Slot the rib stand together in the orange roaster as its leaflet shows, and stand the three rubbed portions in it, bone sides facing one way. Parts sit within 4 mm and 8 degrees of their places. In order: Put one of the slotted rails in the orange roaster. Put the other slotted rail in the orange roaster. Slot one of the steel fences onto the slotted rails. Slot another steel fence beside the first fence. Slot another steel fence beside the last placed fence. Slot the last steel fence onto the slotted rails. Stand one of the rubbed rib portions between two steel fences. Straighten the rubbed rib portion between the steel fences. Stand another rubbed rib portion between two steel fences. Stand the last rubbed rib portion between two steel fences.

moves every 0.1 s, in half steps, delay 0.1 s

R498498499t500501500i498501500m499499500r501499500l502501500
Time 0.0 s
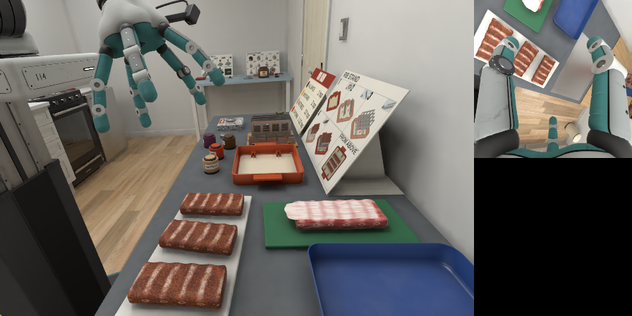C525 R471520341532590470454487412158t500410647i585472647m553573647r447573647l415472647e389388389

Rt500503500i495502501m497496501r503496501l505502501
Rt500524507i485505505m491487505r509487505l515505505
Rt500524506i485505504m491487504r509487504l515505504
Rt500524506i485505504m491487504r509487504l515505504
Rt500525503i485505503m491487503r509487503l515505503
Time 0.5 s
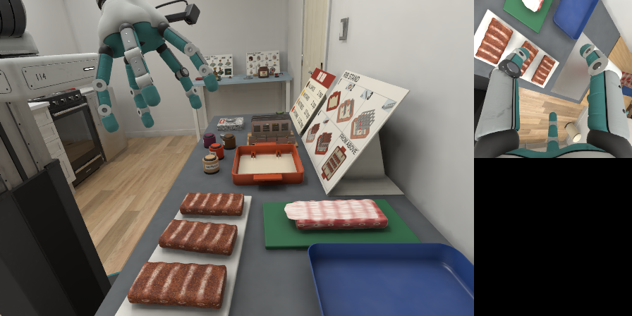C525 R471520341532590470454487412131t500431653i572477651m545561651r455561651l428477651e389388389

Rt500525501i485505502m491487502r509487502l515505502
Rt500525499i485505501m491487501r509487501l515505501
Rt500524496i485505500m490487500r510487500l515505500
Rt500521495i485505499m490488499r510488499l515505499
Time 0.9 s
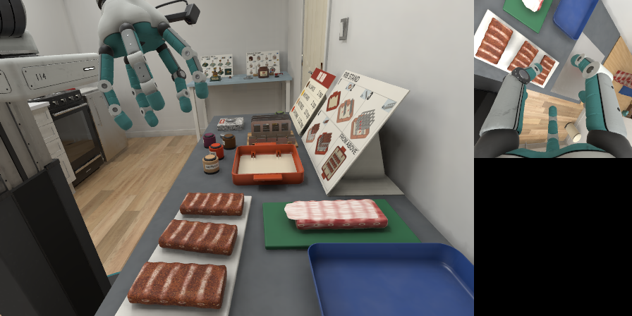C525 R471520341532590470454487412093t500457654i557481653m536549653r464549653l443481653e389388389

Rt500517494i485505499m491488499r509488499l515505499
Rt500511495i485505498m491488498r509488498l515505498
Ri487504497m491488497r508488497l514504497
Ri491503497m491488496r506491497l513504497
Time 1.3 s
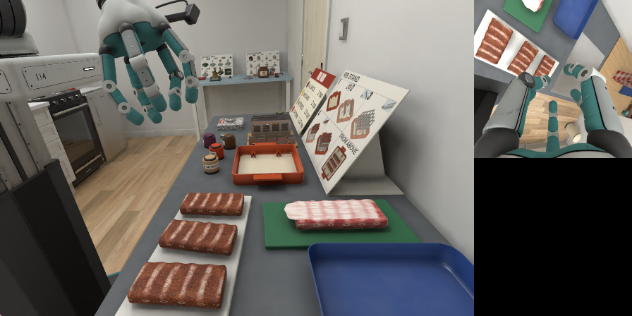C525 R471520341532590470454487412051t500481647i538488651m524533651r476533651l462488651e389388389

Ri493502497m492488496r505493497l512504498
Ri494502497m492488495r504495497l510503498
Rm492489495l510503498
R498498499m492489494l508503498
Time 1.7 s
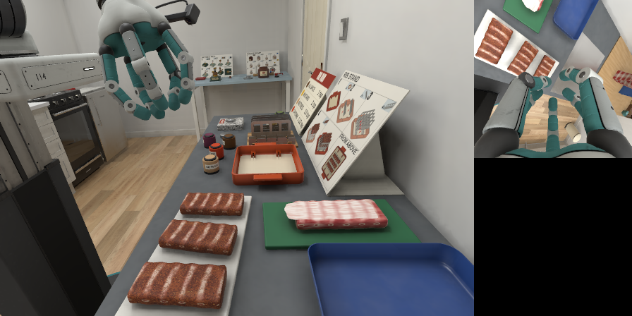C525 R471520341532590470454487412032t500482646i529491648m514519646r482524648l475492649e389388389

Rm492489493l506502498
Rm492490493
Rm493490492
R498500501m493490492
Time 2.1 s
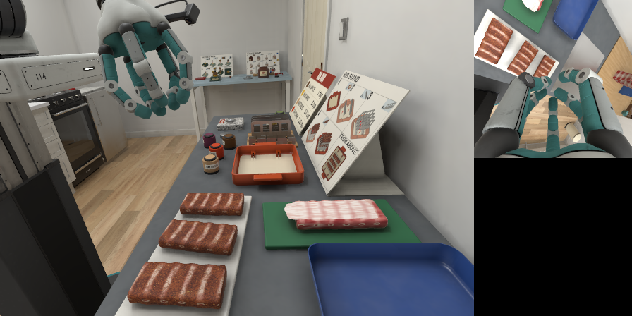C525 R471520341532590470454487412022t500482647i527491647m506508640r483523647l482494647e389388389

R498508501m493491491e500508500
R498522499m494491491e500522500
R498536499m494492490e500536500
R498546499m494492490e504544499
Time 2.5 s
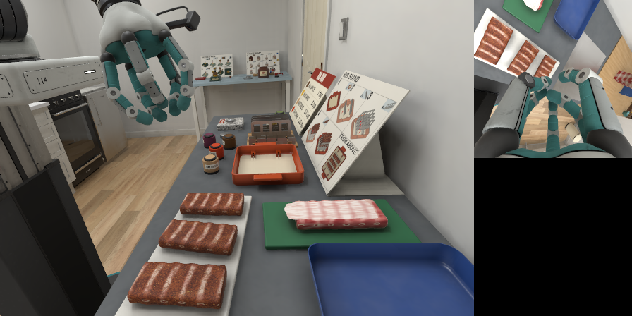C525 R471523341532590470454487412018t500482646i527491647m497496629r483523647l482494646e389390388

R498552501m495493489e507546496
R498548501m495493489e506544498
R498542501m495494489e500542500
R498538499m496494488e498542501
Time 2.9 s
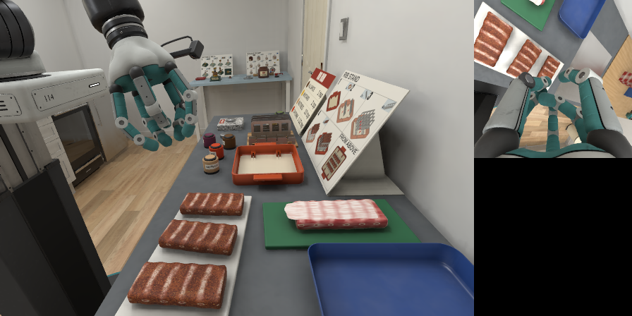C525 R471534341532590470454487412025t500482646i527491647m491488616r483523647l482494646e391400388

R498540499m497495489e500542500
R499540498m498497491e500542500
R500540500m499498493e498542501
R498540501m499500494e498542501
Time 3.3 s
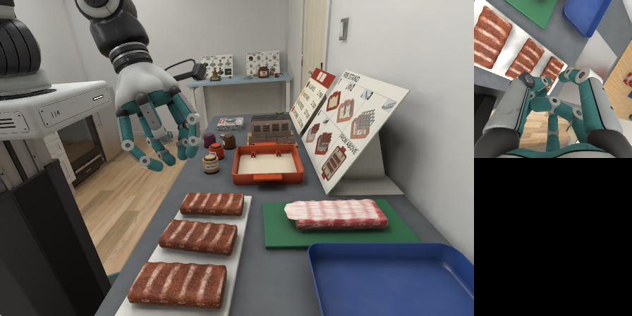C525 R471543341532590470454487412029t500482646i527491647m487483604r483523647l482494646e391409388

R498536501m500500495e496540501
R498526499m500500495e489538505
R498512499m500500495
Rm500500495
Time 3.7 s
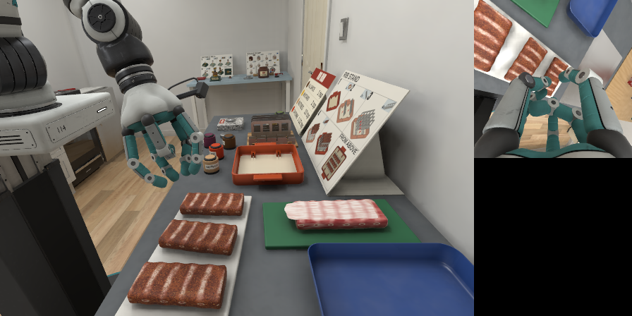C525 R471550341532590470454487412030t500482646i527491647m487482599r483523647l482494646e389417388

Rm500501496
hold
hold
R501488502500498500500
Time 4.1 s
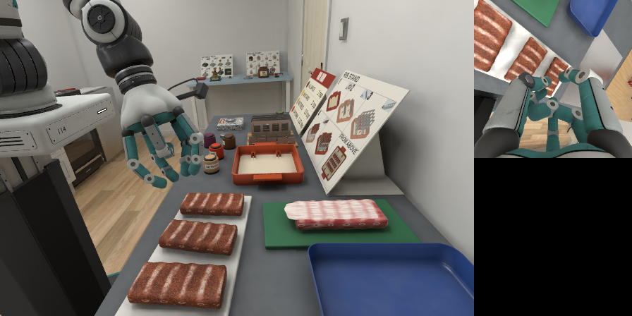C525 R471550341532590470454487412029t500482646i527491647m487483593r483523647l482494646e389418389

R502476506500496500500
R508468521499486502500
R514468538497474503500
R525474560495460505500
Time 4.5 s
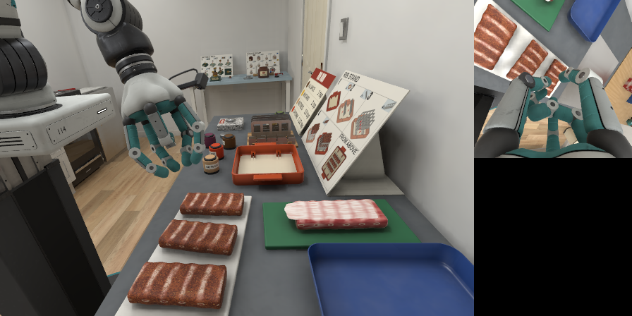C525 R472545344533590472460486409029t500482646i527491647m487483593r483523647l482494646e386417390

R531486576492448508500
R536498586492442508500
R536506587491440507500
R537510589491438507500
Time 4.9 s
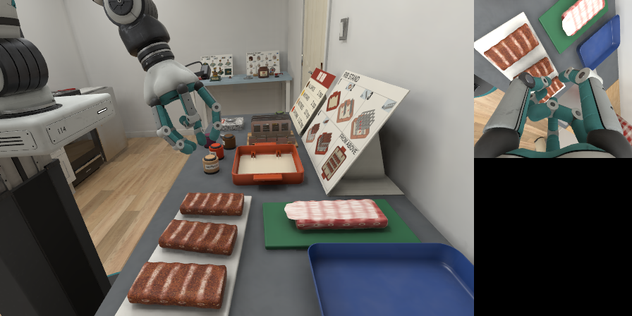C525 R480543361537591480498479402029t500482646i527491647m487483593r483523647l482494646e384417394

R537512589491438507500
R537514589489440505500
R537514591488440503500
R538512593488438503500
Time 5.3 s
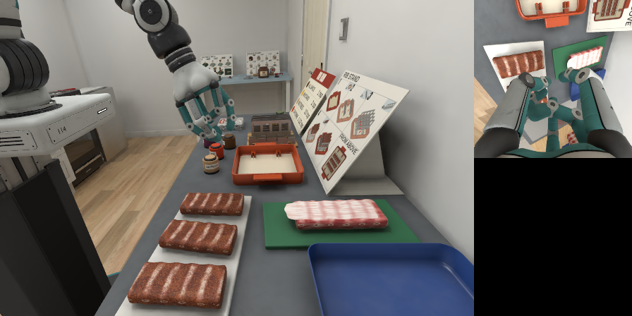C525 R488545380540591489541472413029t500482646i527491647m487483593r483523647l482494646e389418395

R540512593488438501500
R540512593488440501500
R540512593488440501500
R539512595488440501500
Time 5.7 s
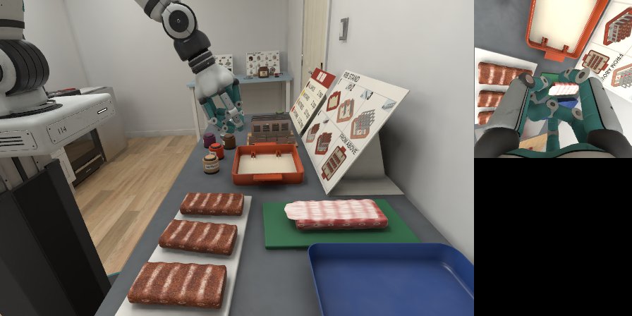C525 R497548400540591498574466443029t500482646i527491647m487483593r483523647l482494646e397420399

R539512597485440500500
R541512597486440502500
R540512595487442506500
R540512595486442508500
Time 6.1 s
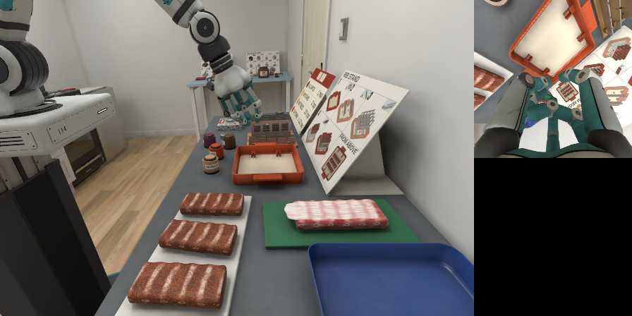C525 R506551422538592505592463484029t500482646i527491647m487483593r483523647l482494646e407424404

R540510595486442510500
R541510597487442514500
R543510596488444516500
R543512596488444518500
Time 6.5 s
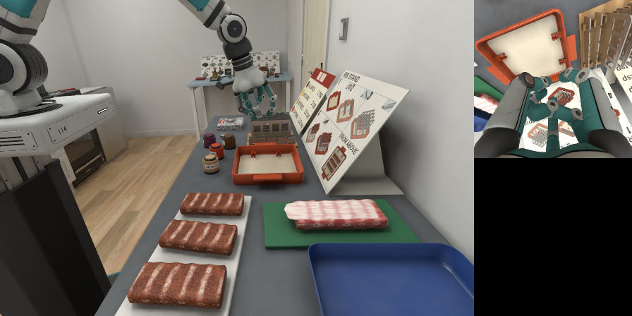C525 R515554443526596509592473528029t500482646i527491647m487483593r483523647l482494646e418432412

R540516595488444518500
R539522589488446518500
R537530581490452517500
R528538565495462514500
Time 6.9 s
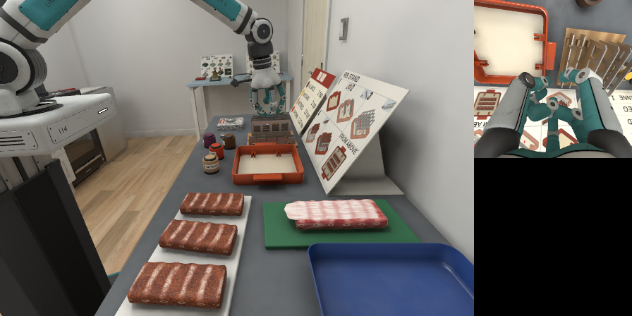C525 R524559463508599506576489564029t500482646i527491647m487483593r483523647l482494646e432447423

R518544545499474511500
R510536522499486504500
R504526507
R500512500
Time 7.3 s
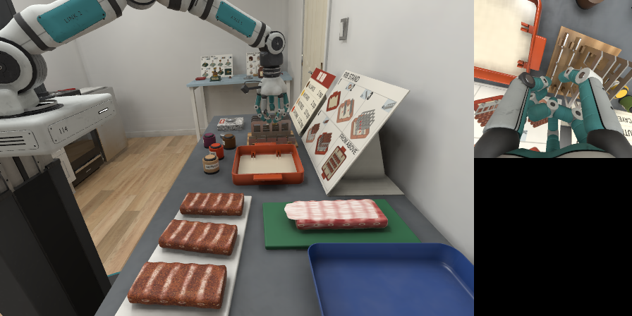C525 R528567471500600505565496576029t500482646i527491647m487483593r483523647l482494646e441464430

R498506499500500500500
hold
hold
hold
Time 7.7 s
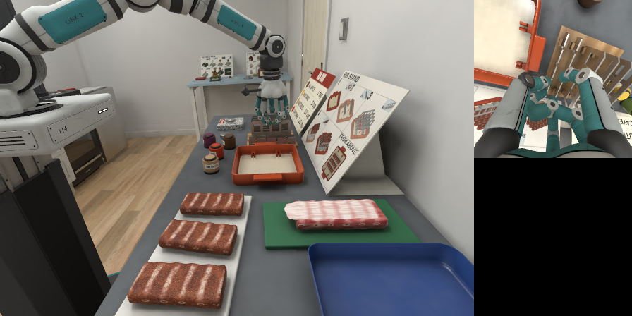C525 R528569471500600505565496576029t500482646i527491647m487483593r483523647l482494646e442466431

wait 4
R499496496
hold
hold
hold
R496504501
R497512503
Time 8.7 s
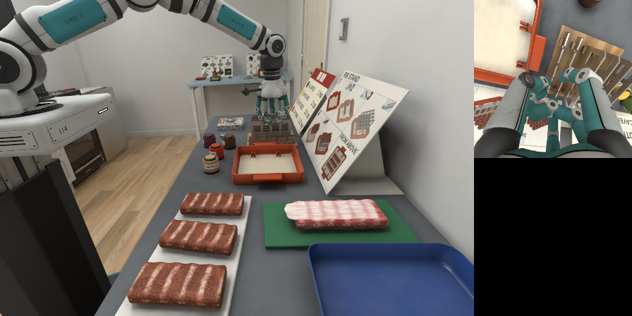C525 R528569471500600505565496576029t500482646i527491647m487483593r483523647l482494646e442465430

R495518505
R495522505502500499500
R495526505
R497530503
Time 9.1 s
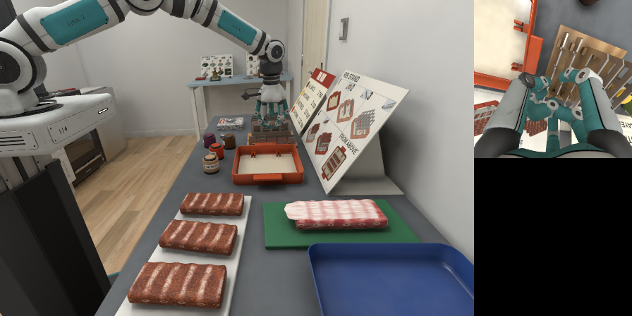C525 R527574473500600505565496576029t500482646i527491647m487483593r483523647l482494646e442468431

R497534503
R497536503
R498532501
R498528499
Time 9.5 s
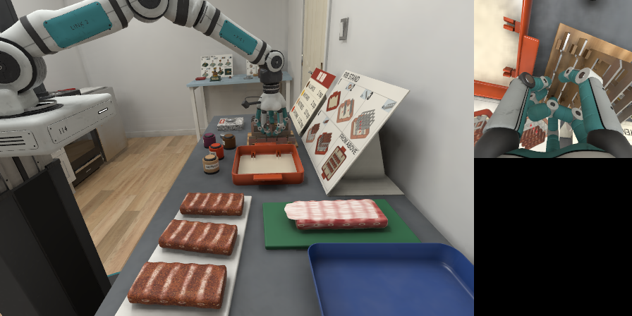C525 R527581474500600505565496576029t500482646i527491647m487483593r483523647l482494646e444472432

R499522498
R498520499
R497514497
R498508499
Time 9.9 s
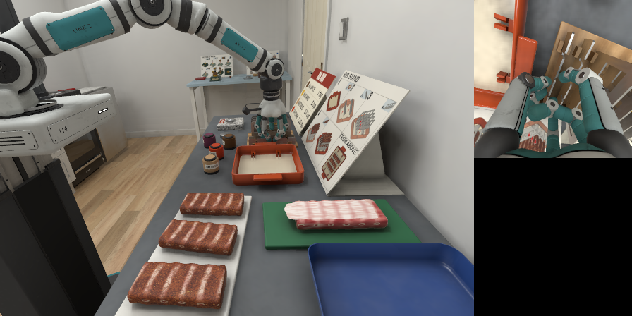C525 R527587474500600505565496576029t500482646i527491647m487483593r483523647l482494646e445475433

R498504499
hold
hold
hold
Rt500508501i494502501r504495501l506502500
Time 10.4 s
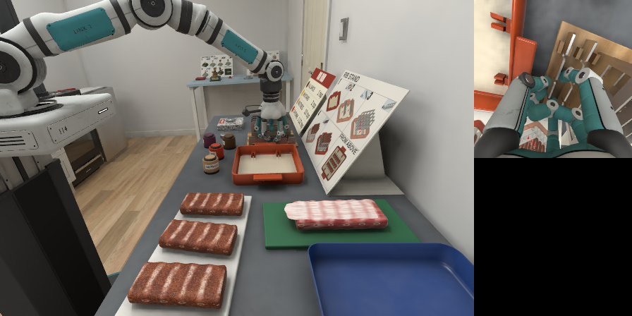C525 R527588474500600506565496576029t500482646i527491647m487483593r483523647l482494646e445476433

hold
Rt500509500i494502501r504495501l506502500
Ri494502500r504495500l506502499
Rt500508497i494502500r503494500l506502499
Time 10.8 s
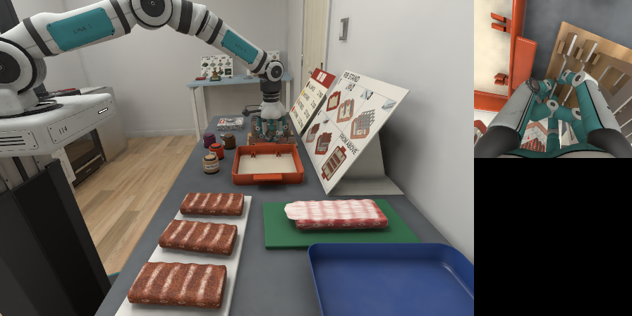C525 R527588474500600505565496576021t500489648i523493648m487483593r487519648l487496647e445476433

R499498498t500510496i494501500r503494500l505501500
Rt500512494i493500500r502493500
Rt500513492i493499500r501493500
Rt500513491i491498499r501490498
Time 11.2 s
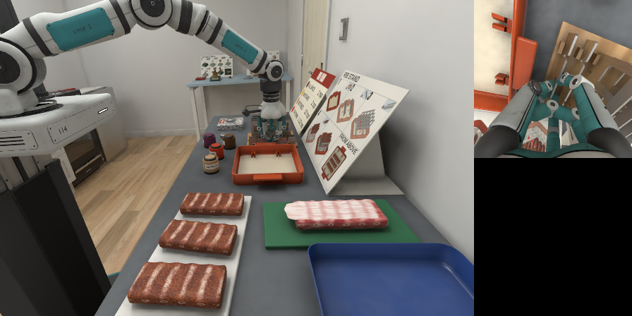C525 R527588473500600505565496576017t500491648i520495649m487483593r489517650l489497648e445476433

Rt500513490i491498498
Rt500513489i492497498
hold
R498494499t500501501l504500498
R498484499l507500496
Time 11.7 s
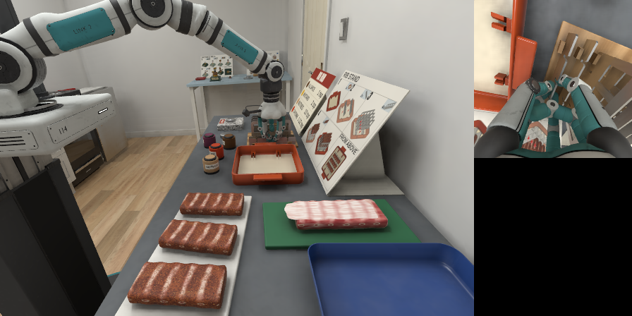C525 R527588474500600505565496576015t500492646i517496650m487483593r491515650l489498648e445476433

R497470497t500504501l509499495
R493456489499508498500r499493498l507501496
R488450478499520498500t500508497r498494498l505501498
R482458464500534500500t500510494l504502498
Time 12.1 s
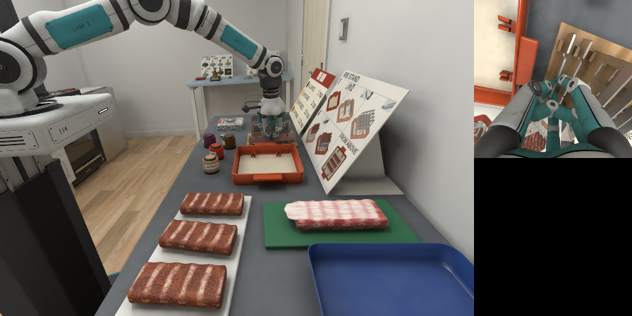C525 R527583473501600505566495575016t500490649i517496651m487483593r491514650l489496648e444472432

R476470451500548500500
R472480443499556498500
R469484440499560498500
R469488440501560498500
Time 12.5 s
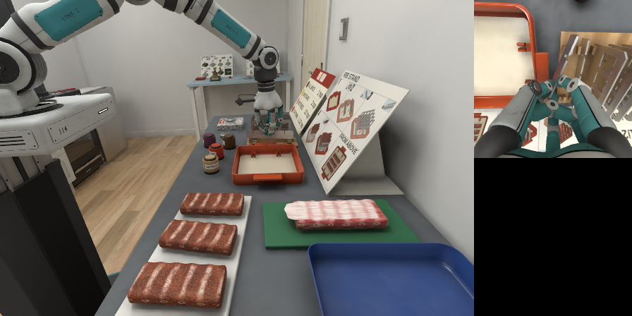C525 R523577464504600505587494550016t500491648i517497650m487483593r490514650l489497648e440460428

R469492440501560498500
R471494440501562498500
R471496440501562498500
R469498440501562498500
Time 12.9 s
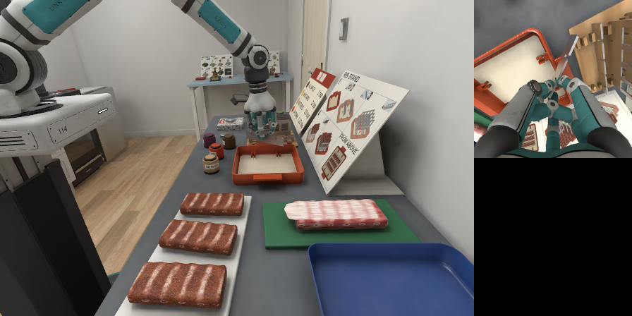C525 R517575451508600503599492507016t500491648i517497650m487483593r490514650l489497648e435451422

R469500440501560498500
R472502441503560497500
R472506443503558497500
R474514451501550498500
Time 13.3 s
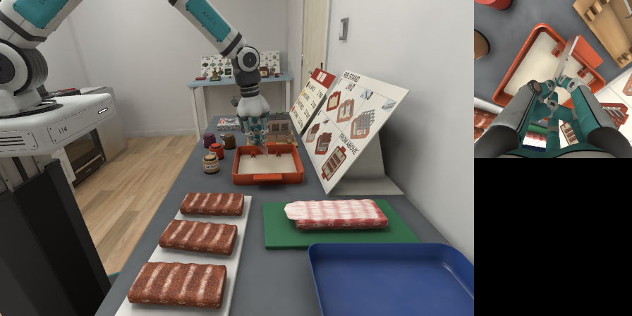C525 R511576439511599501592490462016t500491648i517497650m487483593r490514650l489497648e432445417

R481520462501540498500
R487524477501526498500
R493522489
R496514495500502500500
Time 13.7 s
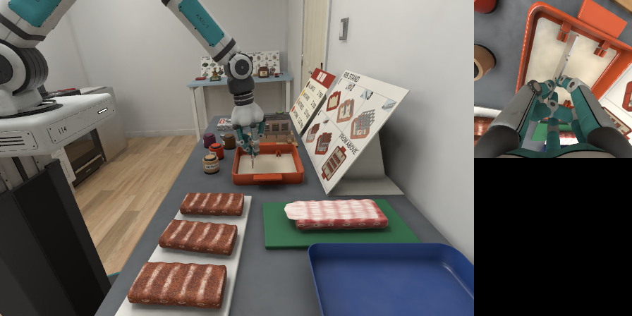C525 R507580431512599499577490436016t500491648i517497650m487483593r490514650l489497648e431444414

R498504499
R498500499
hold
hold
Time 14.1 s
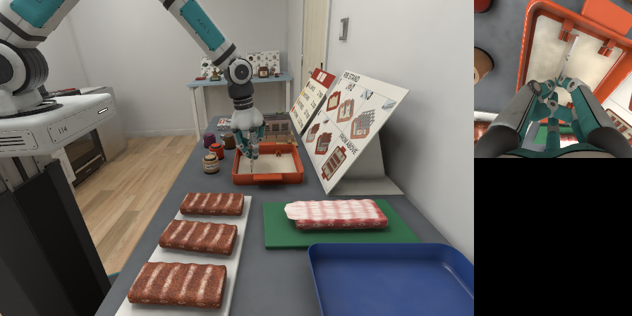C525 R507583431512599499576490436016t500491648i517497650m487483593r490514650l489497648e432445415

hold
R497500497503496503500
R495504497504492507500
R496510499502494506500
R496512501499498502500
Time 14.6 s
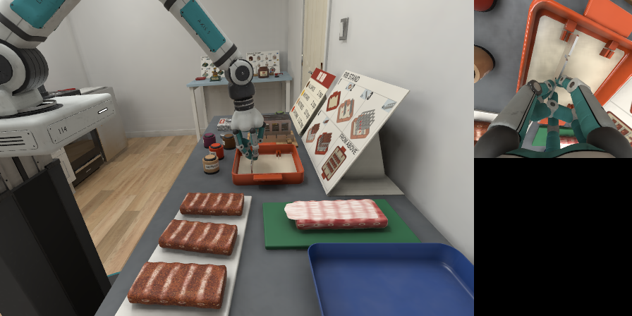C525 R506583430510600500578493438016t500491648i517497650m487483593r490514650l489497648e433445414

R499508504
R500502506
R499504502504500499500
R498508499508500498500
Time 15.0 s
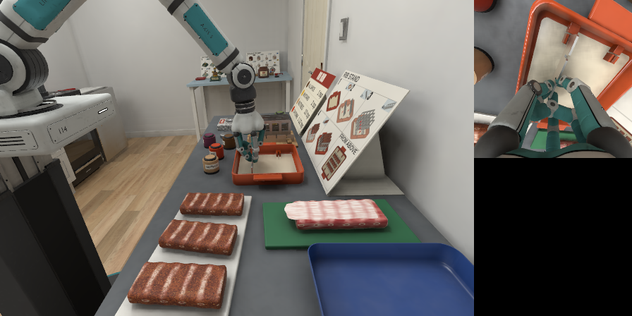C525 R506586432509600500579493439016t500491648i517497650m487483593r490514650l489497648e434447415

R497510497508500498500t500501499
R497510497506500500500t500502497
R499508496t500503496l506500497
R499504496t500506494l510501495
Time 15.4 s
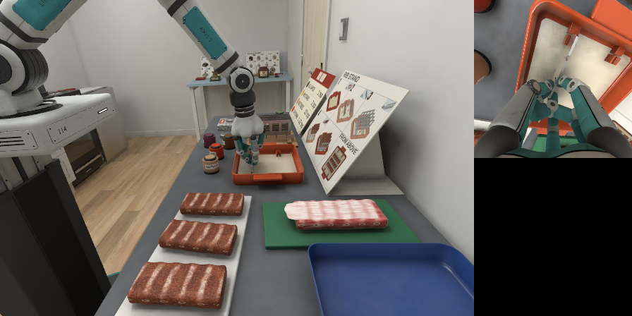C525 R506588431509599504579495438016t500490648i516497650m487483593r490515650l489497648e436448414

R497500497t500508494l512503493
Rt500511494l513504492
R497498497
hold
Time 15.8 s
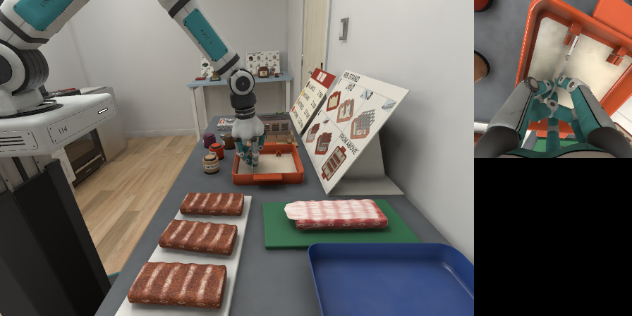C525 R506589431509599505579496438016t500490646i516497650m487483593r490514650l490497648e436449414

hold
Rt500494500i506498500r496505500l494498500
Rt500491500
Rt500491500r496505500
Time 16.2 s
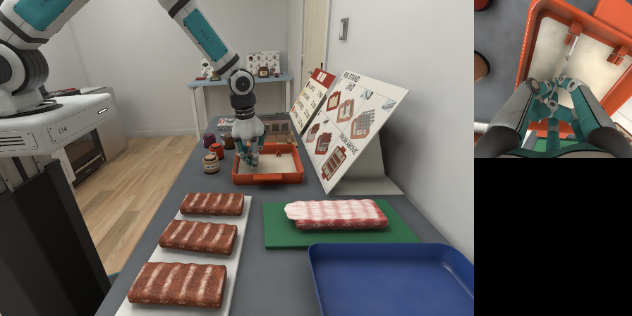C525 R506589431509599505579496438016t500490646i517497650m487483593r490515650l489497647e436449413

Rt500491500i506497500r496505500l495498501
Rt500497500i507497501r495506501l498499501
Rt500501500i509497501r494508501
Ri510497502r494508501l501500500
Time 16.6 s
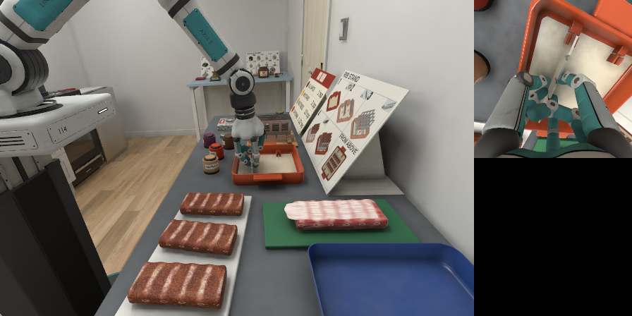C525 R506589431509599505579496438028t500480646i524494650m487483593r485521650l483495648e436449413

Ri507497500r496506500l501500499
Ri506497499r496505499l500500499
Rt500500501i505496499r496505499
Ri506497499r496505499
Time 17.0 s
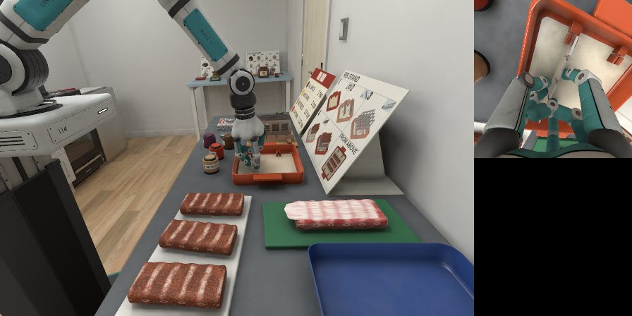C525 R506589431509599505579496438033t500482646i533491651m487483593r480529650l484495647e436449413

Ri506497499r496505499
Ri506498498r496505498
R498486499i506498498r496505498
R498470501500498500500i506498499r495506499
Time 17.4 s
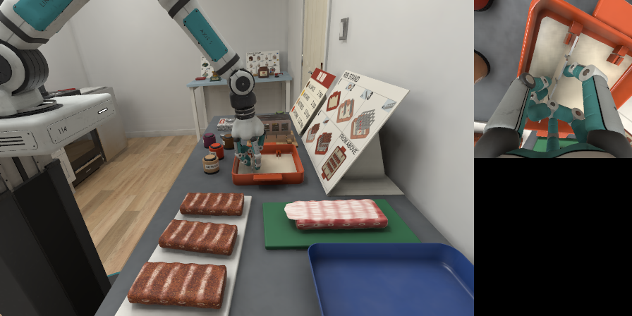C525 R506589431509599505579496438038t500482647i539488649m487483593r475534649l483495647e436449413

R502454506500492500500i508497499r494508500
R506450513500484500500i509497500r494508500
R512454530501470498500i509497499r494508499
R519464547501456498500i509497499r496506499
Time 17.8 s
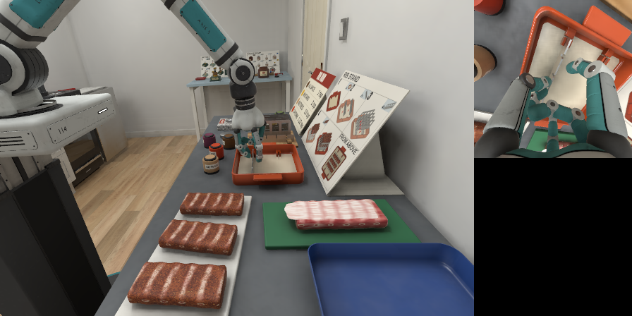C525 R507581433509599505582496443044t500482647i547485648m487483593r470542648l483495647e433445413

R524474558501446498500r497504499
R527484561501442498500
R528490563503440497500
R527492561503440495500
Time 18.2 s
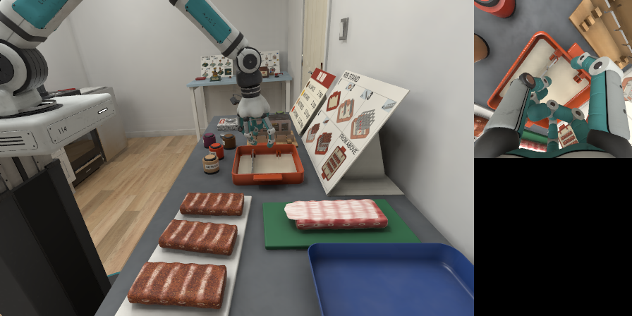C525 R511576443508599509596495472049t500482647i555482647m487483593r466547647l483495647e433446417

R528494563505440495500
R528496563505440495500
R528500563505440495500
R528502565504442493500
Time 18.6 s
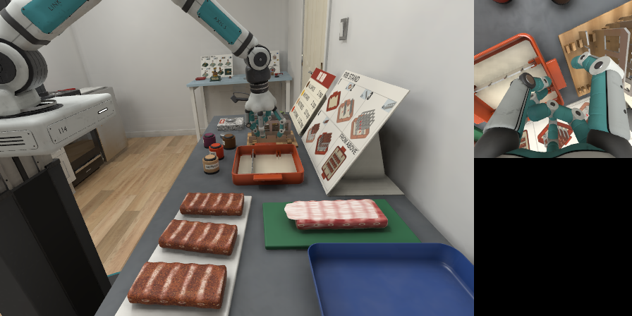C525 R519575458506599515597491521049t500482647i556482647m487483593r465548647l483495647e437453422

R528504563504442493500
R525506562504444493500
R523510552504452493500
R518514543504460493500
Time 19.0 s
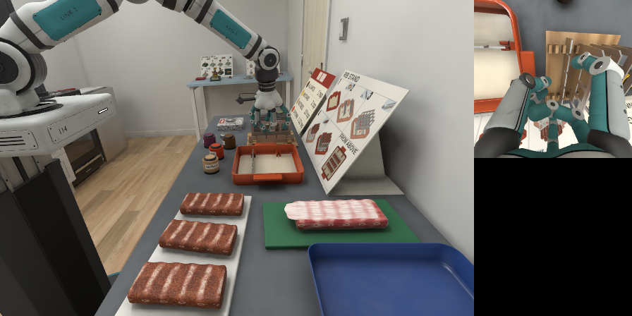C525 R525576472503598519579486560049t500482647i556482647m487483593r465548647l483495647e441462428

R509518526505474495500
R504518514503488497500
R501512504502496499500
R500504500
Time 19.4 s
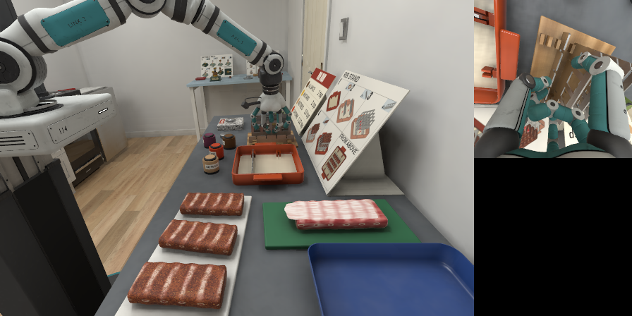C525 R528580479502598522565482574049t500482647i556482647m487483593r465548647l483495647e444470430

hold
R497498497
hold
hold
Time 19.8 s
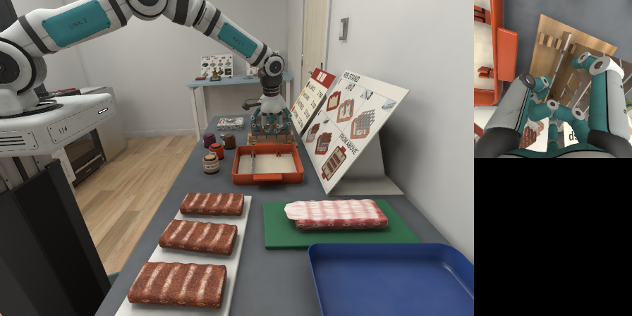C525 R528581479502598522564482575049t500482647i556482647m487483593r465548647l483495647e444471431

R499504496499500498500
R496512495
R496518495
R497522497
R498522499
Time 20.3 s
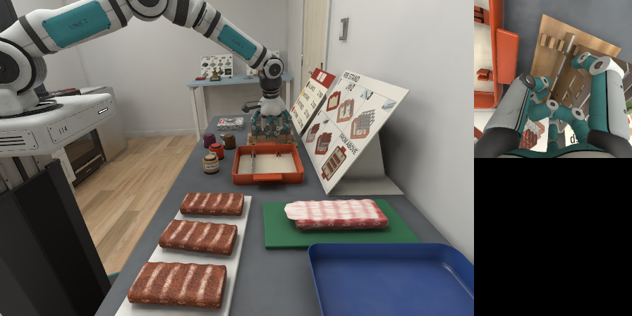C525 R528583479502598522564482575049t500482647i556482647m487483593r465548647l483495647e444471431

R498518499500500500500
R499512498
R499510496
hold
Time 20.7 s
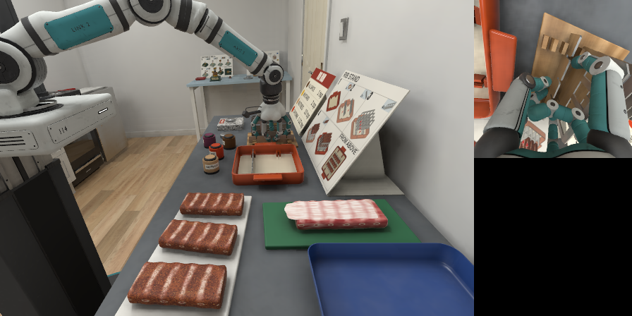C525 R528588479502598521564482575049t500482647i556482647m487483593r465548647l483495647e445474431

R498500499
hold
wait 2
Rt500515495i489503500r507491500l512504494
Rt500516494r506491501l513504493
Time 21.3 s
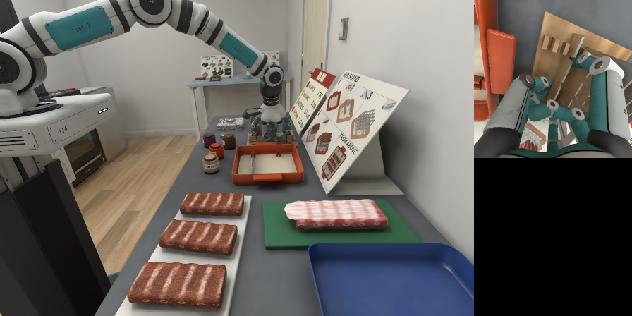C525 R528589479502598521564482575049t500482647i556482647m487483593r465548647l483495647e446475431

Rt500517493i489503501r506492501l513504493
Rt500515491i490503500r506492500l512503492
Rt500512493i490503500r506492500l513500493
Rt500510494i490503499r506491500l513499493
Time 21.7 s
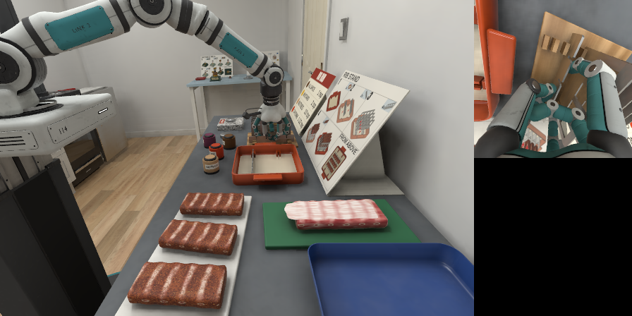C525 R528589479502598521564482575032t500497642i545485648m487483593r472539647l490502643e446475431

Ri489503499r505491500
Ri488502498r505490499l513497493
Ri487500497r504490498
Ri486499497
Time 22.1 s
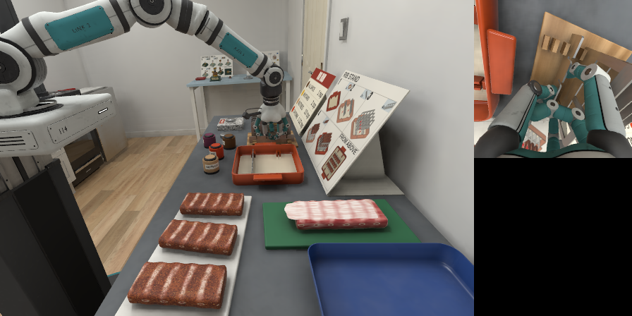C525 R528589479502598521564482575025t500499641i537490647m487483593r478533648l491504642e446475431

Ri485497496
Ri485495496
R498494499
R498484499
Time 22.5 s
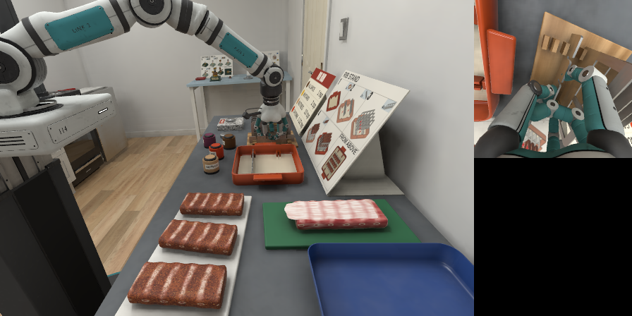C525 R528589479502598521564482574023t500499642i533491647m487483593r480531648l491504642e446475431

R497470497500500500500
R496456486500508500500
R497450474498520501500
R497456457496536501500t500513491i502499500
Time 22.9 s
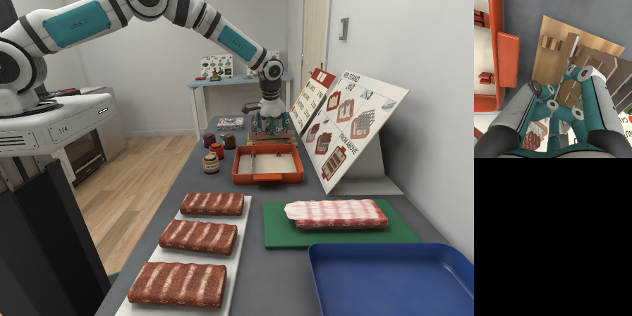C525 R528583477503598521568483571023t500498642i531489647m487483593r481532647l491504642e444471430

R497468445496548501500i504499500
R497480437496556501500i505499499
R496484433498560501500i502496499
R496488433498562501500i499493499
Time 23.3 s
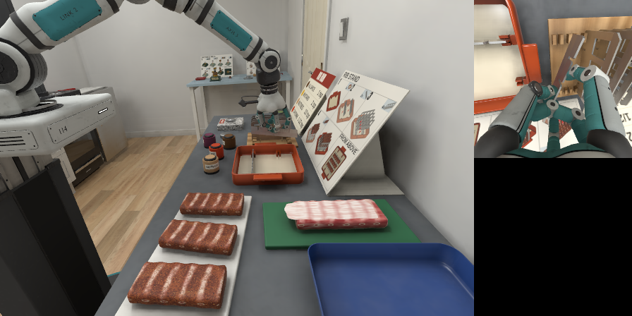C525 R528577466509598516589485543022t500500641i536492646m487483593r481531647l491505642e441461426

R496492433498562501500i495491499
R496496431499562498500
R496496433499562498500
R496496433499562498500i497500501
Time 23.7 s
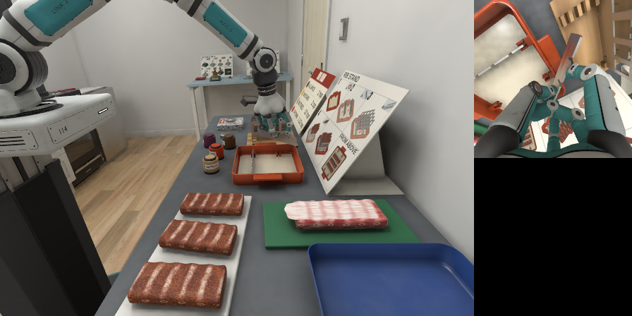C525 R527576451516598510599484499022t500500642i535489646m487483593r481532647l491505642e439455421

R497500435501562498500i495500502
R497504435501560496500i493499502
R495508437501556496500i491497501
R496514447501548496500i489495498
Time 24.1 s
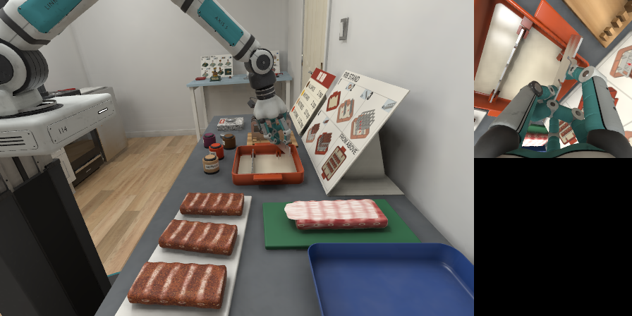C525 R527577437521598503588483456022t500500642i535491649m487483593r481531647l491505642e437451416

R497518459501538496500i491492497
R498522476501524498500
R499520488
R496514495499502498500i502499498
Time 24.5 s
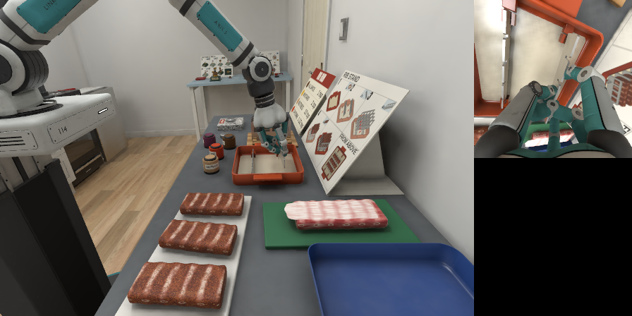C525 R527582430523597498575482436022t500500642i533489648m487483593r482532647l491505642e438452414

R498506499i504498499
R498500499i506497499
R498498499500500500500i502495498
Ri497493498
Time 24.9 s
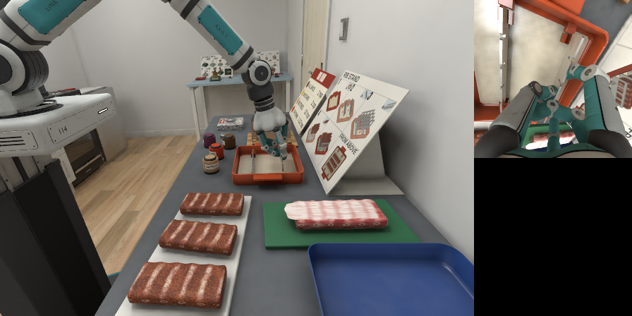C525 R527583430524597498574481436022t500500642i538491647m487483593r481531647l491505642e439453414

Ri492493498
hold
hold
R498502494497500503500i495501501
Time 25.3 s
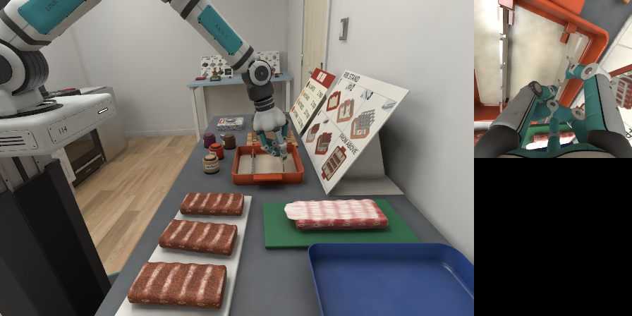C525 R527583430523597498574481436022t500500642i537488646m487483593r482531647l491505642e439453414

R500508492495500505500i494501502
R501512496495500505500
R498514499495500504500i490499500
R497508505i487497497
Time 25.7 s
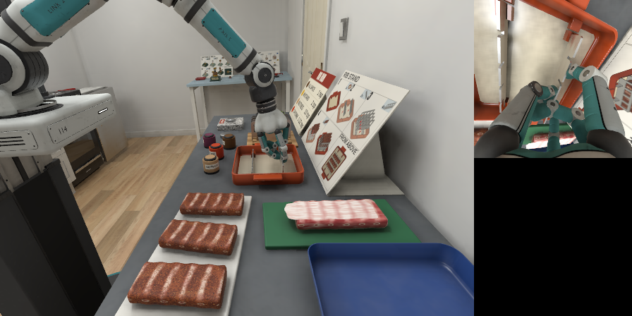C525 R527586429520598495575481436022t500500642i536491649m487483593r481531647l491505642e440455415

R498504507i488495497
R499504502504500499500
R498506499508500498500
R496508495508500498500
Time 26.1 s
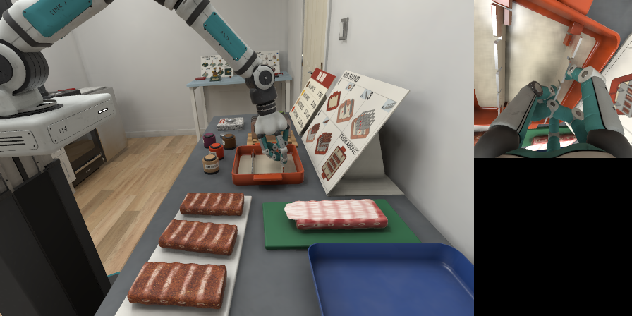C525 R527588430520598495575482436022t500500642i534491649m487483593r481531647l491505642e441457416

R496510495506500500500
R498508494i501496499
R498504494i503493499
Ri504491499
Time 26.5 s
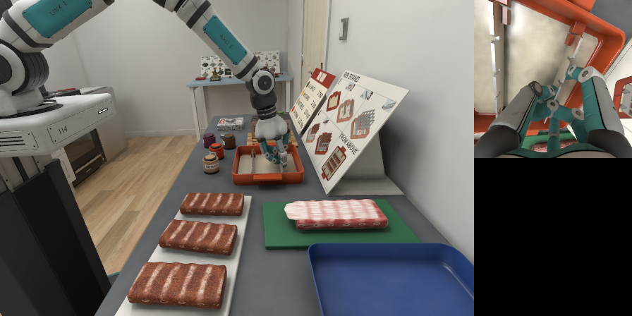C525 R527590430520598499574484435022t500500642i535491648m487483593r482531647l491505642e442457415

R497500497i502490498
Ri498490498
Ri493492497
hold
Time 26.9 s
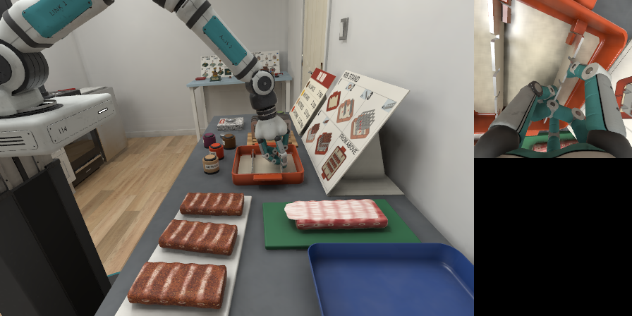C525 R527590429520598499574484435021t500500642i539488647m487483593r482530647l491505642e442458414

R498498499
Rt500491505i510497500r494508500l495490504
Rt500489503i513496501r493509501l493490504
Rt500489503i514495502r492510502l493490504
Rt500489502i514495501r492511501
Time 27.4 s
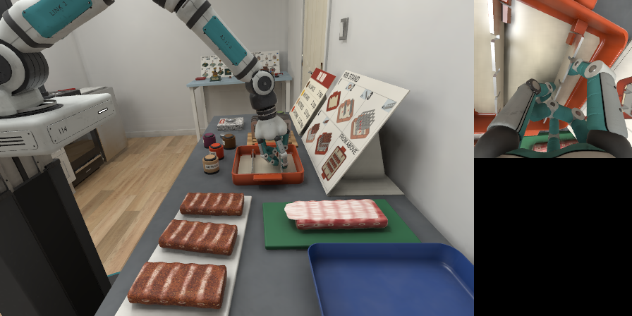C525 R527590429520598499575484435032t500492645i546486647m487483593r477536647l486498645e442458414

Rt500491502i511496499r493508500
Ri505498499r493506499
Rr494505498
Rr495503499
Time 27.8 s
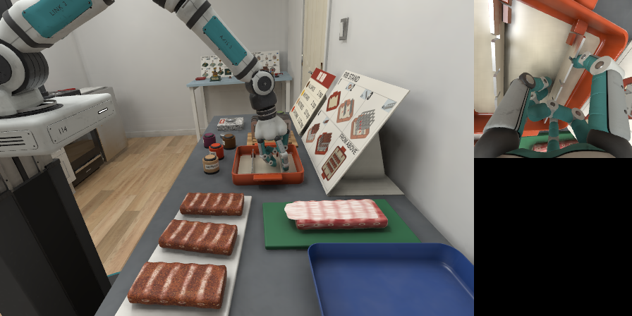C525 R527590429520598499575484435046t500482647i558482647m487483593r469545648l483495646e442458414

Ri499500500r497502499
hold
hold
R498484499
R498466499
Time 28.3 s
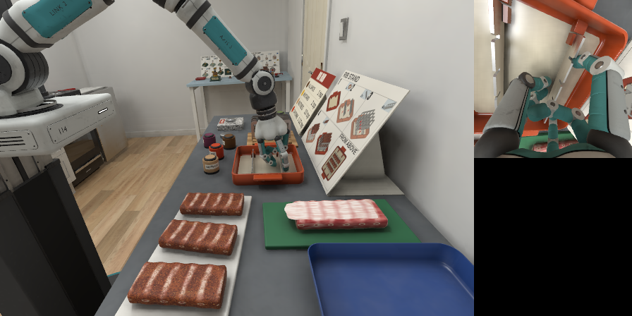C525 R527590429520598499575484435049t500482647i557482647m487483593r466548647l483495646e442458414

R498444501500498500500
R498428507500492500500
R499414525501478502500
R500410544499464502500
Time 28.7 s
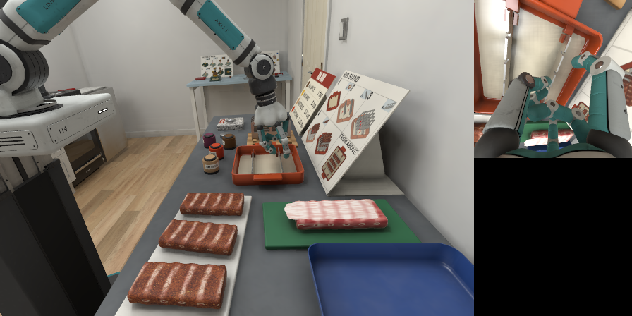C525 R527578431520598500577484439049t500482647i557482647m487483593r466548647l483495646e438452414

R500424562499450502500
R501446572499440504500
R502466576499436504500
R501478579501436502500
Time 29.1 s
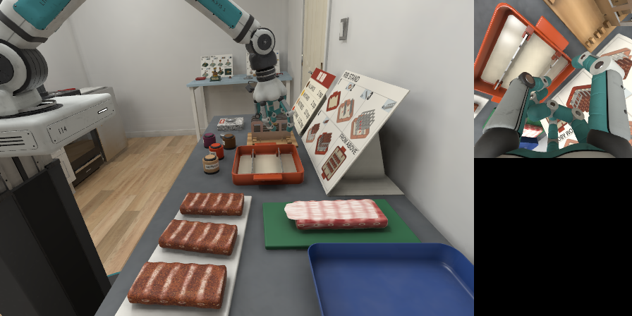C525 R527564443518598505593485467049t500481647i557482647m487483593r466548647l483495646e434447417

R499488579502436501500
R501494579502436501500
R500498577502436499500
R501502579504436499500
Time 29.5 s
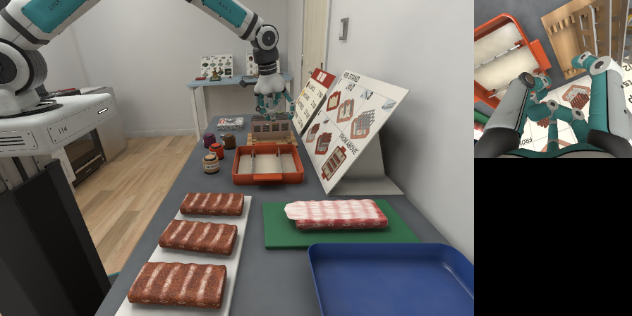C525 R528562462511599513597487519049t500481647i557482647m487483593r465548647l483495646e435451422

R501504579504436499500
R502508576503438497500
R500512568505444496500
R498516554506454498500
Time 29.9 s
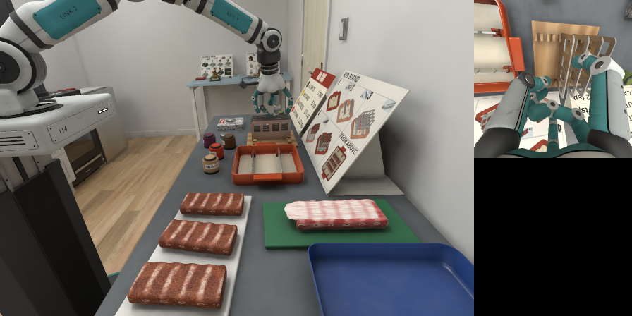C525 R528563480505598519578485561049t500481647i557482647m487483593r465548647l483495646e439460429

R499518534504470499500
R498520517501484498500
R497514505
R498506501502500499500
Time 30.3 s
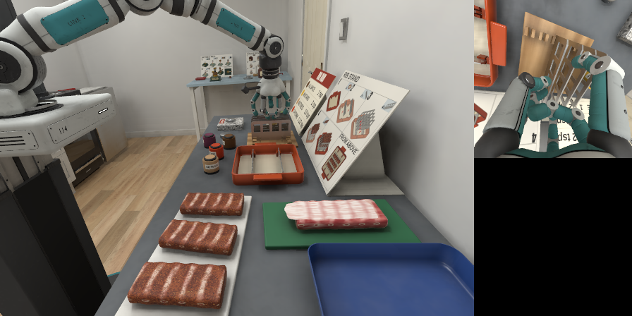C525 R528568487502598521564483575049t500481647i557482647m487483593r465548647l483495646e441467433

hold
hold
hold
R498504499
R498512499
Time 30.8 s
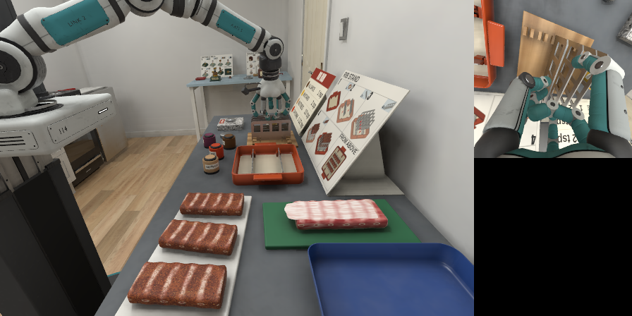C525 R528568487502598522565482574049t500481647i557482647m487483593r465548647l483495646e442468433

R498518499
R497520497
R497520497
R497518497
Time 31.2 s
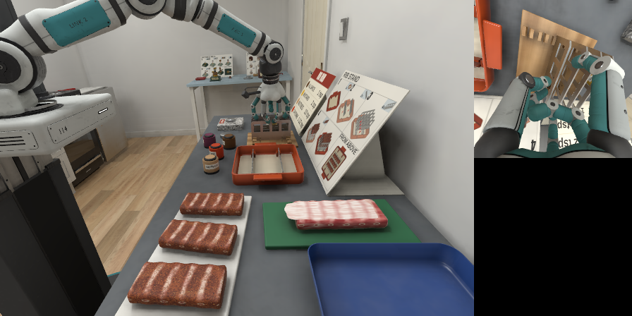C525 R528572487502598522565483574049t500481647i557482647m487483593r465548647l483495646e442470433

R498512499
R498508499
R498504499
hold
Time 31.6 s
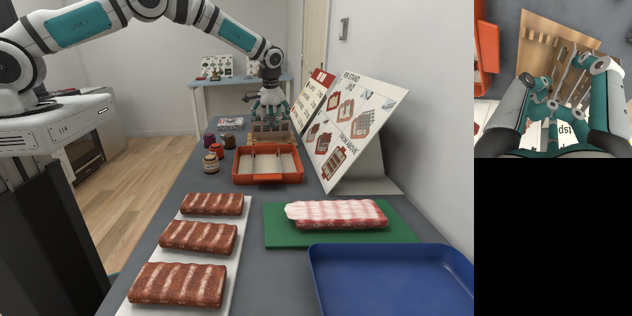C525 R528576487502598522565482574049t500481647i557482647m487483593r465548647l483495646e443471434

hold
hold
R499498498t500514496i489503500r506491501l510503496
Rt500516494l512504493
Rt500516494i489503501r506491501l512504493
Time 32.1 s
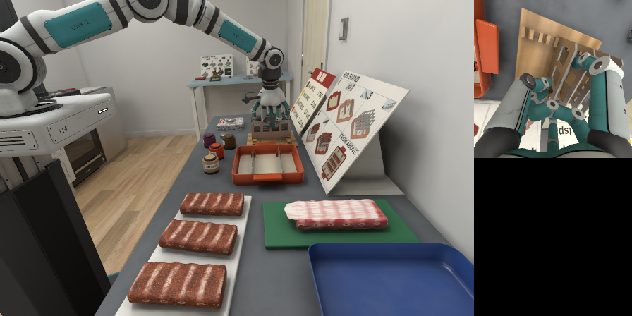C525 R528576487502598522565482574043t500488645i553483647m487483593r468545647l487496645e443472434

Rt500516491i490503500r506491500l512503493
Ri490503500r507491500
Ri490503499r507491499l511499494
Ri490503499r506490498l512497494
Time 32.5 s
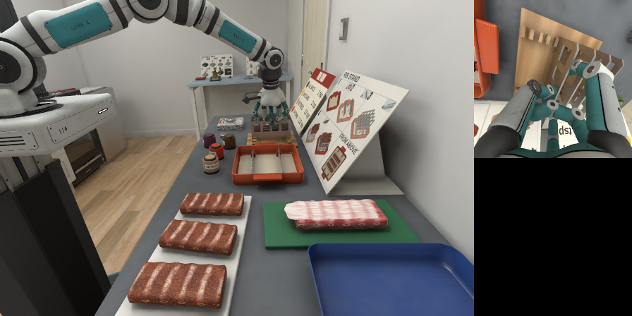C525 R528576487502598522565483574029t500498641i543486647m487483593r474537648l490503642e443472434

Ri489502499r506488497
Ri488501498r505487497
Ri488500498r503486496l512497494
Ri486498497r501485496
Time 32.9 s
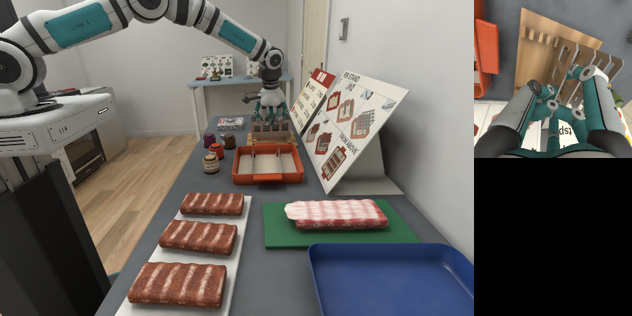C525 R528576487502598522565483574022t500498641i535490647m487483593r481529647l491504642e443472434

Ri487497496r499485496
R497494497
R497484497
R497472497
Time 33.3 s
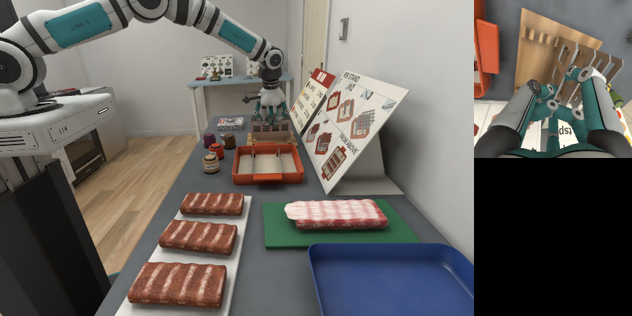C525 R528576487502598522565483574022t500497642i532491647m487483593r481527646l491503642e443472434

R496456493
R494444485
R490442465500498500500
R485450444500498500500
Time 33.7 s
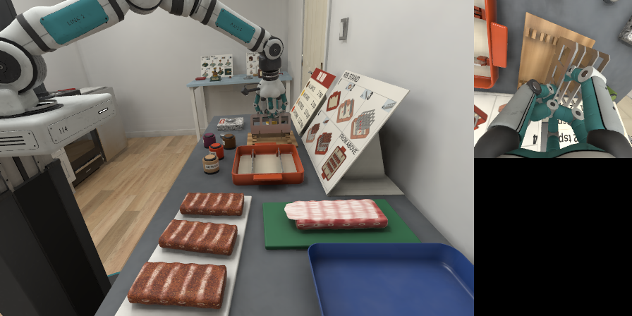C525 R528567485502598522564482574021t500497642i531491647m487483593r481527646l491503642e441467432

R481464422
R477476409
R475488401
R475494401502500499500
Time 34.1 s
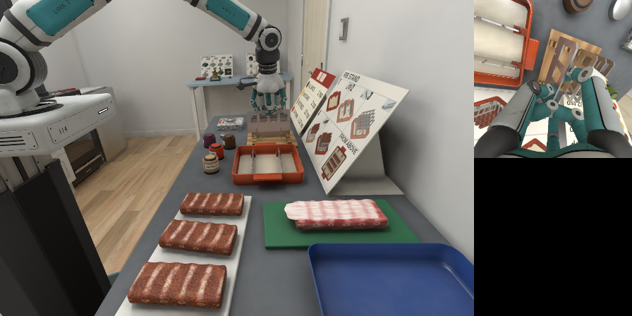C525 R524561468502598522564482575021t500497642i531491647m487483593r481527646l491503642e437454424

R478500404
R480504412
R482512428
R485518444
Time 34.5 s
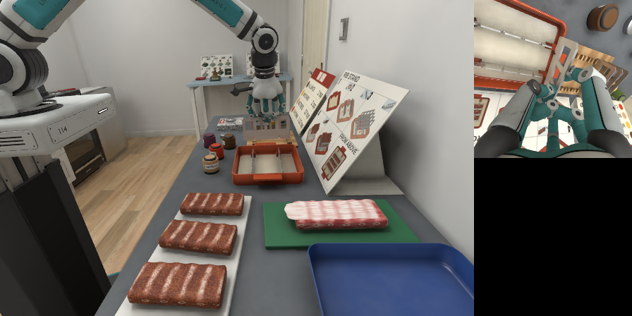C525 R519562449502597523564481574021t500497642i531491647m487483593r481527646l491503642e434447415

R489518468
R496516485
R497512497
R498504499
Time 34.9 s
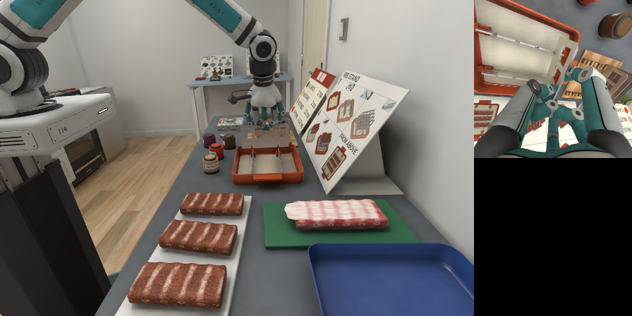C525 R518566443502597523564481575021t500497642i531491647m487483593r481527646l490503642e434446412

R498500499
hold
hold
hold
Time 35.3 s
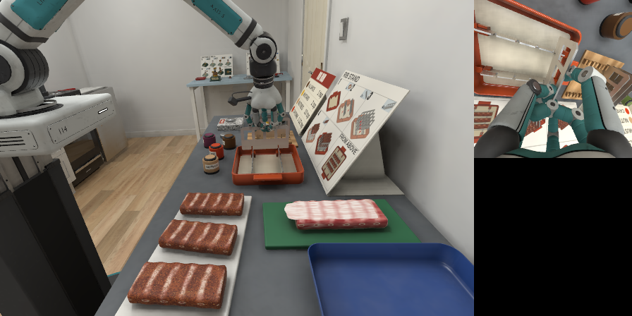C525 R518567443502597522564481575021t500497642i531491647m487483593r481527646l490503642e435447412

R501502502
R503508503498500501500
R501512502
R499510498
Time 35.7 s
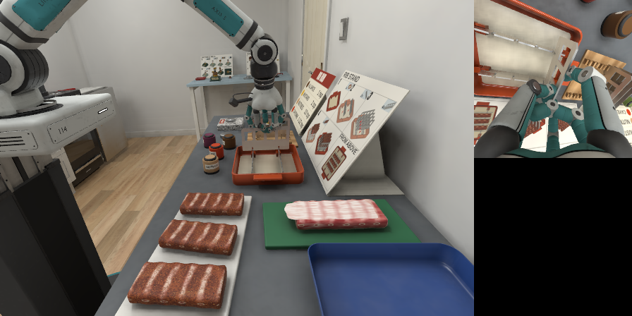C525 R519569444502598522564482575021t500497642i531491647m487483593r481527646l490503642e436448413

R498512499
R498516499
R498518499
R499518498500500500500
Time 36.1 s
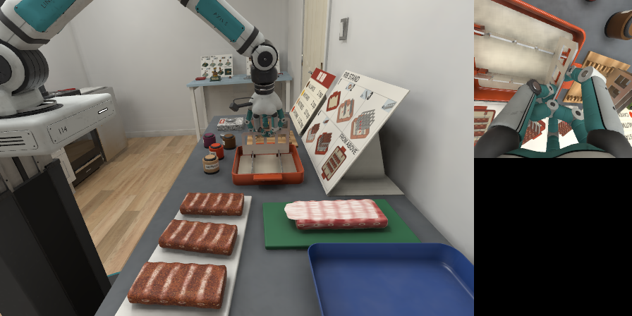C525 R519573444502598522564482575021t500497642i531491647m487483593r481527646l490503642e437450413

R499516496
R497514497
hold
R498502499
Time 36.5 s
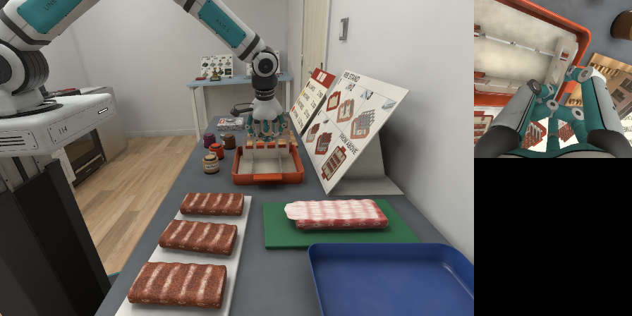C525 R519577444502598521564483575021t500497642i531491647m487483593r481527646l490503642e439452413

hold
hold
Rt500496499i508497500r495507500l495493504
Rt500491500i510497501r494508501l492492504
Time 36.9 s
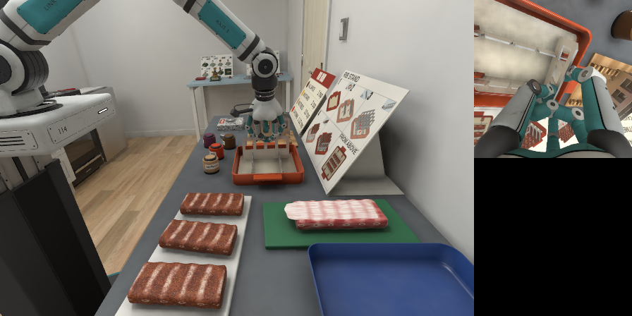C525 R519577444502598521564483575021t500497642i531491647m487483593r481527646l491503642e439452414

Rt500491500i510497501r494508501
Ri511496501r493509501
Rt500497502i510496500r493509500
Rt500496503i510496500r493508500
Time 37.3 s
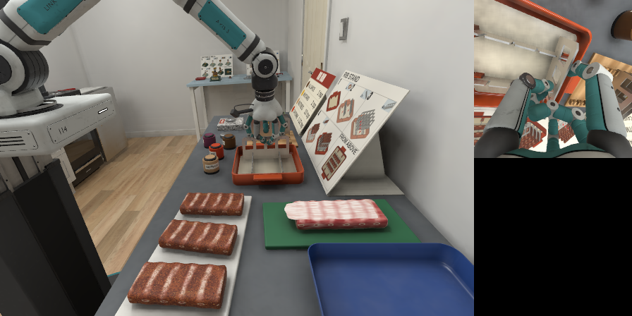C525 R519577444502598521564483575034t500488642i541488647m487483593r475535647l483495646e439452414

Rt500496504i510496500r493509500
Rt500496502i509496499r494508499
Rt500497502
hold
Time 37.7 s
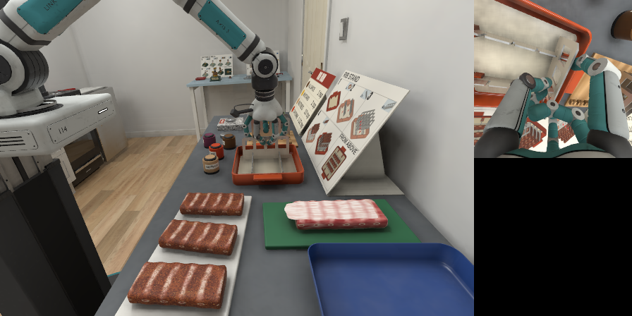C525 R519577444502598521564483575047t500483646i554483647m487483593r467546647l483495646e439452414

hold
R498484499
R498470499
R500456506
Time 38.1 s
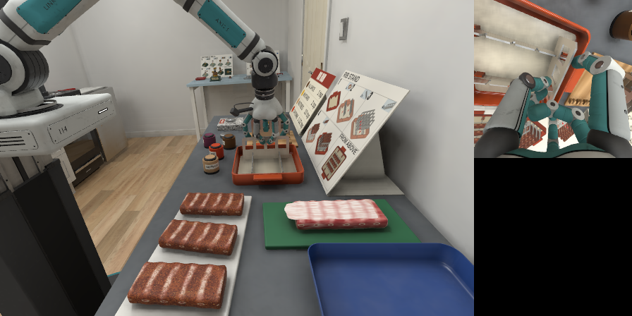C525 R519575444502598521564482575049t500482647i556482646m487483593r465548646l483495646e439452413

R502448516
R507450542
R509460564
R515474585500498500500
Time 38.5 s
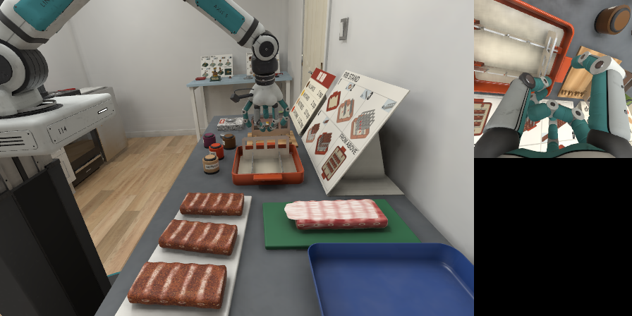C525 R520565450502598521564482575049t500482647i556482646m487483593r465548646l483495646e436449415

R518484595
R517492601
R517494601
R519500599
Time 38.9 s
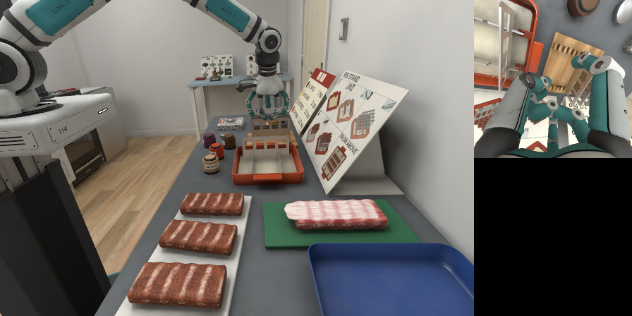C525 R524563471501598521563483575049t500482647i556482646m487483593r465548646l483495646e437454424

R517506593502502499500
R513512579
R509516564
R507518540
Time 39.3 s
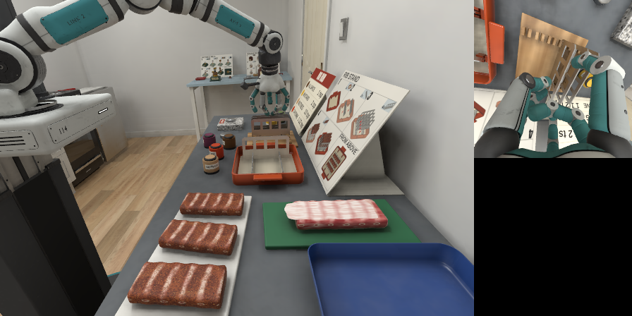C525 R528565490501598521564483575049t500482647i556482646m487483593r465548646l483495646e441466433

R501518518
R499510502
R498504499
hold
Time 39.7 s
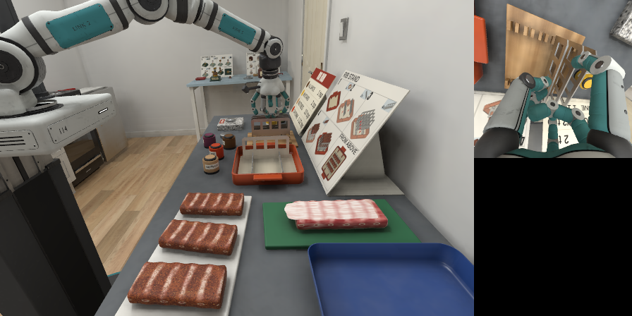C525 R529568494501598521564483575049t500482647i556482646m487483593r465548646l483495646e442472436

hold
hold
R498504499
R498512499
R498518499
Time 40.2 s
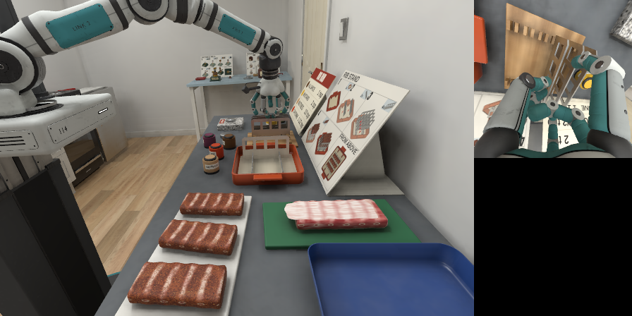C525 R529569494502598522564482575049t500482647i556482646m487483593r465548646l483495646e442473436

R499520496
R499520496
R498518499
R498514499
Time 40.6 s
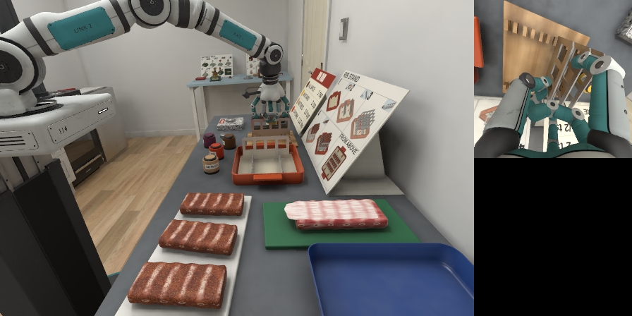C525 R529574494501598522564483575049t500482647i556482646m487483593r465548646l483495646e443475437

R498510499
R497504497
hold
hold
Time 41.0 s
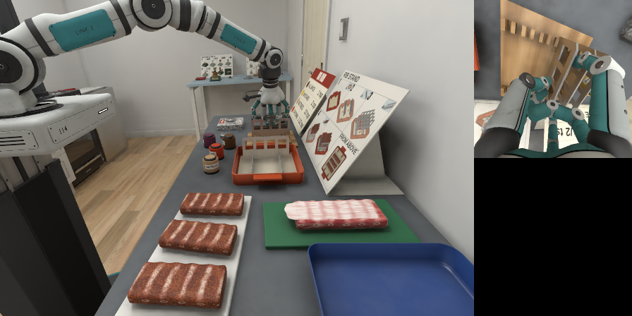C525 R529576494501598522564482575049t500482647i556482646m487483593r465548646l483495646e443477437

hold
Rt500509500i489504500r507491500l506502500
Rt500516494i490503501r506492501l512503494
R498498499t500517492i490503501r506492501l512504493
Rt500518490i491503501r505492501l513504493
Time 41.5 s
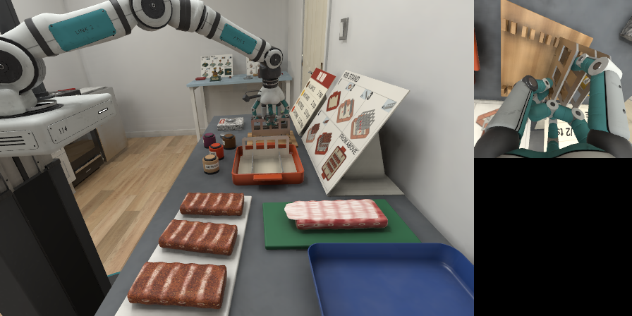C525 R529576494502598522564482575044t500486647i552483647m487483593r468545646l484495647e443477437

Rt500513492i490503500r506492500l512501493
Ri490503500r506492500l512499494
Ri489503498r506491499l513498493
Ri487502498r505490499
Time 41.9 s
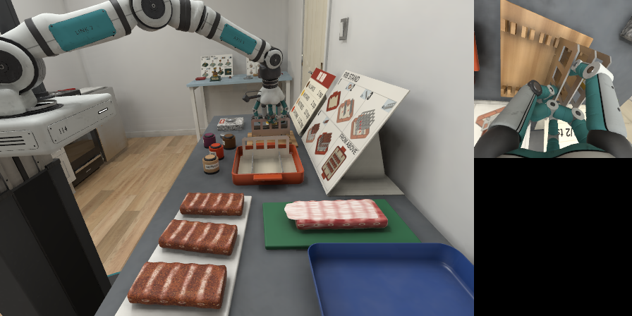C525 R529577494501598522564483575028t500499641i543487648m487483593r474537647l490503642e443477437

Ri486500497r504489498
Ri486499496r503487497
Ri485497496r503486497
Ri485495495r502485495
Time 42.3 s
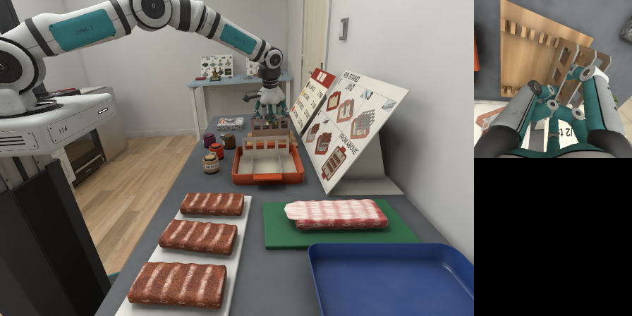C525 R529577494502598522564482575023t500499641i534491647m487483593r480530647l490504642e443477437

R499494498
R498484499
R497470497
R495450491
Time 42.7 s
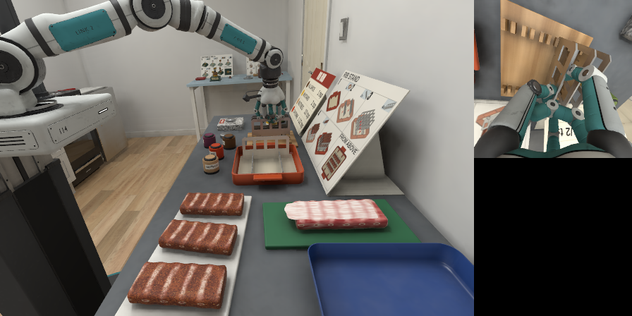C525 R529576494501598522564483575021t500498642i532490646m487483593r482527646l490503642e443476437

R495436481
R491432459
R486436435
R482446418
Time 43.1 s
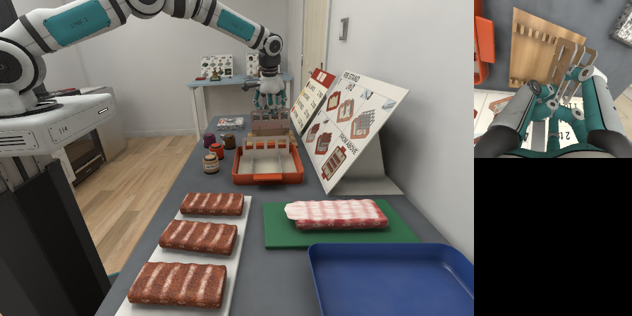C525 R528564490502598522564482575021t500498642i532490646m487483593r482527646l490503642e441467434

R479454408501498502500
R479464402
R481470400500498500500
R479478400500500500500
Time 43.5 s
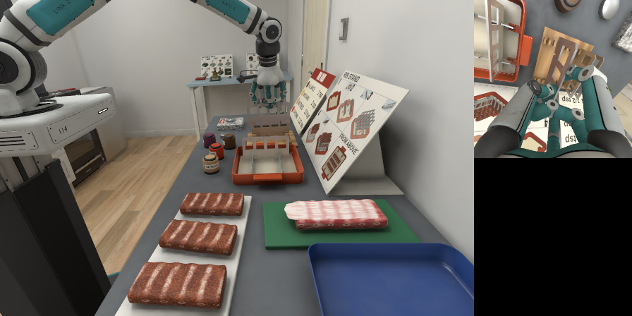C525 R524555472501597522564482575021t500498642i532490646m487483593r482527646l490503642e436453424

R478482398
R480492398500500500500
R481504400502502499500
R480520412
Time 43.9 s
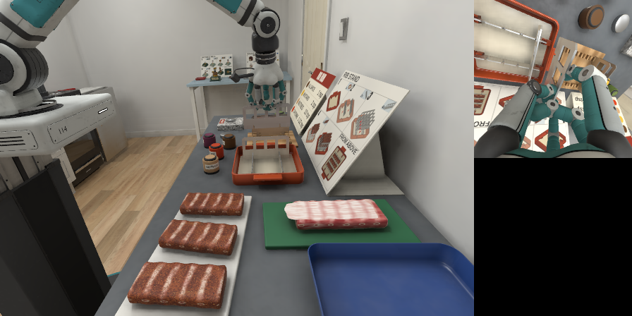C525 R520552450502597523563481575021t500498642i532490646m487483593r482527646l490503642e431443414

R484536428
R489548451
R492552471
R494542487
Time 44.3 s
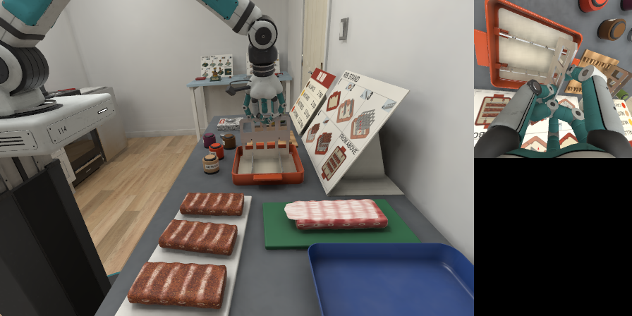C525 R517560435502597524564481574021t500498642i532490646m487483593r482527646l490503642e432443408

R496528495
R499512498
R498504499500502500500
R498500499
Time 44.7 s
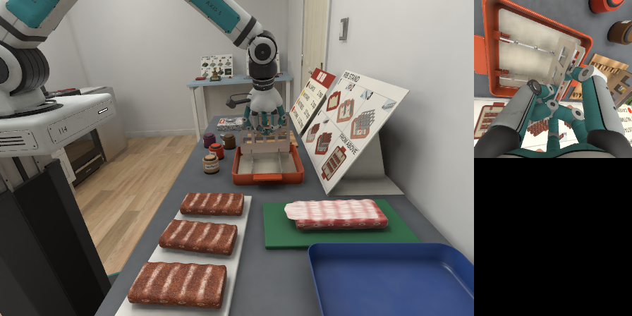C525 R517567434502597523564481574021t500498642i532490646m487483593r482527646l490503642e434445408

hold
hold
hold
R500502500496500501500
R502508499494502500500
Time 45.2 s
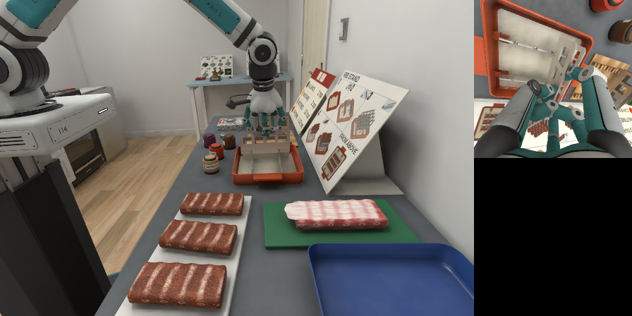C525 R517567434502597523565481574021t500498642i532490646m487483593r482527646l490503642e434445408

R502512499
R499512498498500501500
R499514498
R498516499
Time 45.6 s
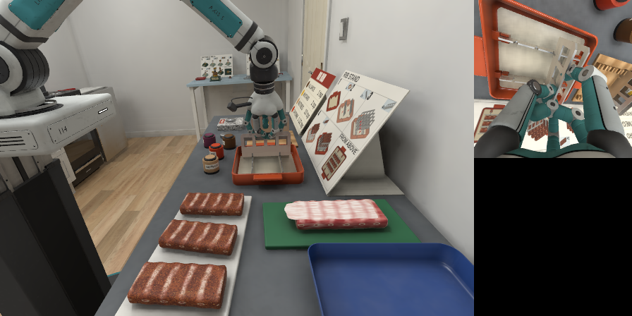C525 R518570434502598520565484574021t500498642i532490646m487483593r482527646l490503642e436447409

R497518497
R497518497
R498516499
R498514499
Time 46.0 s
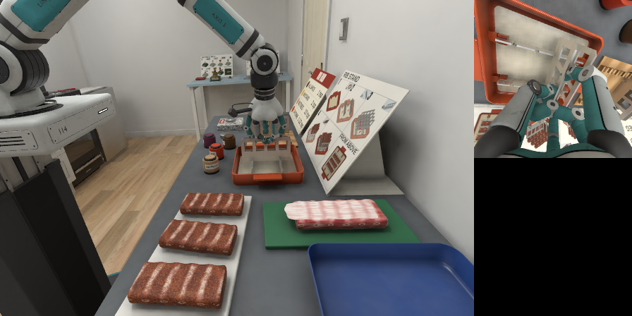C525 R518575434501598520565484574021t500498642i532490646m487483593r482527646l490503642e438450409

R499508498
hold
Ri501499501r497501501
Ri502498501r494502501
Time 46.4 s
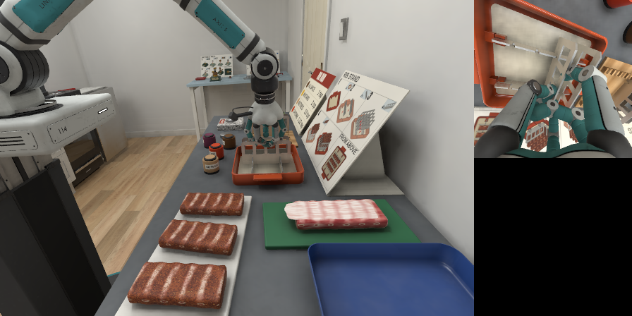C525 R518577434501598520565484574021t500498642i532490646m487483593r482527646l490503642e439451409

Ri503497501r492502501
Ri501494501r490500501
Rt500493502i509495501r491506501l495492504
Rt500487504i511495501r492509501l492491504
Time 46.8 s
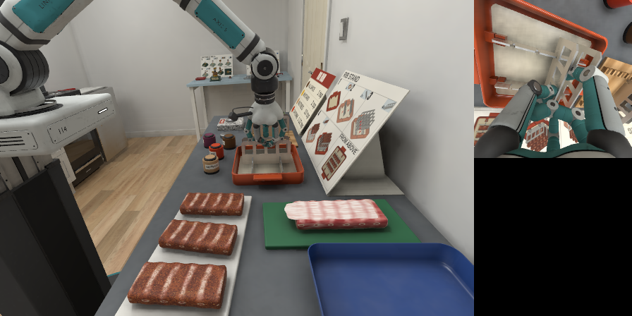C525 R518577434501598520565484574024t500499641i535491647m487483593r479531647l490503642e439451409

Rt500486504i511496501r494510501
R498500499t500489503i511498500r496511500
Ri509497499r495509499
Ri508497499r494507499
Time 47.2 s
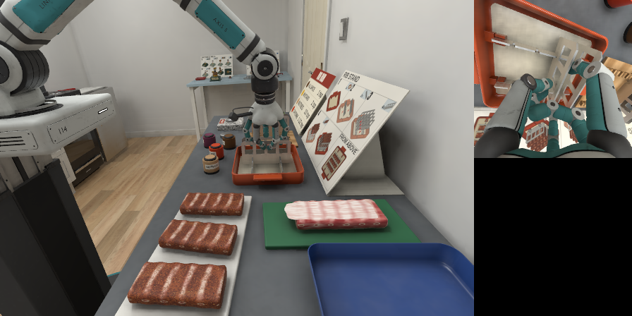C525 R518577434501598520565484574041t500485646i546486648m487483593r472541648l483495646e439451409

Ri507496499r495504499
hold
hold
hold
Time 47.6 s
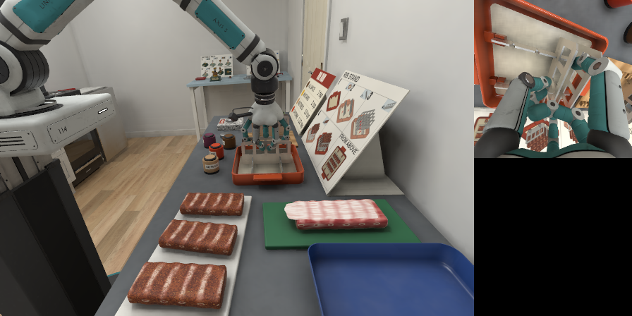C525 R518577434501598520565484574049t500482646i555482647m487483593r466548647l482495646e439451409

R498484499
R498470499
R500456506499500498500
R498450517499500496500
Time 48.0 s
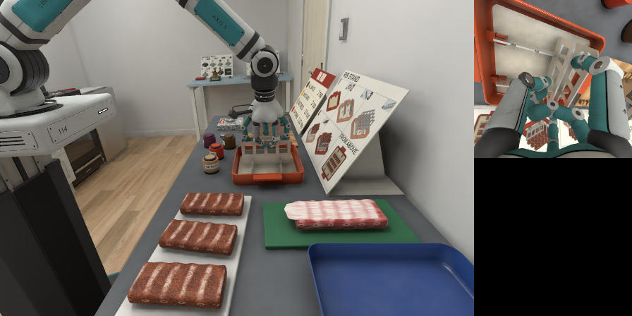C525 R518574434502598520565484574049t500482646i556482647m487483593r466548647l482495646e438449409

R503454543499500488500
R506466567499500482500
R509478587498500478500
R512486596498500478500
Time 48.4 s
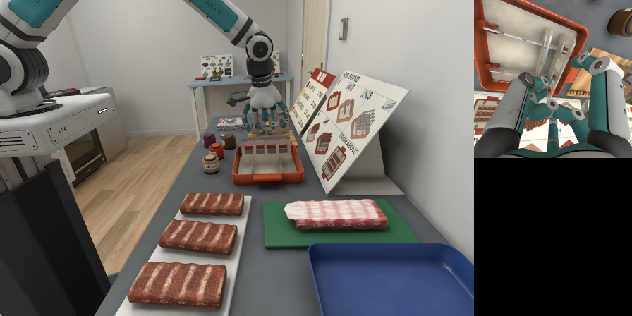C525 R519566443509598519564480574049t500482646i556482647m487483593r466548647l482495646e432444413

R513488600500500479500
R513490600503500482500
R515490600505498495500
R515490600504498505500
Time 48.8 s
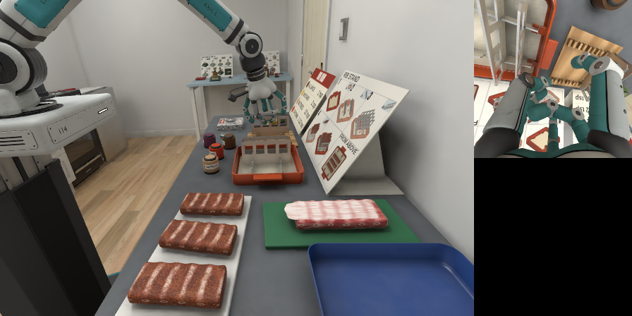C525 R523564464523595519560471574049t500482646i556482647m487483593r466548647l482495646e430445422

R515490600504498515500
R515490600503498520500
R517494591503498520500
R513502579503498518500
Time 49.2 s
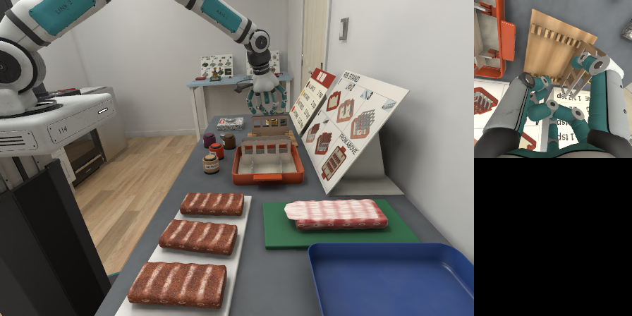C525 R526562486514597521562475574049t500482646i556482647m487483593r466548647l482495646e435456432

R510512559502498514500
R505522542501500510500
R502524522502500506500
R498522509
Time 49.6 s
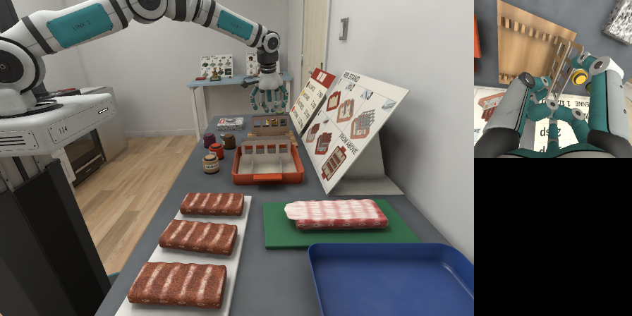C525 R529565500503598521564482575049t500482646i556482647m487483593r466548647l482495646e441474439

R498512501
R498506499500500500500
hold
hold
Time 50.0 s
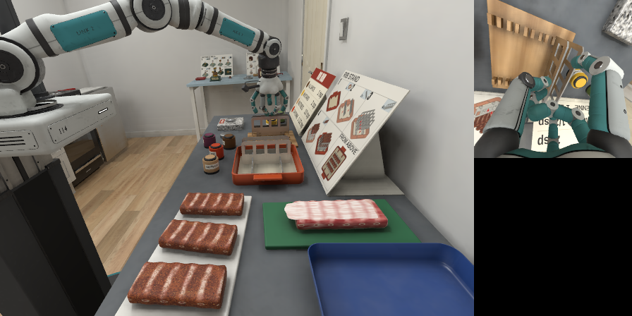C525 R529568501502598522564482575049t500482646i556482647m487483593r466548647l482495646e442478440

hold
R499504498
R501510498
R499518498
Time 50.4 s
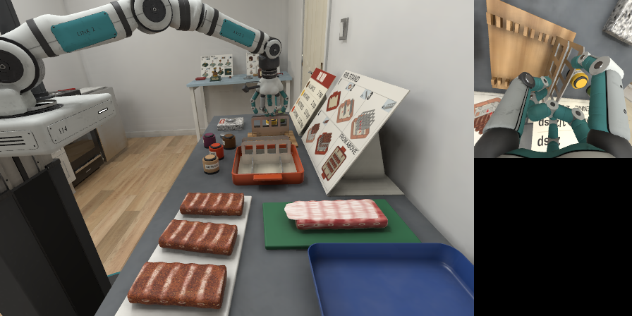C525 R529569502502598521564482575049t500482646i556482647m487483593r466548647l482495646e442478440

R499520498
R498520499
R497516497
R497514497
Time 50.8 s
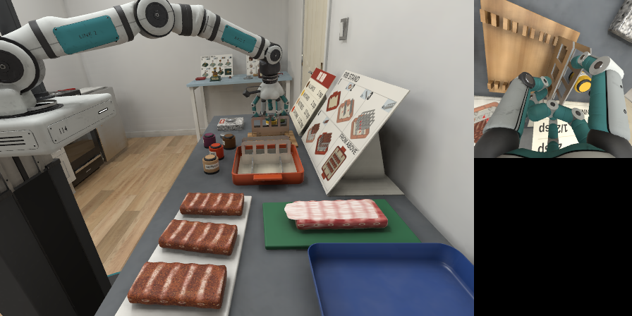C525 R530574502502598521564482575049t500482646i556482647m487483593r466548647l482495646e443481440

R498510499
R498504499
hold
R497498497
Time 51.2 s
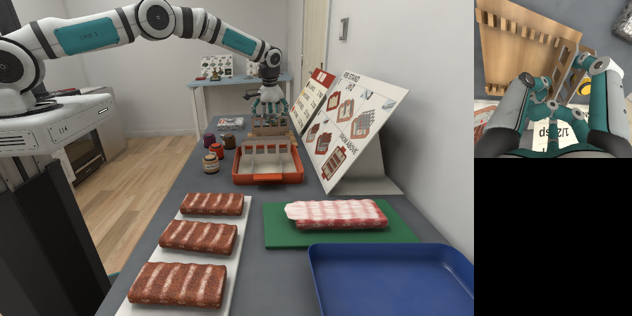C525 R529576502502598521564483575049t500482646i556482647m487483593r466548647l482495646e443483441

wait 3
Rt500514496i489504500r506490500l510503496
Rt500515495l512504494
Rt500515494i489503500r506491500l512504494
Rt500516492i490503500r506492500l511503494
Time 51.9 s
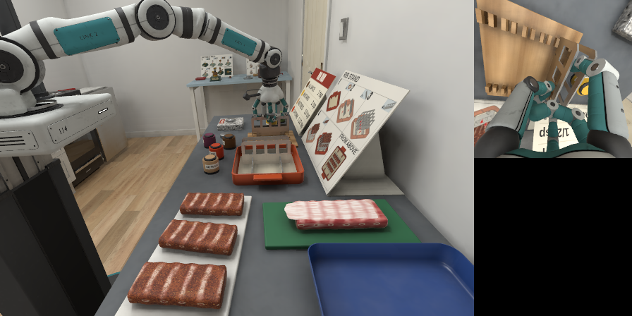C525 R529576502502598521564482575036t500493643i548485647m487483593r470541647l489498644e443483441

Ri490503500r506492500l511501494
Ri491503500r506492500l512499494
Ri490502499r505491499l512498494
Ri490501499r504491499
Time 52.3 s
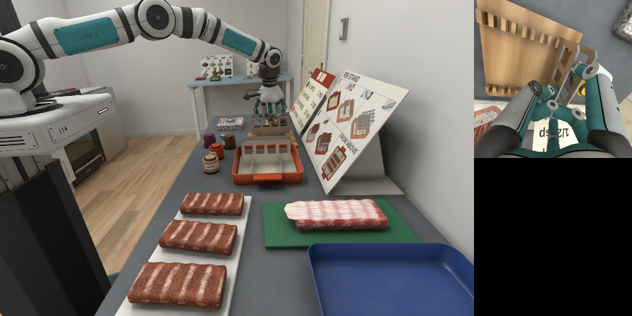C525 R529577502502598521564483575026t500499641i540489648m487483593r477535648l490504642e443483441

Ri493499499r502493499l513497493
Ri496498500r499495500
Ri499496500r497497500
Ri500496500r496498500
R498494499
R498484499
R497468497
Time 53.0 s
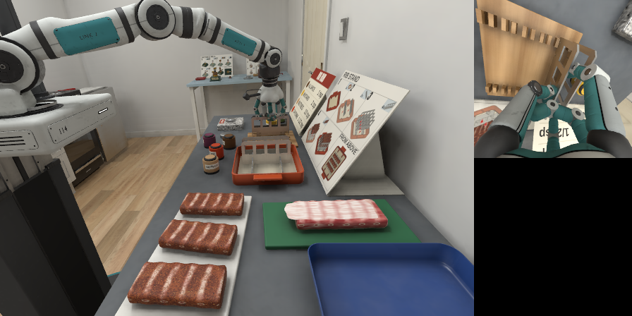C525 R529576502502598521564483575025t500499642i538490648m487483593r478532648l490504642e443483441

R495448491
R495436481501500498500
R491434461502500491500
R487442437501500487500
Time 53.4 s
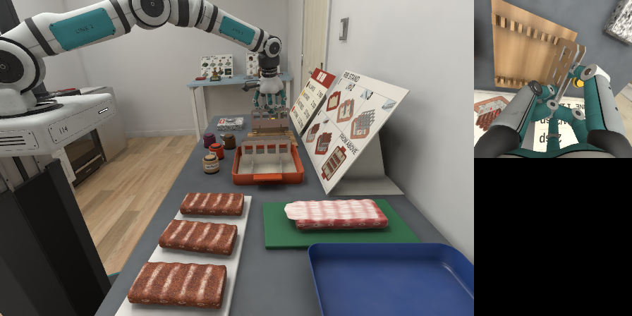C525 R529566499503598522564481575025t500499642i538490648m487483593r478533648l490504642e442475439

R481454416500500484500
R480466404499500482500
R478472398497502480500
R480474398497502482500
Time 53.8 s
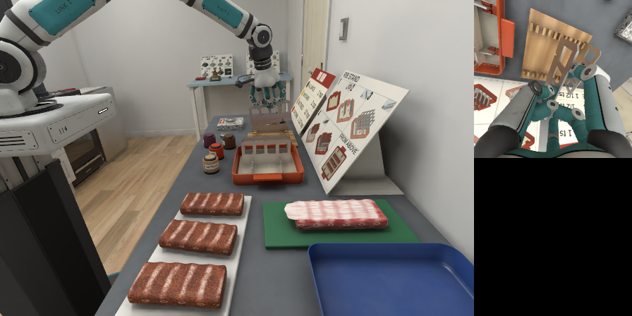C525 R526558484514597522561474575025t500499642i538490648m487483593r478532648l490504642e434454430

R480474398496502486500
R480474396495500491500
R480474398496500501500
R482474397499500511500
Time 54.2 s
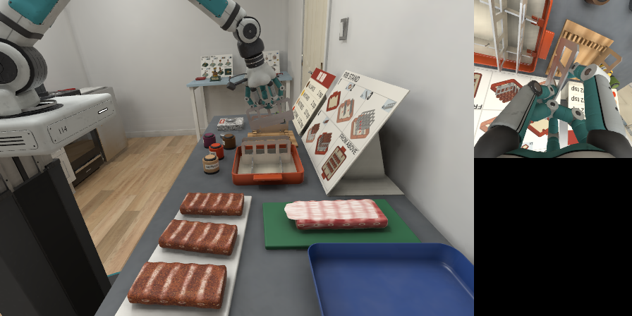C525 R522553460525595519559469575025t500499642i538489648m487483593r478532648l490504642e426440420

R484476397501500518500
R484478397501500520500
R486488402503500520500
R486504412503500520500
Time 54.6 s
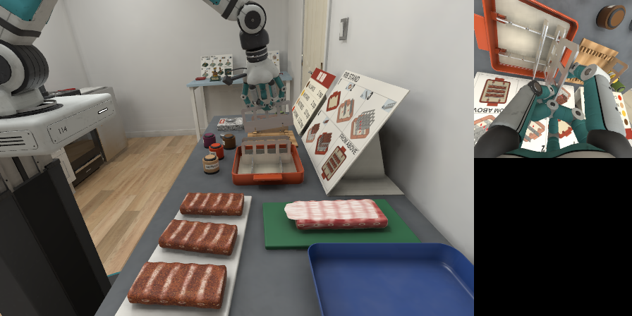C525 R519549438513597520562476575025t500499642i538489648m487483593r478532648l490504642e424436410

R487532431504500515500
R490552449503500512500
R493564467502500508500
R497562482
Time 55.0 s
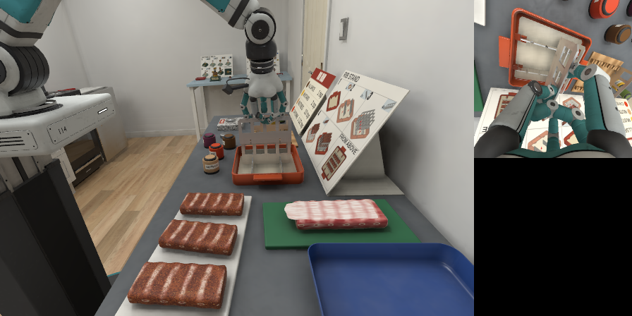C525 R516555426503597523564480574025t500499642i538489648m487483593r478533648l490504642e429439404

R496546493
R497528497
R497514497
R498506499
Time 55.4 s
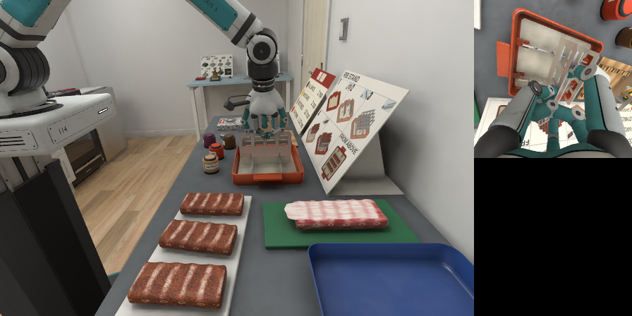C525 R516566423502597523564481574025t500499642i538489648m487483593r478533648l490504642e433444403

hold
hold
hold
R501504498498500499500
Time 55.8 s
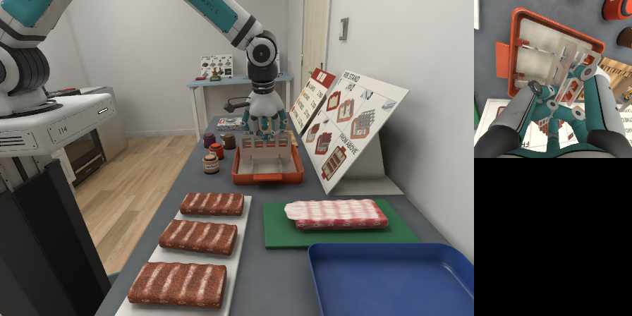C525 R516567424502597523564481574025t500499642i538489648m487483593r478533648l490504642e434444403

R506512498496500499500
R504514499
R499512498
R497514497
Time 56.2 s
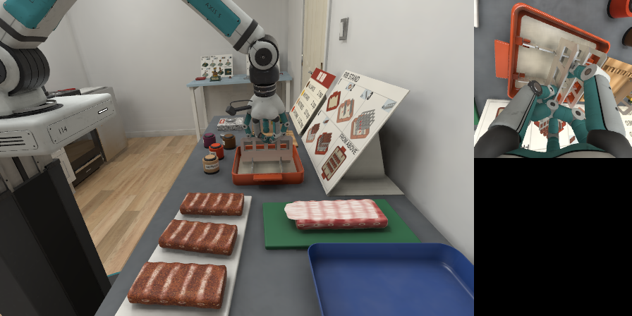C525 R517570424502598521564483574025t500499642i538489648m487483593r478533648l490504642e435446404

R497516497
R498518499
R498518499
R498518499
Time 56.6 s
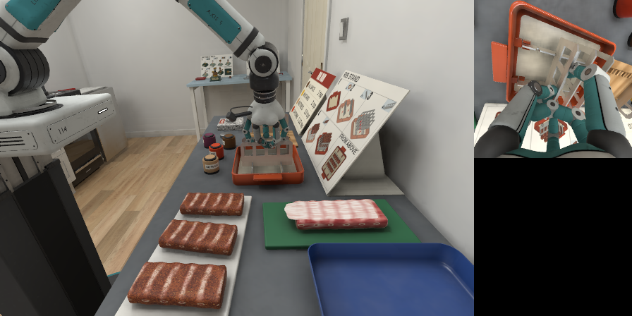C525 R517574423502598521564483574025t500499642i538489648m487483593r478533648l490504642e437448404

R499514498
hold
R498500499
hold
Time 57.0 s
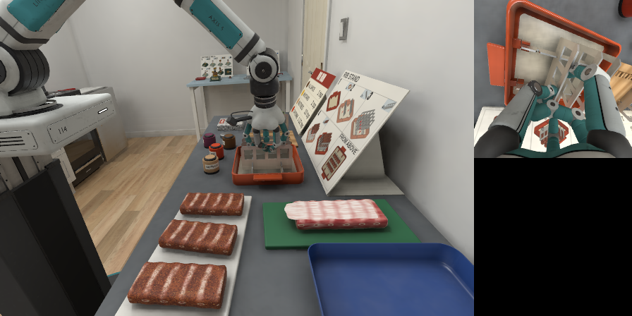C525 R517577424502598521564482574025t500499642i538489648m487483593r478532648l490504642e438449404

R498500499
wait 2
Rt500488503i512496501r493510501l492491504
Ri513496501r492511501
Rt500487504i514496502r491512502
Rt500490503i511496500r493509500
R498498499i508496498r495506498
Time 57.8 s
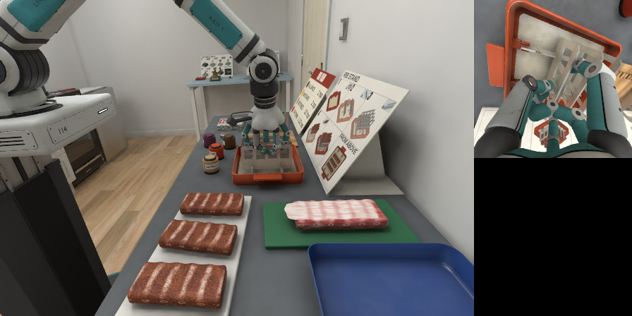C525 R517577424502598521564482574040t500488645i549486649m487483593r471542649l484496646e438450404

Rr496504498
Ri502498498r498502498
hold
hold
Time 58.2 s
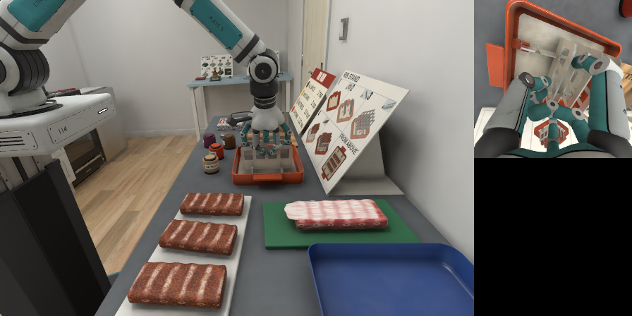C525 R517577424502598521564482574049t500482647i557482647m487483593r466548647l483495646e438450404

R497484497
R498466499
R500450508499500498500
R502444524498498494500
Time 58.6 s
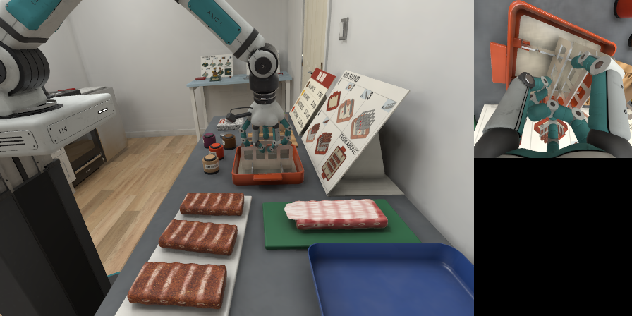C525 R517573424502598521564482574049t500482647i556482647m487483593r466548647l483495646e437448404

R504450553497498490500
R509460578496500485500
R512474598497500480500
R513484606499500480500
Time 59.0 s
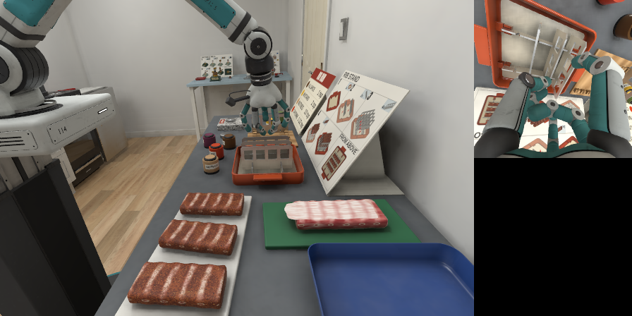C525 R519564437511598519562479575049t500482647i556482647m487483593r466548647l482495646e432443409

R512490611500500479500
R512490611502500483500
R514490610504500491500
R516490610
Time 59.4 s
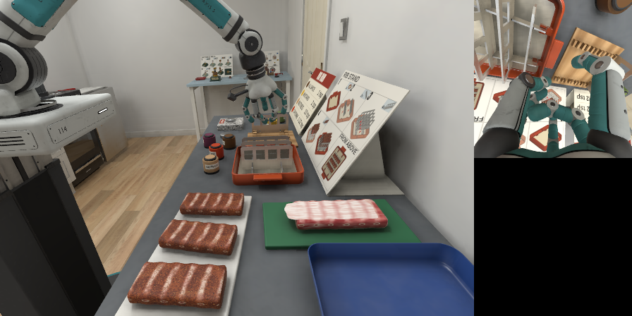C525 R523562461523596518559471575049t500482647i556482647m487483593r466548647l483495646e429443419

R515492608504498507500
R515492608504498514500
R516492605505500517500
R515492602503500518500
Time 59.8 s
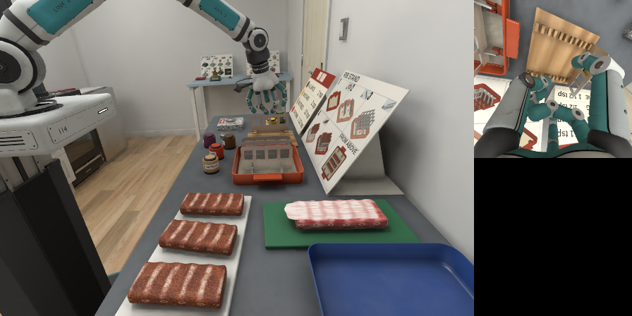C525 R526561485517596520560474575049t500482647i556482647m487483593r466548647l482495646e433452430

R512498590502500516500
R510506576502500514500
R508516560501500512500
R506524544502500508500
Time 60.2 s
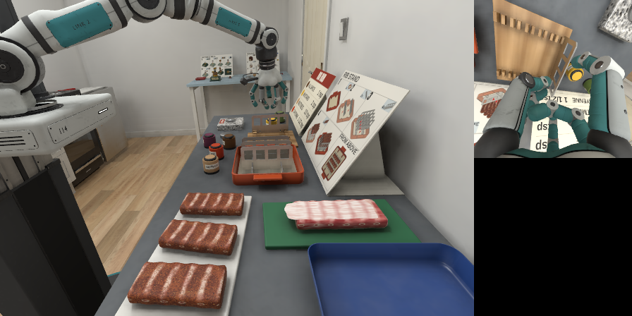C525 R529561502506598521563480575049t500482647i556482647m487483593r466548647l482495646e440471439

R503528526502500506500
R499526513
R497520503
R498508499
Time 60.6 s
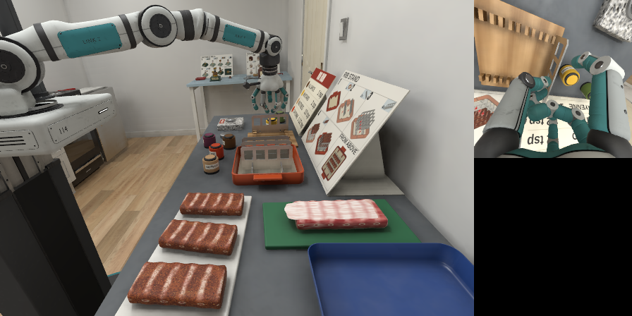C525 R530568509501598521564483575049t500482647i556482647m487483593r466548647l482495646e443487443

R497502497
hold
hold
R498504499
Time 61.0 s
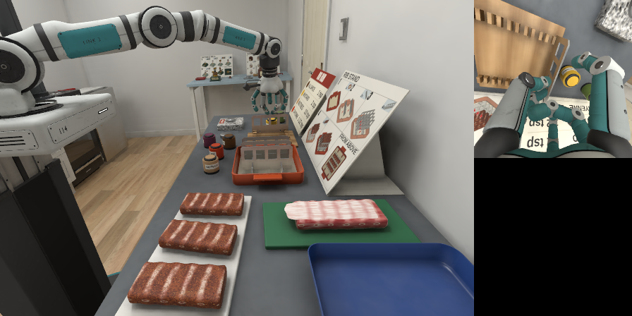C525 R530569509501598521564483575049t500482647i556482647m487483593r466548647l482495646e443488443

R498510499
R495518497
R497518497501500498500
R497520497
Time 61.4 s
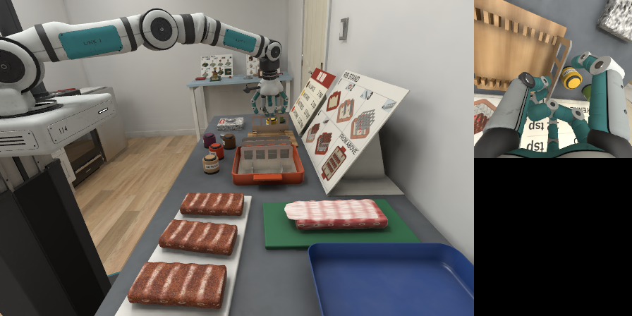C525 R530572509501598521564483575049t500482647i556482647m487483593r466548647l482495646e443489444

R497516497
R497514497
R498508499
R498504499
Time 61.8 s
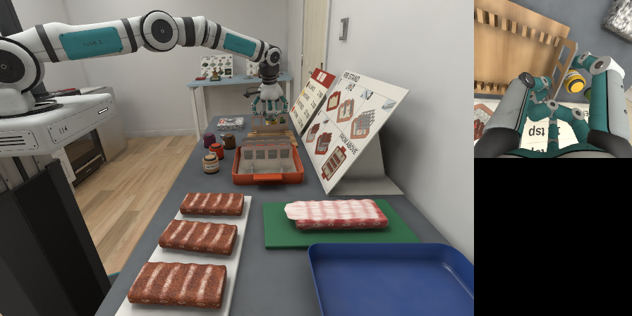C525 R530576509502598522564482575049t500482647i556482647m487483593r466548647l482495646e443491444

hold
hold
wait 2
Rt500509500i490503500r507490500l506501500
Rt500515495r506491501l511503495
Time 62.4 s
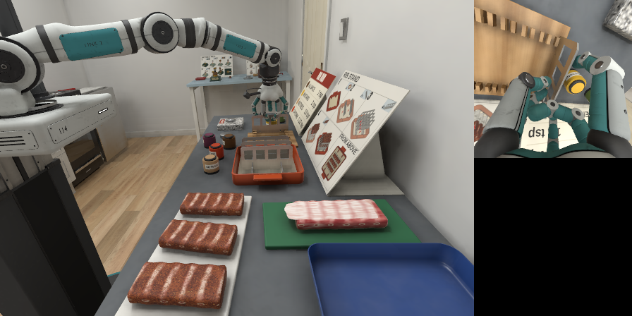C525 R530576509502598522564482575049t500482647i556482647m487483593r466548647l483495646e443491444

Rt500517494i490503501r506491501l512503494
Rt500519489i491503500r506492500l513504492
Ri491503500r506491499l512502493
Ri490503500r506491499
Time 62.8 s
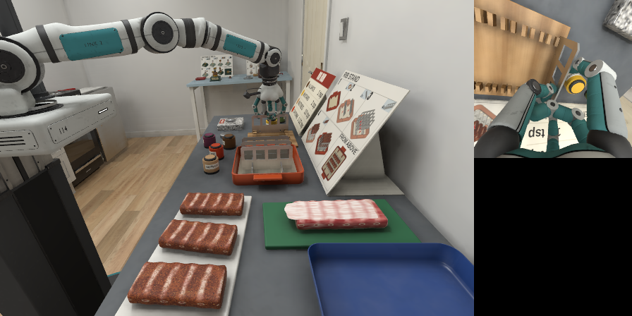C525 R530576509502598522564482575032t500497643i546485647m487483593r472538648l489500643e443491444

Ri490502499r506490499l512498494
Ri489501499r505490499
Ri488500498r504489498l512497494
Ri487499498r503487497
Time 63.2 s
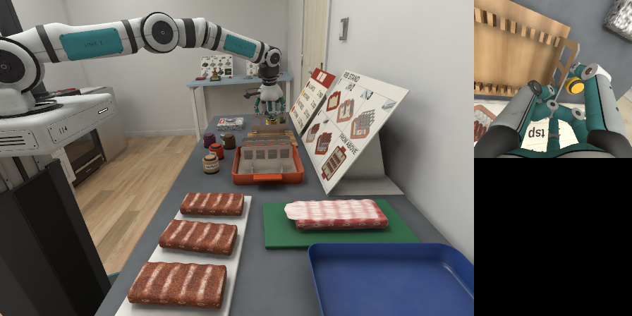C525 R530576509502598522564482575023t500499641i538489647m487483593r479531647l490503642e443491444

Ri486498497r502485496
Rt500508494i485497496r501485495
R495494497
R495482497
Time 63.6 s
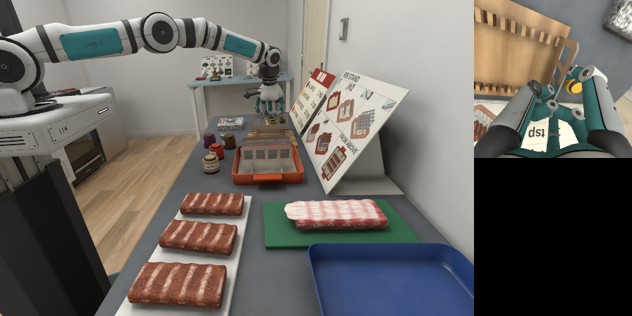C525 R530576509502598522564482575021t500498642i533490647m487483593r481528647l490503642e443491444

R497466497
R497444490
R495432481499500498500
R491428461500500494500
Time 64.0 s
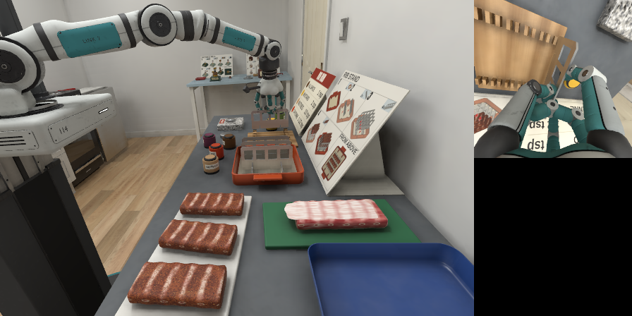C525 R530569508502598522564482575021t500498642i533490647m487483593r482527646l490502642e443487443

R486438442501500489500
R485450421501500487500
R481464410498498486500
R481474400498498484500
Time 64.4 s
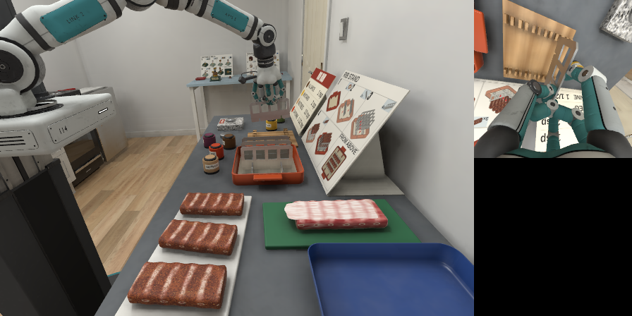C525 R528557495510597522562476575021t500498642i533490647m487483593r482527646l490502642e438464437

R481478393498500484500
R480480389498500484500
R480480389496500486500
R481480391495502491500
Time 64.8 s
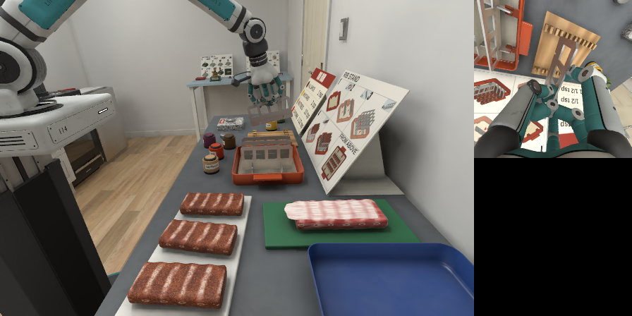C525 R525554476521596521559471575021t500498642i532490647m487483593r482527646l490502642e429446425

R481482391495502497500
R482482391497500505500
R484480390497500511500
R484480390500500515500
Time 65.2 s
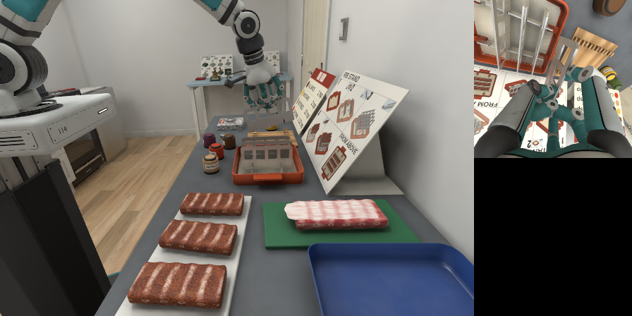C525 R521550449522596519559471576021t500498642i532490647m487483593r482527646l490502642e423436415

R482484391501500518500
R483492393503502520500
R486504396505502519500
R486528412504502515500
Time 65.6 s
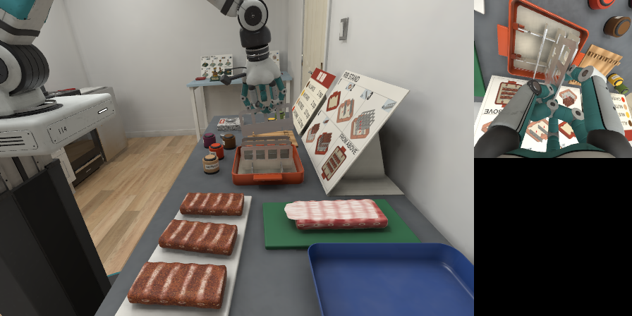C525 R517548427510597520563478575021t500498642i532490647m487483593r482527646l490502642e423435406

R490548432503500512500
R492562457502500508500
R495566474501500504500
R495552489501500502500
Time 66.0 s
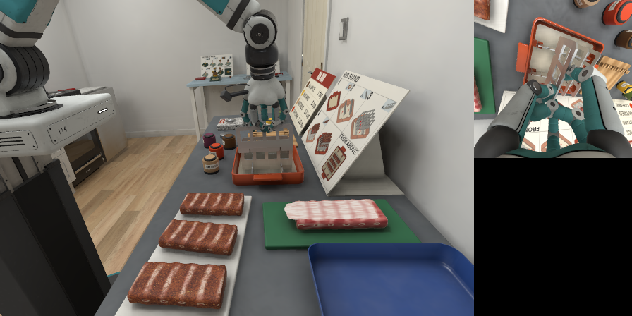C525 R515558415503597523564481574021t500498642i532490647m487483593r482527646l490502642e429439399

R496532495
R497516497
R498508499
hold
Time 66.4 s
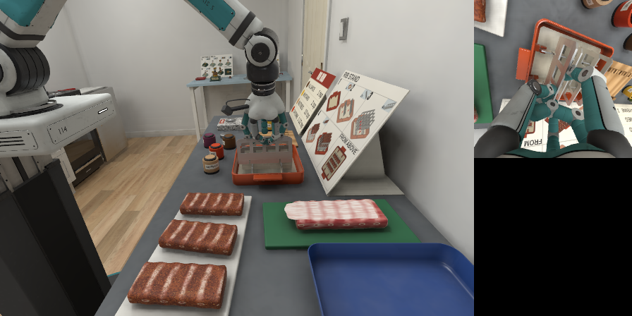C525 R515567413502597523564481574021t500498642i532490647m487483593r482527646l490502642e433443399

hold
hold
R504504501498500501500
R511512501494500502500
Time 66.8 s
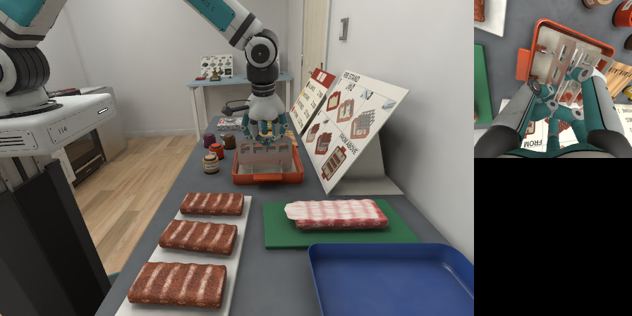C525 R515567413502597523564481574021t500498642i532490647m487483593r482527646l490502642e433443399

R509514502
R502512499
R498514499
R497516497
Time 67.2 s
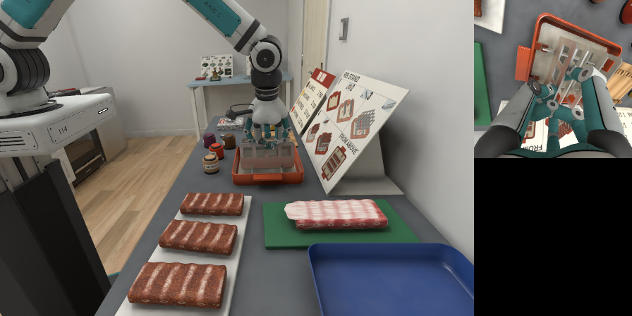C525 R517571414501598520565484575021t500498642i532490647m487483593r482527646l490502642e436446400

R498518499
R498518499
R498516499
R499512496
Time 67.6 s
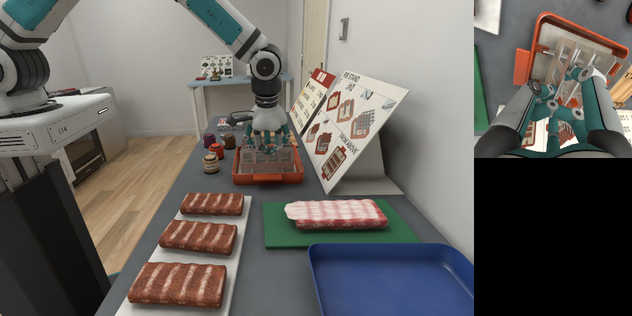C525 R517575414501598520565484575021t500498642i532490647m487483593r482527646l490502642e437448400

R497508497
R498502499
Ri501498500r497502501
Rr495503501
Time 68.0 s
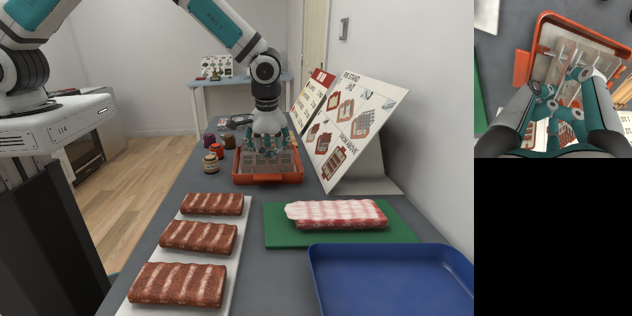C525 R517577414501598520565484575021t500498642i532490647m487483593r482527646l490502642e438449400

Ri502496499r493503501
Ri500494499r491501501
Rt500495500i507495500m501501508r492506501l495492504
Rt500491500i512495502m503503511r492509501l496493501
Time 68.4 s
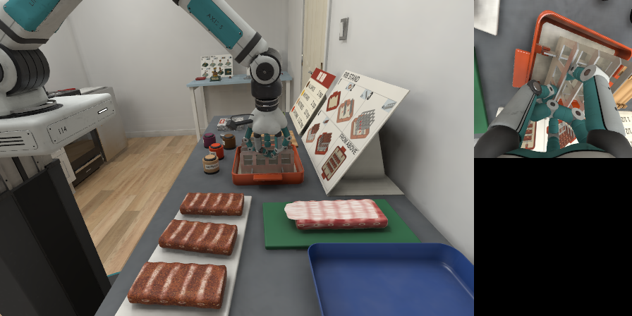C525 R517577414501598520565484575024t500498642i535491646m487483593r478532647l490503642e438449400

Rt500491500i514495503r494510501l496493501
R498500499t500490500i514496502m502502509r496511500l495495500
Rt500487502i510497499r495509499l494497500
Rt500486503i507497498m500500505r494507499l493497501
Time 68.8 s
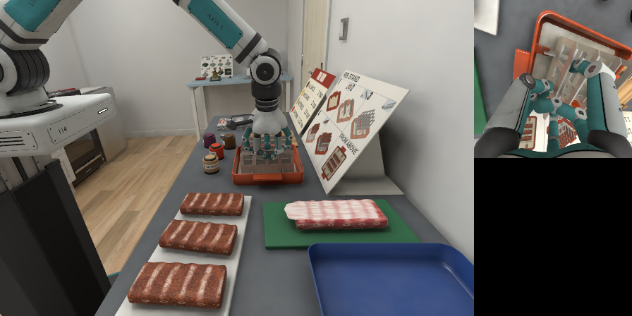C525 R517577414501598520565484575039t500487642i550485649m490486605r471543648l485495644e438449400

Rt500484504i506497498m500500505r495504499l492497502
Rt500483503i504498499m500501505l491497502
Rt500483502m500501505l491497502
Rt500483501m501501505l491497502
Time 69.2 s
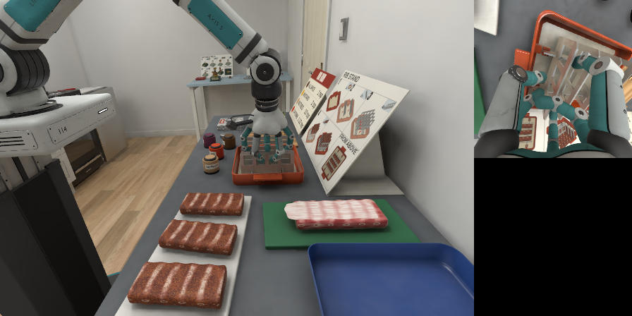C525 R517577414501598520565484575056t500467646i556482647m490486611r466548647l476492646e438450400

Rt500483501m501501505l490497502
Rt500487500m501501505l490497501
Rm501501505l491497501
R498496499m501501504l491497500
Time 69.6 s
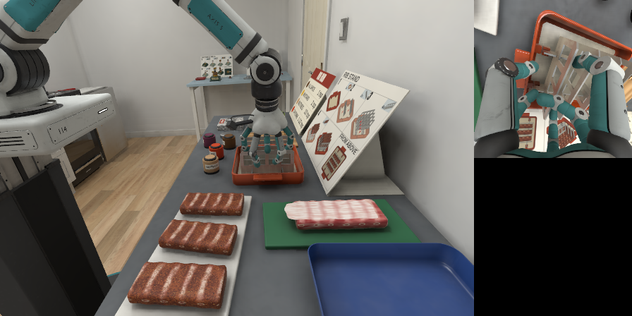C525 R517577414501598520565484575068t500448647i557482647m491487617r466548647l465489647e438450400

R498488499l491497500
R498476499l491497500
R497462497l490497500
R499456496l490497500
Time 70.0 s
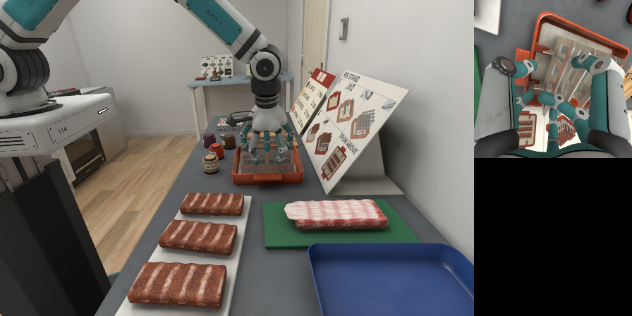C525 R517575414501598520565484575069t500447647i557482647m491488620r466548647l456486648e437448400

R499460498l490497499
R498470501
R498484499
hold
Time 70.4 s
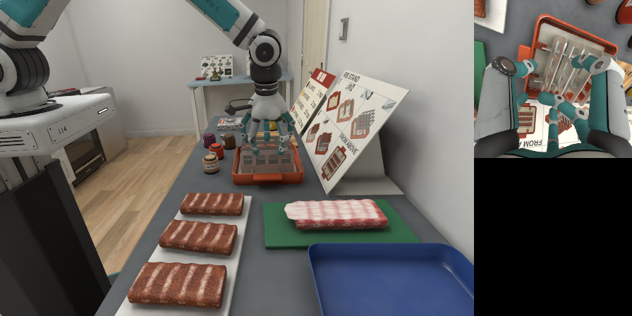C525 R517567414501598520565484575069t500447647i557482647m491488620r466548647l445482647e434445400

hold
hold
Rt500514502i510496500m504506509r492510500l488496500
Rt500509504i514495499m506508511r491512499l486495499
Rt500512503i513495499m506508511r491512499l487496499
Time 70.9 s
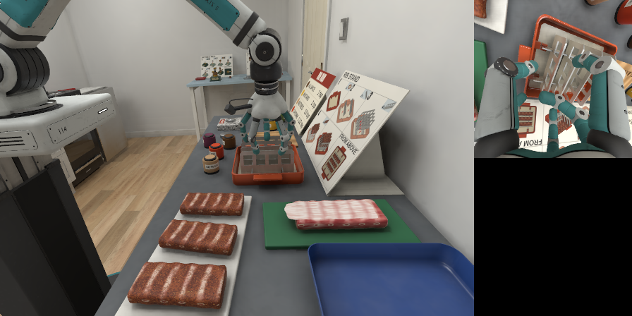C525 R517567414501598520565484575066t500452648i561480647m493490624r463552647l439480647e434444400

Rt500522495i511497499m506509510r491512498l490497499
Rt500527490i507498499m507509509r491512496l493498499
Rt500526489i506498500m507510509r491512496l494498500
Rt500520490i505498500m507510508r491512495l495498500
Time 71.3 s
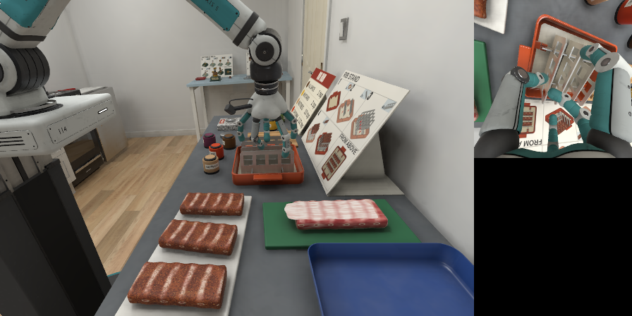C525 R517567414501598520565484575054t500478643i574476646m500501636r452567645l427476646e434444400

Rt500517492i505498500m508511507r491512494l496499500
Rt500515492i505498500m508511507r491511494l495499500
Rt500514492i505498500m508511507r493509495l495499500
Rt500514491i505498499m508511506r495507496l495498500
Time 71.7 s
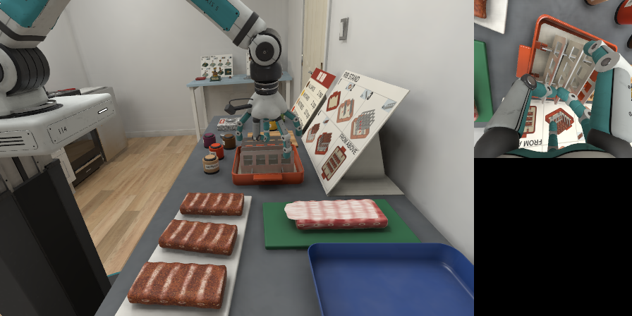C525 R517567414501598520565484575061t500499633i580474646m509513645r442580638l421475646e434444400

Rt500513490i505498499m509512505r496506497l495498499
R498496499t500513490i506498499m509512504r497505497l495498499
R494488493502498499500t500512489i505499499m509512504r497504498l495498499
R488478485504494499500t500512489i505499499m509512503r497504498l495498499
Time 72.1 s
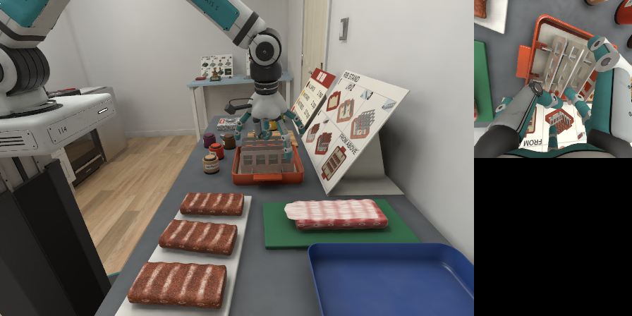C525 R517566414501598521564484575087t500515621i587471645m519526651r437587635l415472645e434444400

R476476471508490498500t500511486i505499498m509513502r497504497l495498498
R462480461512484497500t500508488m509513501r497504497l495498498
R452484447515480496500i503499499m509513501r497504497
R446488440517476495500t500502496m509513500
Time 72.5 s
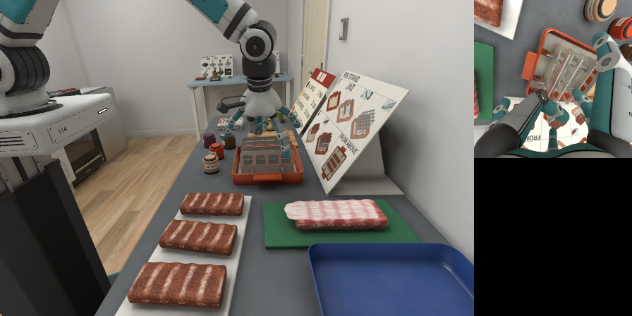C525 R511562408501596527557478579111t500527606i592470643m529541654r433592632l409470643e430440396

R441492435519476493500t500501498m510513499r498502498l499500500
R439496436520476490500t500500498m510513498
R438500434520476488500t500500498m510513497
R440502433522478488500m509513497
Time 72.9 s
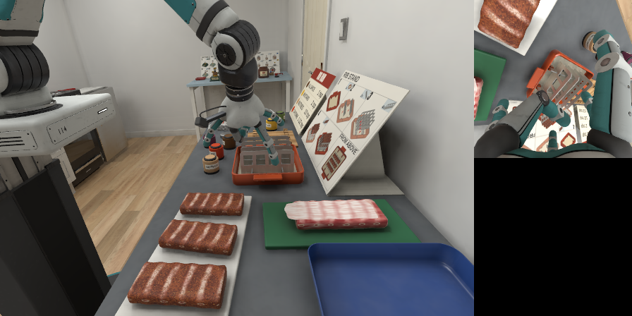C525 R499561395501592540540463584127t500529603i593470643m541556653r431594629l407470643e424436387

R438506434521478486500t500500501m509513496
R438514434518480483500m509512495
R439526436518482481500t500500503m507510495
R442536441518486481500t500500503m506508495
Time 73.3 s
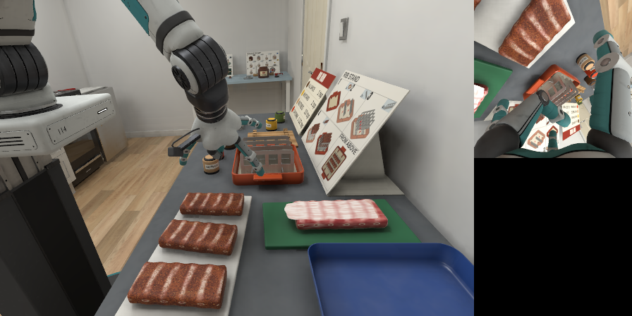C525 R486563381504584553522447582139t500528603i593470643m551570649r431594630l407470643e420435377

R456548454513490486500m506508495
R471552471508492490500m506508494
R486544485t500500501m507509494
R494530493m506508494
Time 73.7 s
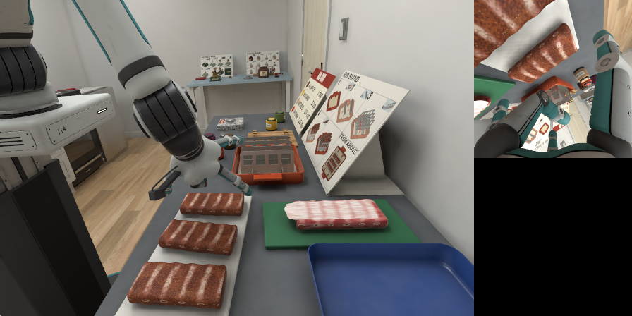C525 R478573373508579561511438578146t500528606i593470643m558580643r431594630l407470643e421441366

R498516499m506508493
Rm504506494
R499500502m505507494
R499500502m505508493
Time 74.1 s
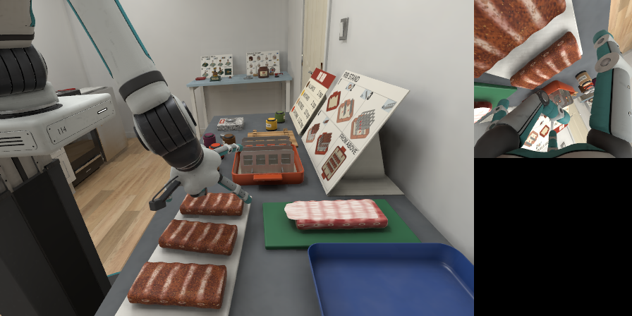C525 R478577372508579561511438578153t500528607i593470643m564588636r431594630l407470643e423443364

Rt500500499m504506494
hold
Rt500500499
Rt500500498
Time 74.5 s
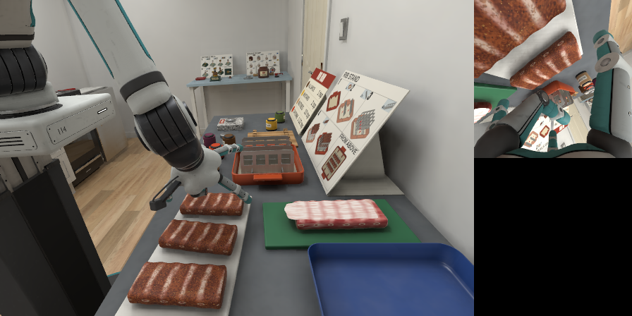C525 R478577372508579561511439578158t500528606i593470643m568595630r431594630l407470643e423443364

Rt500500496
Rt500500495
hold
R497500503
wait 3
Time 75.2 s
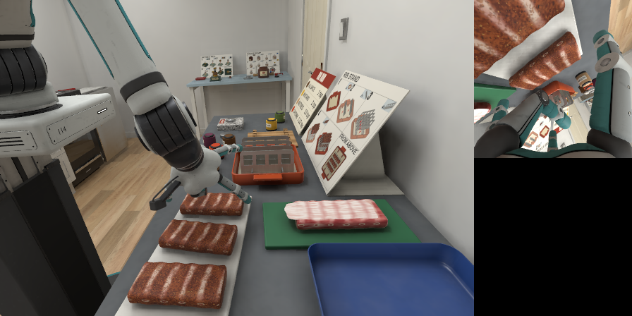C525 R478577373508579561511439578158t500528600i593470643m569595629r431594630l407470643e423443365

R499504498506500498500
R499512498512500497500
R498522499518500497500
R498528499520500497500
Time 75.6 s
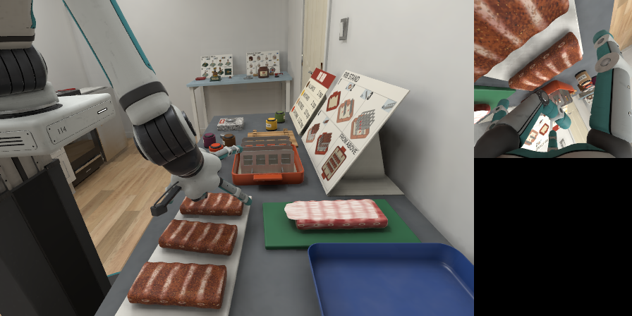C525 R478579373509575565510434575158t500528600i593470643m569595629r431594630l407470643e425445363

R498530499518500497500
R498528501515500496500
R496522501512500497500
R498516501508502498500
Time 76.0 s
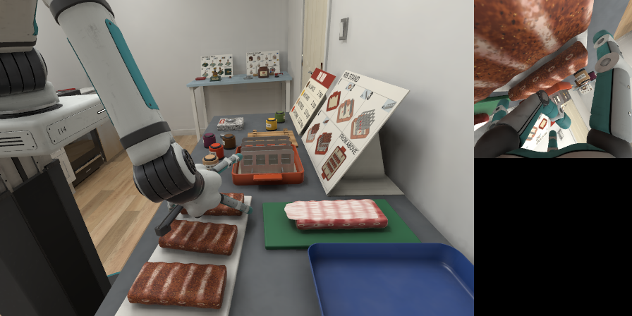C525 R478585373510566574508425566158t500528600i593470643m569595629r431594630l407470643e429454356

R499508502
R498502501500500500500
hold
hold
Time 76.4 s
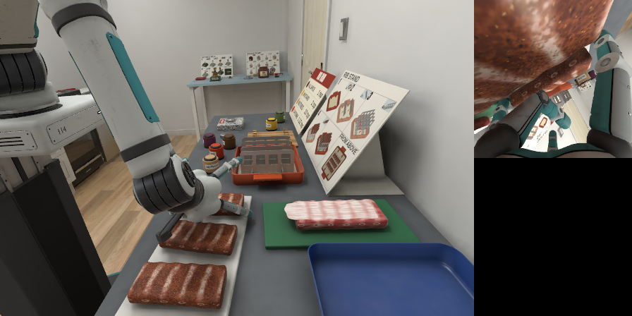C525 R478587373511564576508423564158t500528600i593470643m569595629r431594630l407470643e430458355

Ri494502503l506502503
Ri492502504l509503504
Ri486504506l514505506
Ri485505506l514505506
Ri485505505l515505505
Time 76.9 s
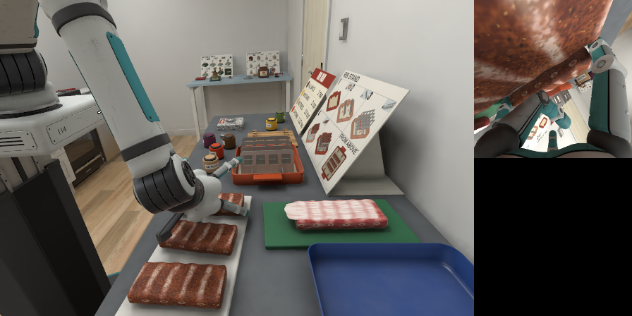C525 R478587373511564576508424564158t500528600i584473647m569595629r431594630l416473647e430458355

Ri485505504l515504504
Ri485504504
Ri486503504
Rt500500501i486502504
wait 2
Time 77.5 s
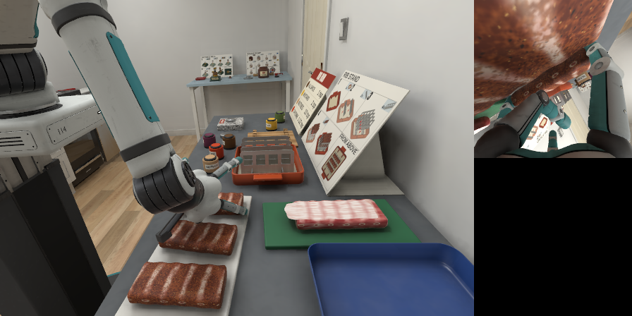C525 R478587373511564576508423564158t500528601i580476649m569595629r431594630l419475648e430458355

R499490502
R499480504499500502500
R498468507494500502500
R499462511488500501500
R499464513478500504500
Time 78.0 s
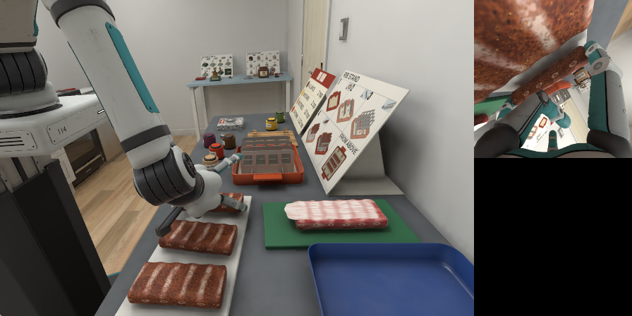C525 R478584373510565575509424565158t500528601i580475649m569595629r431594630l420476648e429454356

R500472515468500505500
R500480516460498505500
R501484518454498506500
R500482516450500507500
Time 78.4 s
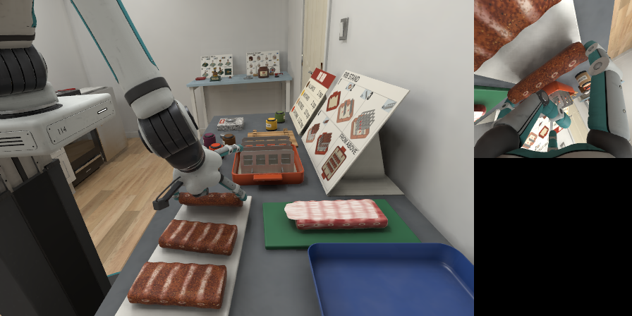C525 R478578376508581559511441580158t500528601i580475649m569595629r431594630l419475648e424442367

R499478513450500507500
R498474509456500506500
R500474506466500503500
R503470503474506503500
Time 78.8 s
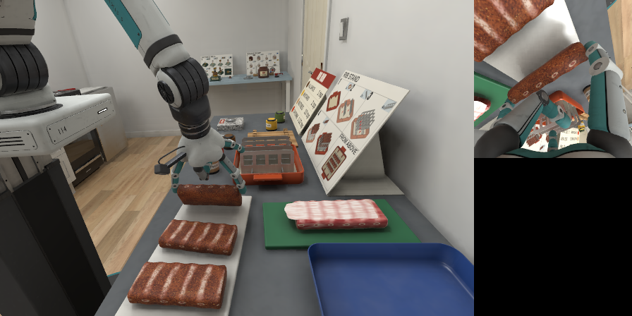C525 R478575378503596528513472595158t500528601i580475649m569595629r431594630l419475648e418433381

R505466505483512505500
R509454510491524507500
R512446515498536507500
R517444518500544506500
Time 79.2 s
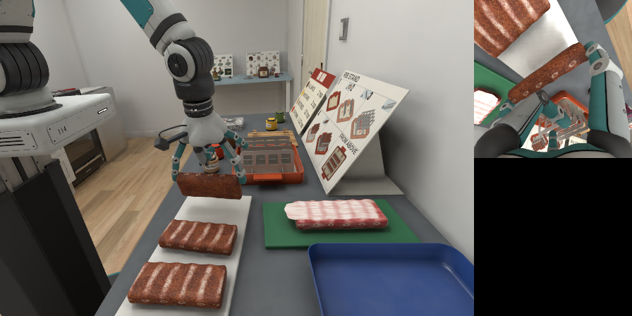C525 R480568379502599514523486596158t500528601i580476649m569595629r431594630l419476648e414429387

R520446521500550506500
R522452521500554508500
R522458521502554508500
R522464521502554508500
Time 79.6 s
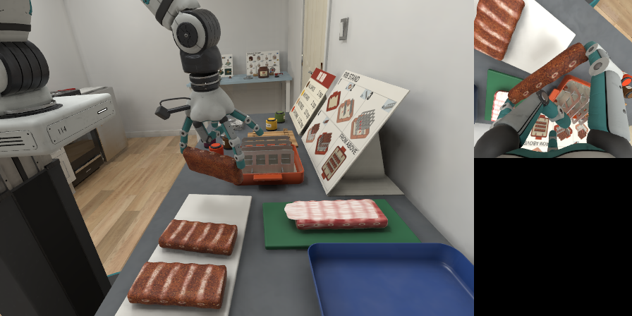C525 R484557384502599513556488582158t500528601i580476649m569595629r431594630l419476648e410426390

R522468521500554508500
R523472523500554508500
R521476523500554508500
R520480521502554508500
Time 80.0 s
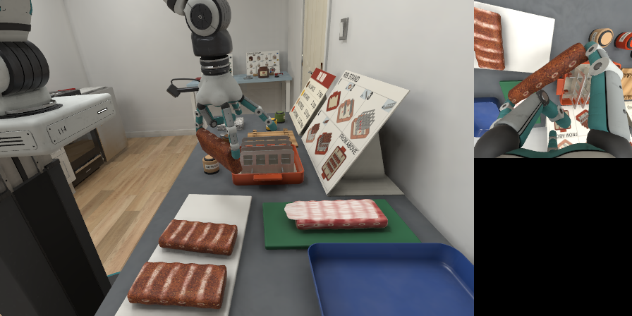C525 R489552388501599513581491557158t500528601i580476649m569595629r431594630l419476648e409425392

R520484521502554506500
R522486519500554506500
R522488521500554508500
R522490521502554508500
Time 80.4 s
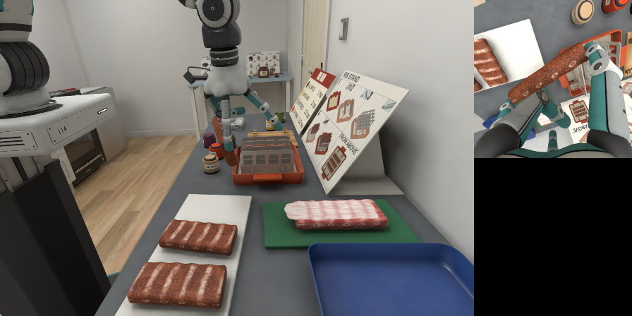C525 R494548393501599513599497516158t500528601i580476649m569595629r431594630l419476648e411426394

R520492521502554508500
R520494519500554508500
R520496521500554506500
R520496521502554506500
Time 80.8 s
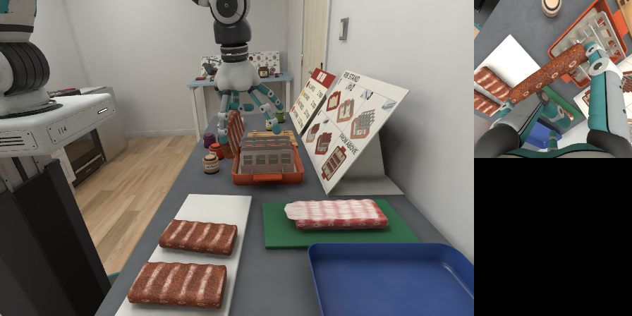C525 R499547398501599513597503475158t500528601i580476649m569595629r431594630l419476648e414428395

R520496521502554506500
R520498519500554508500
R522498519500554508500
R522498519502554506500
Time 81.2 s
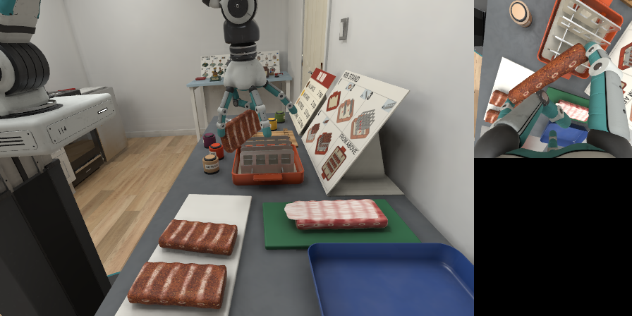C525 R504547403501599513579507439158t500528601i580476649m569595629r431594630l419476648e417430397

R520498521502554506500
R520498521502554506500
R520502519502554508500
R520502519502552508500
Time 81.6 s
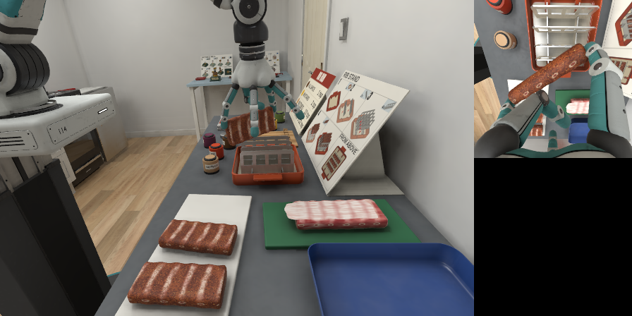C525 R509547408501599513548511413158t500528601i580476649m569595629r431594630l419476648e421433399

R519502518502550506500
R517504516501546504500
R514506513501540504500
R511510511501532504500
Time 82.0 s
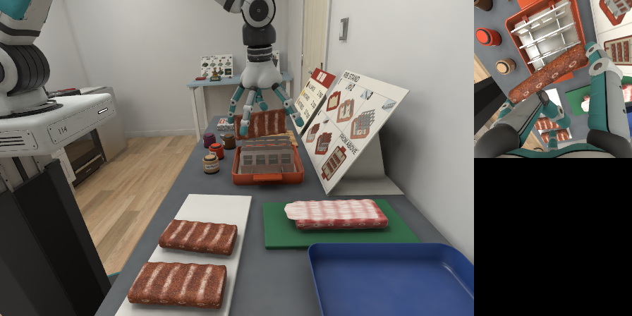C525 R514549412501599513513513402158t500528601i580476649m569595629r431594630l419476648e425435401

R508514508501526504500
R505516505501514502500
R500516500
R498510499
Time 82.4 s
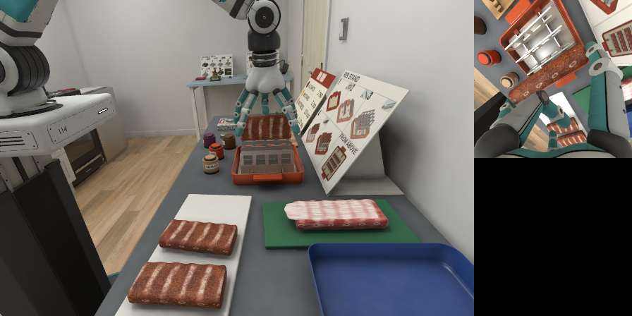C525 R516553414501599513494513401158t500528601i580476649m569595629r431594630l419476648e428438402

R497502497502502499500
R497498497
hold
hold
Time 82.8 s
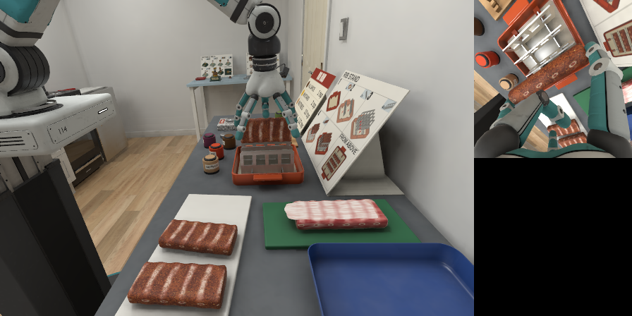C525 R516554414501599513493513401158t500528601i580476649m569595629r431594630l419476648e429439401

hold
hold
hold
R497496497
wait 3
R498500494504500499500
R500506492510500499500
R500516492513500501500
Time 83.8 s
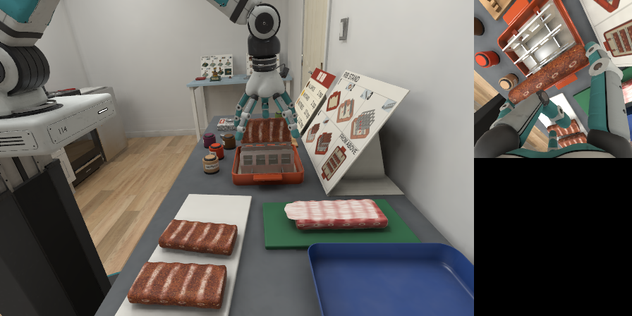C525 R516555414501599514493514401158t500528601i580476649m569595629r431594630l419476648e429439401

R498522492511500501500
R496528495506500500500
R497530497504500499500
R498532499
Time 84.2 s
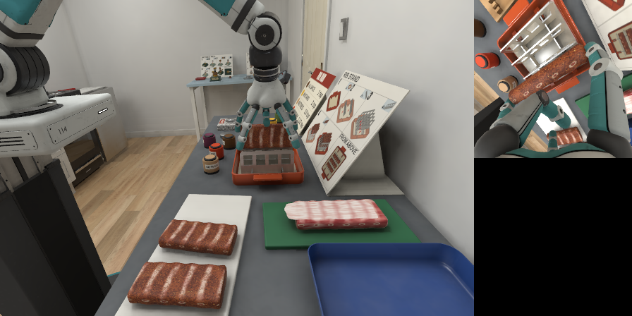C525 R516560413500598521493521402158t500528601i580476649m569595629r431594630l419476648e431441399

R498532499
R498532499
R498530499
R499524498
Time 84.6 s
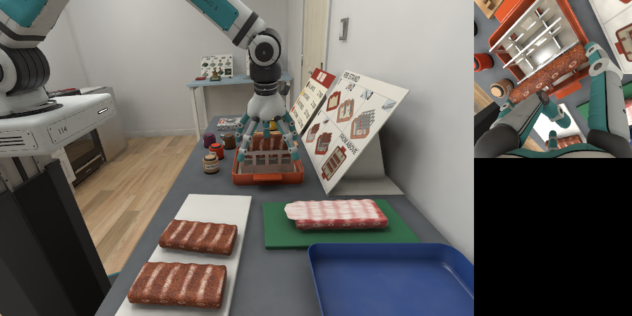C525 R516568413501598521493521403158t500528601i580476649m569595629r431594630l419476648e434445399

R499520498
R497514497
R497510497
hold
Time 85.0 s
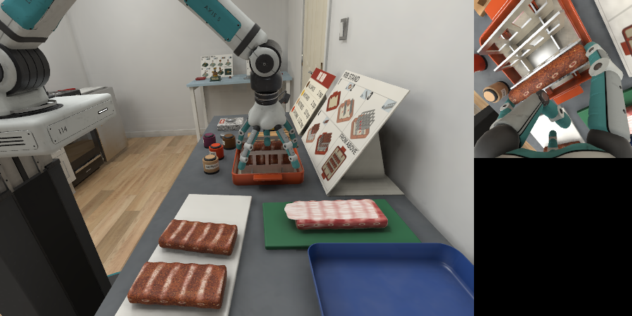C525 R516573413501598521493521403158t500528601i580476649m569595629r431594630l419476648e436447399

R499500498
R498500499
hold
hold
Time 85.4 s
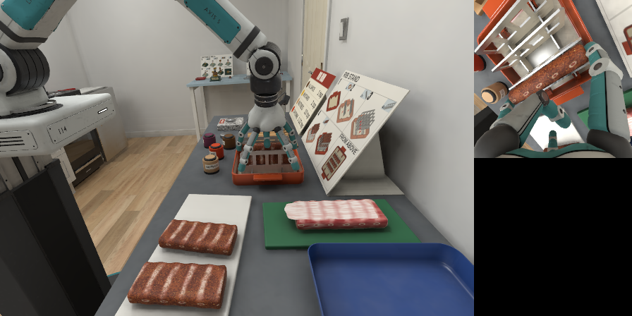C525 R516574413501598521493521403158t500528601i580476649m569595629r431594630l419476648e437448399

Ri506498499l494498499
Ri511496496l489496496
Ri514495494l486495494
Ri513496493l486495493
Ri506497496l494497497
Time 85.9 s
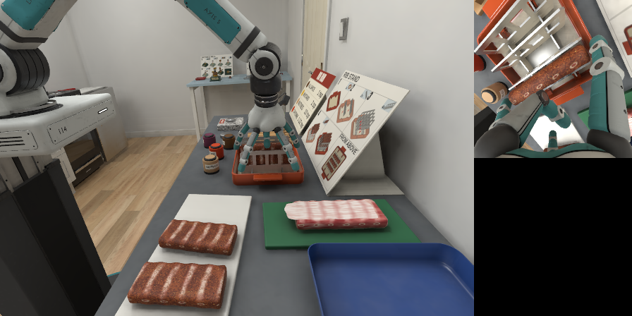C525 R516574413501598521493521403158t500528601i591472645m569595629r431594630l408472644e437448399

R498498499i501498499l501499500
Ri498499500l501499500
Rl501499500
Rt500500499l502499500
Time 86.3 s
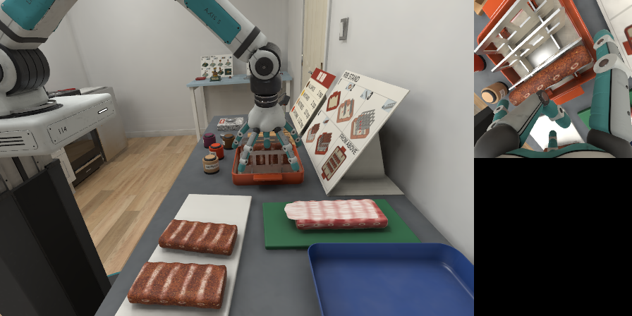C525 R516574413501598521493521403158t500528601i593470643m569595629r431594630l405470643e437448399

Rt500499500
Rt500500502
Rt500500502
Rt500500501i494502503l507503504
Rt500500499i491503504l510504504
Rt500500498i486504506l514505506
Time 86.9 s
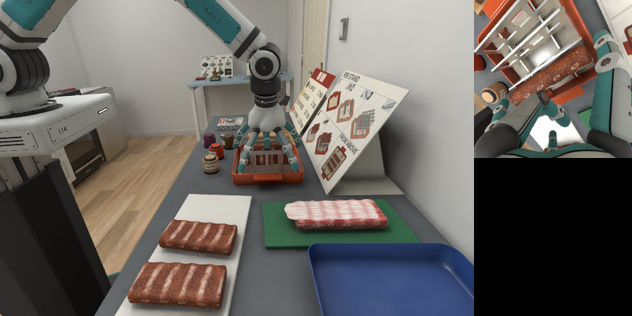C525 R516574413501598521493521403158t500528603i592470643m569595629r431594630l408470643e437448399

Rt500500498i485504505l515505505
Ri485504505l515504505
Ri485504504l515504504
Ri485504504l515503504
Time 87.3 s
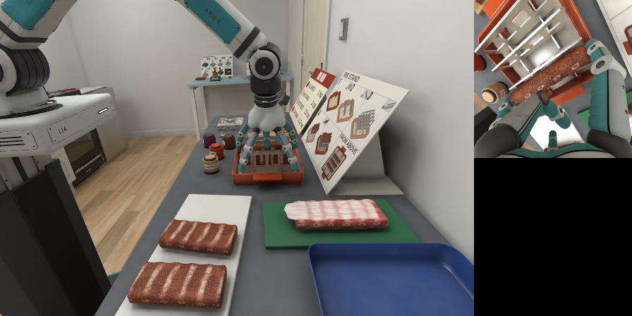C525 R516574413501598521493521403158t500528601i582474648m569595629r431594630l418474648e437448399

hold
Rt500500501i486502504
Ri486502503
hold
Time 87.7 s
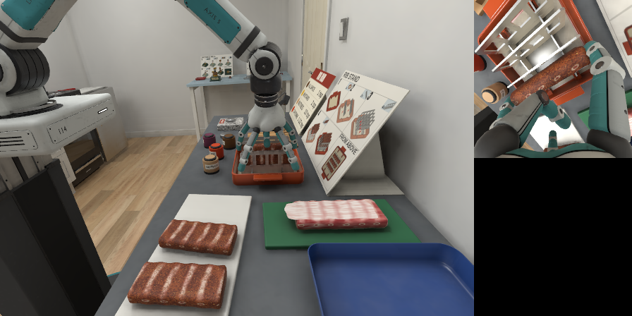C525 R516574413501598522493522403158t500528600i580475648m569595629r431594630l419475648e437448399

hold
R498496499
R498494499
R498492501498500501500
R499492502
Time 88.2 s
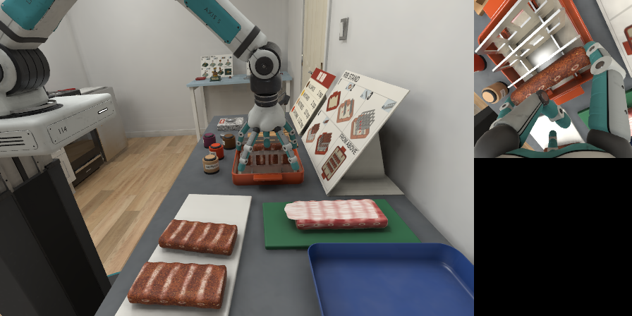C525 R516574413501598521493521403158t500528601i580476648m569595629r431594630l419475648e437447399

R499494502
R499498502499500498500
R498500501
R498502499
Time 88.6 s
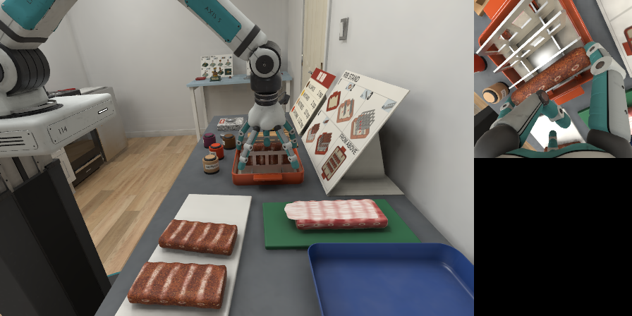C525 R516573414501598520493520402158t500528601i580476648m569595629r431594630l419476648e437447400

hold
R499502498
hold
R498502499
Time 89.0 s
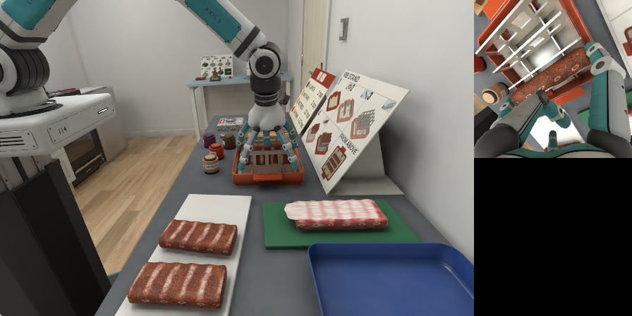C525 R516574414501598520493520402158t500528601i580476648m569595629r431594630l419476648e437448400

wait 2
R498496499
R498492499
R498490501
R498488501
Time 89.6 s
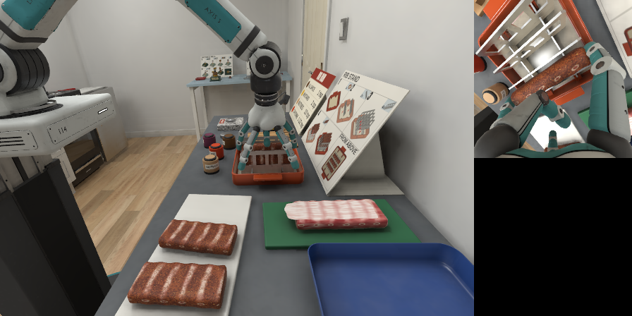C525 R516573414501598520493520402158t500528601i579476648m569595629r431594630l419476648e437447400

R498490501
R498494501
hold
hold
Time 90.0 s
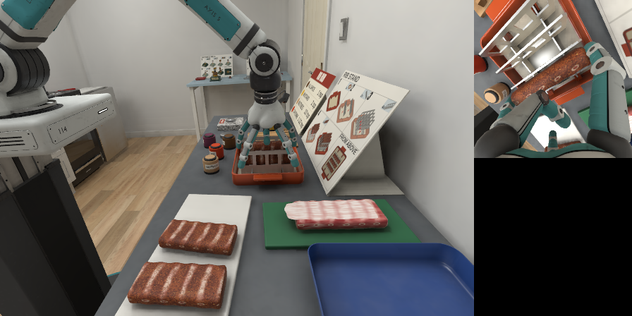C525 R516572414501598520493520402158t500528601i579476648m569595629r431594630l419476648e436447400

hold
R498500499
R498504499
R498506499
R499504498
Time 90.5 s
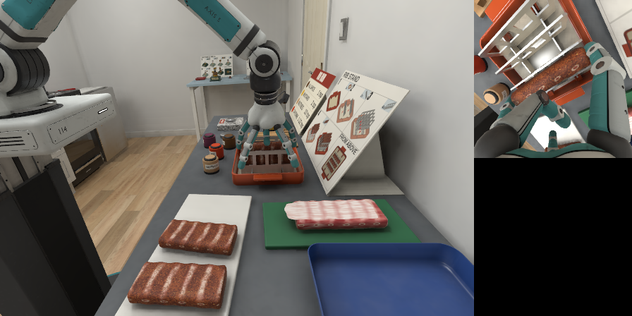C525 R516573415501598520493520402158t500528601i579476648m569595629r431594630l419476648e436447400

hold
R498502499
hold
hold
Rt500500501i508497498l491497497
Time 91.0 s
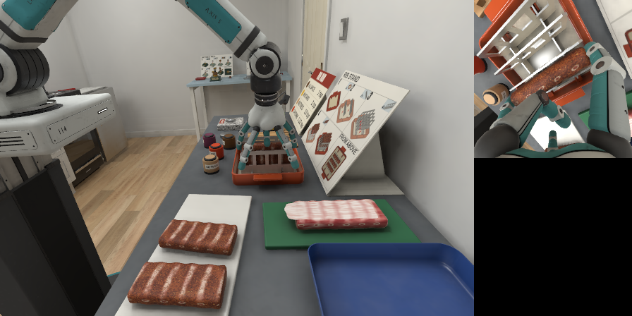C525 R517574415501598520493520402158t500528601i579476648m569595629r431594630l419476648e437448400

Ri510497496l488496495
R497502497i513496495l486495494
Ri511496495l488496494
Rl496498498
Ri502498499l501499500
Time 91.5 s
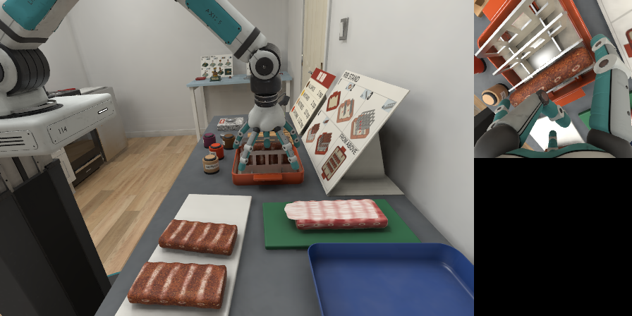C525 R517574415501598520493520402158t500528602i591472644m569595629r431594630l406471643e437448400

Rt500500499
hold
Rt500500499i499500500
hold
Rt500500501
Rt500501500
R498496499t500500499
R498484499
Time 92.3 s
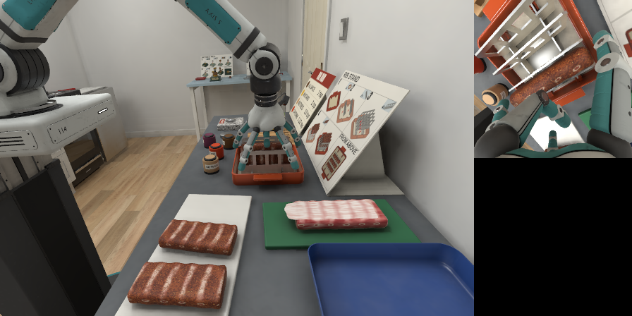C525 R516574414501598520493520402158t500528602i593470643m569595629r431594630l407470643e437448400

R498468499
R493454491498500499500
R487448483494500500500
R473456462485500498500
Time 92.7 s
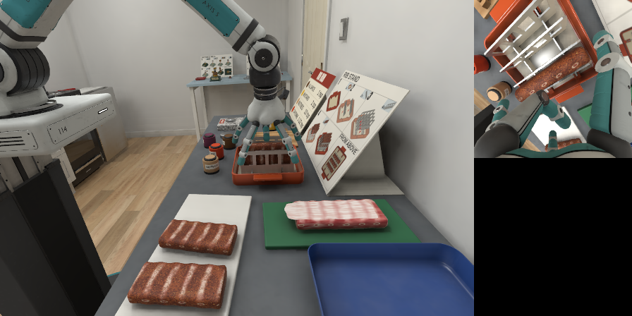C525 R516569414502598520493520402158t500528600i593470643m569595629r431594630l407470643e434445400

R459472441478502494500
R448488423471502493500
R441500414465502495500
R438508411462504498500
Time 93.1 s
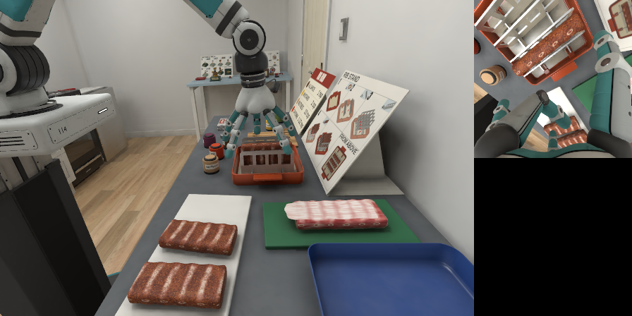C525 R510563405505600508492508401158t500528600i593470643m569595629r431594630l407470643e426436399

R438510409463506500500
R438510409461508502500
R438510409462508504500
R438510409460508507500
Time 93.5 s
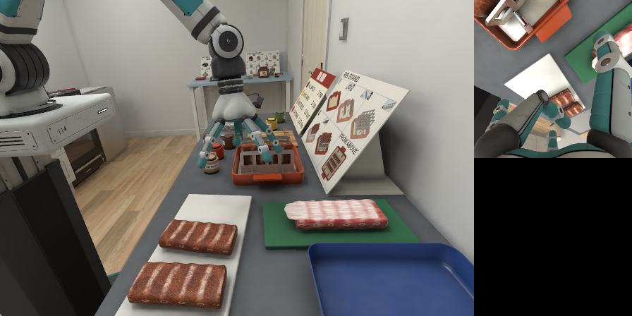C525 R496564383505597478488479403158t500528600i593470643m569595629r431594630l407470643e420432398

R439510407461510509500
R440514409464512512500
R443520412466512513500
R453530428470510512500
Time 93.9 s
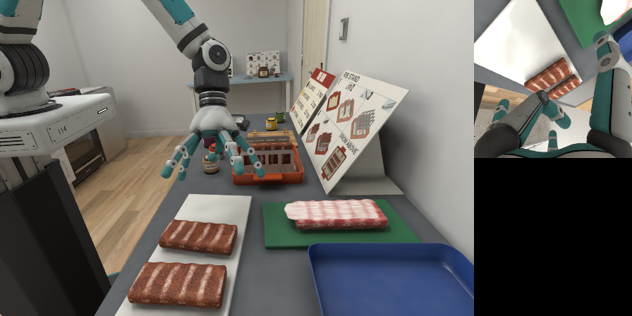C525 R482567363497588453484454413158t500528600i593470643m569595629r431594630l407470643e420432396

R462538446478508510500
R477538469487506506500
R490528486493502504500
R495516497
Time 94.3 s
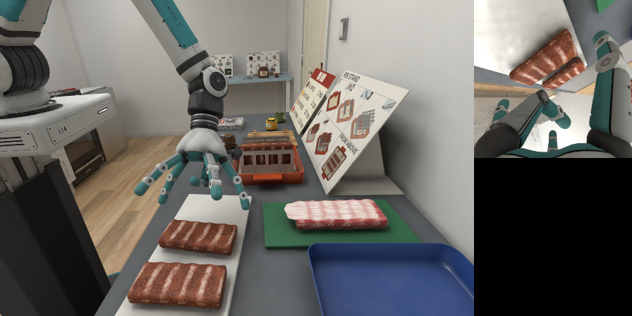C525 R475574351487580441483439422158t500528600i593470643m569595629r431594630l407470643e428438393

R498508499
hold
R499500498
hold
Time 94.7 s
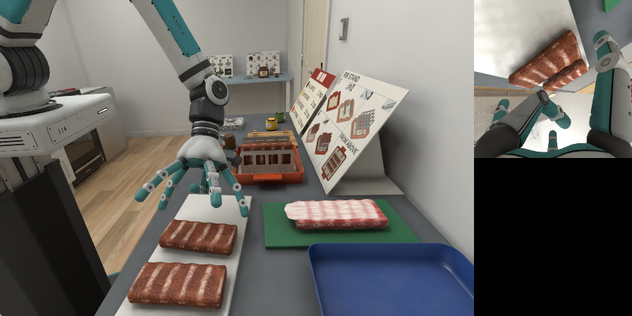C525 R474576351487579440484438423158t500528600i593470643m569595629r431594630l407470643e430440393

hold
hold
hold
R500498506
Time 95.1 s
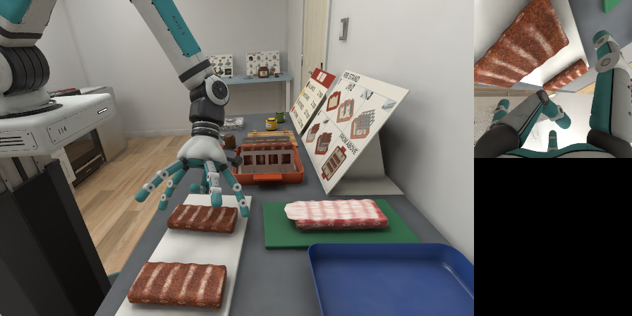C525 R474576351487579440484438423158t500528600i593470643m569595629r431594630l407470643e430440393

R499498513501500498500
R500498515
R499500513
hold
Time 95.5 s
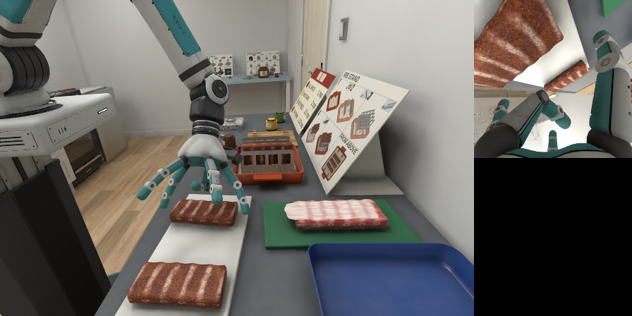C525 R475576352487579440483439423158t500528600i593470643m569595629r431594630l407470643e429440394

R498502501
hold
hold
hold
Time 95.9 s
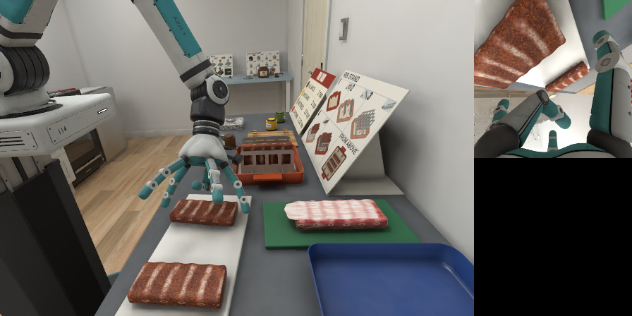C525 R475577354487579440483439423158t500528600i593470643m569595629r431594630l407470643e430440395

R498494509
R498488521
R498488538
R497492551500498500500
R499498558
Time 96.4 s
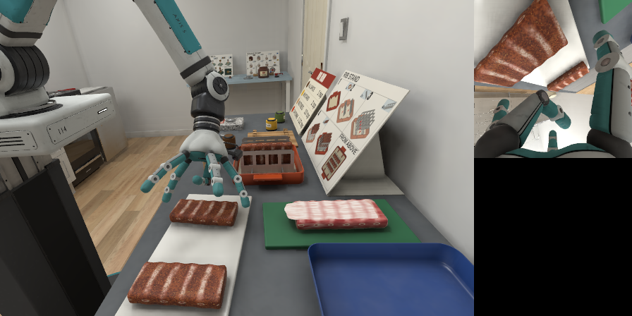C525 R475575357488579440483439423158t500528600i593470643m569595629r431594630l407470643e429439397

R499502556500498500500
R499506542
R497506526500498500500
R497506511
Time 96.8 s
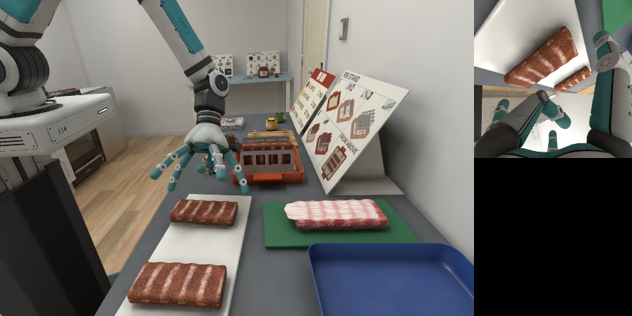C525 R475576370489579439484438423158t500528600i593470643m569595629r431594630l407470643e429439403

R499504502
hold
hold
hold
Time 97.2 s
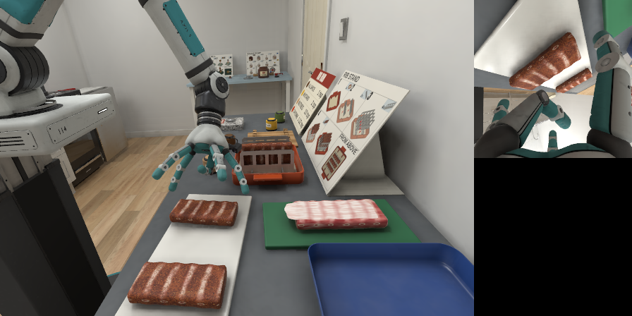C525 R475577372489579439485438423158t500528600i593470643m569595629r431594630l407470643e430440404

R498506501494500502500
R498514501488500503500
R498524501486498504500
R498528499486498502500
R498530499490500501500
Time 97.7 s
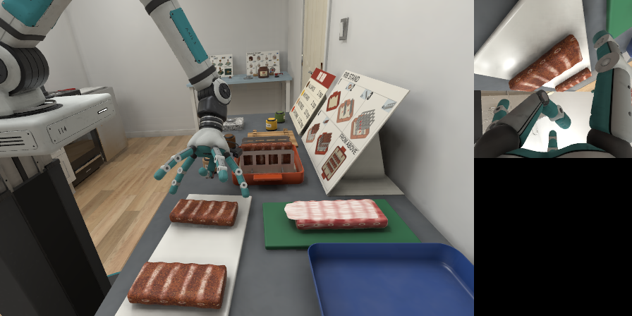C525 R475580372488574434487433427158t500528600i593470643m569595629r431594630l407470643e433444407

R498528499492500500500
R497522497
R499516496498500501500
hold
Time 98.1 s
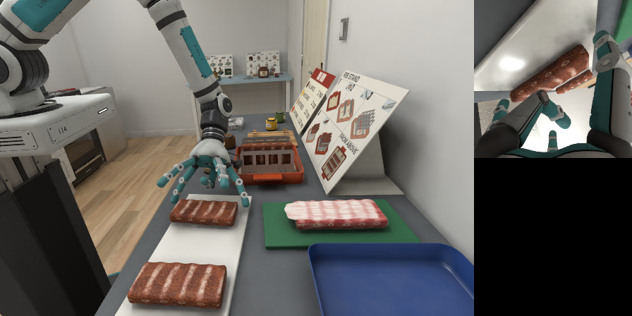C525 R475585372487570430487428431158t500528600i593470643m569595629r431594630l407470643e438450409

hold
hold
hold
R498500499i494502502l505501502
Ri486504506l514504506
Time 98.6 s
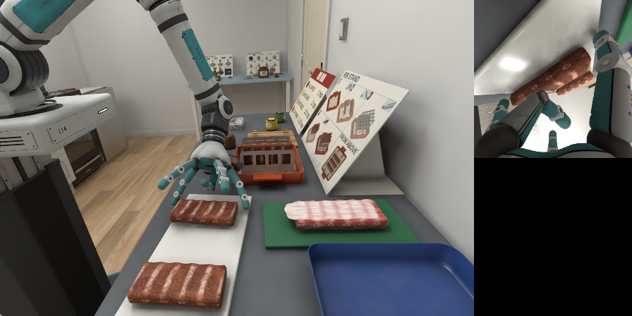C525 R475587371487570429487428432158t500528600i593470643m569595629r431594630l407470643e439451409

Ri486504506l514504506
Ri485504505l515505505
Ri485505505l515505505
Ri485505504l515504504
Ri485504504l515503504
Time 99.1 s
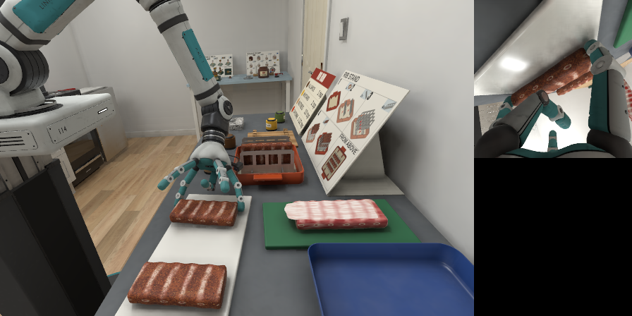C525 R475587372487570429487428432158t500528600i581474648m569595629r431594630l418474648e439451409

Rl515502504
Rt500500501i485502503
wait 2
R497490497
R497480497500498500500
R496466495504498499500
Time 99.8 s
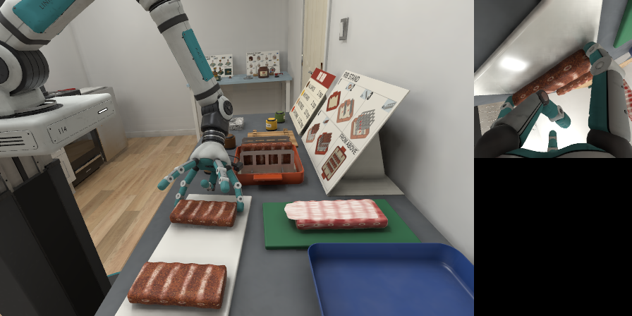C525 R475586371487570429487428432158t500528601i579476649m569595629r431594630l420475649e439451409

R497460490512500497500
R496464486522500496500
R495472483532500495500
R495480481540500493500
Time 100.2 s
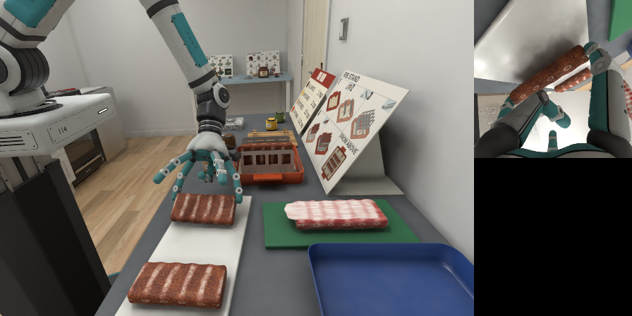C525 R475580370489575435487434426158t500528601i579476649m569595629r431594630l420475649e433443405

R495484481545502492500
R496482485543500492500
R497478490540500493500
R498478494536500494500
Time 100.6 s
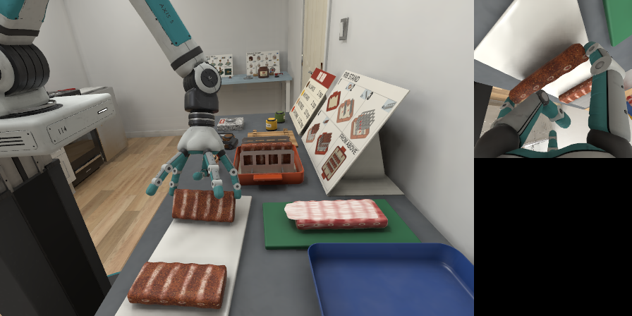C525 R474577367493592461484460410158t500528601i579476649m569595629r431594630l420475649e423434395

R498478494530500496500
R499478496524500496500
R503478503519500495500
R514470519514498496500
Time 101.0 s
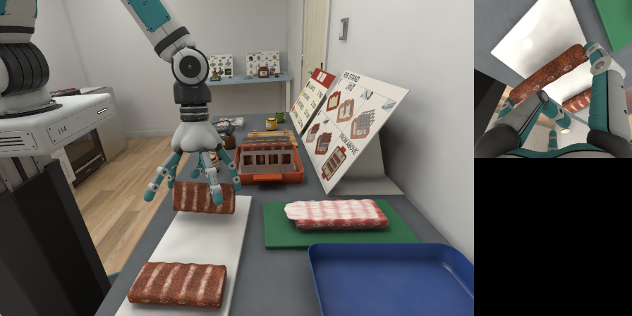C525 R474573367497598482483482403158t500528601i579476649m569595629r431594630l420475649e416430389

R524462535510496497500
R537456550509494495500
R544454561511492495500
R551454571515492496500
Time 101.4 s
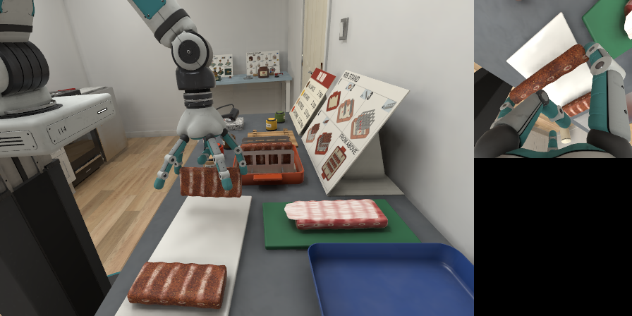C525 R479566374500600490485490402158t500528601i579476649m569595629r431594630l420475649e413427391

R555456578518492497500
R560458581518494497500
R562462583516494498500
R562466583516496498500
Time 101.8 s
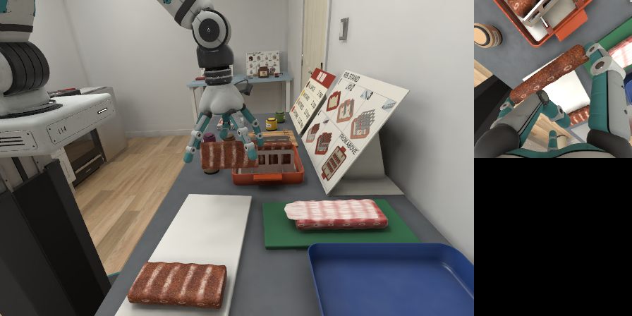C525 R492557391503600501490501401158t500528601i579476649m569595629r431594630l420475649e413427395

R562466583518496499500
R559468579518498499500
R556472576516498500500
R550480569515498502500
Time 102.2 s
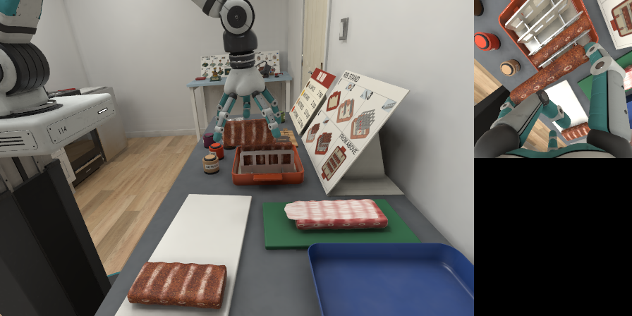C525 R505551409503599513493513401158t500528601i579476649m569595629r431594630l420476649e419431399

R545490558515500502500
R532510541513500501500
R520524526508500500500
R508526512
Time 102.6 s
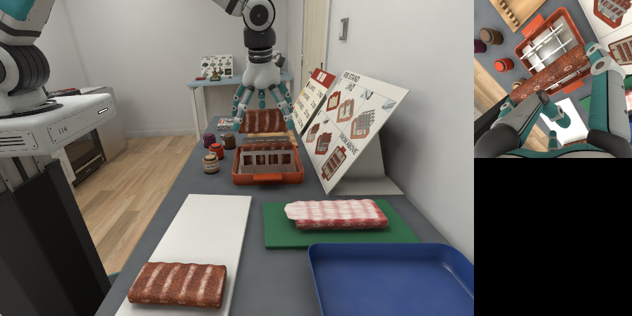C525 R515550422501598522493522403158t500528601i579477649m569595629r431594630l420476649e426437402

R501520504
R497510497
R497504497
hold
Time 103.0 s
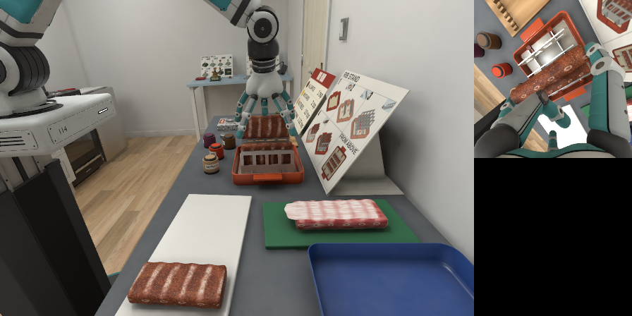C525 R516555424501597523493523403158t500528601i579477649m569595629r431594630l420476649e429439403

hold
hold
R499504496504502499500
R500512494506502500500
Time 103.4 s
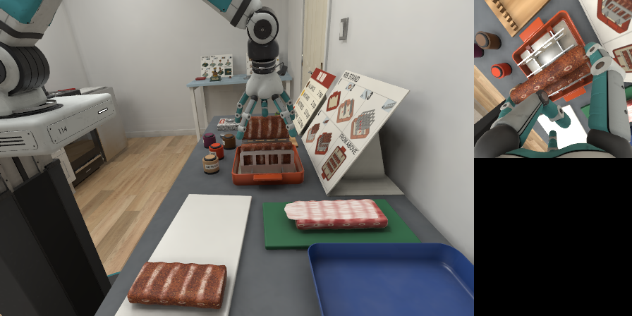C525 R517555424502597523493523403158t500528601i579477649m569595629r431594630l420476649e429440403

R500522494
R501526496
R498532499
R498534499
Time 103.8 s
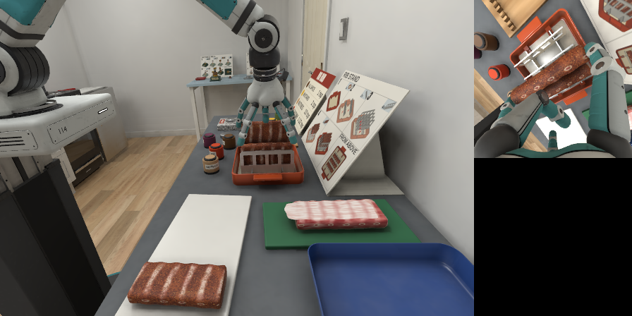C525 R517560424501597525492526404158t500528601i579477649m569595629r431594630l420476649e432442402

R498536499
R498534499
R498530499
R497526497
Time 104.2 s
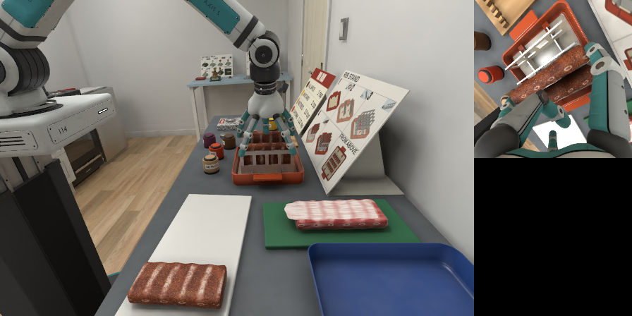C525 R517568424501597526492526404158t500528601i579477649m569595629r431594630l420476649e435446403

R497518497
R499510496
R499504498
R498502499
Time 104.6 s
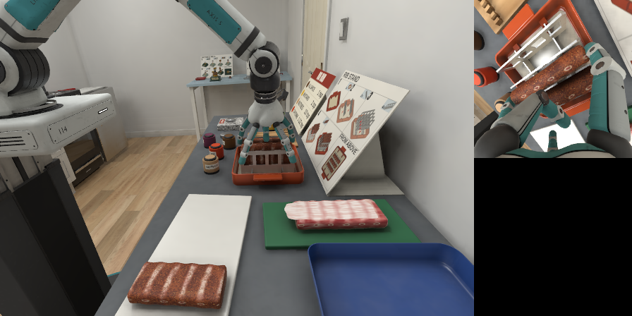C525 R517573424502597526492526404158t500528601i579477649m569595629r431594630l420476649e437448403

hold
hold
Rt500500501i504499500l494498499
Ri509497497l489496496
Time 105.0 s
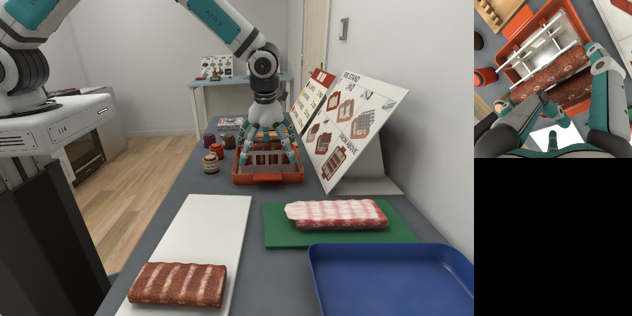C525 R517573424502597526493526404158t500528601i579476649m569595629r431594630l419476649e437448403

Ri512496496l486495494
Ri513496494l486496493
R498498499i509496496l494497497
Ri503498498l499499499
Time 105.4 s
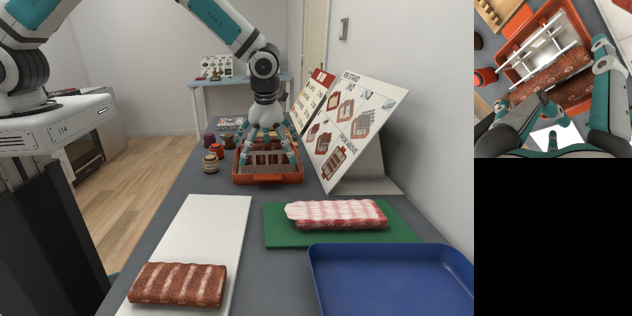C525 R517574424502597526492526404158t500528602i592472644m569595629r431594630l404471643e437448403

Rt500500499l499498498
Ri499499500l498498498
Ri499499500l500499500
Rl504501502
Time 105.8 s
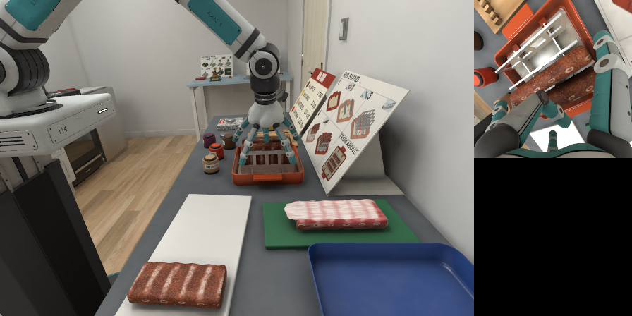C525 R517574424502597526492526404158t500528601i593470643m569595629r431594630l403469641e437448403

Rt500500502l503501502
Rl501500500
R498496499t500500502l501500500
R498482499t500500502
R497466497t500500501
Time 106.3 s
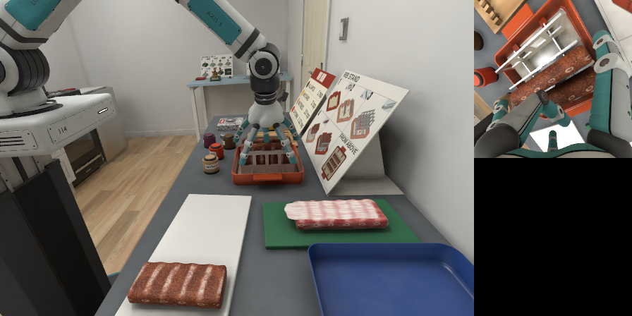C525 R517574424502597526492526404158t500528603i593470643m569595629r431594630l406469643e437448403

R495452489499500498500t500500498
R488444478496500495500t500500496
R477448454493500489500t500500496
R464462431487500483500
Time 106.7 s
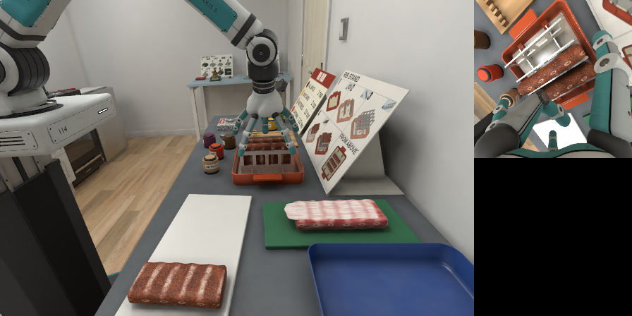C525 R516565422503597525493525403158t500528602i593470643m569595629r431594630l407470643e432443402

R455480411482500480500
R450492402480500479500
R448502400476502480500
R448506400474502482500
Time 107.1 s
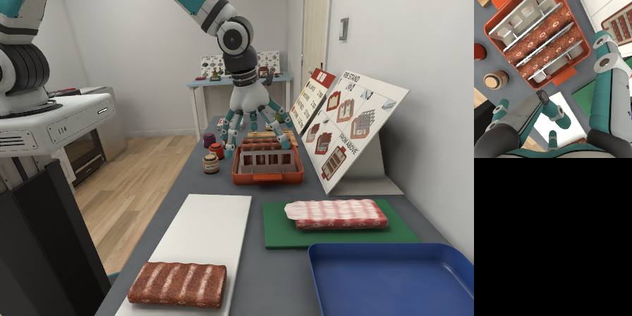C525 R508560404517598513496514401158t500528600i593470643m569595629r431594630l407470643e420432397

R449506398475504484500
R451506397474504488500
R451508397476504494500
R452508399477506500500
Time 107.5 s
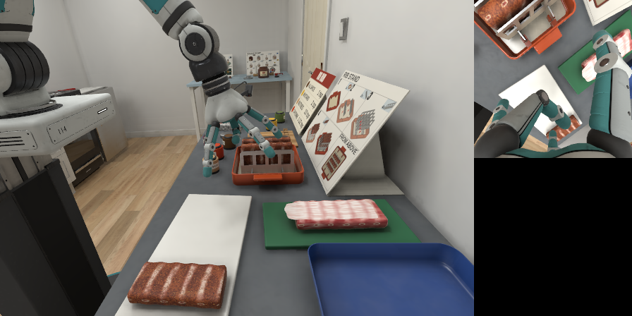C525 R499561385528596498494499400158t500528600i593470643m569595629r431594630l407470643e411426393

R456506406476508504500
R460506414473508507500
R460506414472508512500
R457506410469510515500
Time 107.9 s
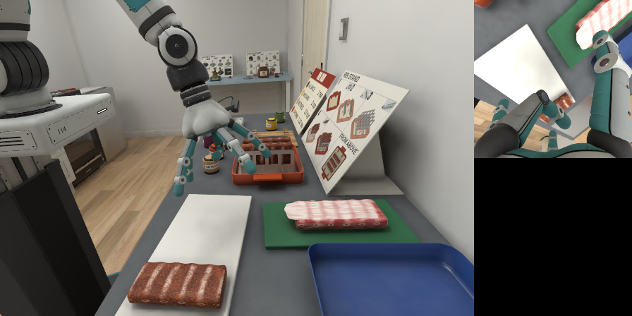C525 R488563362526594478490480402158t500528600i593470643m569595629r431594630l407470643e408425390

R455506403465512518500
R456508400464512520500
R456516400465512524500
R457524404468512525500
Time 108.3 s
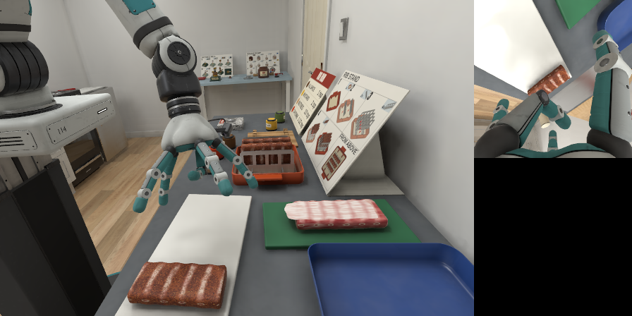C525 R478565342512589456488458410158t500528600i593470643m569595629r431594630l407470643e412427386

R466536420475510521500
R473544441482508517500
R485542467488504509500
R494530485493502504500
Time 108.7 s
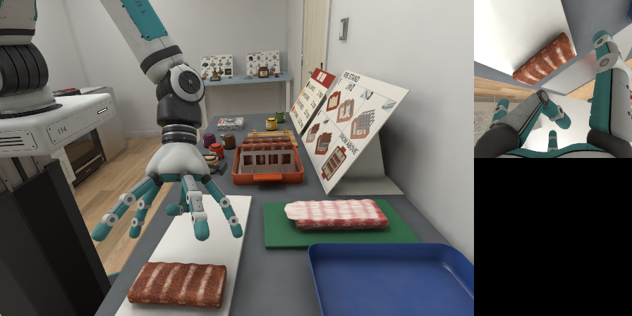C525 R471571326497582442490442419158t500528600i593470643m569595629r431594630l407470643e421435380

R497516497
R498508501
hold
hold
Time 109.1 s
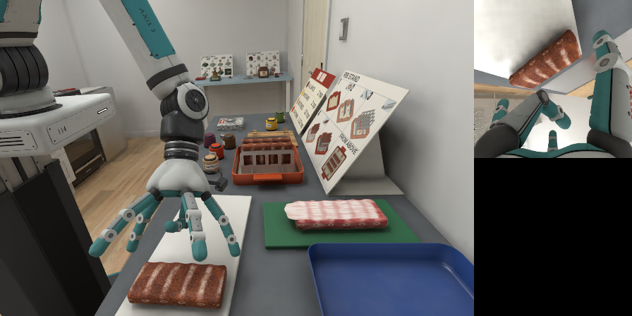C525 R470577323493579439490439422158t500528600i593470643m569595629r431594630l407470643e425439378

R499500498
hold
hold
R498498501
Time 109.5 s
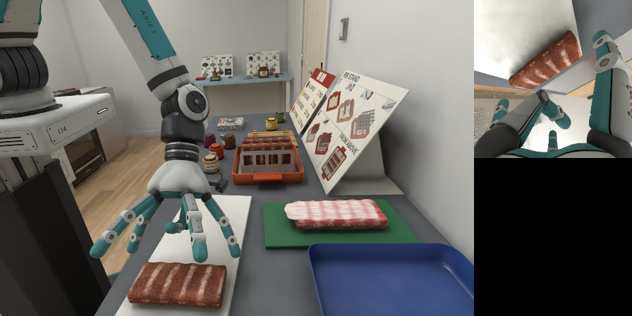C525 R470577323493579439490439422158t500528600i593470643m569595629r431594630l407470643e426439378

hold
hold
R498498501
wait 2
R499506502494500502500
R499514504486500502500
R500524506476500502500
R500528506470500504500
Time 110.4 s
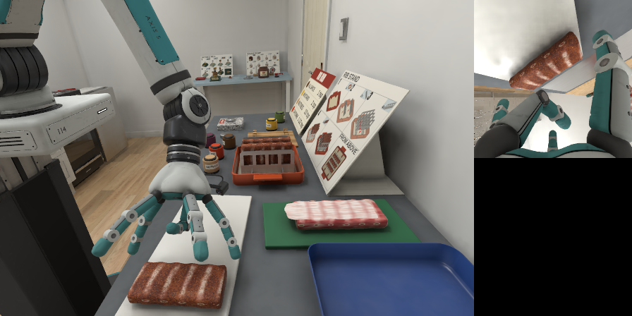C525 R470578323492576435491435425158t500528600i593470643m569595629r431594630l407470643e428441379

R500530506468500503500
R499528504469498502500
R499522502476498502500
R497516503484500500500
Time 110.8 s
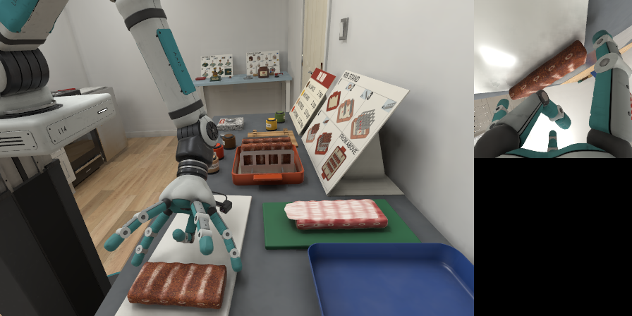C525 R470584324491560420493420441158t500528600i593470643m569595629r431594630l407470643e439452383

R499508502492500500500
R498502501
hold
hold
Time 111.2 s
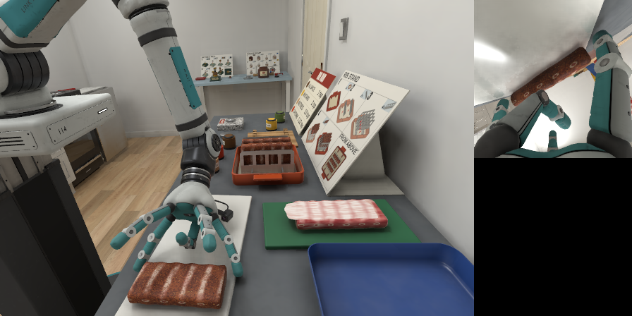C525 R470586325490553416494415447158t500528600i593470643m569595629r431594630l407470643e442457384

hold
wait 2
R499500496
hold
hold
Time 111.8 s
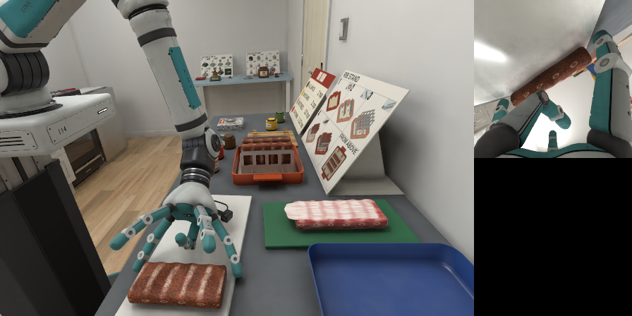C525 R470586324490553416494415447158t500528600i593470643m569595629r431594630l407470643e442457384

hold
Ri496502502l505502502
Ri486505506l514505506
Ri486505506l514505506
Ri485505505l515505505
Ri485505504l515505504
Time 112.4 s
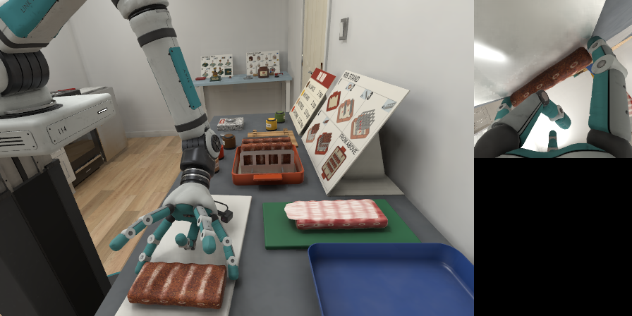C525 R470587324490553416494415447158t500528600i583473648m569595629r431594630l416473647e442457384

Ri485504504l515504504
Ri485503504l515503504
Rt500500501i485502504l516502504
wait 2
R498488499t500500501i485502503
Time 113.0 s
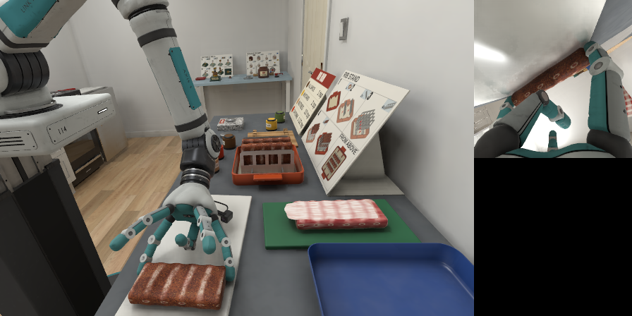C525 R470587324490553416494415447158t500528601i580475649m569595629r431594630l420475648e442457384

R498480499
R497468497504502499500
R496462493512502499500
R497464488522500496500
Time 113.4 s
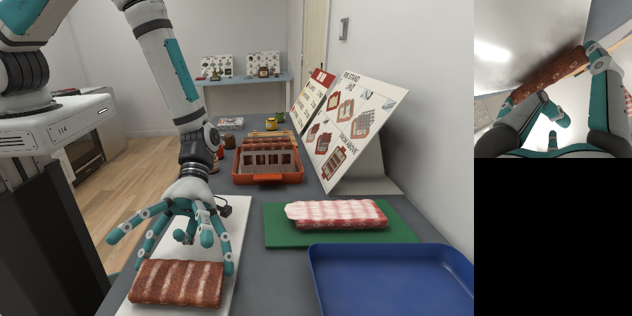C525 R470582324490555417493417445158t500528602i580474649m569595629r431594630l420474648e440454384

R496472486532500495500
R496478485538500496500
R495484483543500497500
R496488485542500495500
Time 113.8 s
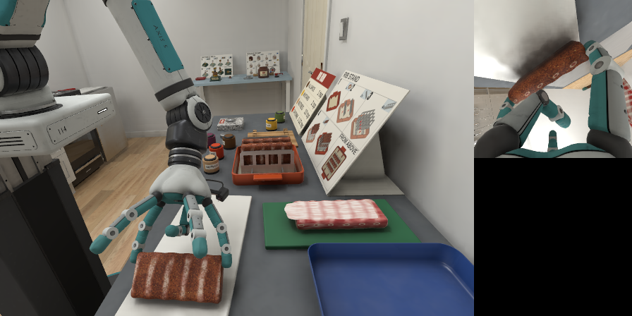C525 R469578321492574433491432427158t500528602i580474649m569595629r431594630l420474648e430443379

R498488486540500495500
R499484490534500495500
R500480494530500496500
R497480497528500496500
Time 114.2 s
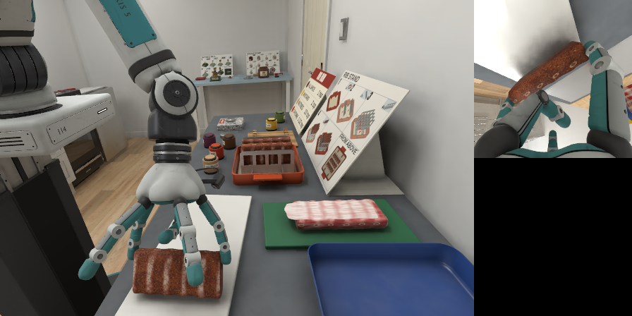C525 R469576319495589455489455411158t500528602i580475649m569595629r431594630l420474648e421437374

R498480499524500498500
R498482499520500499500
R500482500518500497500
R503476512514500496500
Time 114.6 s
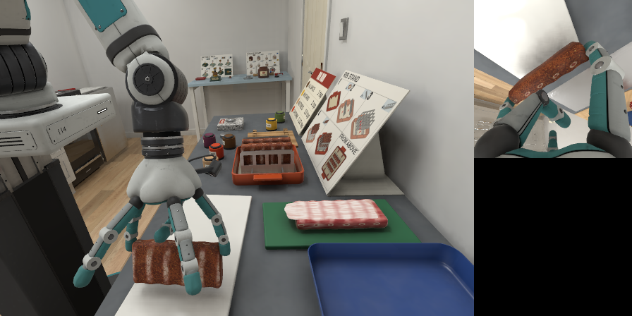C525 R469572319496595471488470405158t500528602i580475649m569595629r431594630l420474648e416434371

R507466525510500497500
R514458544508498498500
R522454558505498496500
R529454575505498496500
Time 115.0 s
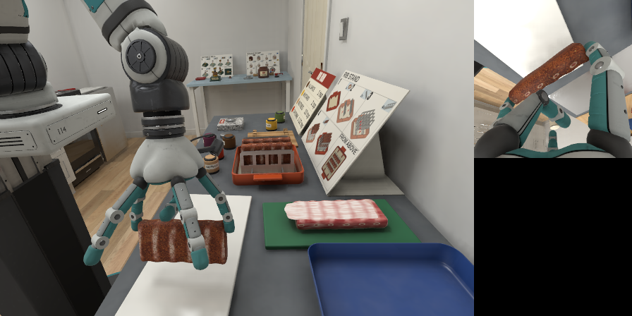C525 R472566326499597477489477403158t500528602i580475649m569595629r431594630l420475648e412431373

R534458588507496496500
R537464596507496496500
R537470598507496496500
R540474599507496496500
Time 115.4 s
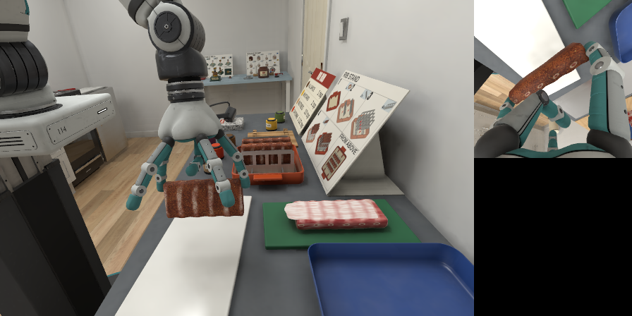C525 R480558345502598481490481402158t500528602i580475649m569595629r431594630l420475648e409427382

R540476599510496497500
R540478599510496497500
R540478599510496497500
R540478599508496500500
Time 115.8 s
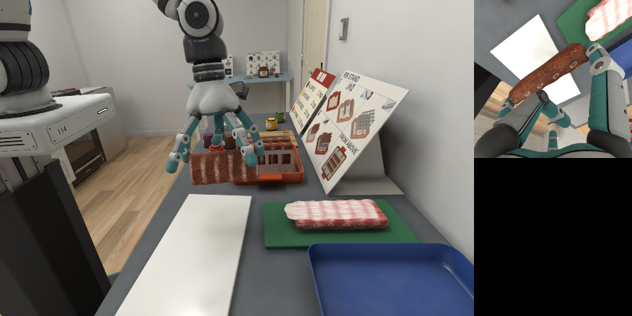C525 R489553366505599486493486401158t500528602i580475649m569595629r431594630l420475648e409426389

R540478599508498500500
R542478599508498500500
R540478599510498499500
R540478599510498499500
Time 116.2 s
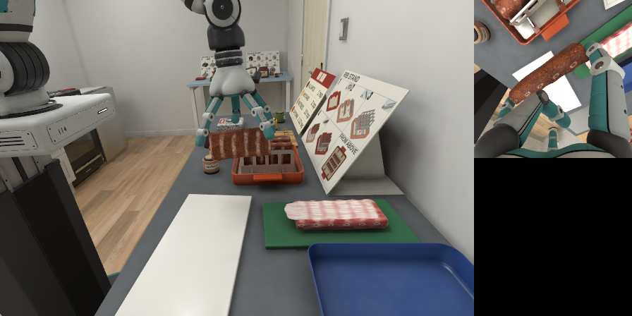C525 R498549388505599491495491401158t500528602i580475649m569595629r431594630l420475648e412427396

R539480597509500502500
R541480597507500502500
R541480597507500502500
R539482597509502502500
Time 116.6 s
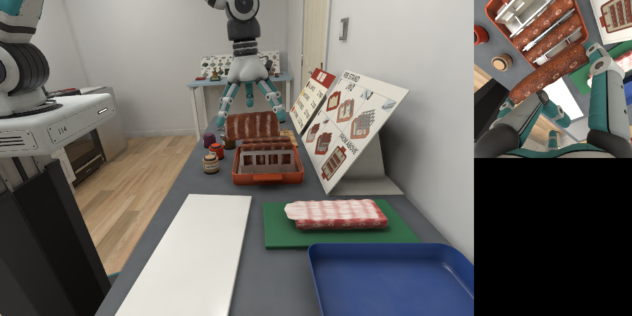C525 R507546409503600496495496400158t500528602i580475649m569595629r431594630l420475648e417430402

R536490592509502502500
R532502580507502502500
R527512567505502503500
R519524547504502501500
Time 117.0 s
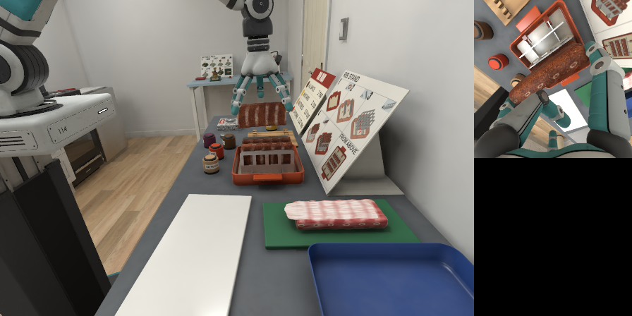C525 R515545429501600500494500400158t500528602i580475649m569595629r431594630l420475648e424436409

R509532526
R505530509502502499500
R500522500
R498510499
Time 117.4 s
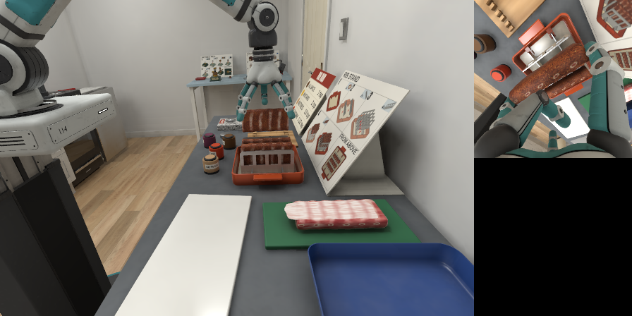C525 R518552434500600501492501400158t500528602i580476649m569595629r431594630l420475648e429441413

R498502499
hold
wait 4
R497494497
hold
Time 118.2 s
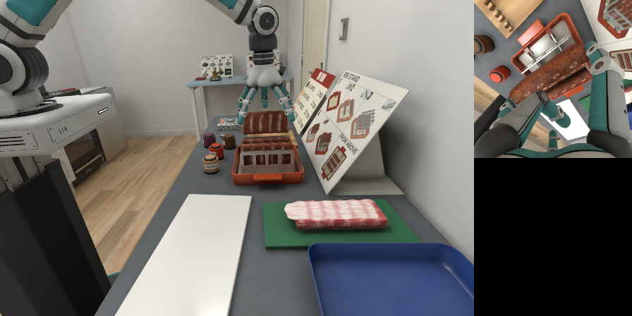C525 R518554434500600501492501400158t500528602i580476649m569595629r431594630l420475648e430442413

hold
hold
R497500497506500500500
R498506494510500499500
R498514492513500501500
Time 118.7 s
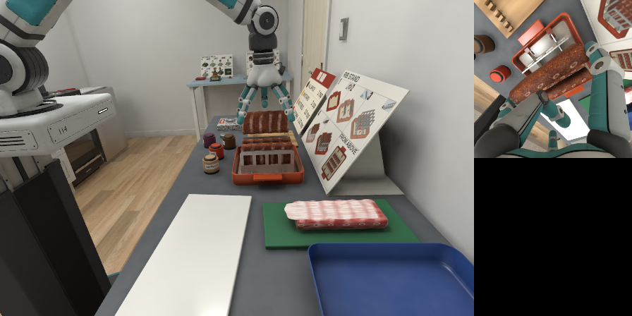C525 R518554434500600502492502400158t500528602i580476649m569595629r431594630l420475648e430442413

R498520492513500501500
R498528494508500500500
R498530499
R498532499
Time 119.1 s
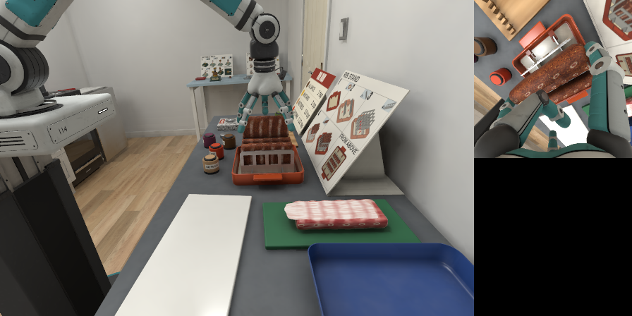C525 R518559433500600510492510401158t500528602i580476649m569595629r431594630l420475648e432443411

R498532499
R497532497
R497530497
R498524499
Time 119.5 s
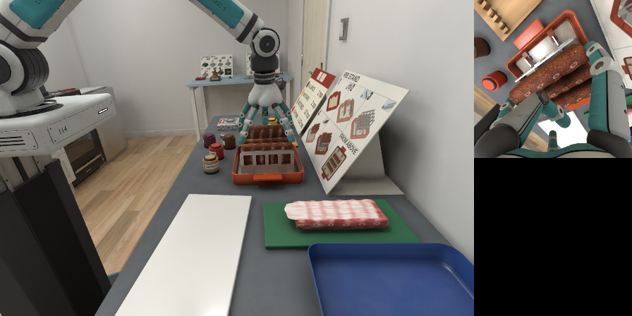C525 R518566433500600510492510401158t500528602i580476649m569595629r431594630l420475648e435446411

R498520499
R498516499
R499510498
hold
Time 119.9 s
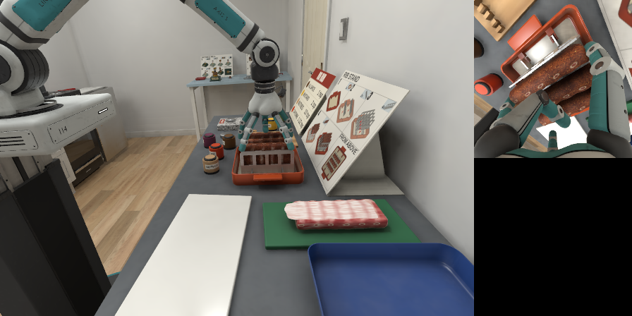C525 R518572433500600510492510401158t500528602i580476649m569595629r431594630l420475648e437449412

R498498499
hold
hold
Ri504499499l494498498
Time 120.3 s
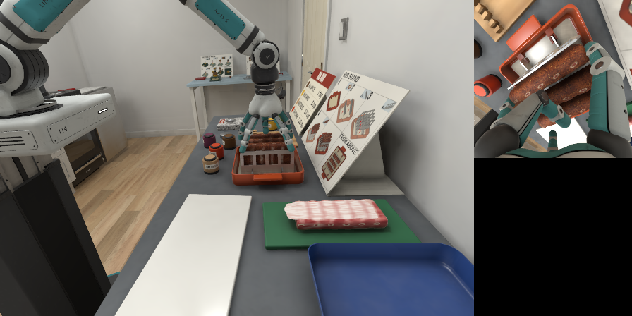C525 R518573434500600510492510401158t500528602i580476649m569595629r431594630l420475648e437449412

Ri509497497l489496496
Ri511496496l486495494
Ri511496495l488496494
R497500497i509496496l494498497
Ri504498497l499499499
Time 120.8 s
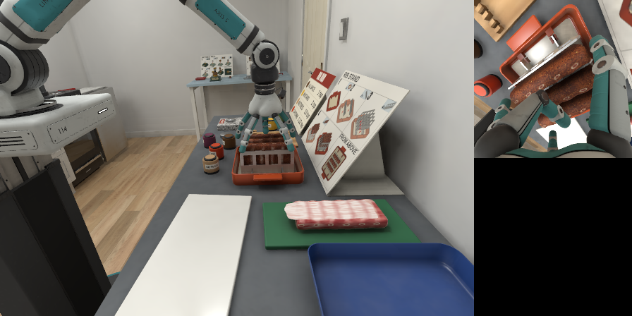C525 R518573434500599510492510401158t500528602i590472645m569595629r431594630l408471644e437449412

Ri501499499
Rl502500501
Rt500500499
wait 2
R499486498
R499472498
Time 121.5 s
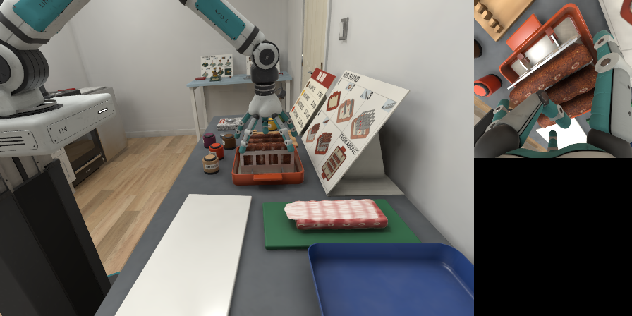C525 R518573433500599510492510401158t500528601i593470643m569595629r431594630l407470643e437449412

R498456499
R498444499
R498436499
R499438498
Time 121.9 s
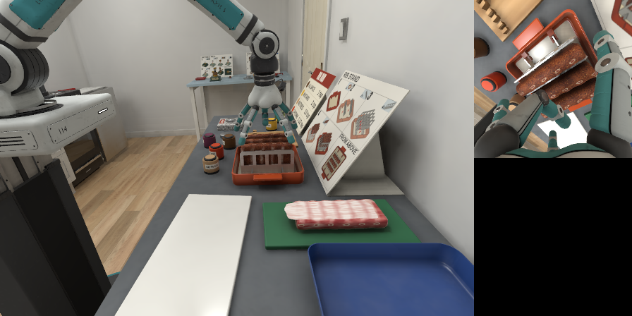C525 R518566433500599510492510401158t500528601i593470643m569595629r431594630l407470643e434446411

R498460499
hold
hold
hold
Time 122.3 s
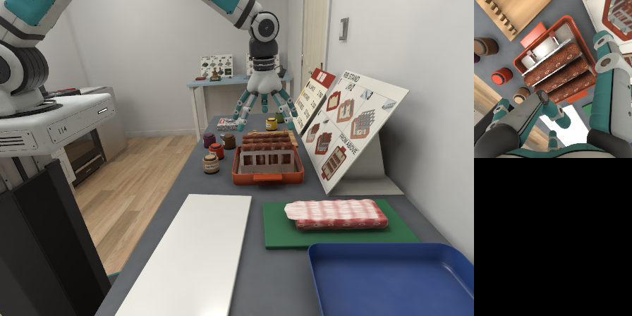C525 R517556433500599510492510401158t500528601i593470643m569595629r431594630l407470643e431442410

R493476496501500498500t500490514i475507506m482475516r518476516l524507506
R486452494500500494500t500463536i460512503m466453518r534454518l539512503
R470436490500502485500t500428544i467510502m471459515r530459515l533510502
R453432488502502477500t500421532i486504498m482475504r518475504l514505498
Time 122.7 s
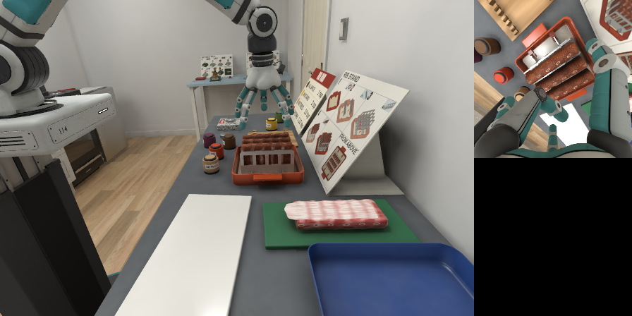C525 R517552433502599510492510401121t500518615i574476648m555576642r445576642l426476648e428439410

R440432485502502468500t500441513i503499499m497495500r504495500l497499499
R433438483503504464500t500464502i509497500m503504500r497504500l491497500
R435450483501504466500t500479499i511497500m506508500r494508500l489496500
R442462485502502470500t500484499i511496500m507509500r493509500l489496500
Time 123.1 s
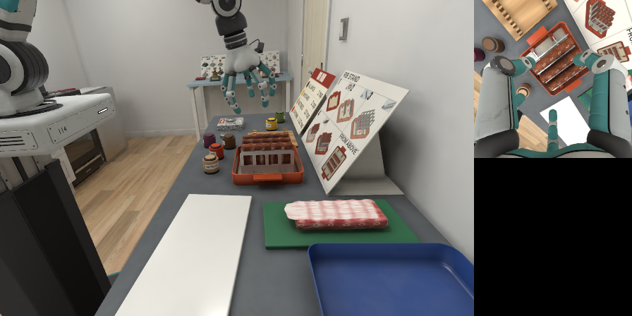C525 R506538431524596511493513401112t500439647i562480647m539553647r461553647l437480647e406424406

R456474489502502479500t500486500i511496500m507509500r493510500l489496500
R469482492502502485500t500488500i511496500m507509500r493510500l489497500
R482490495500502492500t500489500i511497500m507510500r493510500l489497500
R492494494499500496500t500493500i510497499m506509499r494508499l490497499
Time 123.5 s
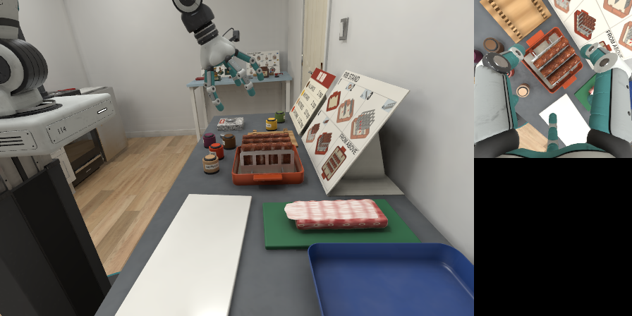C525 R497532429541591512494516401144t500419647i576475647m547564647r453565647l424475647e389418403

Rt500495500i506498500l494498500
R499498496t500497500m501502500
hold
R498498499
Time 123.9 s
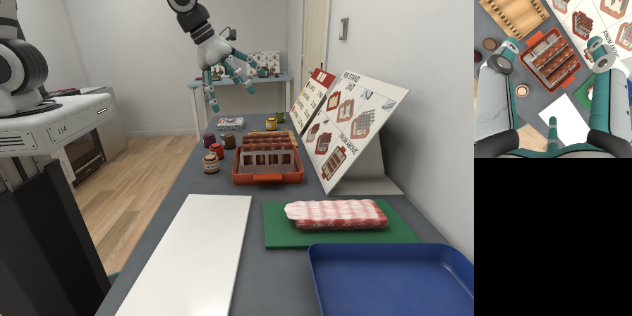C525 R496532428542590512494516401158t500411647i586472646m553573646r447572647l414472646e387417403

hold
hold
hold
hold
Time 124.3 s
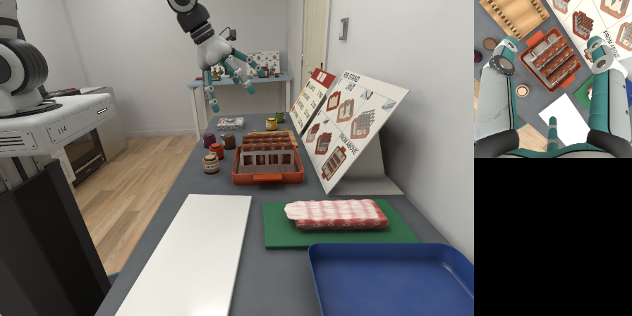C525 R496532428542590512494515401158t500410647i586472647m553573647r447573646l414472647e387417403

hold
hold
hold
hold
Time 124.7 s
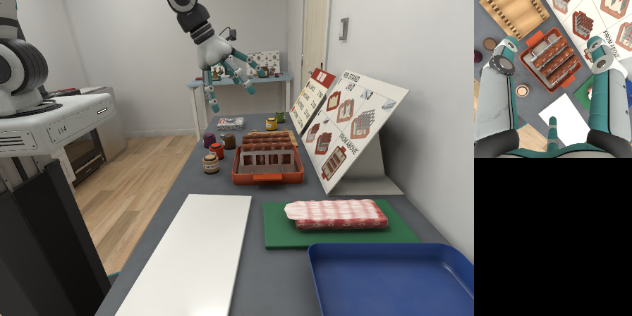C525 R496532428542590512494516401158t500410647i586472647m553573647r447573646l414472647e387417403

done
